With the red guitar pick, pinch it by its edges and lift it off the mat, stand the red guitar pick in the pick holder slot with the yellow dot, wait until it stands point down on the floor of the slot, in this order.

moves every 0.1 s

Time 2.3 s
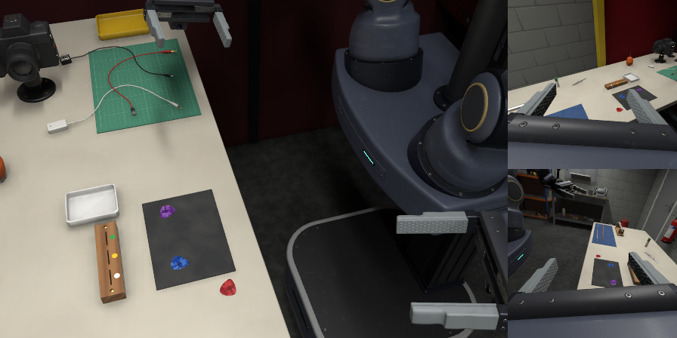C548 R476622433533516407410476464110e510558507 L539612318402515510512519597110e601536353

R501499500500500500460 L501499500
R502501493504500500460
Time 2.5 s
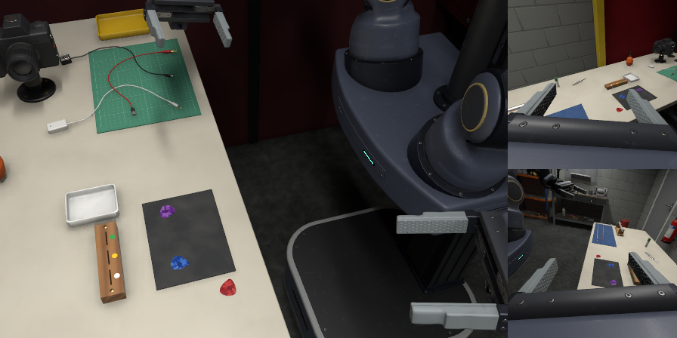C548 R476622433533517407410477464110e510558507 L539611318402515510512519597110e601536353

R504503482510501500460
R507506469516501501500
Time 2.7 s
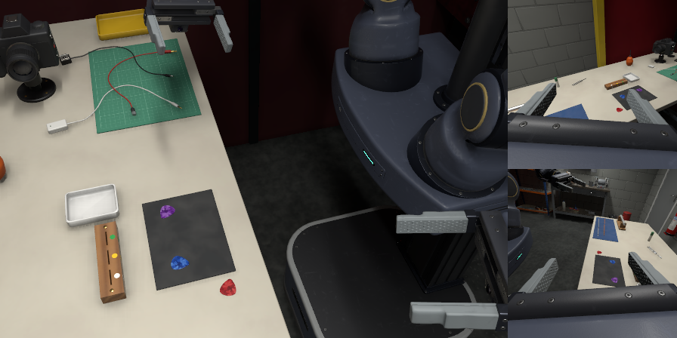C548 R477623428532525409409480463102e511556505 L539611318402515509512519597110e601536353

R508510458521502501500
R509512451524504500460 L501500501
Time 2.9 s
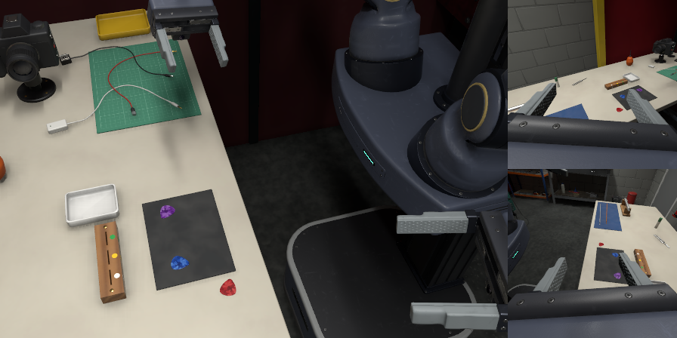C548 R479626418531540414409486461073e512553499 L539611318402515509512519597110e601536353

R510514447524505499466
R510517448520505499500
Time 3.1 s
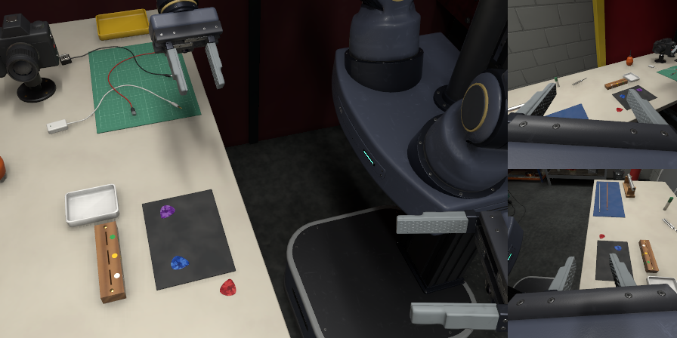C548 R481629406528554421407494463046e514550492 L539612318402515509512519597110e601536353

R510519447518506499500
R509520448515506498500
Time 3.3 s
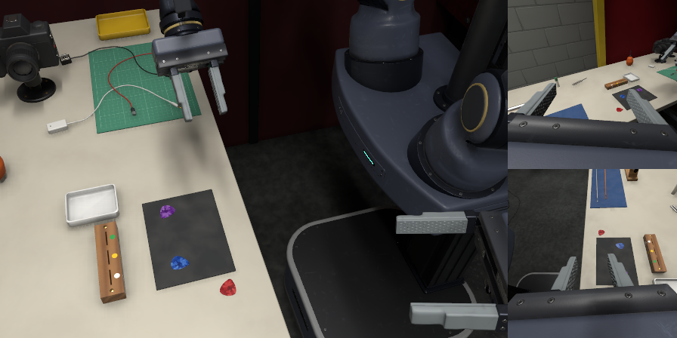C548 R482633398526561426406498465046e513549483 L539612318402515509512519597110e601536353

R510521448512507497500
R509523450511507496500
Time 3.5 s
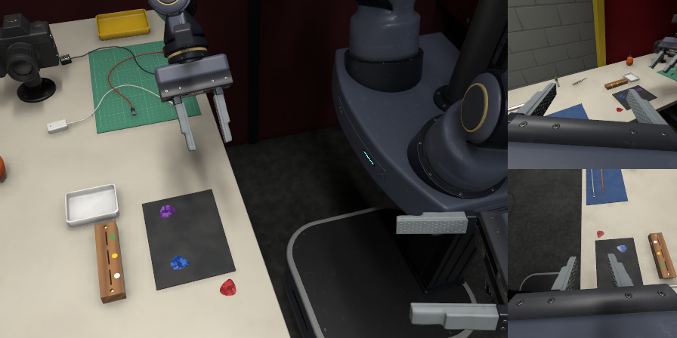C548 R485638383524569432404505471046e512550473 L539612318402515509512519597110e601536353

R509525450511508496500
R509528451512508497500
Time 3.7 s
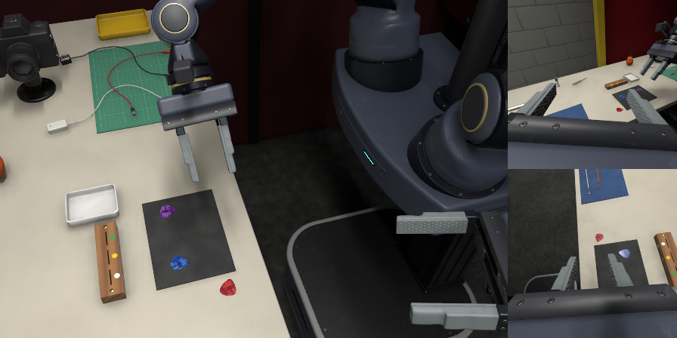C548 R486644372523574437403510478046e512553461 L539612318402515509512519597110e601536353

R509530453515509498500
R508530459518509500500
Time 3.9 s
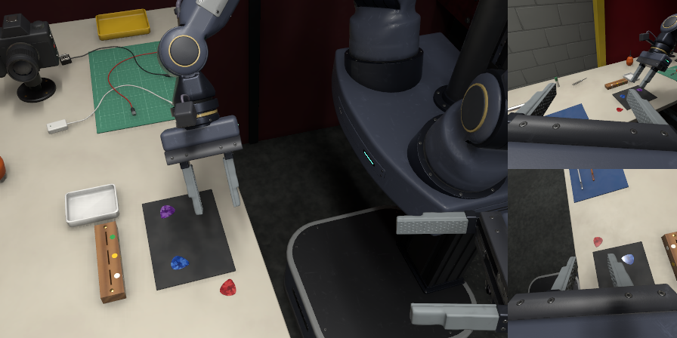C548 R488651362520581445402514485046e514556448 L539612318402515509512519597110e601536353

R508530463521508503500
R505528472522508504500
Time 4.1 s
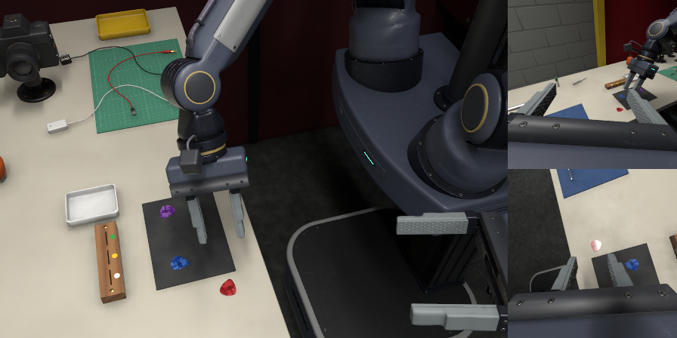C548 R490658354515589458401513493046e520561434 L539612318402515509512519597110e601536354

R504527478523508505500
R503526484523507506500
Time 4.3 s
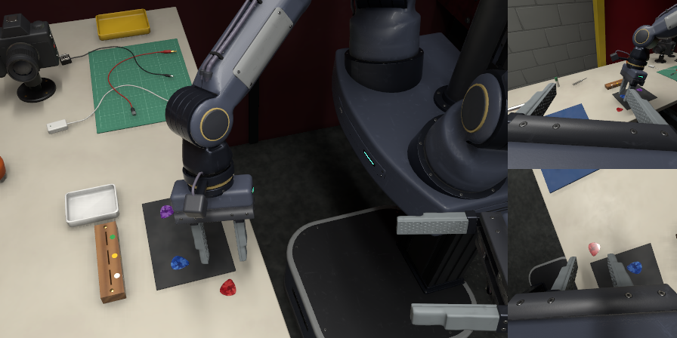C548 R490663350510596473401510501046e527567421 L539612318402515509512519597110e601536354

R503525489523507507500
R502521494520506507500
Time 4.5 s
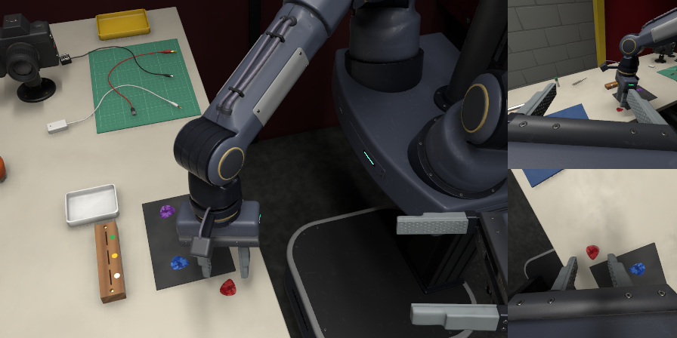C548 R491669347504599489400505507046e532577412 L539612318402515509512519597110e601536354

R502516497515504505500
R501509500508503503500
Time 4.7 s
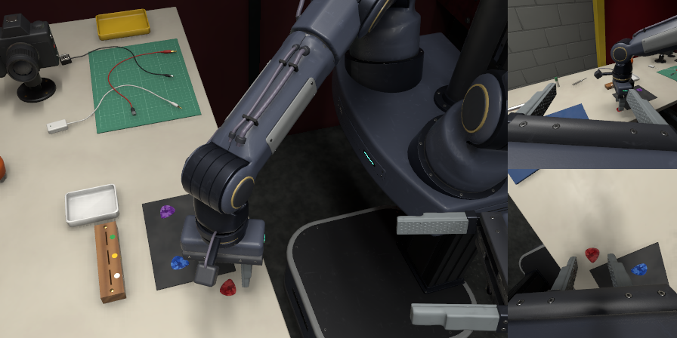C548 R491672347501600499400501510046e534585407 L539612318402515509512519597110e601536354

hold
hold
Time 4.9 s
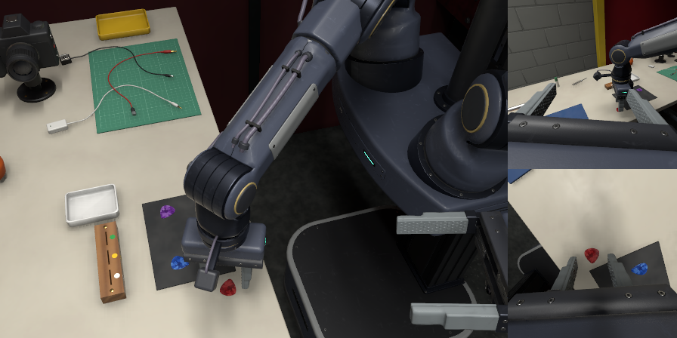C548 R491672347500600500401500511046e535586406 L539612318402515509512519597110e601536354

hold
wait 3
R501499502
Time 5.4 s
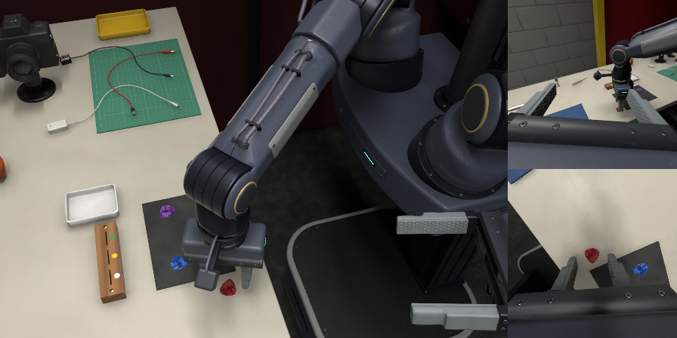C548 R491672347500600500401500510046e535586406 L539612318402515509512519597110e601536354

hold
hold
R500499501500500500487
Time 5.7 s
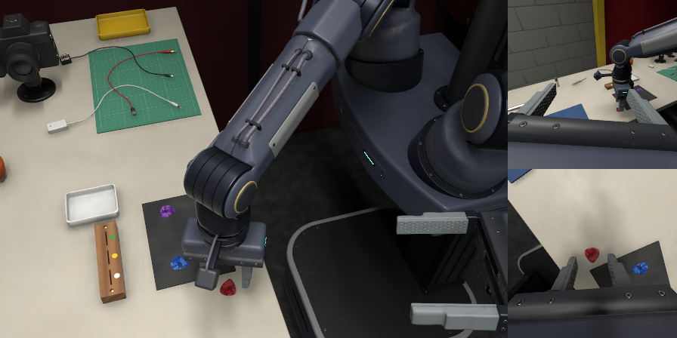C548 R491672347500600500401500510046e535586406 L539612318402515509512519597110e601536354

R500500501
R501503501
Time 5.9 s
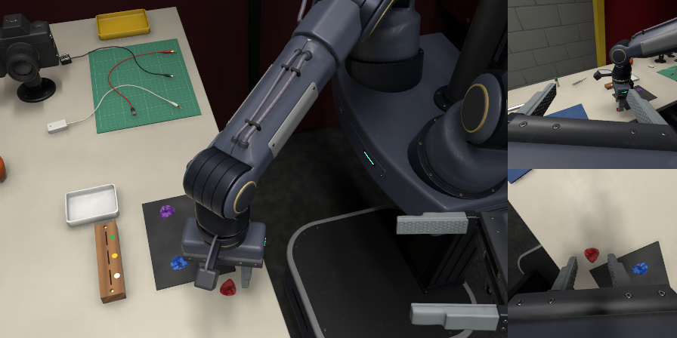C548 R491672347500600500401500510046e535586406 L539612318402515509512519597110e601536354

R502505501
R502505501
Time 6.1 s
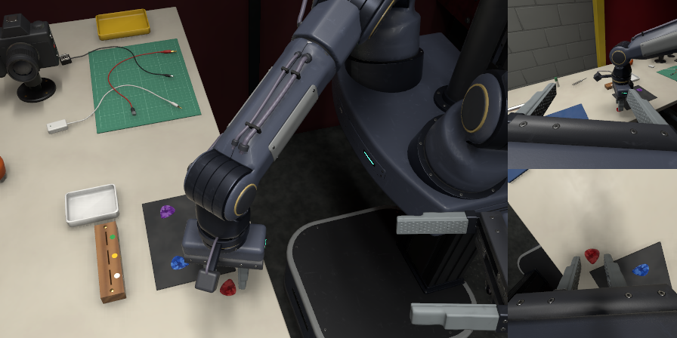C548 R491674347500600500401500510033e535587406 L539612318402515509512519597110e601536354

R501504501500501500500
R501505501
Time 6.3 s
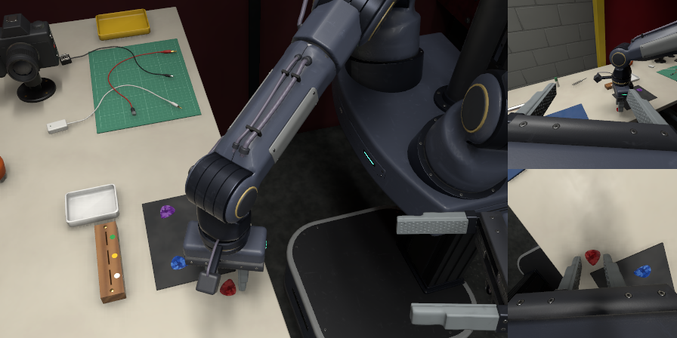C548 R491675347500600500401500511033e535588406 L539612318402515509512519597110e601536354

R501505501
R501505501
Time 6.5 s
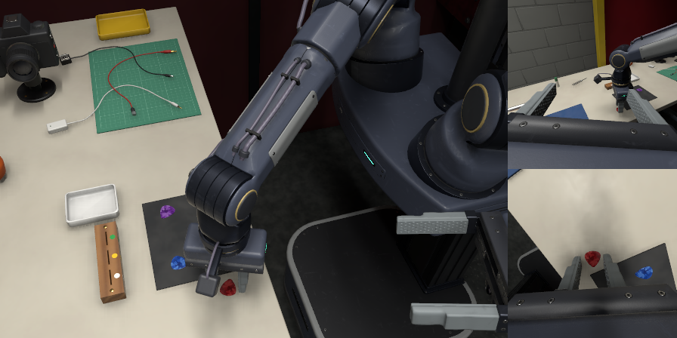C548 R491676347500600500401500511033e535588405 L539612318402515509512519597110e601536354

R501505501
R501505501
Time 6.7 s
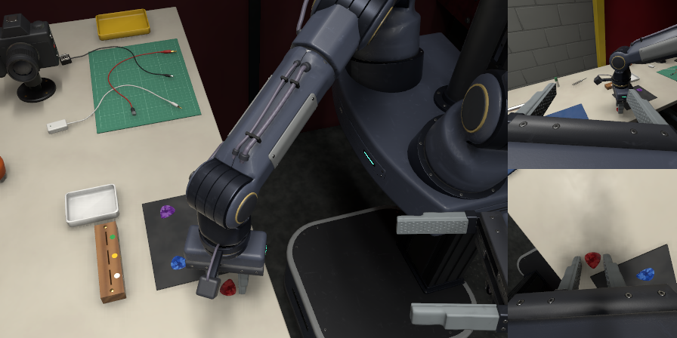C548 R491677347500600500401500511033e534589405 L539612318402515509512519597110e601536354

R500504501
R500504501
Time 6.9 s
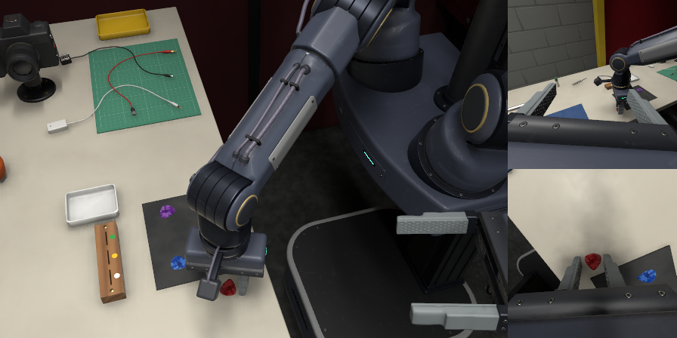C548 R491678347500600500401500511033e534589405 L539612318402515509512519597110e601536354

R501499501
hold
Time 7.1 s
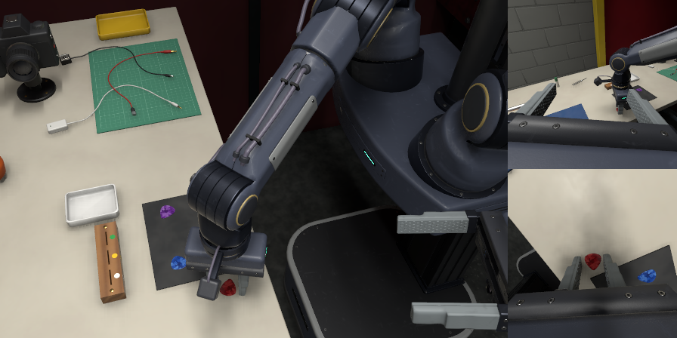C548 R491678347500600500401500511033e534589405 L539612318402515509512519597110e601536354

hold
hold
hold
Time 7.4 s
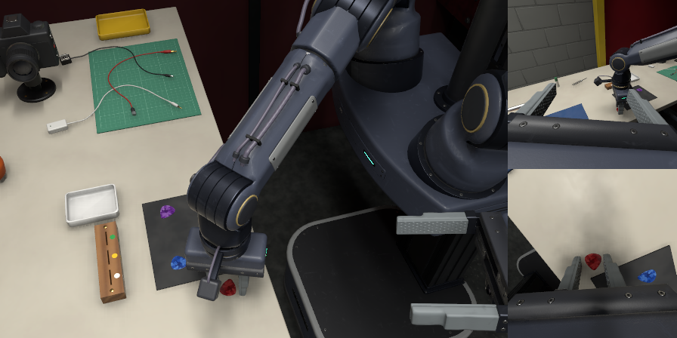C548 R491678347500600500401500511033e535589405 L539612318402515509512519597110e601536354

hold
R500500501
R499500501500500500497
R499500501500500500496
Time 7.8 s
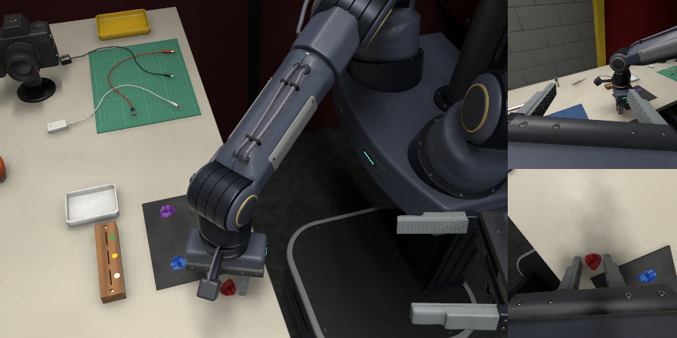C548 R491678347500600500401500511033e534590405 L539612318402515509512519597110e601536354

hold
hold
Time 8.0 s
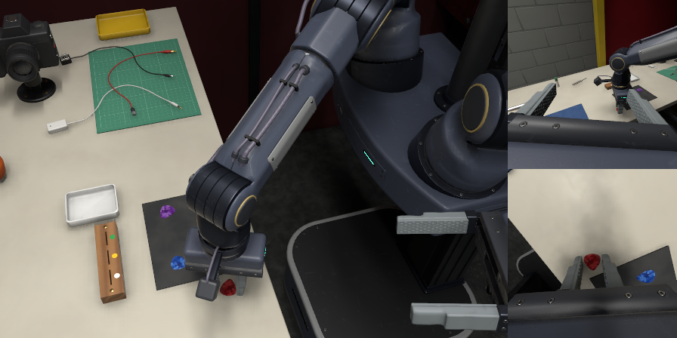C548 R491678347500600500401500511029e534590405 L539612318402515509512519597110e601536354

R501500501500500500497
hold
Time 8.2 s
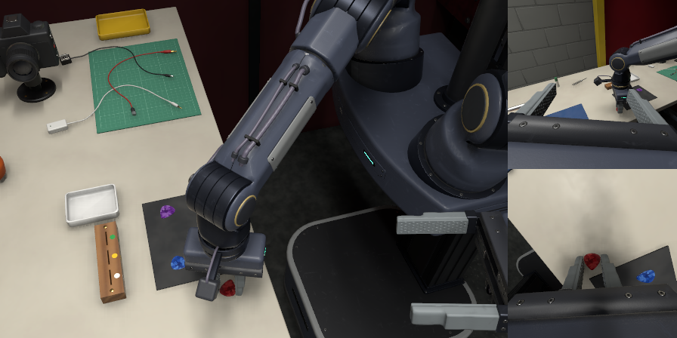C548 R491678347500600500401500511026e534590405 L539612318402515509512519597110e601536354

R501500501500500500497
hold
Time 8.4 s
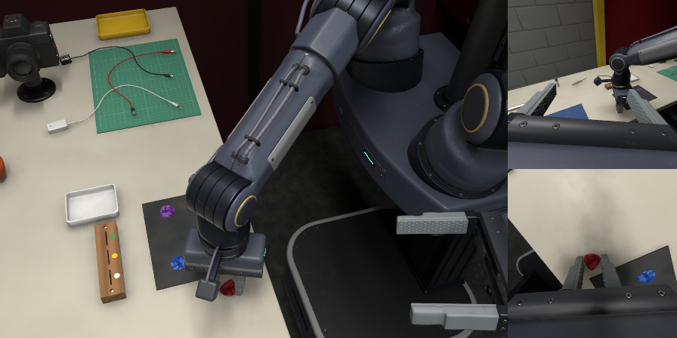C548 R491678347500600500401500511025e534590405 L539612318402515509512519597110e601536354

hold
R501500502500500500496
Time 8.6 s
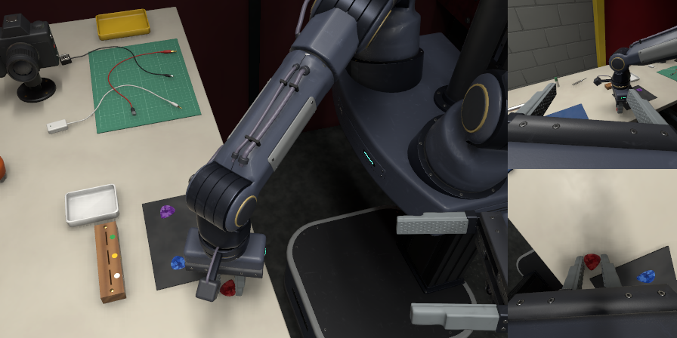C548 R491678347500600500401500511025e534590405 L539612318402515509512519597110e601536354

R501500502500500500509
R501496502
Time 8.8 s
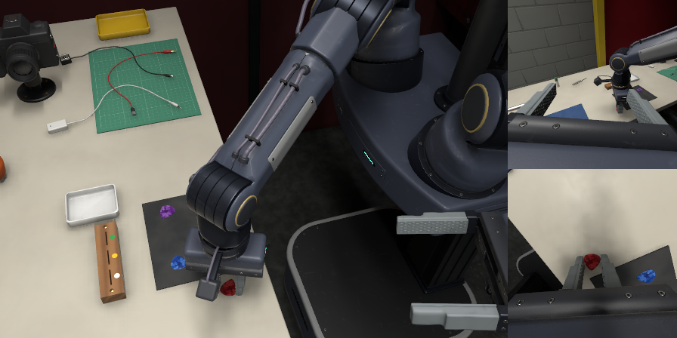C548 R491678347500600500401500511025e534590405 L539612318402515509512519597110e601536354

R500491501
hold
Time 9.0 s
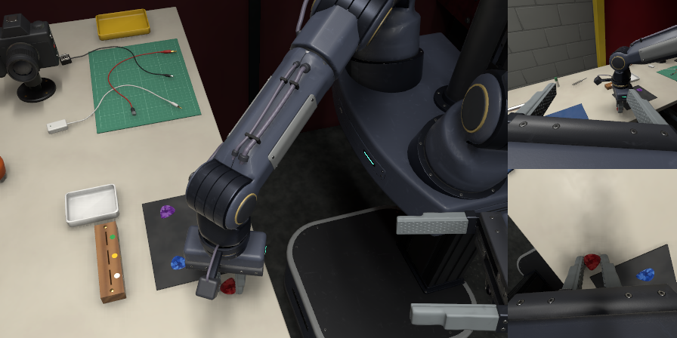C548 R491677347500600500401500511025e534589405 L539612318402515509512519597110e601536354

R501496501
hold
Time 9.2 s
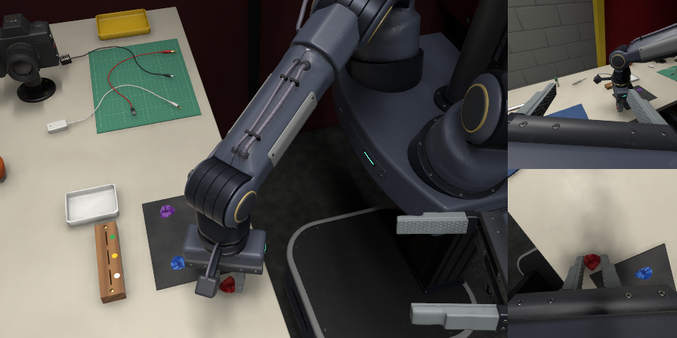C548 R491676347500600501401500511026e534589405 L539612318402515509512519597110e601536354

hold
hold
hold
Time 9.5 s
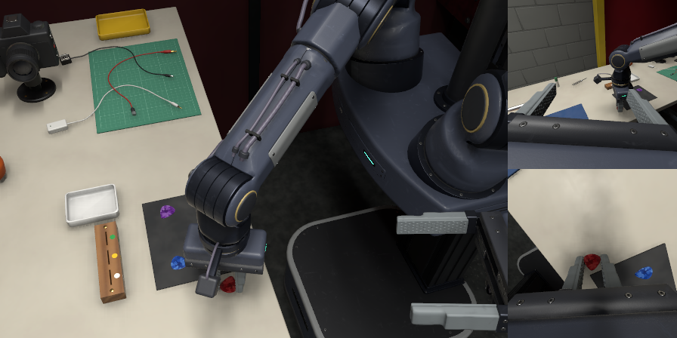C548 R491676347500600500401500511026e534588405 L539612318402515509512519597110e601536354

R499488501495497500500 L490504505504501497497
R498477501489495501500 L477509510508503493500
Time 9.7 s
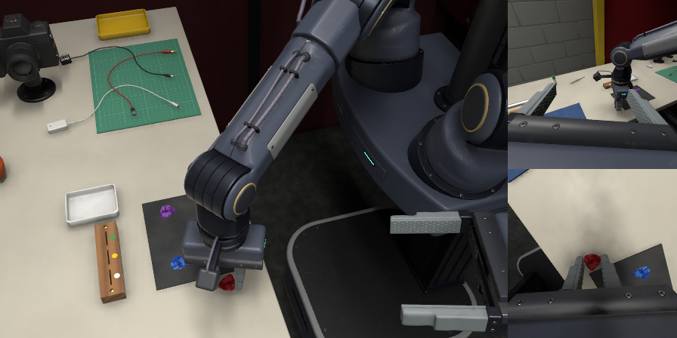C548 R491673347500600495400500508026e534586406 L536613319402518511514514598110e601536354

R496473502485492501500 L467512514512504490500
R495476502482490502500 L461515516514505488496
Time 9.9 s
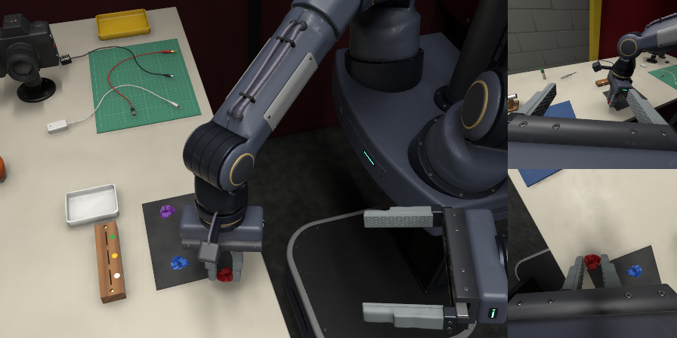C548 R490667347500599483400500502026e534577411 L528616322405524517518503598108e600537353

R494480502481489503500 L459518517515504487500
R494482502481489503500 L459518517515503486497
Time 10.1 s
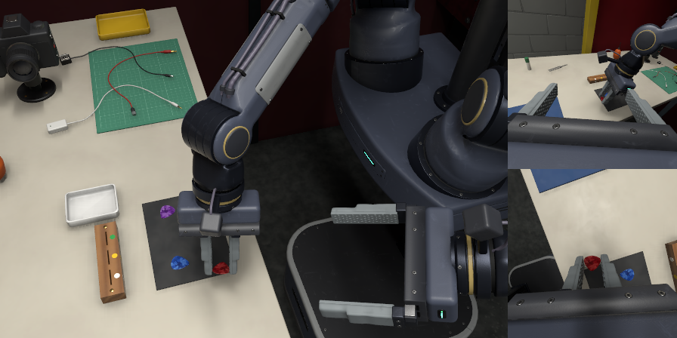C548 R488663347499595469400497493025e532569417 L519621325408531523521490597103e599538350

R492483502480488504500 L459519518515503485500
R492486502481488505497 L460519518514503485497
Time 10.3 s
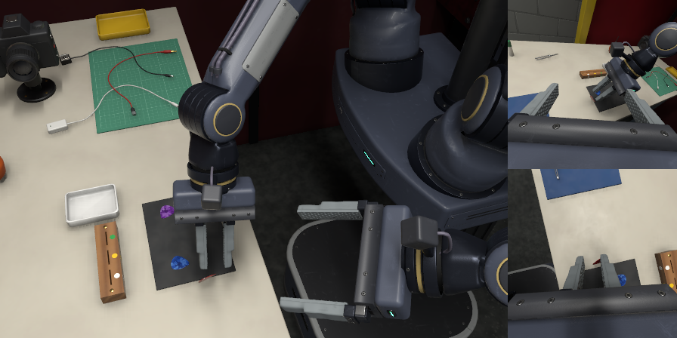C548 R486660347500589455401492485024e527564424 L510625329412538529522477595100e597540345

R492487502482488507500 L461520518513502485500
R493489502485490507500 L468516516510501487497
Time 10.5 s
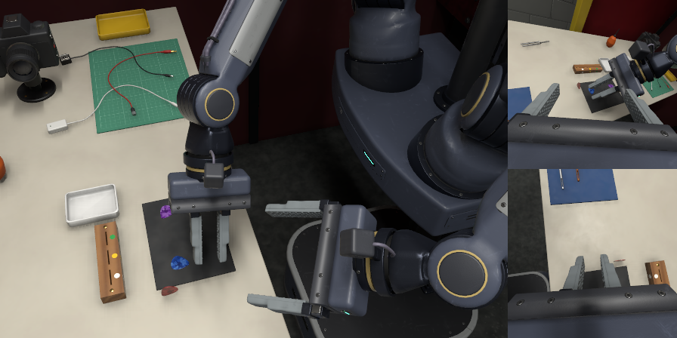C548 R484657347499583444404484479024e520562432 L501629332418545535520465592097e593542340

R497494502493495503500 L486507508
L498501502501499498497
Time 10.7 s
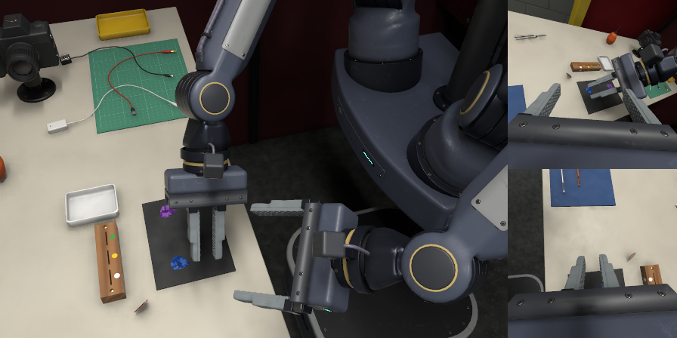C548 R484657348500581441404482476021e516562436 L499630334419547536519463591094e591544338

R501498500500500500497
L501499501500500500497
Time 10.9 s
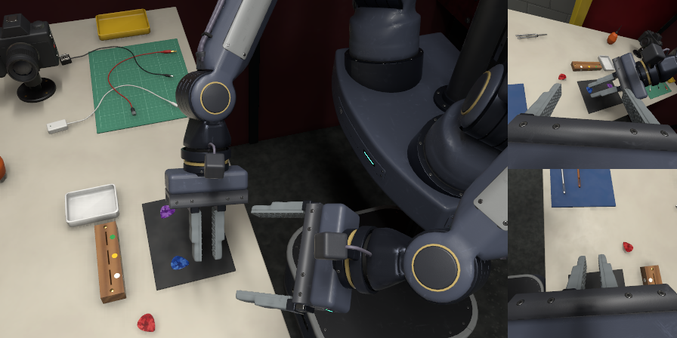C548 R484656347499581441404482477018e517562436 L499630333419547536518462591091e591543338

R500500501500500500497
L500499502500500501497
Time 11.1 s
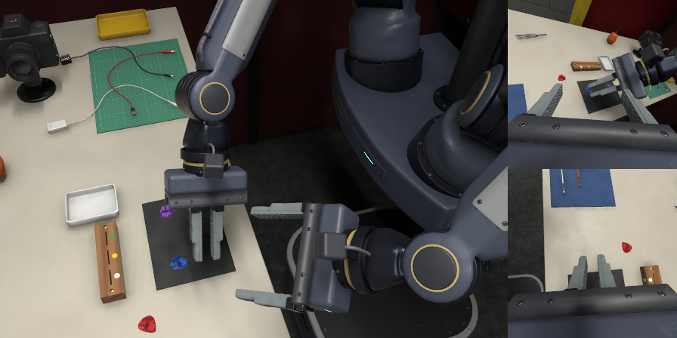C548 R484657347499581441404482477015e516562436 L499630333419547536518462591088e591543338

R501499501500500500497
L501499501500500500497
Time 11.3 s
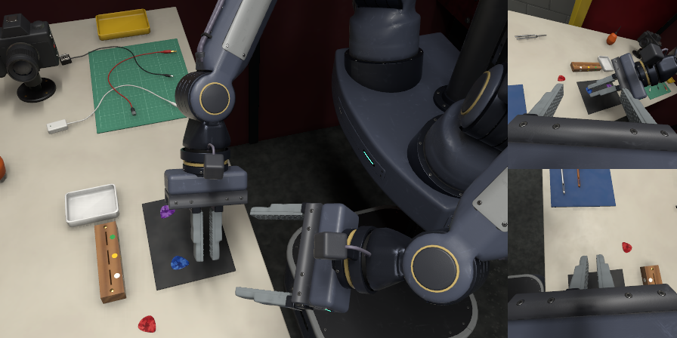C548 R484657347499581441404482477012e517562436 L499630334419546536518462591085e591544338

R501499502500500500497
L501499501499500500497
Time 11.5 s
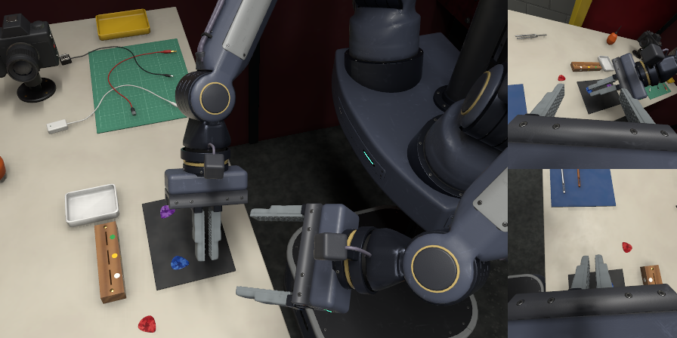C548 R484657348499581441404482477009e517562436 L499630333419547536518462591082e591544338

R501499501499500500497
R501499501500500500500 L501499501500500500497
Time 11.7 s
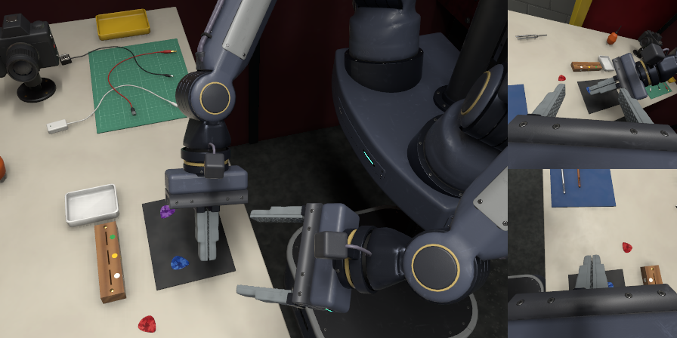C548 R484657347500581441404482477001e516562436 L499630333419547535518463591079e591543338

R500499501500500500497
L501499501500500500497
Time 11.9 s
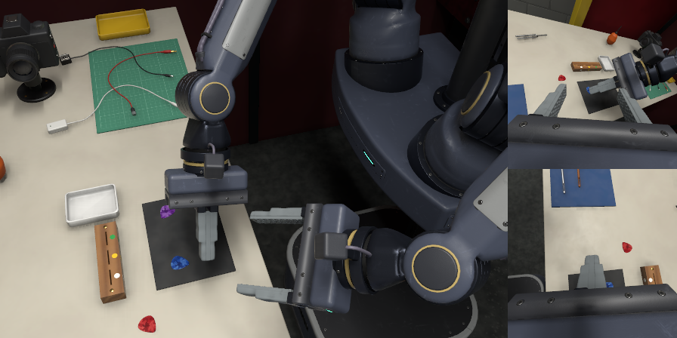C548 R484657347500581441404482477000e516562436 L499630333419547536518462591076e591543338

R501499502500500500500
R501499502 L500499502500500500497
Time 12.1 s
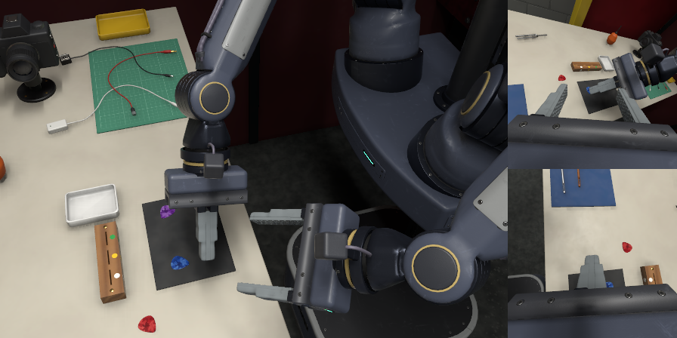C548 R484657348500581441404482477000e516562436 L499630333419547536518462591073e591543338

hold
L501499501500500500497
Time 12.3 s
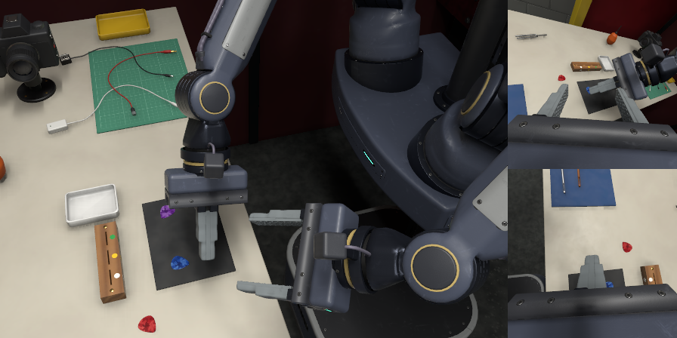C548 R484657348500581441404482476000e516562436 L499630333419547536518462591070e591544338

L501499501
L501499501500500500497
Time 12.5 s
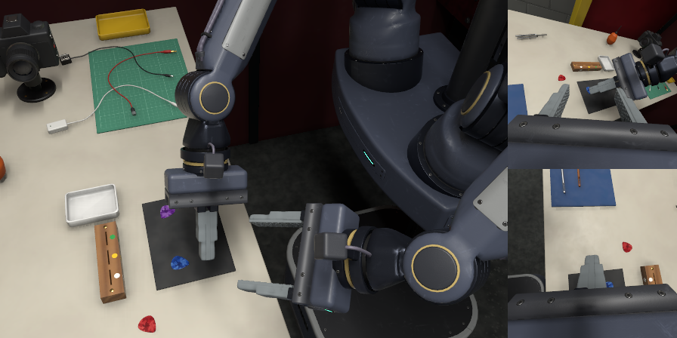C548 R484657348500581441404482476000e516562436 L499630333419547536518462591070e591543338

hold
L500499501500500500497
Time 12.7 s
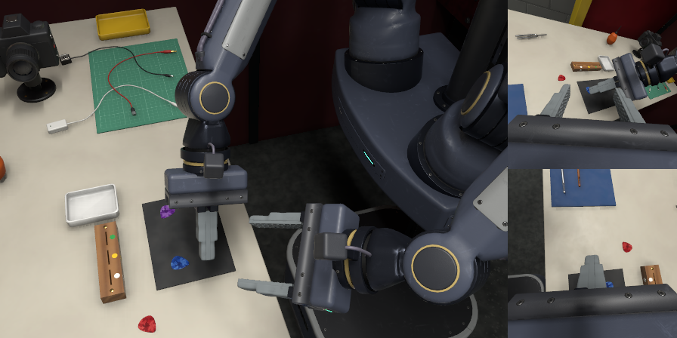C548 R484657348500581441404482476000e516562436 L499630333419547536518462591064e591543338

hold
L501499502500500500497
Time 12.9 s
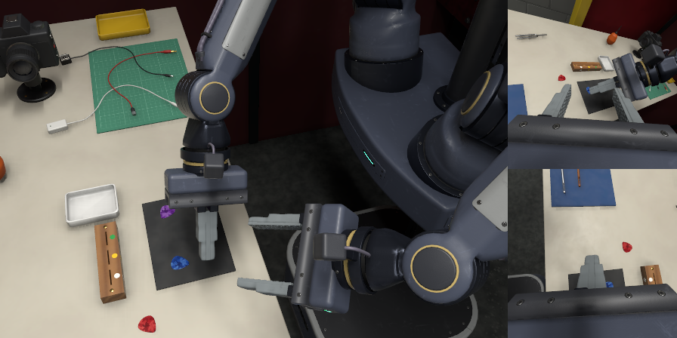C548 R484657348500581441404482476000e516562436 L499630333419547536518462591061e591544338

hold
L501499501500500500497
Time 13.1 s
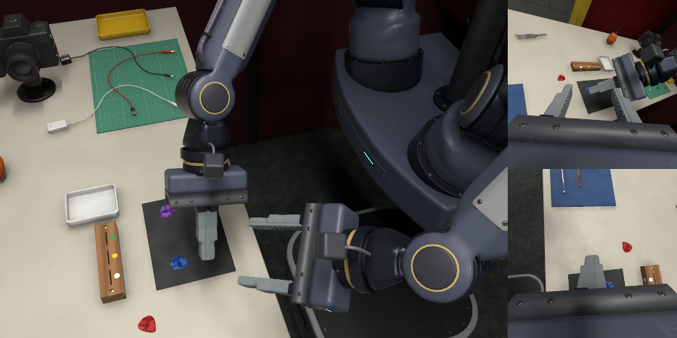C548 R484657348500581441404482476000e516562436 L499630333419547536518462591058e591543338

hold
L501499501500500500497
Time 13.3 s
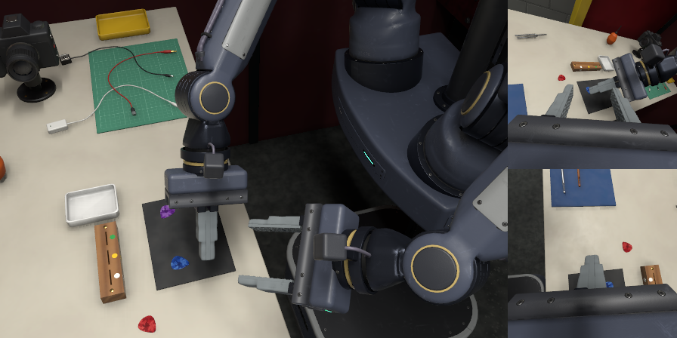C548 R484657348500581441404482476000e516562436 L499630333419547536518462591055e591544338

hold
L501499501499500501497
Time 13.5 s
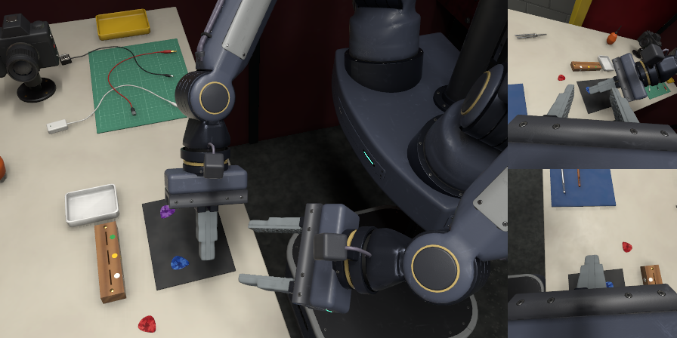C548 R484657348500581441404482476000e516562436 L499630333419547536518462591052e591543338

hold
L500499502500500500497
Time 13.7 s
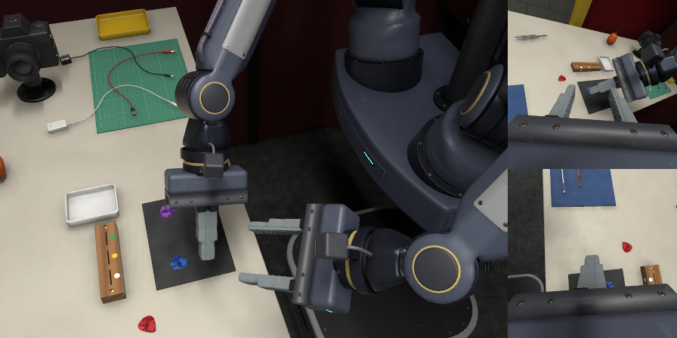C548 R484657348500581441404482476000e516562436 L499630333419546536518462591052e591544338

hold
L501499501500500500497
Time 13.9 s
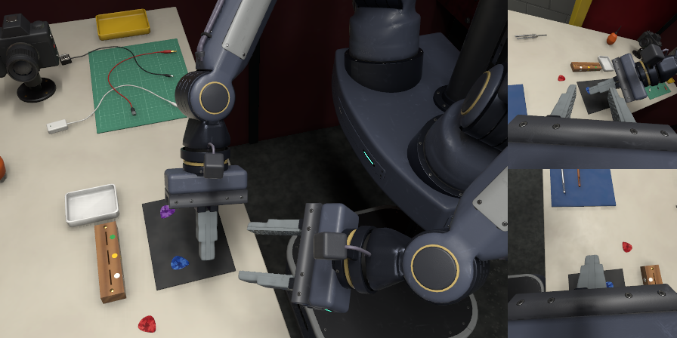C548 R484657348500581441404482476000e516562436 L499630333419547536518462591046e591544338

hold
L501499501500500500497
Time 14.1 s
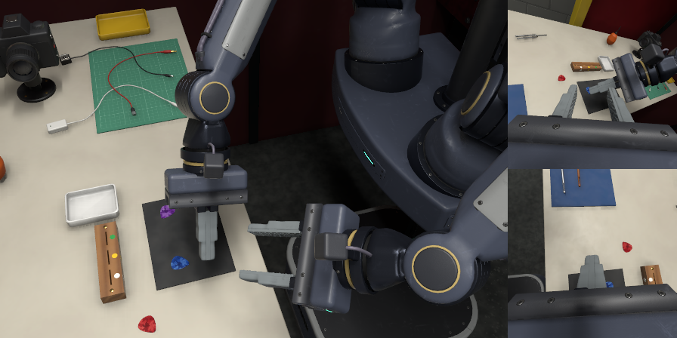C548 R484657348500581441404482476000e516562436 L499630333419546536518462591043e591544338

hold
L500499501500500500497
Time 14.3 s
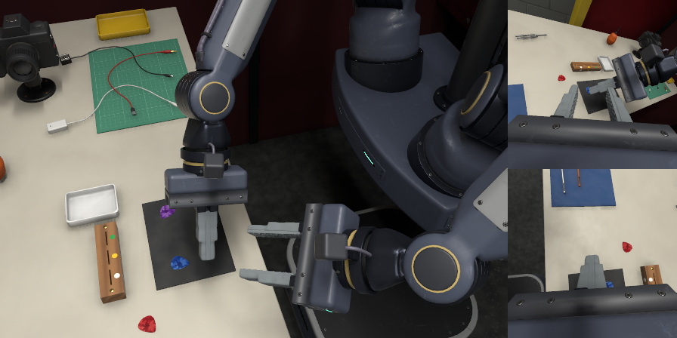C548 R484657348500581441404482476000e516562436 L499630333419547536518462591040e591544338

hold
L501499502500500500497
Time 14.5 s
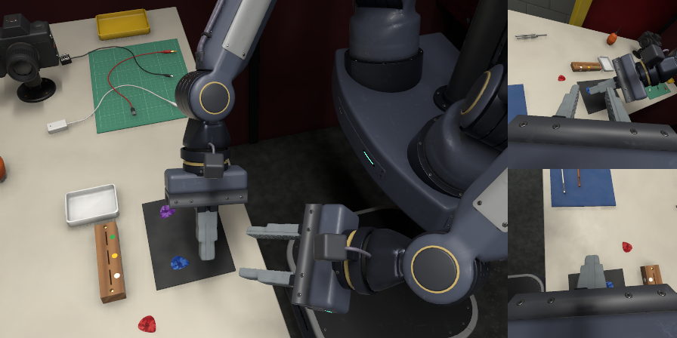C548 R484657348500581441404482476000e516562436 L499630333419547536518462591037e591544338

hold
L501499501499500500497
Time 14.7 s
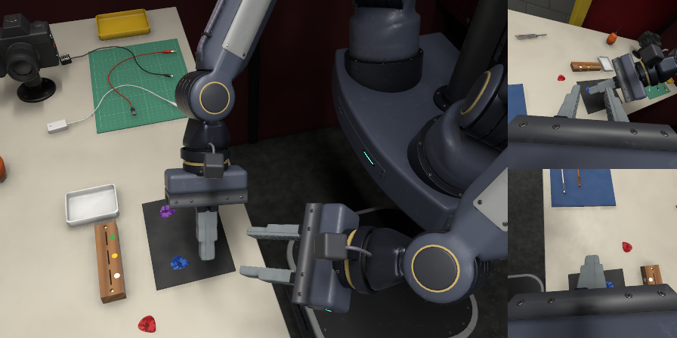C548 R484657348500581441404482476000e516562436 L499630333419547536518462591034e591544338

hold
L501499501500500500497
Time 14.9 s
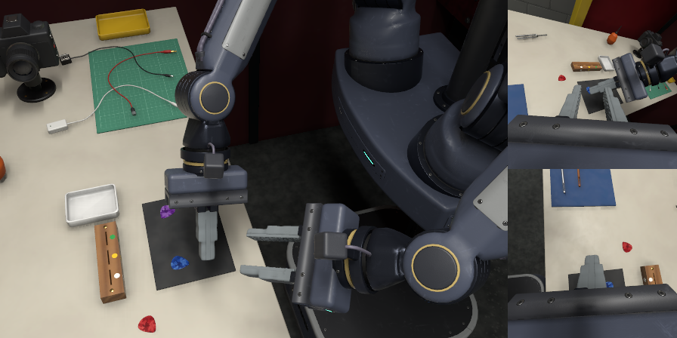C548 R484657348500581441404482476000e516562436 L499630333419547536518462591031e591543338

hold
L500500501500500500497
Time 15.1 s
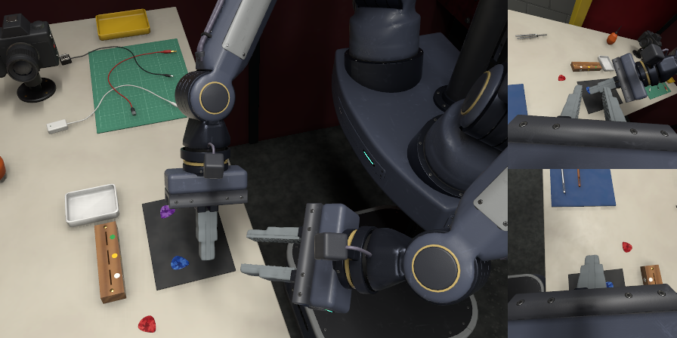C548 R484657348500581441404482476000e516562436 L499630333419547536518462591031e591543338

hold
L501499502500500500497
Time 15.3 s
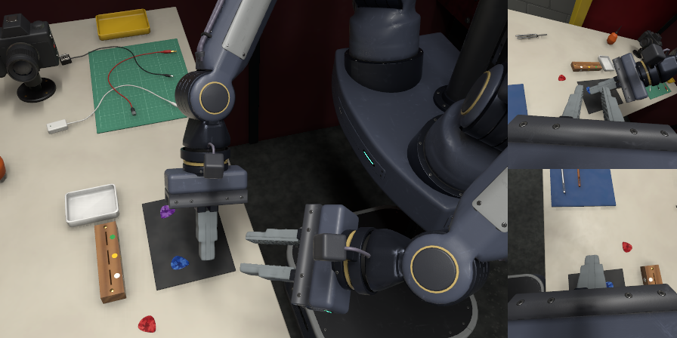C548 R484657348500581441404482476000e516562436 L499631333419547536518462591025e591544338

hold
L501499501500500500497
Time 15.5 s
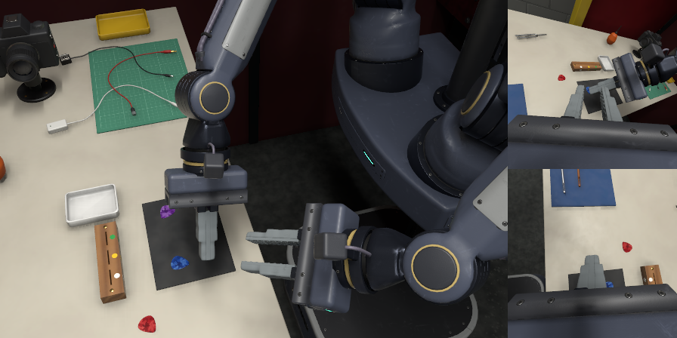C548 R484657348500581441404482476000e516562436 L499630333419547536518462591022e591543338

hold
L500499501500500500497
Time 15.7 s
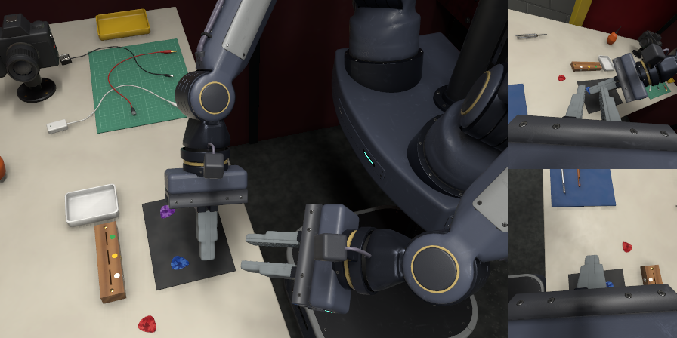C548 R484657348500581441404482476000e516562436 L499630333419547536518462591019e591544338

hold
R501499501500500500514 L501499502500500501527
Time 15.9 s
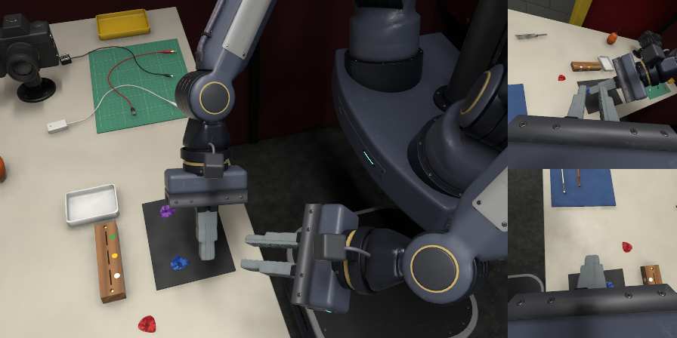C548 R484657348500581441404482477000e516562436 L499630333419547536518462591019e591544338

R499495509499501499500 L493502502496502500500
R495488522496503496500 L479508501490505499500
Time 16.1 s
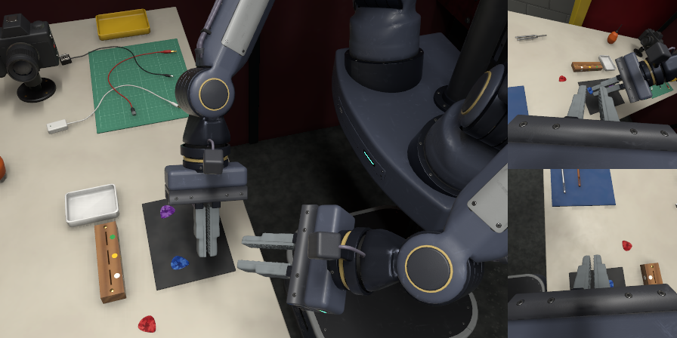C548 R484655350500580440404483478012e516561437 L497631333420548536520466592019e590544337

R491481536493507491500 L466516501485508497500
R489477545490510486500 L459523501481510495500
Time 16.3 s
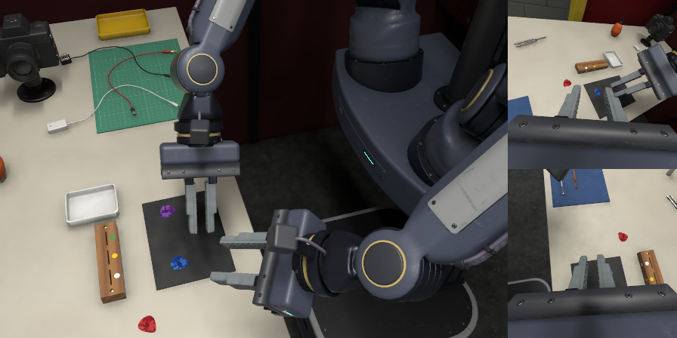C548 R481651358502576435402490485014e513558446 L488636333424555535526476594043e585547334

R489477547487511483500 L459526501480510492500
R489479548486511481500 L462528501480511489500
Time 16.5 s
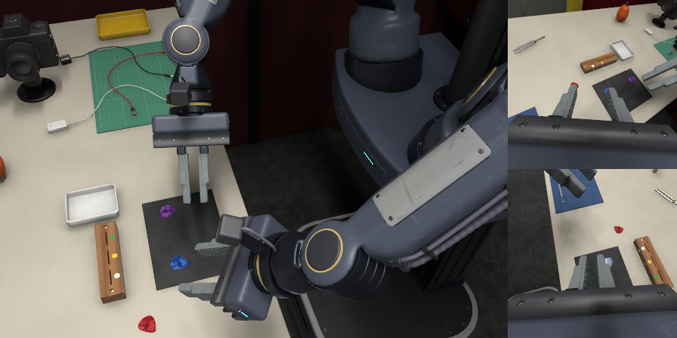C548 R479646369506569428400502494014e508557460 L479642333431565532532489594046e577550332

R489481549487510480500 L468527501481511487500
R489482550488509480500 L474526500482510486500
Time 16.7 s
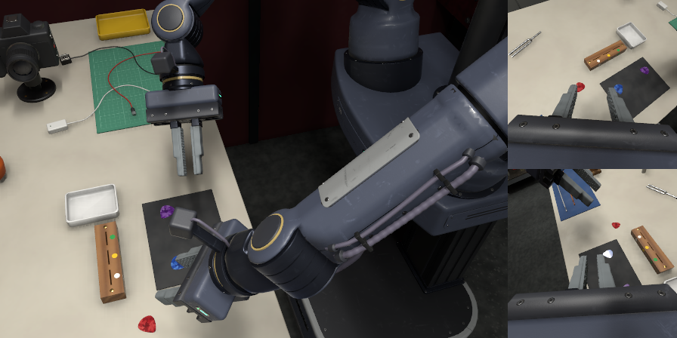C548 R476642379510561421401517501014e504557473 L472648333441575528540498592046e567552333

R489484546490507483500 L477526500483510484500
R492489534494504489500 L480526501484510482500
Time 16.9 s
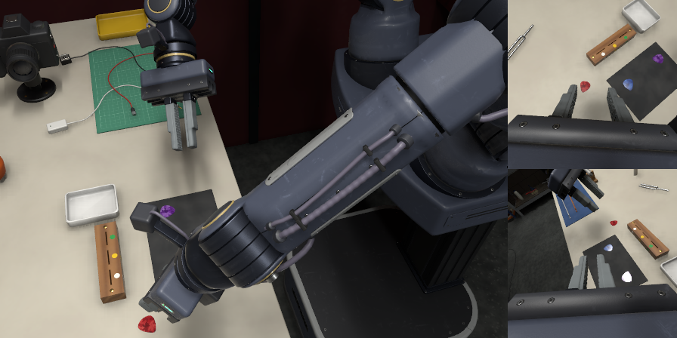C548 R474640387512555417404526503014e504558483 L468653333449583523545502589046e555554339

R496494520497501495500 L484526500485510482500
R499497509499500498500 L487525500486510481500
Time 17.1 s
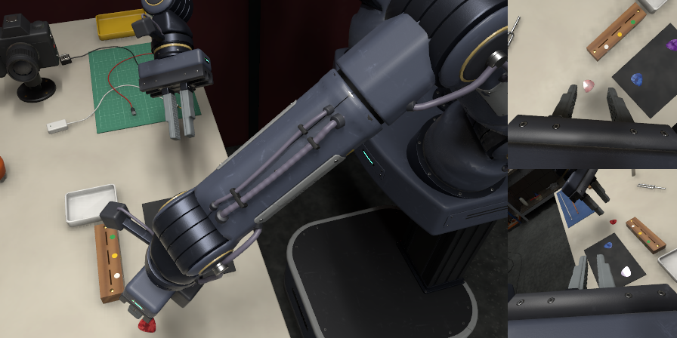C548 R473638392513552416405531504014e504557487 L464659333463591517552505585046e544557345

L490525500488509480500
R501500500 L492526500488509480500
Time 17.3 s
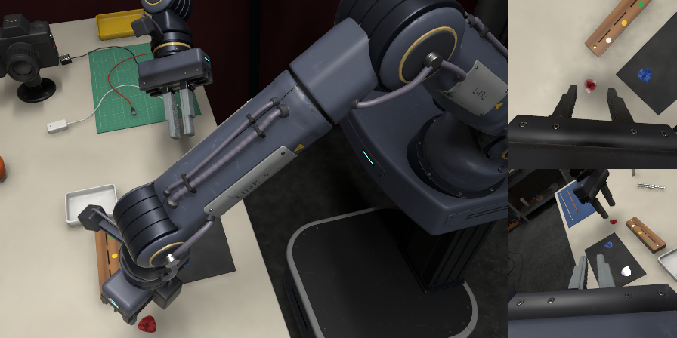C548 R473638392514552416405531504014e504557487 L461666333482598509561504580046e534563351

L496523500490508482500
L499517501493506486500
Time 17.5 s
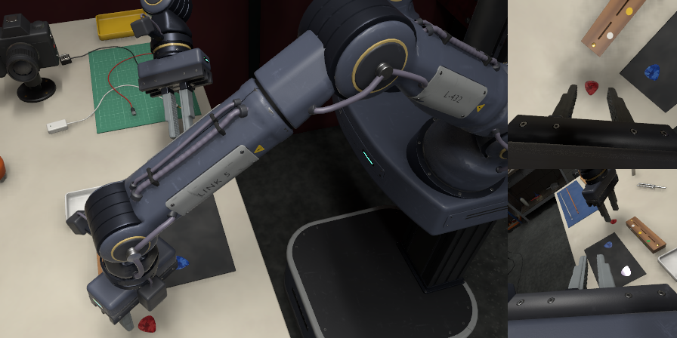C548 R473638392514552416405531504014e504557487 L460670333496600502565501576046e527570356

L501509501496503492500
L501503500
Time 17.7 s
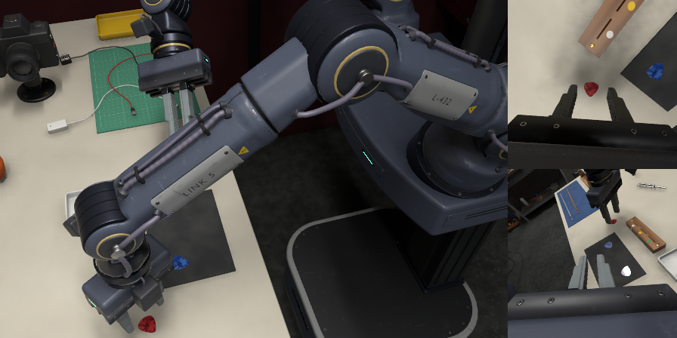C548 R473638392514552416405531504014e504557487 L460672333500600500567500575046e523573358

hold
hold
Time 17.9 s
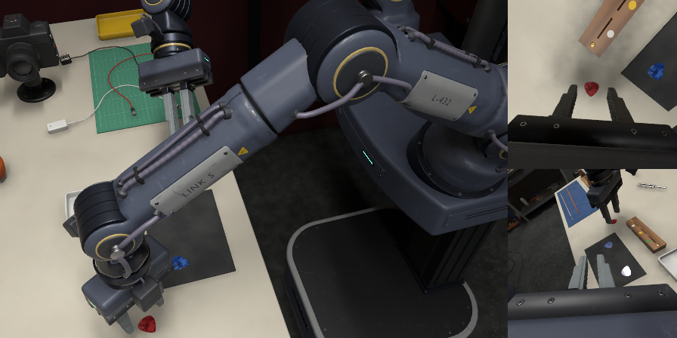C548 R473638392514552416405531504014e504557487 L460672333500600500567500575046e523574358

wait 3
R502500500 L502498501
hold
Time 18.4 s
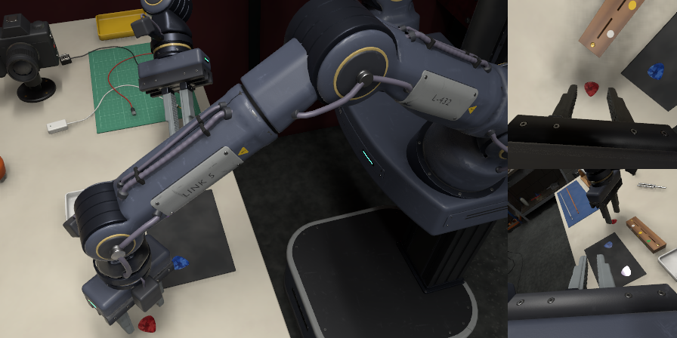C548 R473638392514552416405531504014e504557487 L460672333500600500567500575046e523574358

hold
R501499500
hold
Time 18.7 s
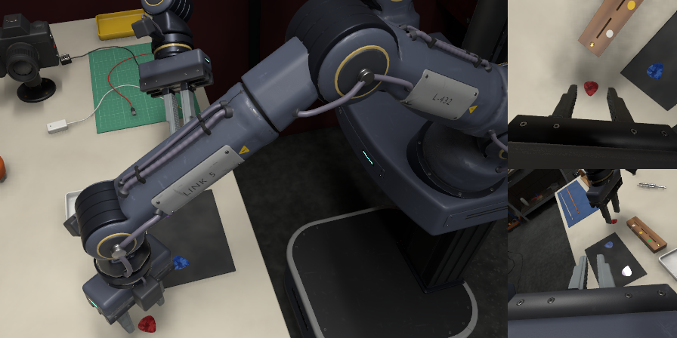C548 R473639392514552416405531504014e504557487 L460672333500600500567500575046e523573358

L501500500500501500487
L501502500
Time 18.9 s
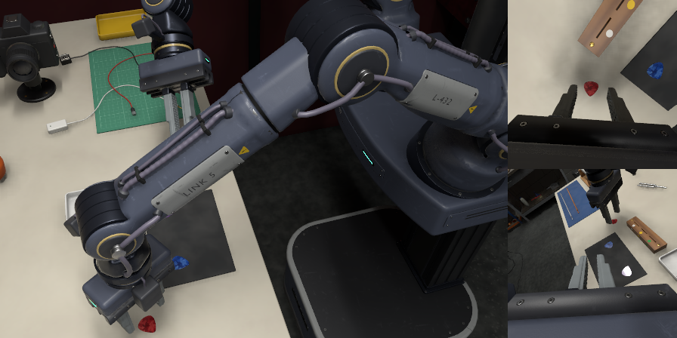C548 R473638392514552416405531504014e504557487 L460672333500600500567500574046e523573358

L501504499
L501505499
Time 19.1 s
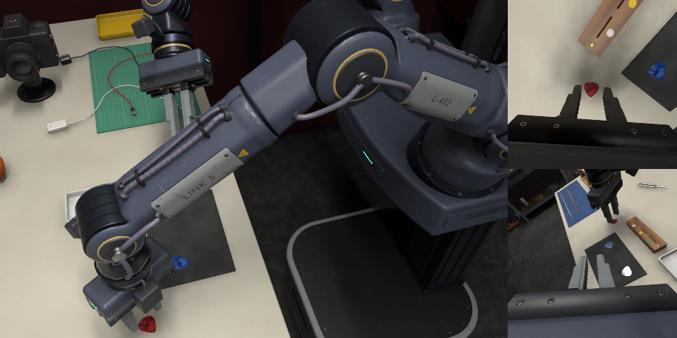C548 R473638392514552416405531504014e504557487 L460673333500600500567500574033e523574358

L501505500
L501505500
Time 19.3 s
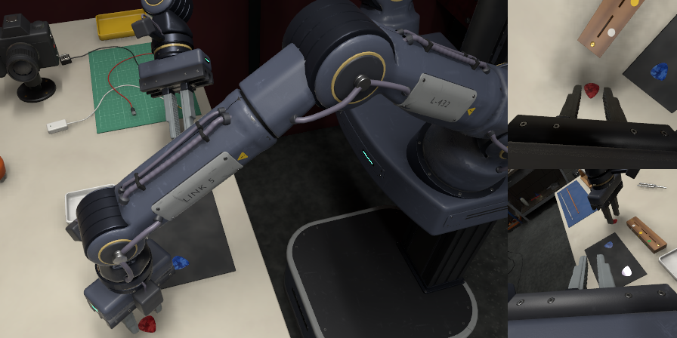C548 R473638392514552416405531504014e504557487 L460674333500600500567500574033e523575358

L501505500
L501505500
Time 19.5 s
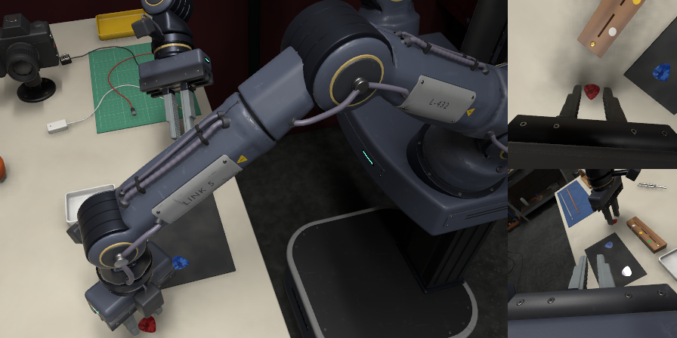C548 R473638392514552416405531504014e504557487 L460676332500600500567500574033e522576358

L501505500
L501505500
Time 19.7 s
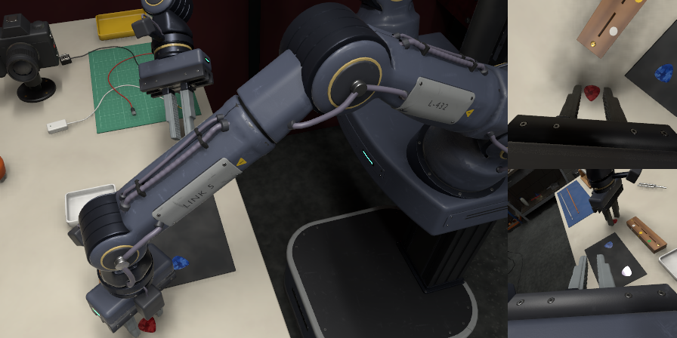C548 R473638392514552416405531504014e504557487 L461677332500600500567500574033e522576358

L501505501
L501504501
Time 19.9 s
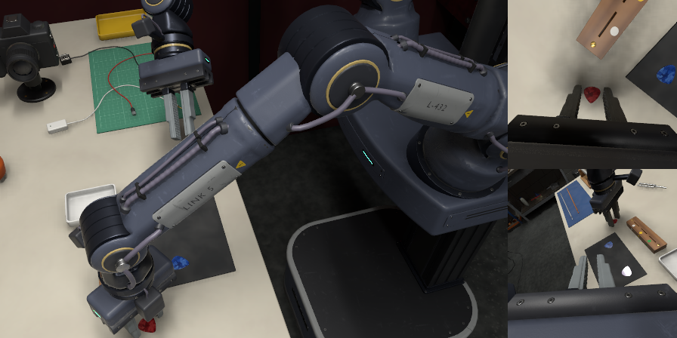C548 R473638392514552416405531504014e504557487 L460678332500600500567500574033e522577357

L501499500
hold
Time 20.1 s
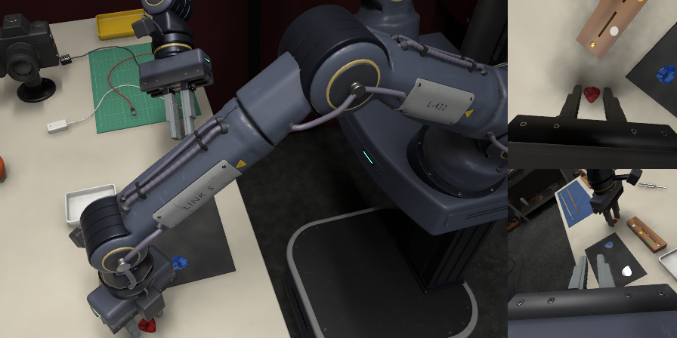C548 R473638392514552416405531504014e504557487 L460678332500600500567500574033e522577358

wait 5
L501500501
L501500501500501500497
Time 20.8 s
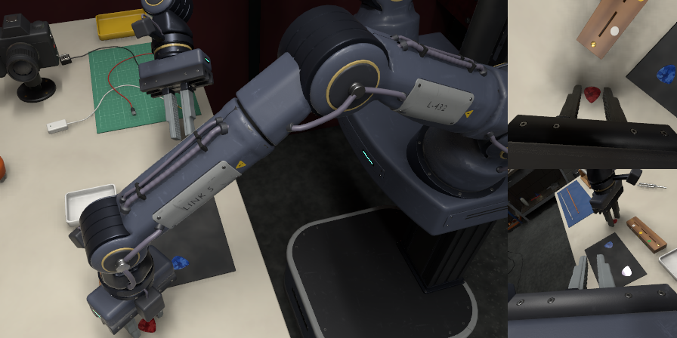C548 R473638392514552416405531504014e504557487 L460678332500600500567500574033e522577357

L501500501500501500496
hold
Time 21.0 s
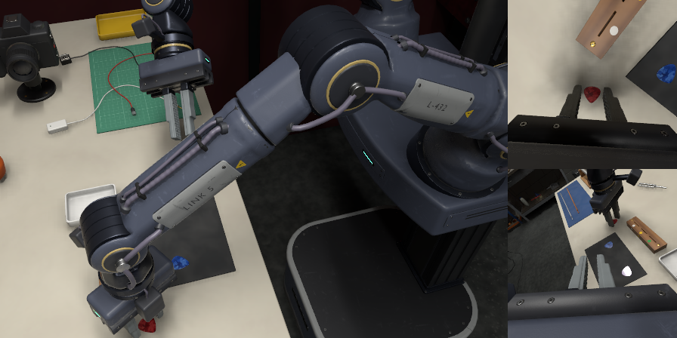C548 R473638392514552416405531504014e504557487 L461678332500600500568500574033e522577357

hold
L501500501500500500497
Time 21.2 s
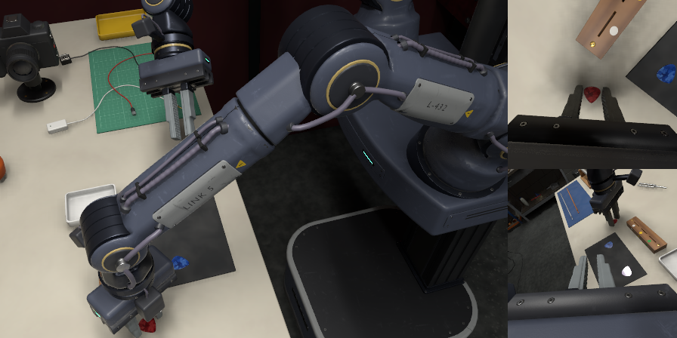C548 R473638392514552416405531504014e504557487 L461678332500600500568500574029e522577358

hold
L501500500500500500497
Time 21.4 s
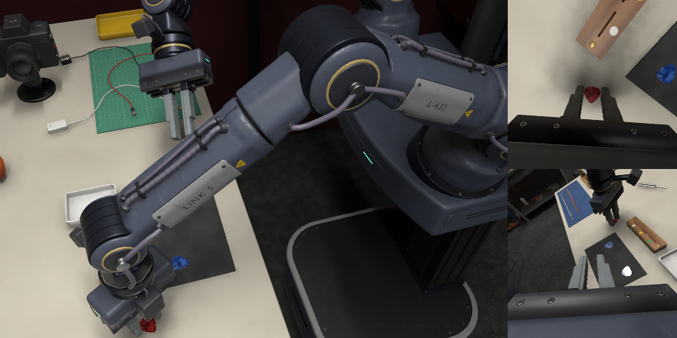C548 R473638392514552416405531504014e504557487 L460678332500600500568500574026e522577358

hold
hold
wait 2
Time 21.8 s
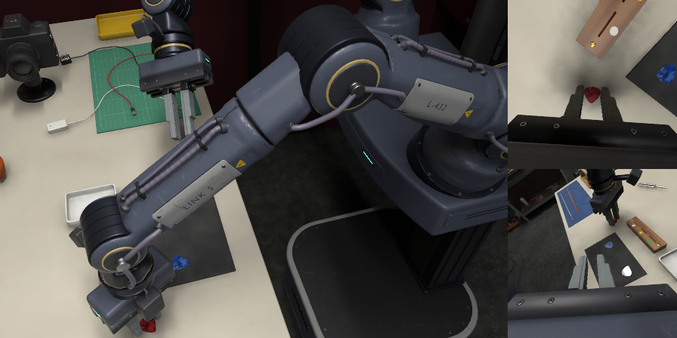C548 R473638392514552416405531504014e504557487 L460678332500600500568500574025e522577358

L501496501
L502491501
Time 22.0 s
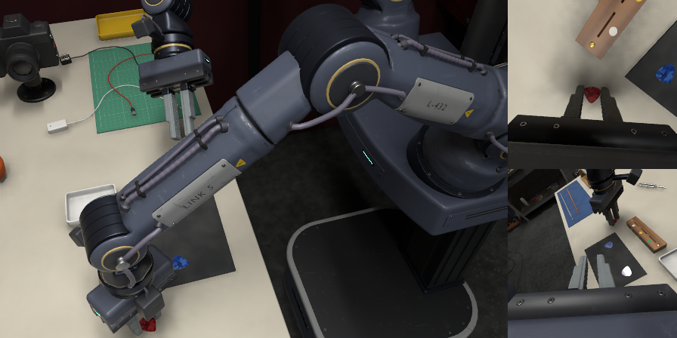C548 R473639392514552416405531504014e504557487 L460677333500600500568500574025e522577358

L501492500
hold
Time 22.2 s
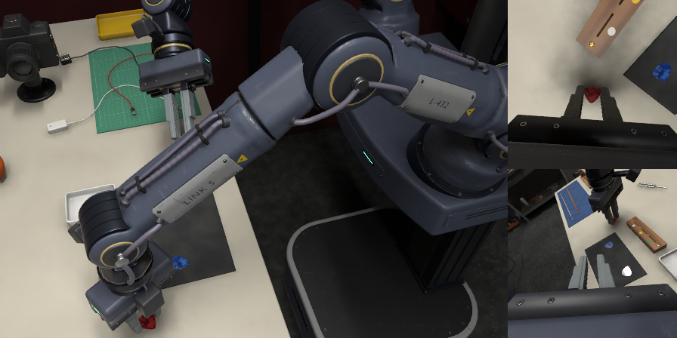C548 R473638392514552416405531504014e504557487 L461676333500600500568500574025e522575358

hold
hold
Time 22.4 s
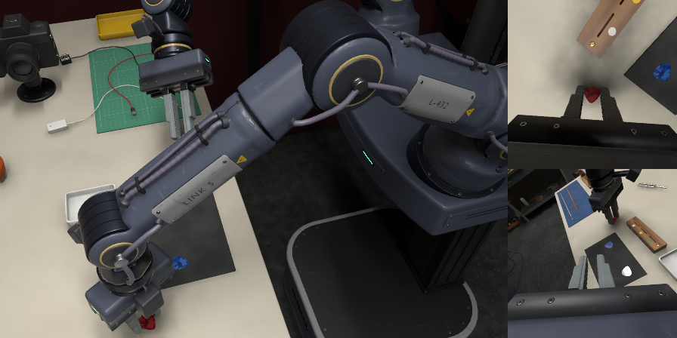C548 R473638392514552416405531504014e504557487 L461676332500600500568500574025e522576358

R502500503499501500500 L502488502502497505496
R503500505497503501500 L502478504504494511509
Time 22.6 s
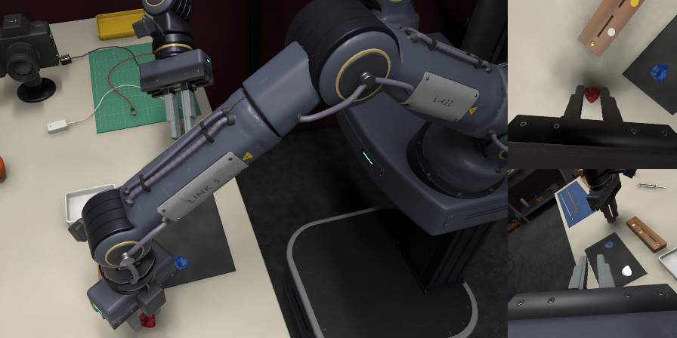C548 R473639392513551415405531505014e504557488 L461673333495600502565502576025e524573357

R505500506495505501500 L502473508506492516500
R506500506493506501500 L503476511507490518500
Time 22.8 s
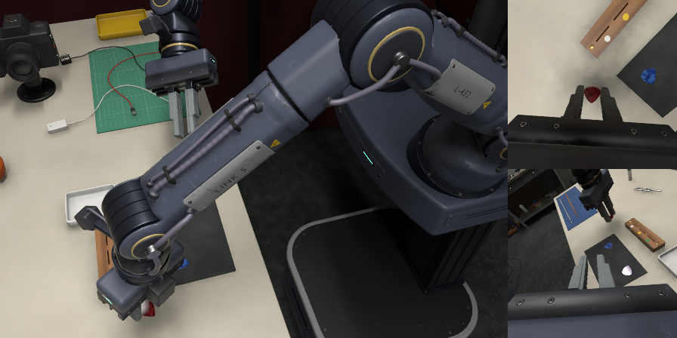C548 R474639394509548413405531507014e504558491 L461667335482598506560506580025e529566356

R505501507492506501500 L503478512508489519500
R504501506492507501500 L504480513510489518500
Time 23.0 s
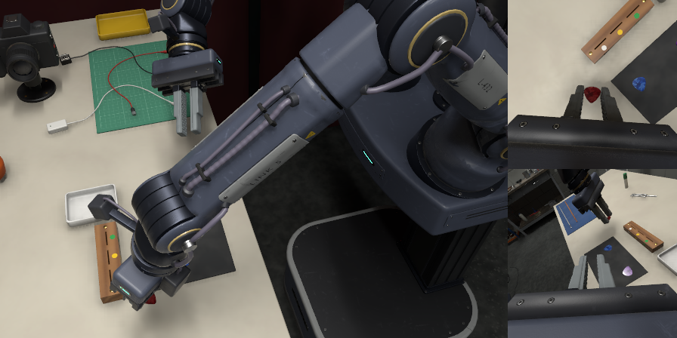C548 R475639395506544410405530509014e503560496 L461664337471595509554509584025e536560353

R504502504492507501500 L504481514511488518500
R504501503492507501500 L504483515511489518500
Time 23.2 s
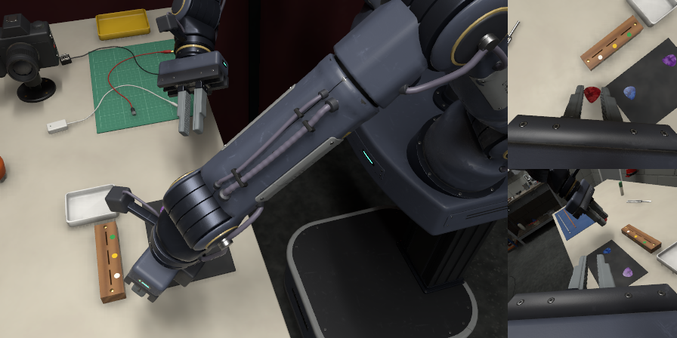C548 R476640396499537407406530513014e502563501 L462659341455588514543508590025e544555349

R503501501491507501500 L504484516512489517500
R502501499491507501500 L504484516514489517500
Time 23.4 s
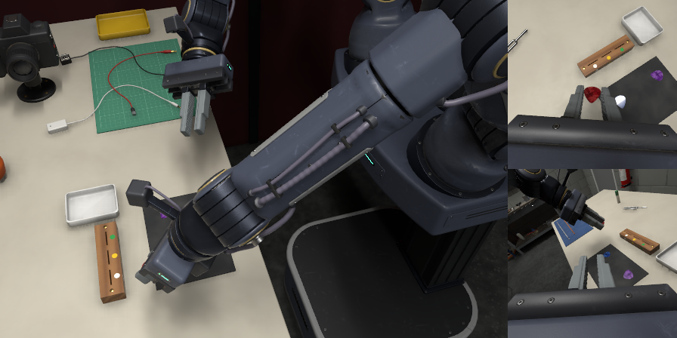C548 R476640396494530405406531516014e500568506 L463656344442580517534504594025e551554343

R502501497492506501500 L504486516513490515500
R502501496493505501500 L504487515512492512500
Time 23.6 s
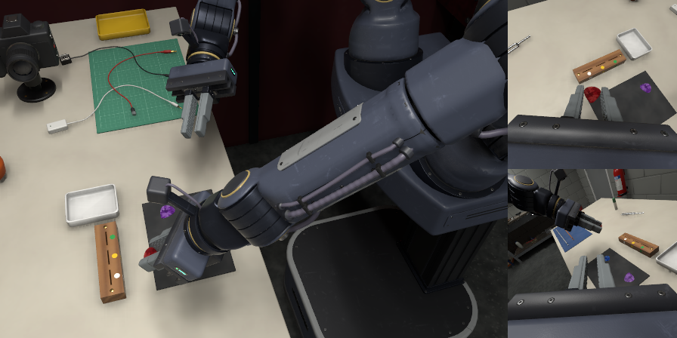C548 R476640395489525404407531519014e498574509 L464653348433572520527499596025e558556334

R501501494493505501500 L504488516513493511500
R500501492493505500500 L504488518514493511500
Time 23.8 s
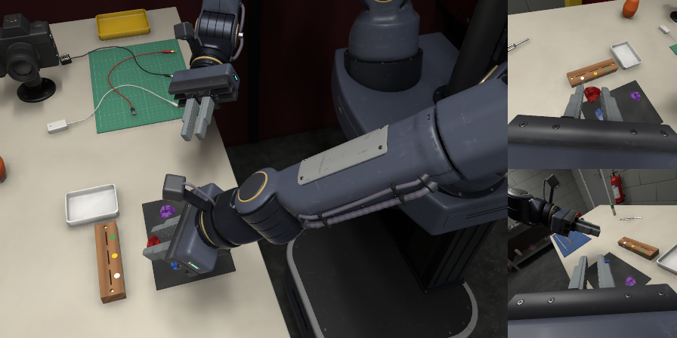C548 R476641394486521403407532520014e496578510 L464652350428566522523493597025e564561325

R499501491493505500500 L504486519514492511500
R498500487493506501500 L505484523516491511500
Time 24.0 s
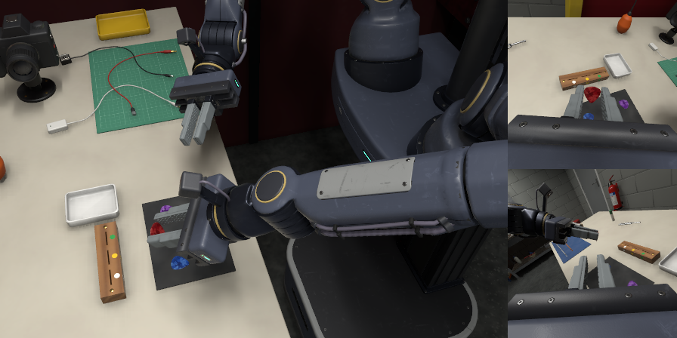C548 R476641391482515403408533522014e494582509 L465648355421556524516482597025e570571314

R497501483492507501500 L505482527519491511500
R496501481493506501500 L506480532521491510500
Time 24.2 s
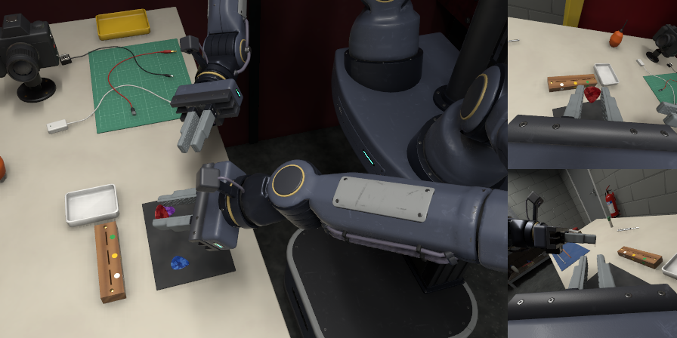C548 R475641387477509403409534525014e491585506 L467644361415546525512470595025e575585306

R495501482494505501500 L507480537521492508500e501564482
R497501486496503501500 L507483535517494505500e492548492
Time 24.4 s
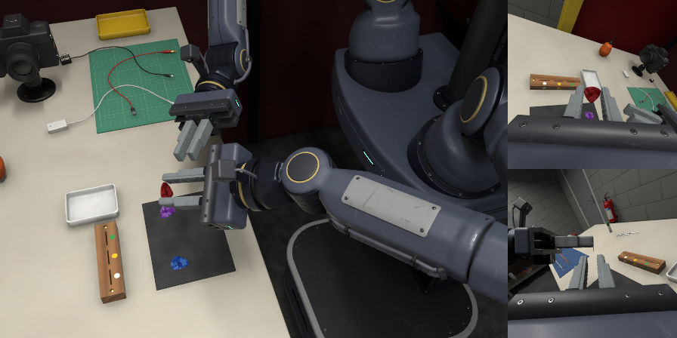C548 R474642383474505404410535526014e488589502 L468640369411538527508456590025e576599301

R498500491497502500500 L506487528511496503500
R499499496 L504493517505498501500
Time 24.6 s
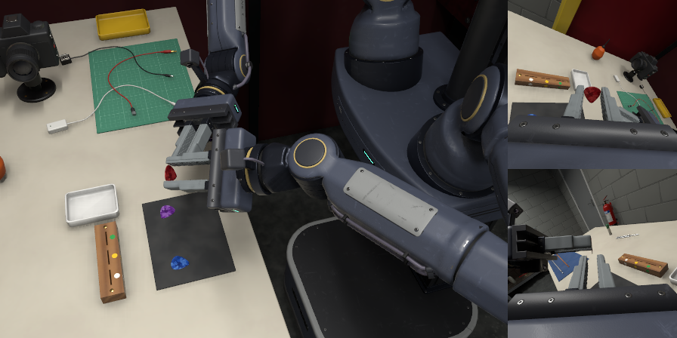C548 R473642381473504404410535527014e487590499 L469638374410535527506451587025e574606301

hold
hold
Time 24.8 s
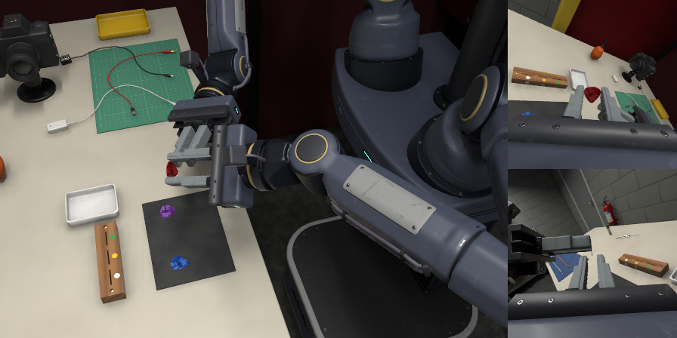C548 R473642381473504404410535527014e487591499 L469638374410535527506450586025e573607301

hold
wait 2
R501498501 L500500502
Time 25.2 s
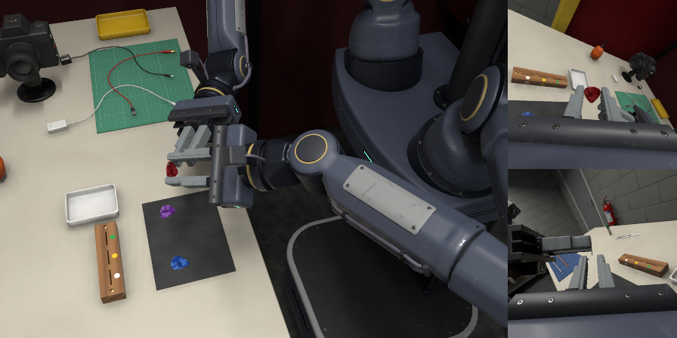C548 R473642381473504404410535527014e487591499 L469638375410535527506450586025e573607301

hold
hold
hold
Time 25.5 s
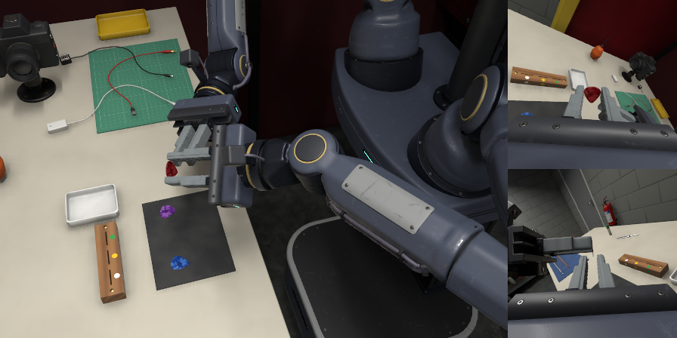C548 R473642381473504404410535527014e487590499 L469638375410535527506450586025e573607301

R499500494
R497500489
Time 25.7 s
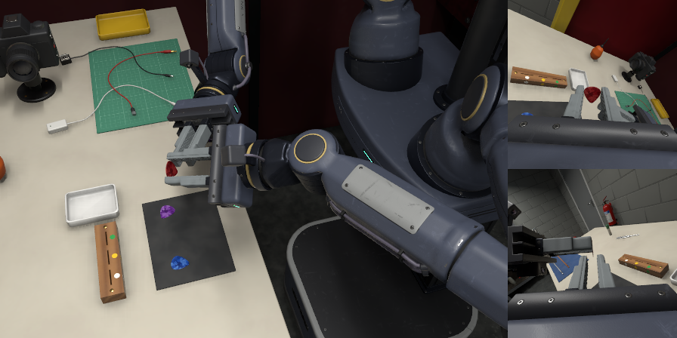C548 R473642381473504404410535527014e487591498 L469638375410535527506450587025e573607301

R497500487e496507490
R498499489
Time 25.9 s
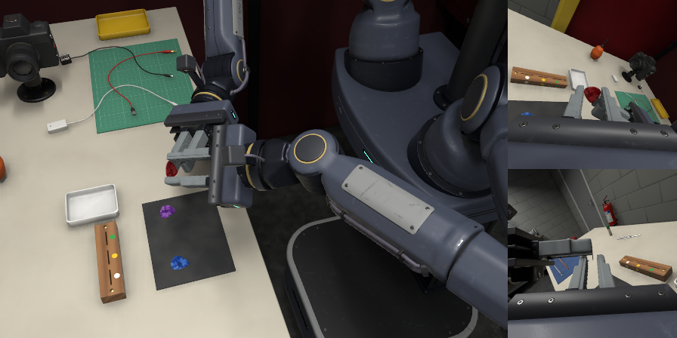C548 R472642377473504404410535527014e486592496 L469638375410535527506450586025e573607301

R498499493
R499499495
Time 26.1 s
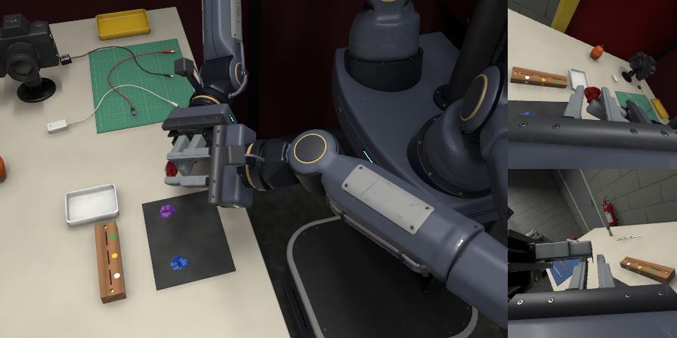C548 R471642376473504404410535527014e485592495 L469638375410535527506450586025e573607301

R500499497
hold
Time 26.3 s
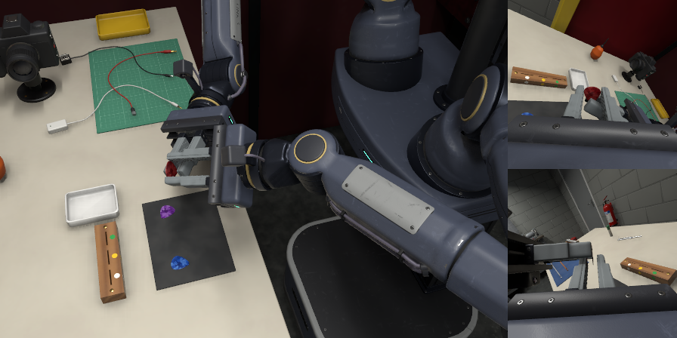C548 R471642375473504404410535527014e485593494 L469638375410535527506450586025e573607301

hold
R501500501500500501486
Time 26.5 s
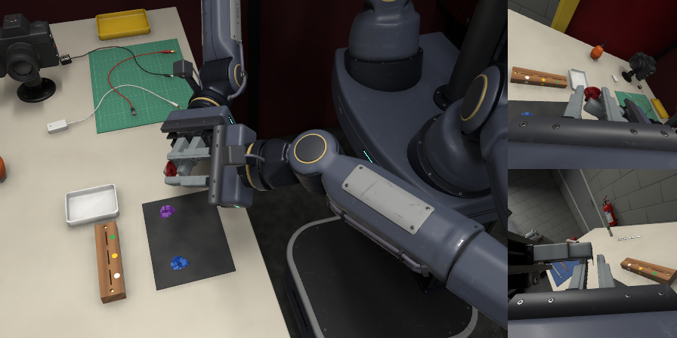C548 R471642375473504404410535527014e485593494 L469638375410535527506450586025e573607301

hold
R501499501
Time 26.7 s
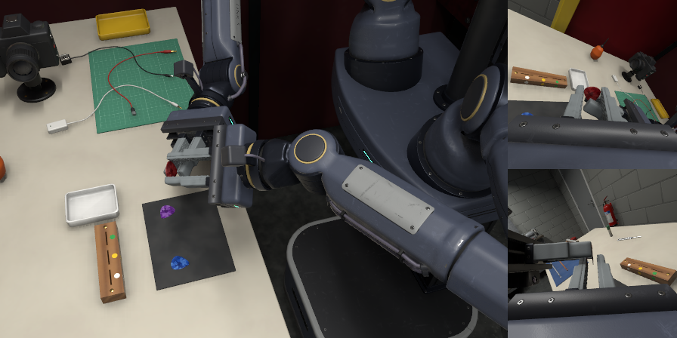C548 R471642375473504404410535527014e485593494 L469638375410535527506450586025e573607301

hold
hold
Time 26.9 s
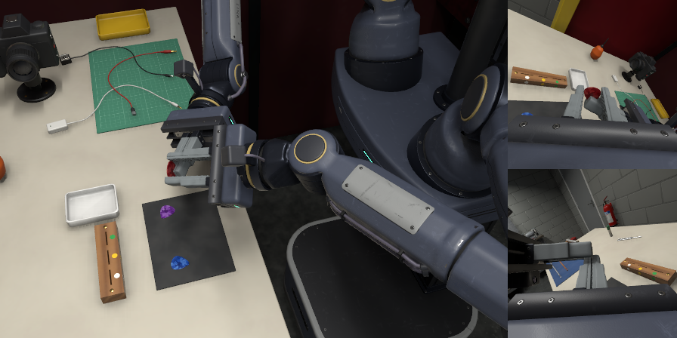C548 R471642375473504404410535527000e485593494 L469638375410535527506450586026e573607301

hold
hold
hold
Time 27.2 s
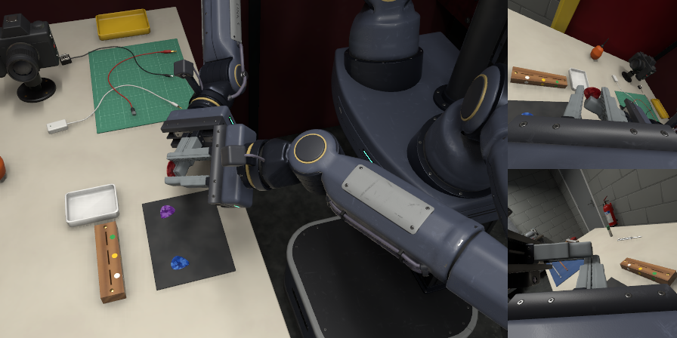C548 R471642375473504404410535527000e485592494 L469638375410535527506450587025e573607301

L501499501500500500515
L501499501500500500507
hold
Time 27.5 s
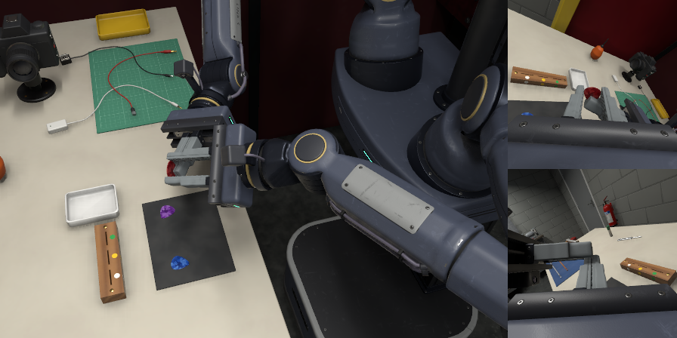C548 R471642375473504404410535527000e485592494 L469638375410535526506450587028e573607301

hold
hold
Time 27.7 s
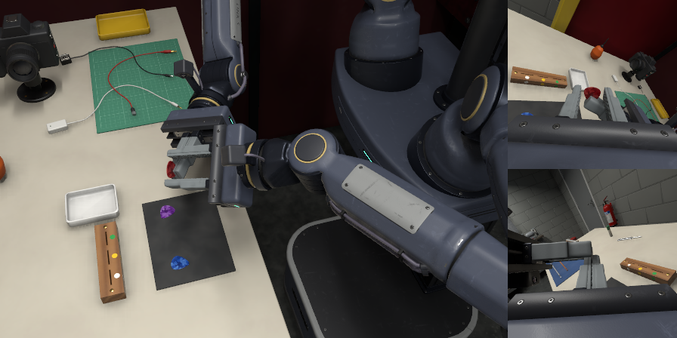C548 R471642375473504404410535527000e485592494 L469638375410535527506450586032e573607301

hold
L500500501500503497500
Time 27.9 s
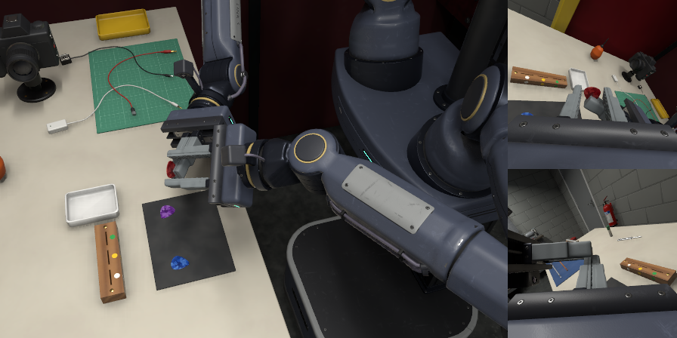C548 R471642375473504404410535527000e485592494 L469638375411536527506450586032e573607301

L500501501499507490500
L500500501499507487500
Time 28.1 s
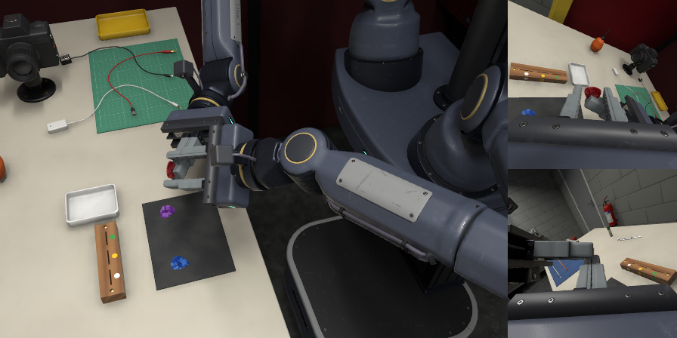C548 R471642375473504404410535527000e485593494 L469639375416544532507450587032e573597302

L501498501499505490500
L501499501500504493500e497458519
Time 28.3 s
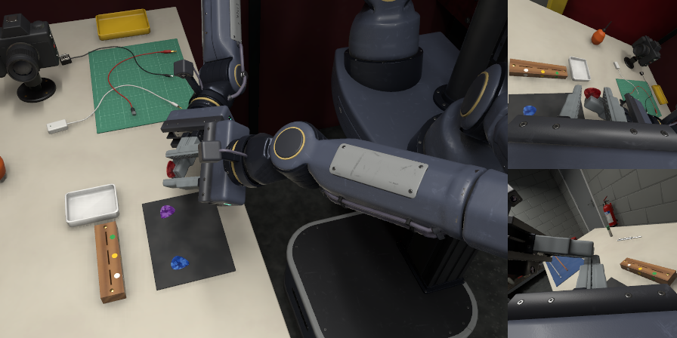C548 R471642375473504404410535527000e485593494 L469639375420549534506450586032e572584307

L501501502500504493500e494461522
L500500501499504493500
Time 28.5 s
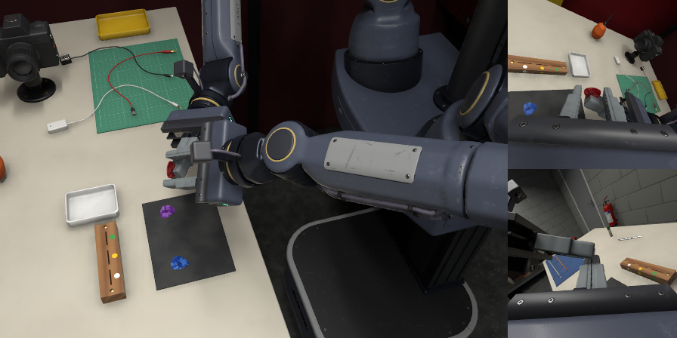C548 R471642375473504404410535527000e485593494 L469639375424553537506450586032e571576311

L501503504499504493500
L501501502500504494500
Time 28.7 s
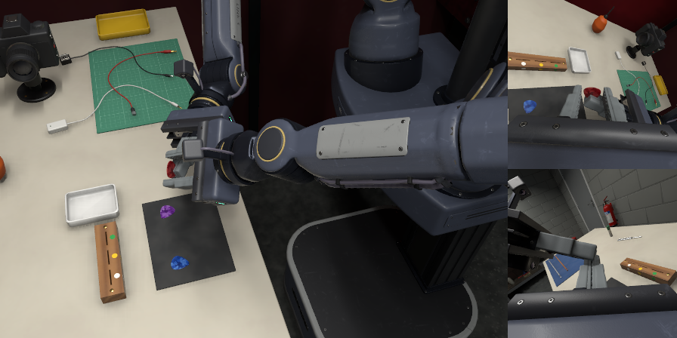C548 R471642375473504404410535527000e485593494 L469640376427556538506450586032e569565319

L499496499500503495500
L500494498499503494500
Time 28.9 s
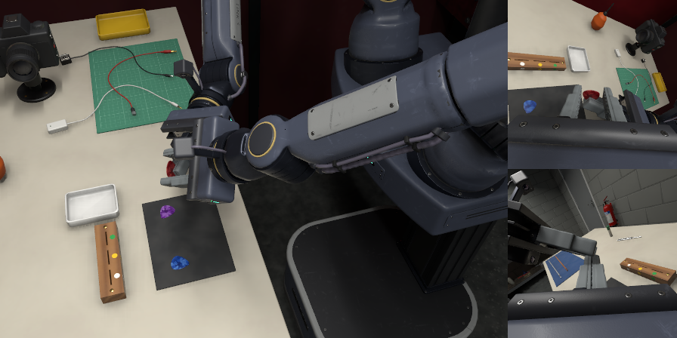C548 R471642375473504404410535527000e485593494 L468638376431559541507449586032e566554331

L501498499499504492500
L501500499499505492500
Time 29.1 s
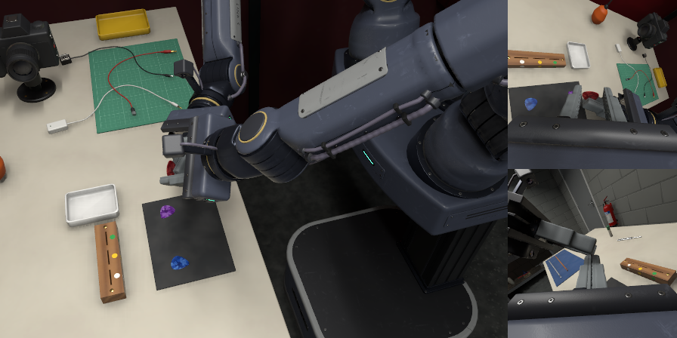C548 R471642375473504404410535527000e485593494 L468638375436564543507449586032e564548340

L501501499499505492500
L500501500499506489500
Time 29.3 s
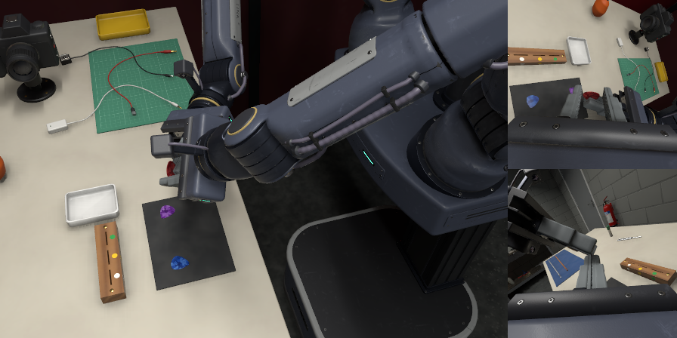C548 R471642375473504404410535527000e485593494 L468638375440567544507449586032e562547344

L500501502499509483500
L500501502499510481500
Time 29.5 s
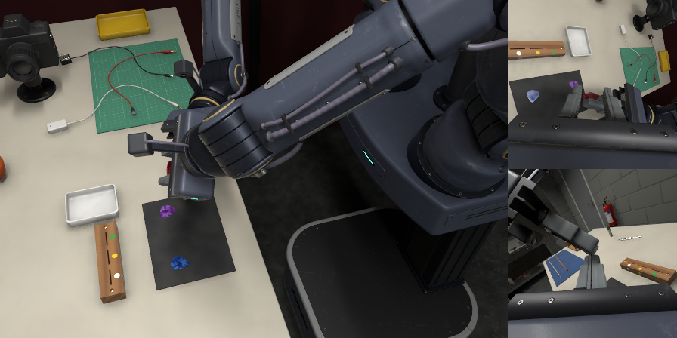C548 R471642375473504404410535527000e485593494 L468638375455575548506449586032e558546350

L500501501499509483500
L501501500499507488497
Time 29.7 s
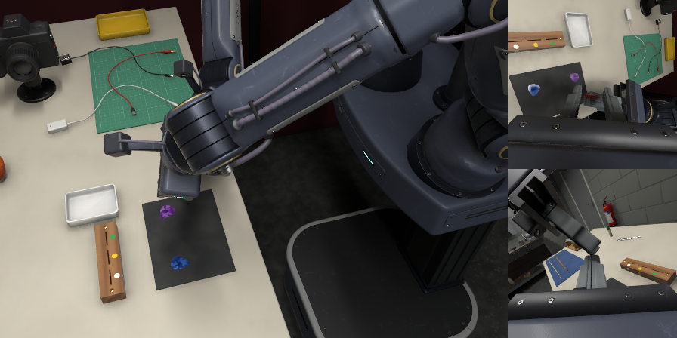C548 R471642375473504404410535527000e485593494 L468639375468580550506449586032e553547353

L502500500499503494496
L502499500500501499500
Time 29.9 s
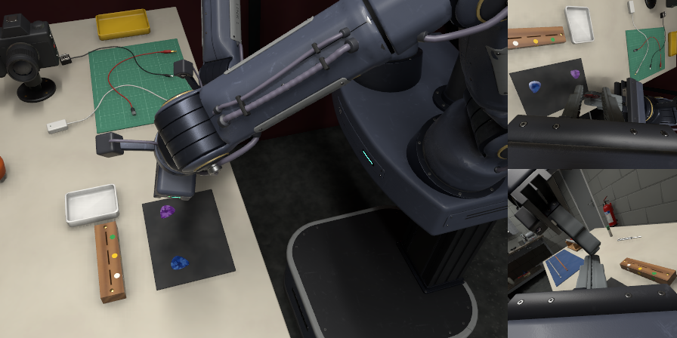C548 R471642375473504404410535527000e485592494 L468639375471582550505449586028e550548354

L501499501500500501497
hold
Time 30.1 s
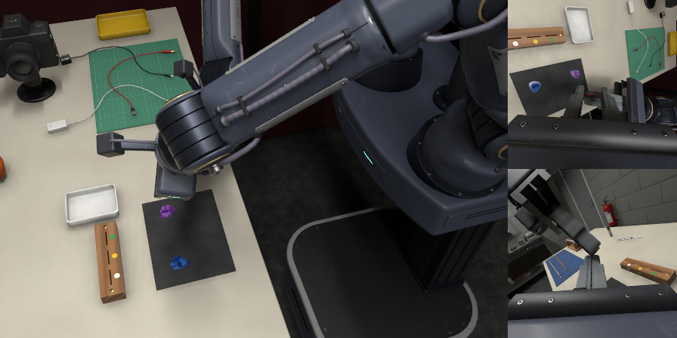C548 R471642375473504404410535527000e485592494 L468639375470581550506449586026e551548354

L500499501500500500497
hold
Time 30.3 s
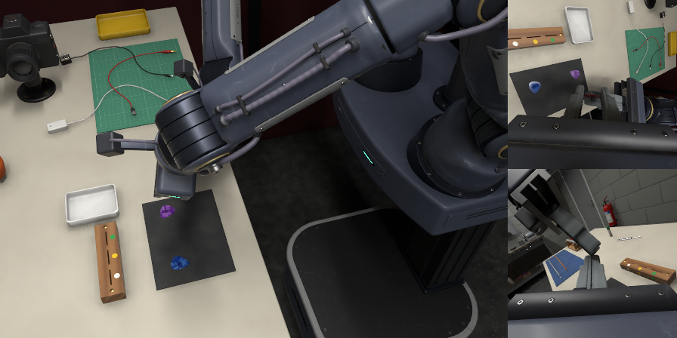C548 R471642375473504404410535527000e485592494 L468639375471581550506449586025e551548354

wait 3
R502499500500500500520
hold
hold
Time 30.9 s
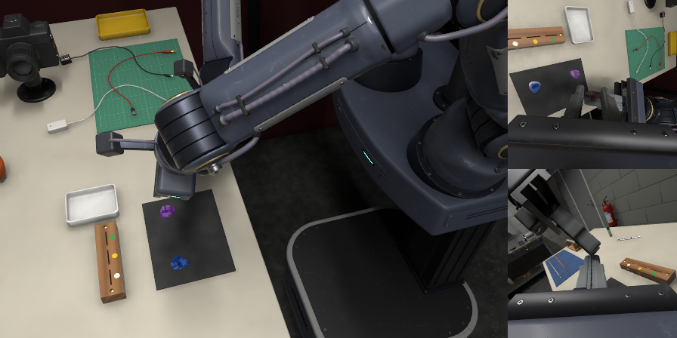C548 R471642375472504404410535527000e485592494 L468639375471581550506449586025e550548354

hold
hold
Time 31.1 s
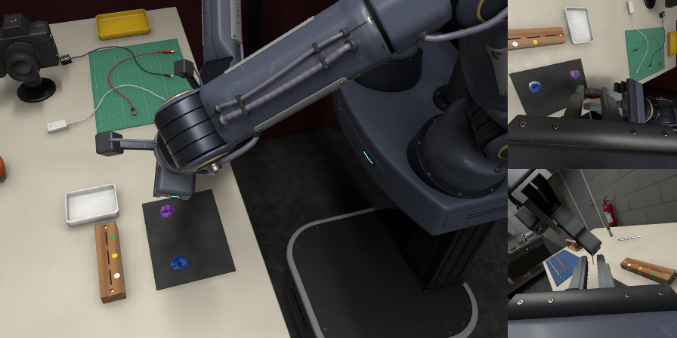C548 R471642375473504404410535527020e485592494 L468639375471581550506449586025e550548354

hold
R502499506
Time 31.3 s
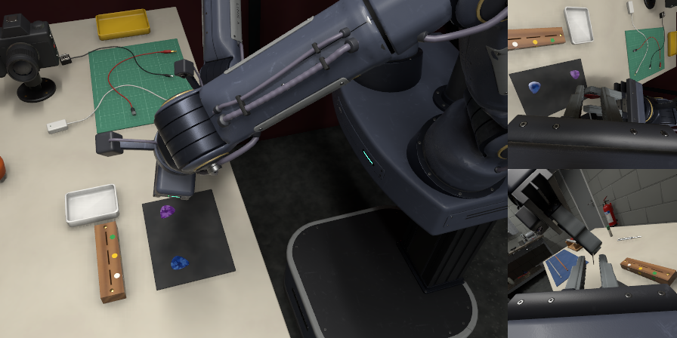C548 R471642375473504404410535527020e485592494 L468639375471581550506449586025e550548354

R504498517
R506496528 L496501496499499501500
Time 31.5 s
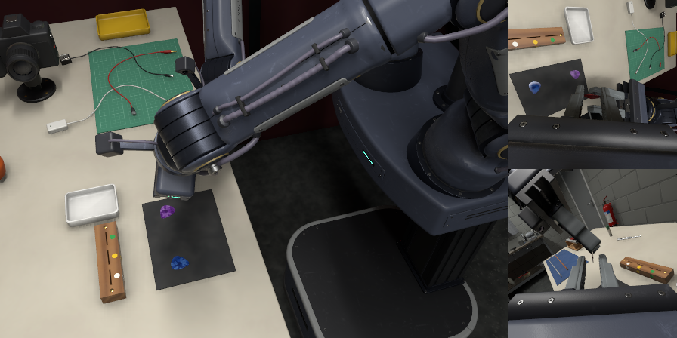C548 R472642377473504404410535527020e486591496 L468639375471581550506449586025e550548354

R507494537 L486503488497497502500
R506491542 L475509480494494504500
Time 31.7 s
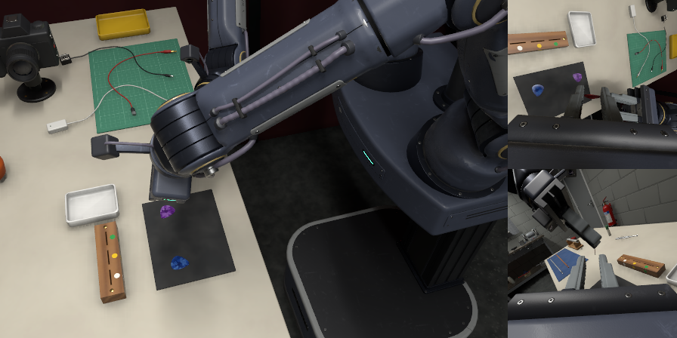C548 R473640386472504404410535527020e489589503 L465639373469582548505451587025e549549354

R505489543 L466517477490491506500
R503487542 L465522477487489508500
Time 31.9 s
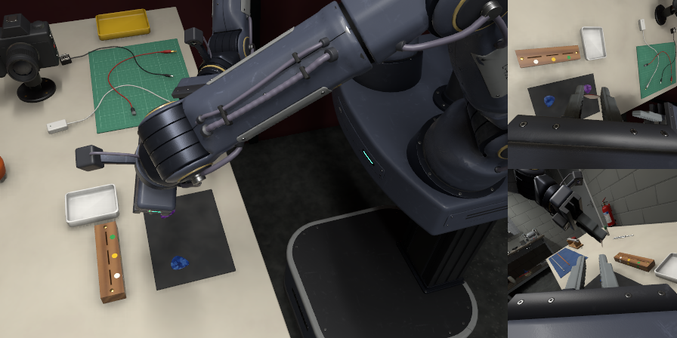C548 R474638395472504404410535527020e493585511 L458643368463583540501457590025e545551355

R501486541e526484535 L470522481485487510500
R500484540 L475521485485487511500
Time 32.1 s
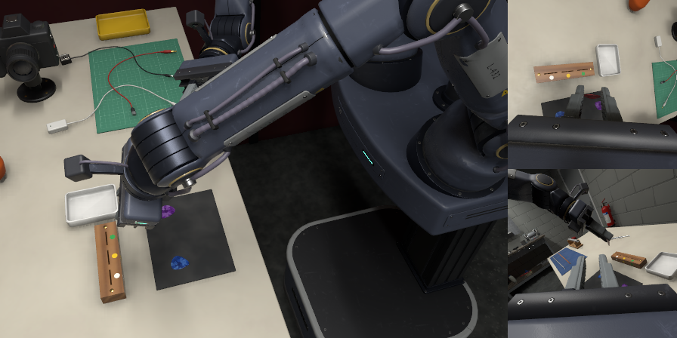C548 R474635404472504404410535527020e499581519 L451648363454584528495466594025e541553358

R498483541 L479521487484487511500
R497481540 L482521489484487511500
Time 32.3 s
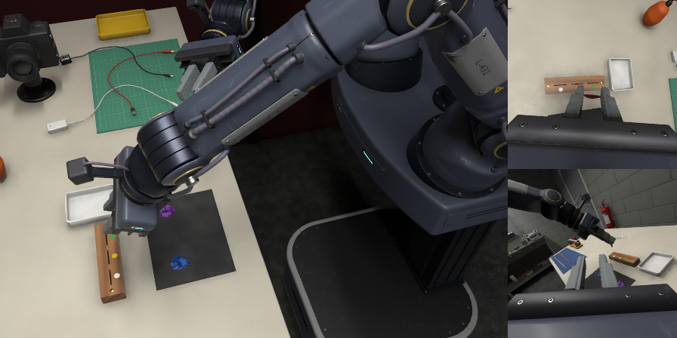C548 R474632413472504404410535527020e506576525 L446653361445583513488477597025e538555362

R496481539 L486521491484487511500
R496483533 L491519493486489510500
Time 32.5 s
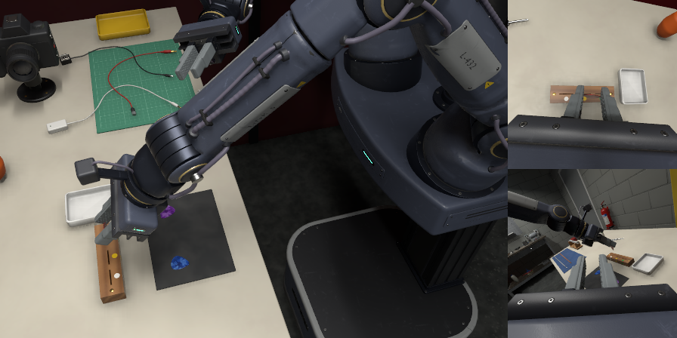C548 R473628422472504404410535527020e513570528 L442658359438579499481487597025e534557368

R496487525 L495515496490491508500
R498492515 L499510498494494505500
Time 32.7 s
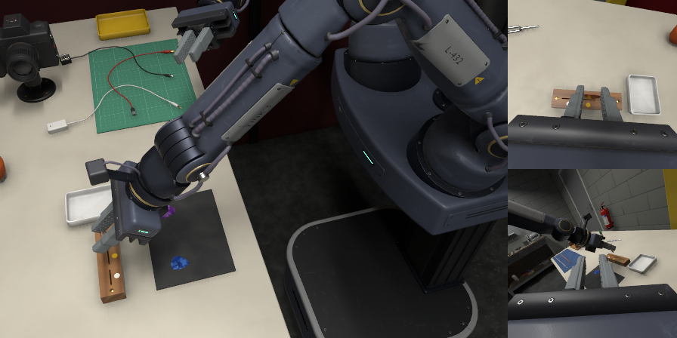C548 R472625428473504404410535527020e518566529 L441661358434574488475493597025e531559373

R500496506 L501505499e495504506
Le498502500
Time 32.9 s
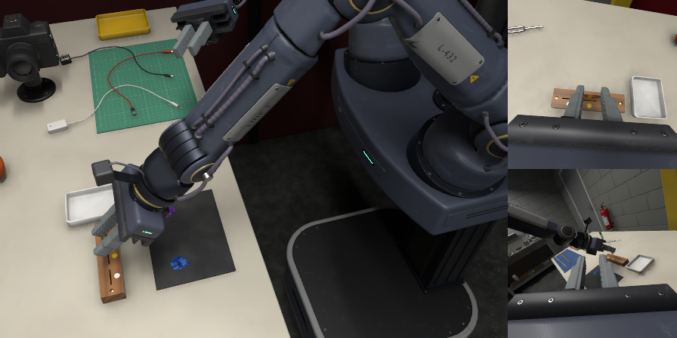C548 R471624430473504404410535527020e519565529 L441663358433573485473495596025e530560375

hold
hold
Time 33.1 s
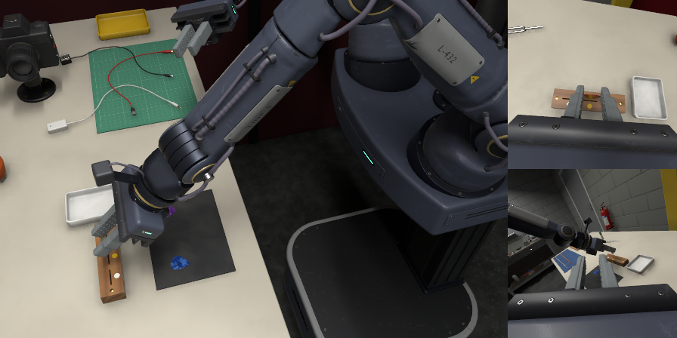C548 R471624430473504404410535527020e519565529 L440663358433573485473495596025e530560375

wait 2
R501499498 L501499498
hold
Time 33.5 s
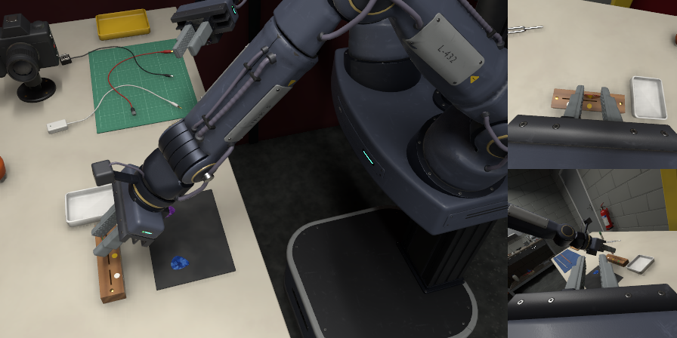C548 R471624429473504404410535527020e519565529 L441663358433573485473495596025e530560375

hold
hold
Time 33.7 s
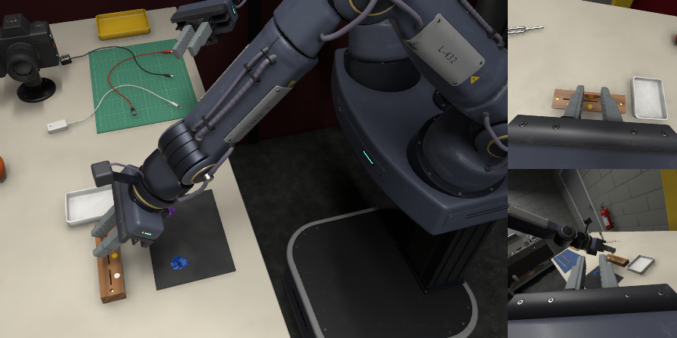C548 R471624429473504404410535527020e519565529 L440663357433573485473495596025e530560374

L502503500
L502506500500500499500
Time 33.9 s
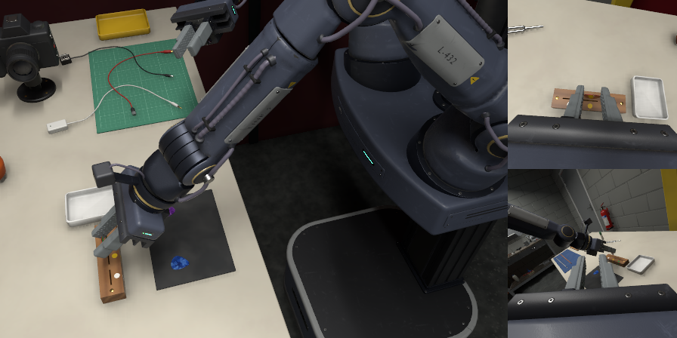C548 R471624429473504404410535527020e519565529 L441664357434573485473495596025e529560374

L502508499
L501507499500500499500
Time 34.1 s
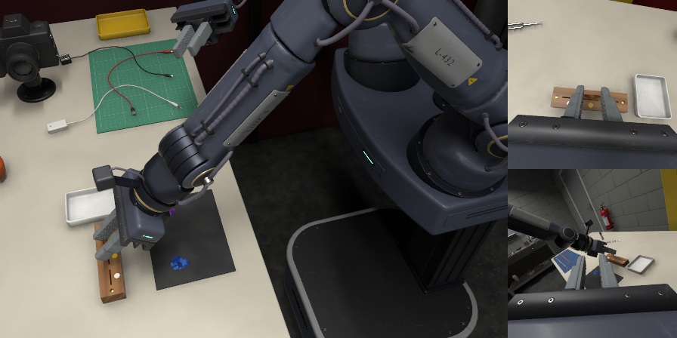C548 R471624429473504404410535527020e519565529 L441665357434574485473495596025e529561374

L501506499
L501504500
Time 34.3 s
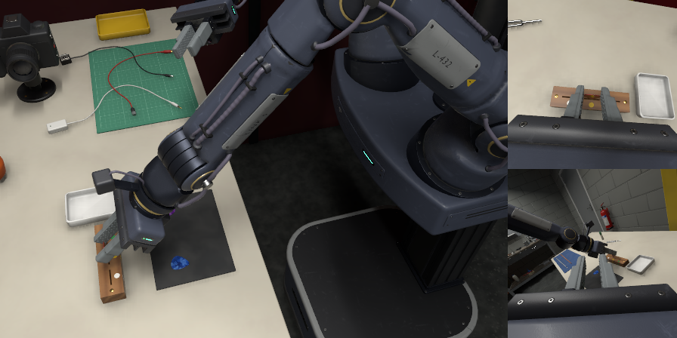C548 R471624429473504404410535527020e519565529 L441667357435574485473495596025e528562374

hold
hold
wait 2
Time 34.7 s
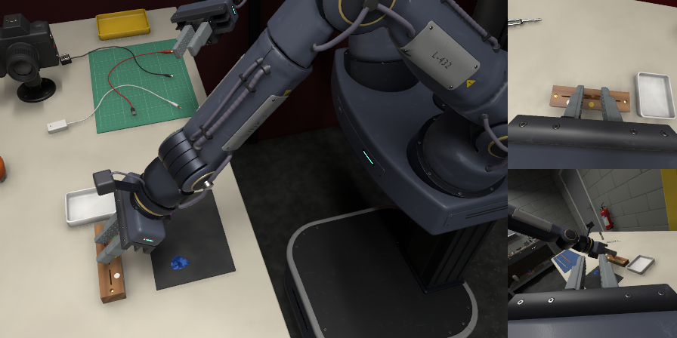C548 R471624429473504404410535527020e519565529 L441667357435574485473495596025e528562374

L501501499
L501502499
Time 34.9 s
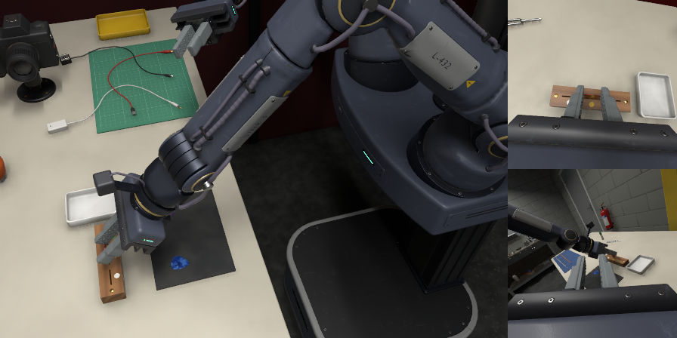C548 R471624429473504404410535527020e519565529 L441667357435574485473495596025e527562374

L501502500
L501502500
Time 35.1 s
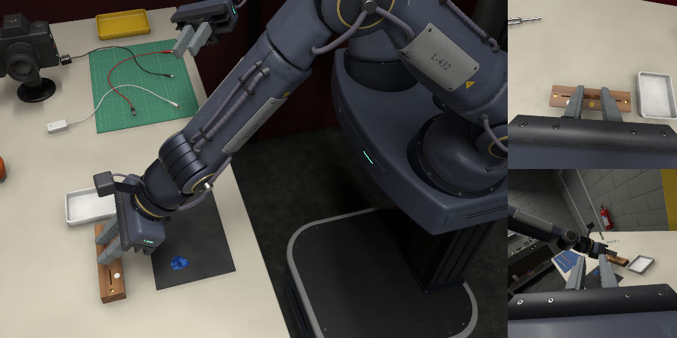C548 R471624429473504404410535527020e519565529 L441668357435574485473495596025e527563373

L501503500
L501504500e498504495
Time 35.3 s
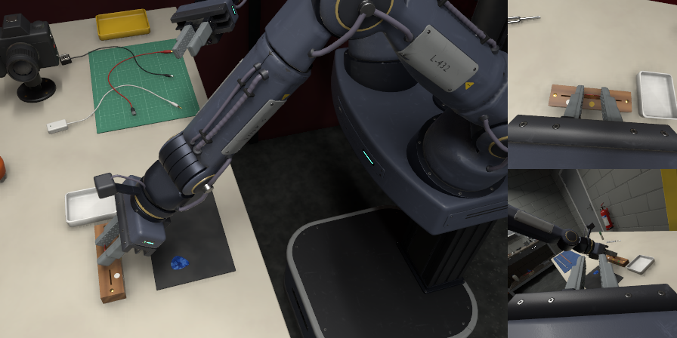C548 R471624429473504404410535527020e519565529 L441669357435574485473495596025e527563373

L501505500
L501504499
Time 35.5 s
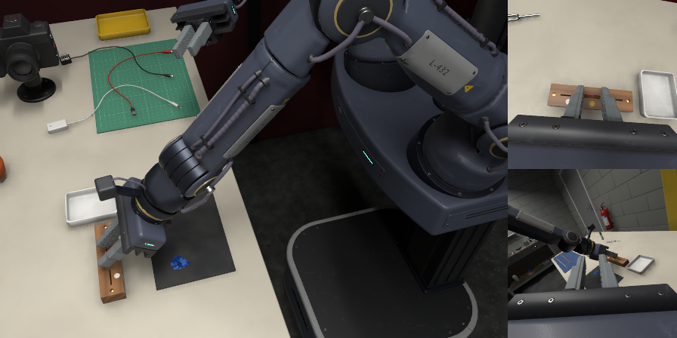C548 R471624429473504404410535527020e519565529 L441670357435574485473495596025e527564372

L501504499
L501503499
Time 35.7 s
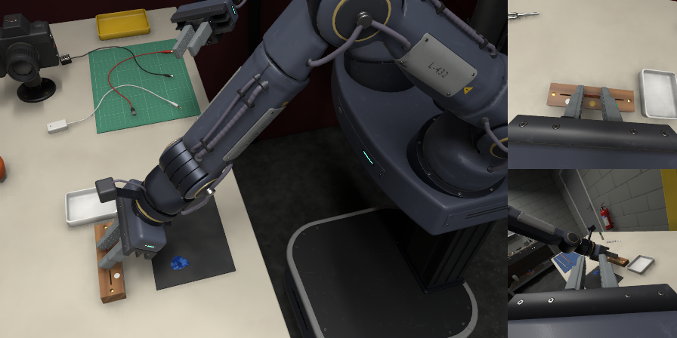C548 R471624429473504404410535527020e519565529 L441671357434574485473495596025e526565371

hold
L501499500
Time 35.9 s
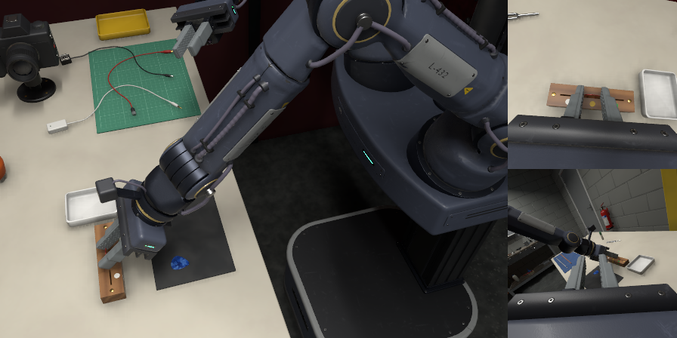C548 R471624429473504404410535527020e519565529 L441671357434574485473495596025e526565371

hold
hold
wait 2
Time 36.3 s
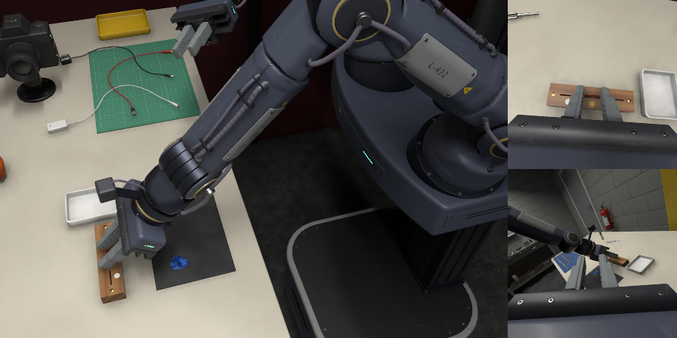C548 R471624429473504404410535527020e519565529 L441671357435574485473495596025e526565371

hold
L502499499500500500517
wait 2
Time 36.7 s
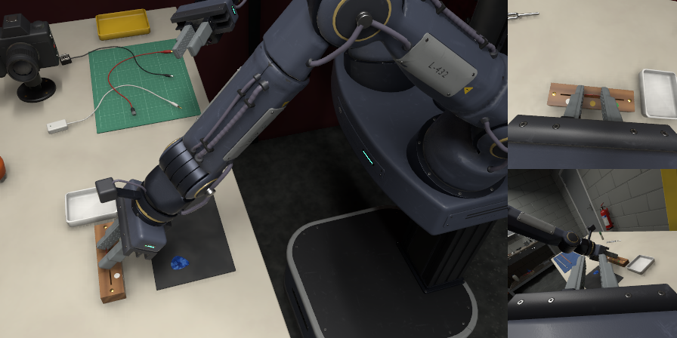C548 R471624429473504404410535527020e519565529 L441671357435574485473495596026e526565371

hold
hold
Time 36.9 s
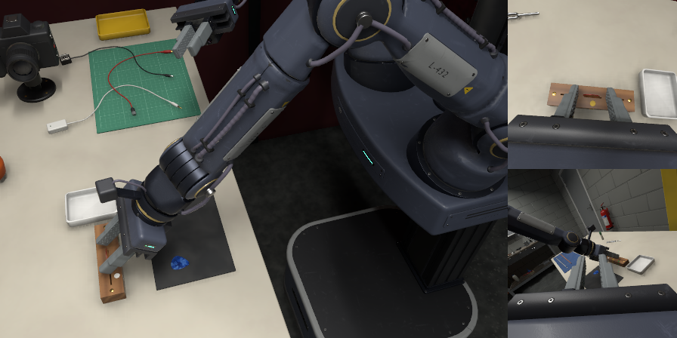C548 R471624429473504404410535527020e519565529 L441671357435574485473495596042e526565371

hold
L501496500500500501508
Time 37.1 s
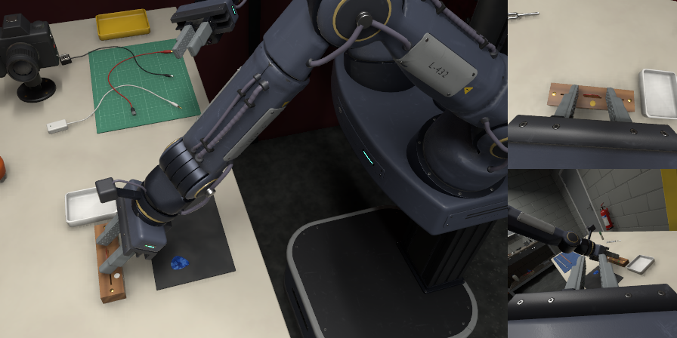C548 R471624429473504404410535527020e519565529 L441671357435574485473495596049e526565371

L502484500
L505470500499500502500
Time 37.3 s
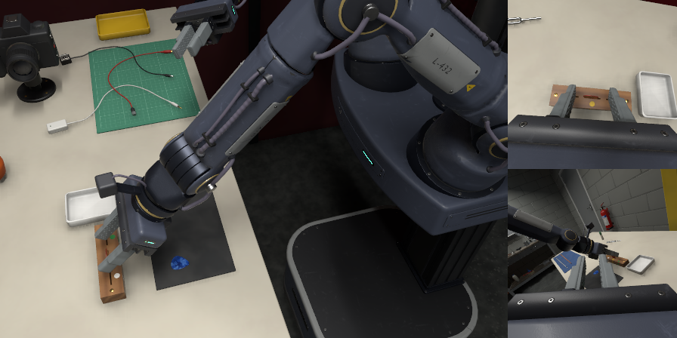C548 R471624429473504404410535527020e519565529 L441666357434573485473495596050e528563371

L512459502499500504500
L520455503499500506500
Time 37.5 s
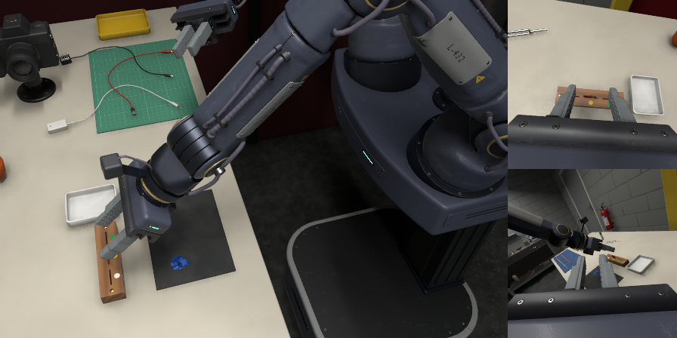C548 R471624429473504404410535527020e519565529 L444657358431571484473495596050e533557373

L529457504499500507500
L533465505499500506500
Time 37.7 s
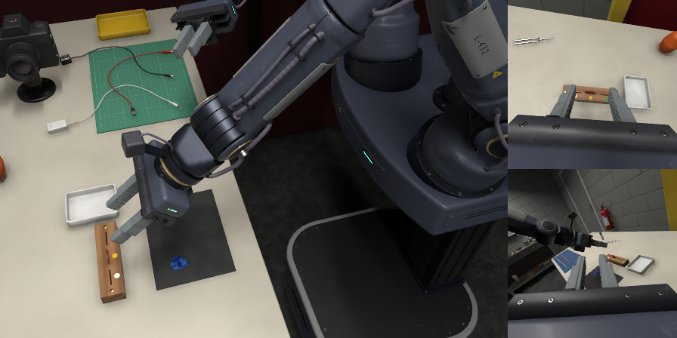C548 R471624429473504404410535527020e519565529 L451648359428567484473494596050e541550370

L529477504499500504500
L521487503
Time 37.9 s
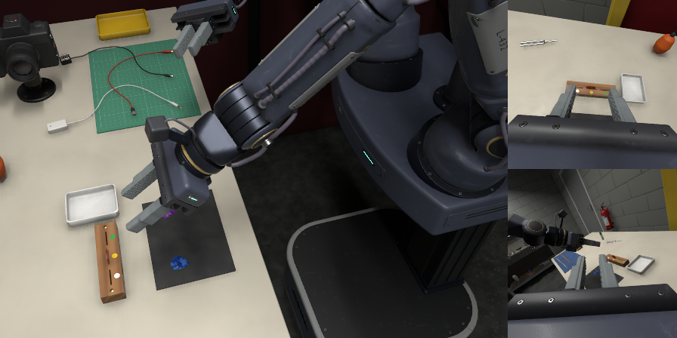C548 R471624429473504404410535527020e519565529 L455644360426565483474494596050e548545368

L511495502
hold
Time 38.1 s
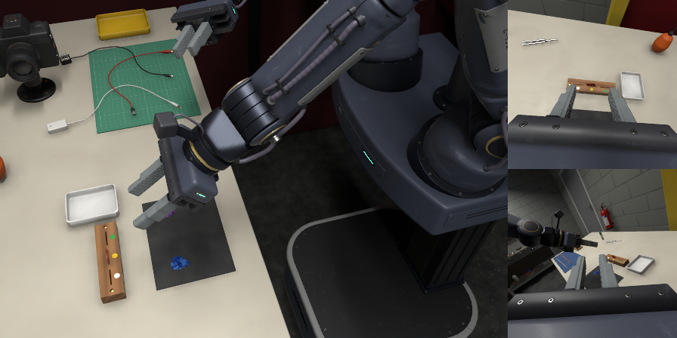C548 R471624429473504404410535527020e519565529 L458643360426565483474495596050e550544368

hold
hold
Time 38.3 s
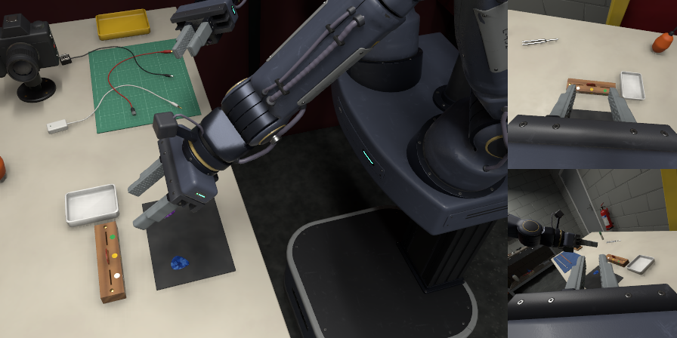C548 R471624429473504404410535527020e519565529 L458643360426565483473495596050e550544368

hold
hold
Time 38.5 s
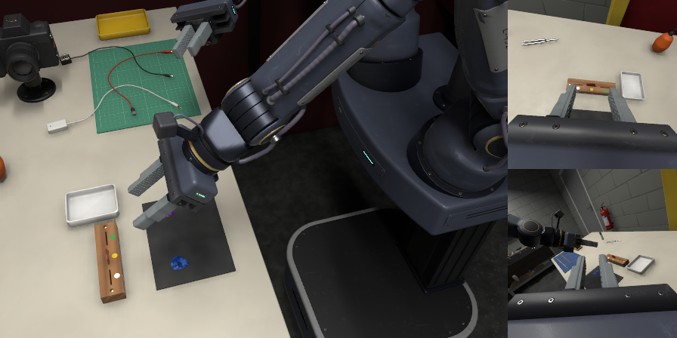C548 R471624429473504404410535527020e519565529 L458643360426565483473495596050e550544368

hold
hold
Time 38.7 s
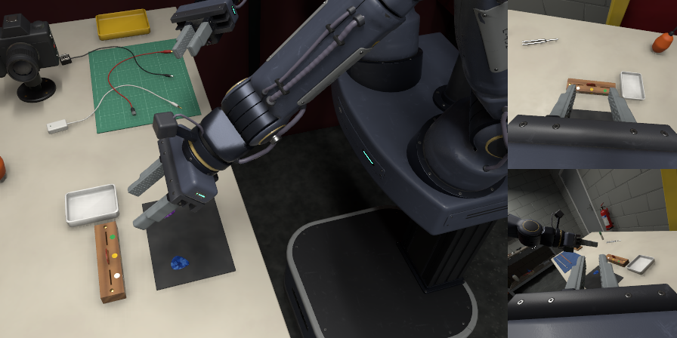C548 R471624429473504404410535527020e519565529 L458643360426565483473495596050e550544368

hold
hold
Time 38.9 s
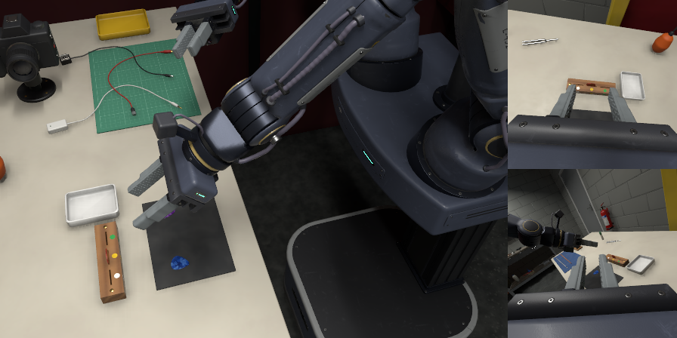C548 R471624429473504404410535527020e519565529 L458643360426565483473495596050e550544368

hold
hold
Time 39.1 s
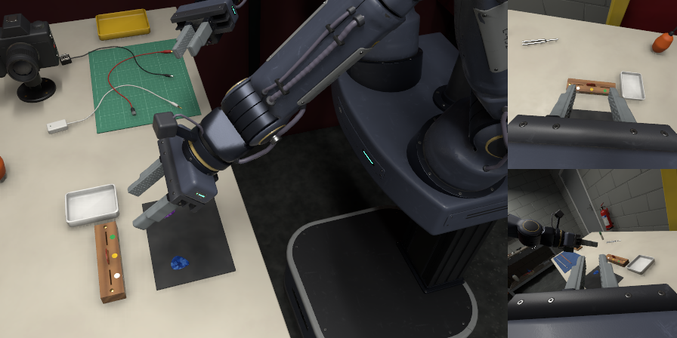C548 R471624429473504404410535527020e519565529 L458643360426565483473495596050e550544368

hold
hold
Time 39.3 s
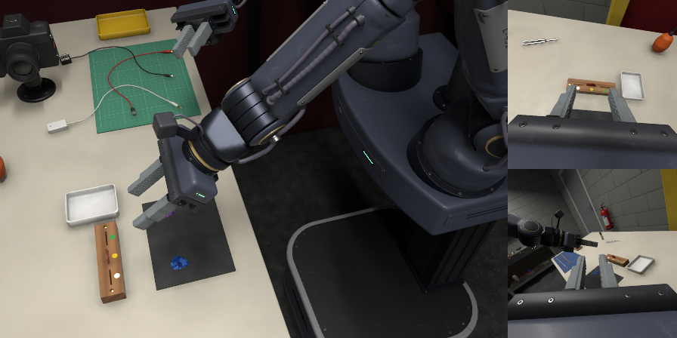C548 R471624429473504404410535527020e519565529 L458643360426565483473495596050e550544368

hold
hold
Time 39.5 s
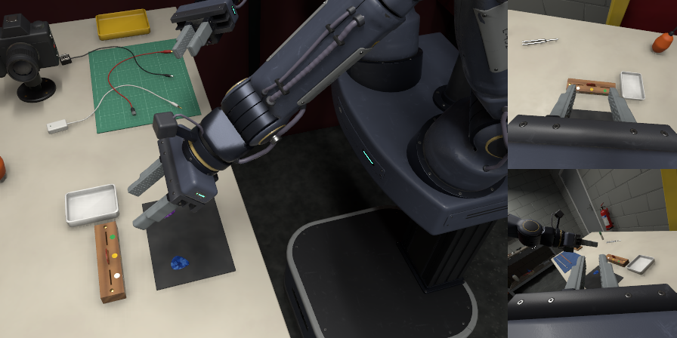C548 R471624429473504404410535527020e519565529 L458643360426565483473495596050e550544368

hold
hold
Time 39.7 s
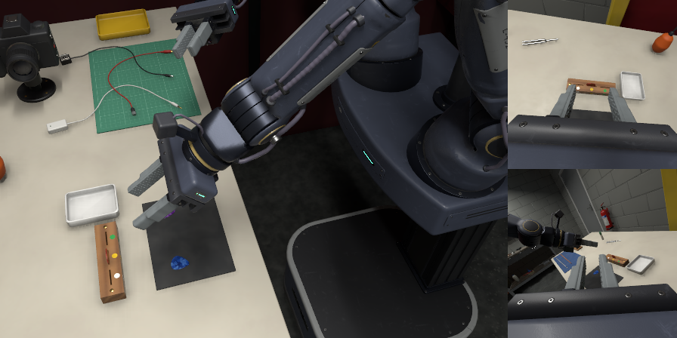C548 R471624429473504404410535527020e519565529 L458643360426565483473495596050e550544368

hold
hold
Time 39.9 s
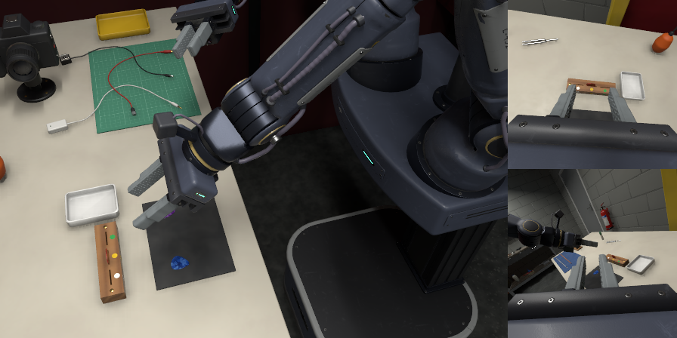C548 R471624429473504404410535527020e519565529 L458643360426565483473495596050e550544368

hold
hold
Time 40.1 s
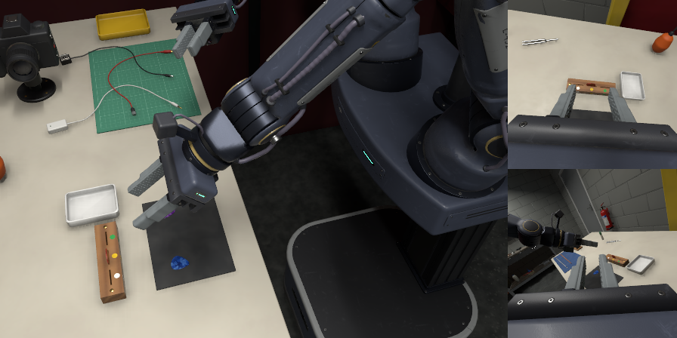C548 R471624429473504404410535527020e519565529 L458643360426565483473495596050e550544368

hold
hold
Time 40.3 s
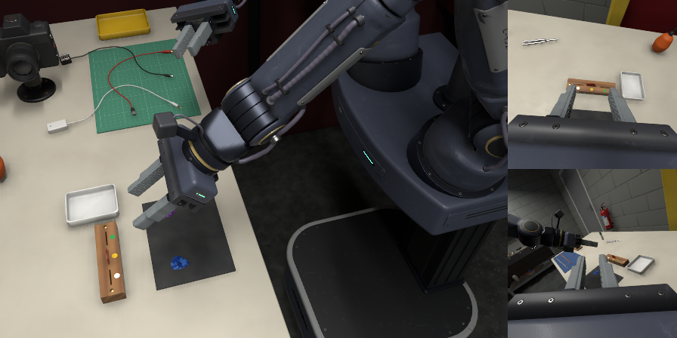C548 R471624429473504404410535527020e519565529 L458643360426565483473495596050e550544368

hold
hold
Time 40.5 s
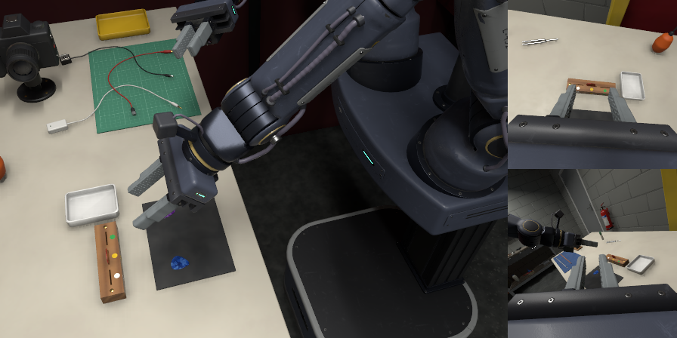C548 R471624429473504404410535527020e519565529 L458643360426565483473495596050e550544368

done
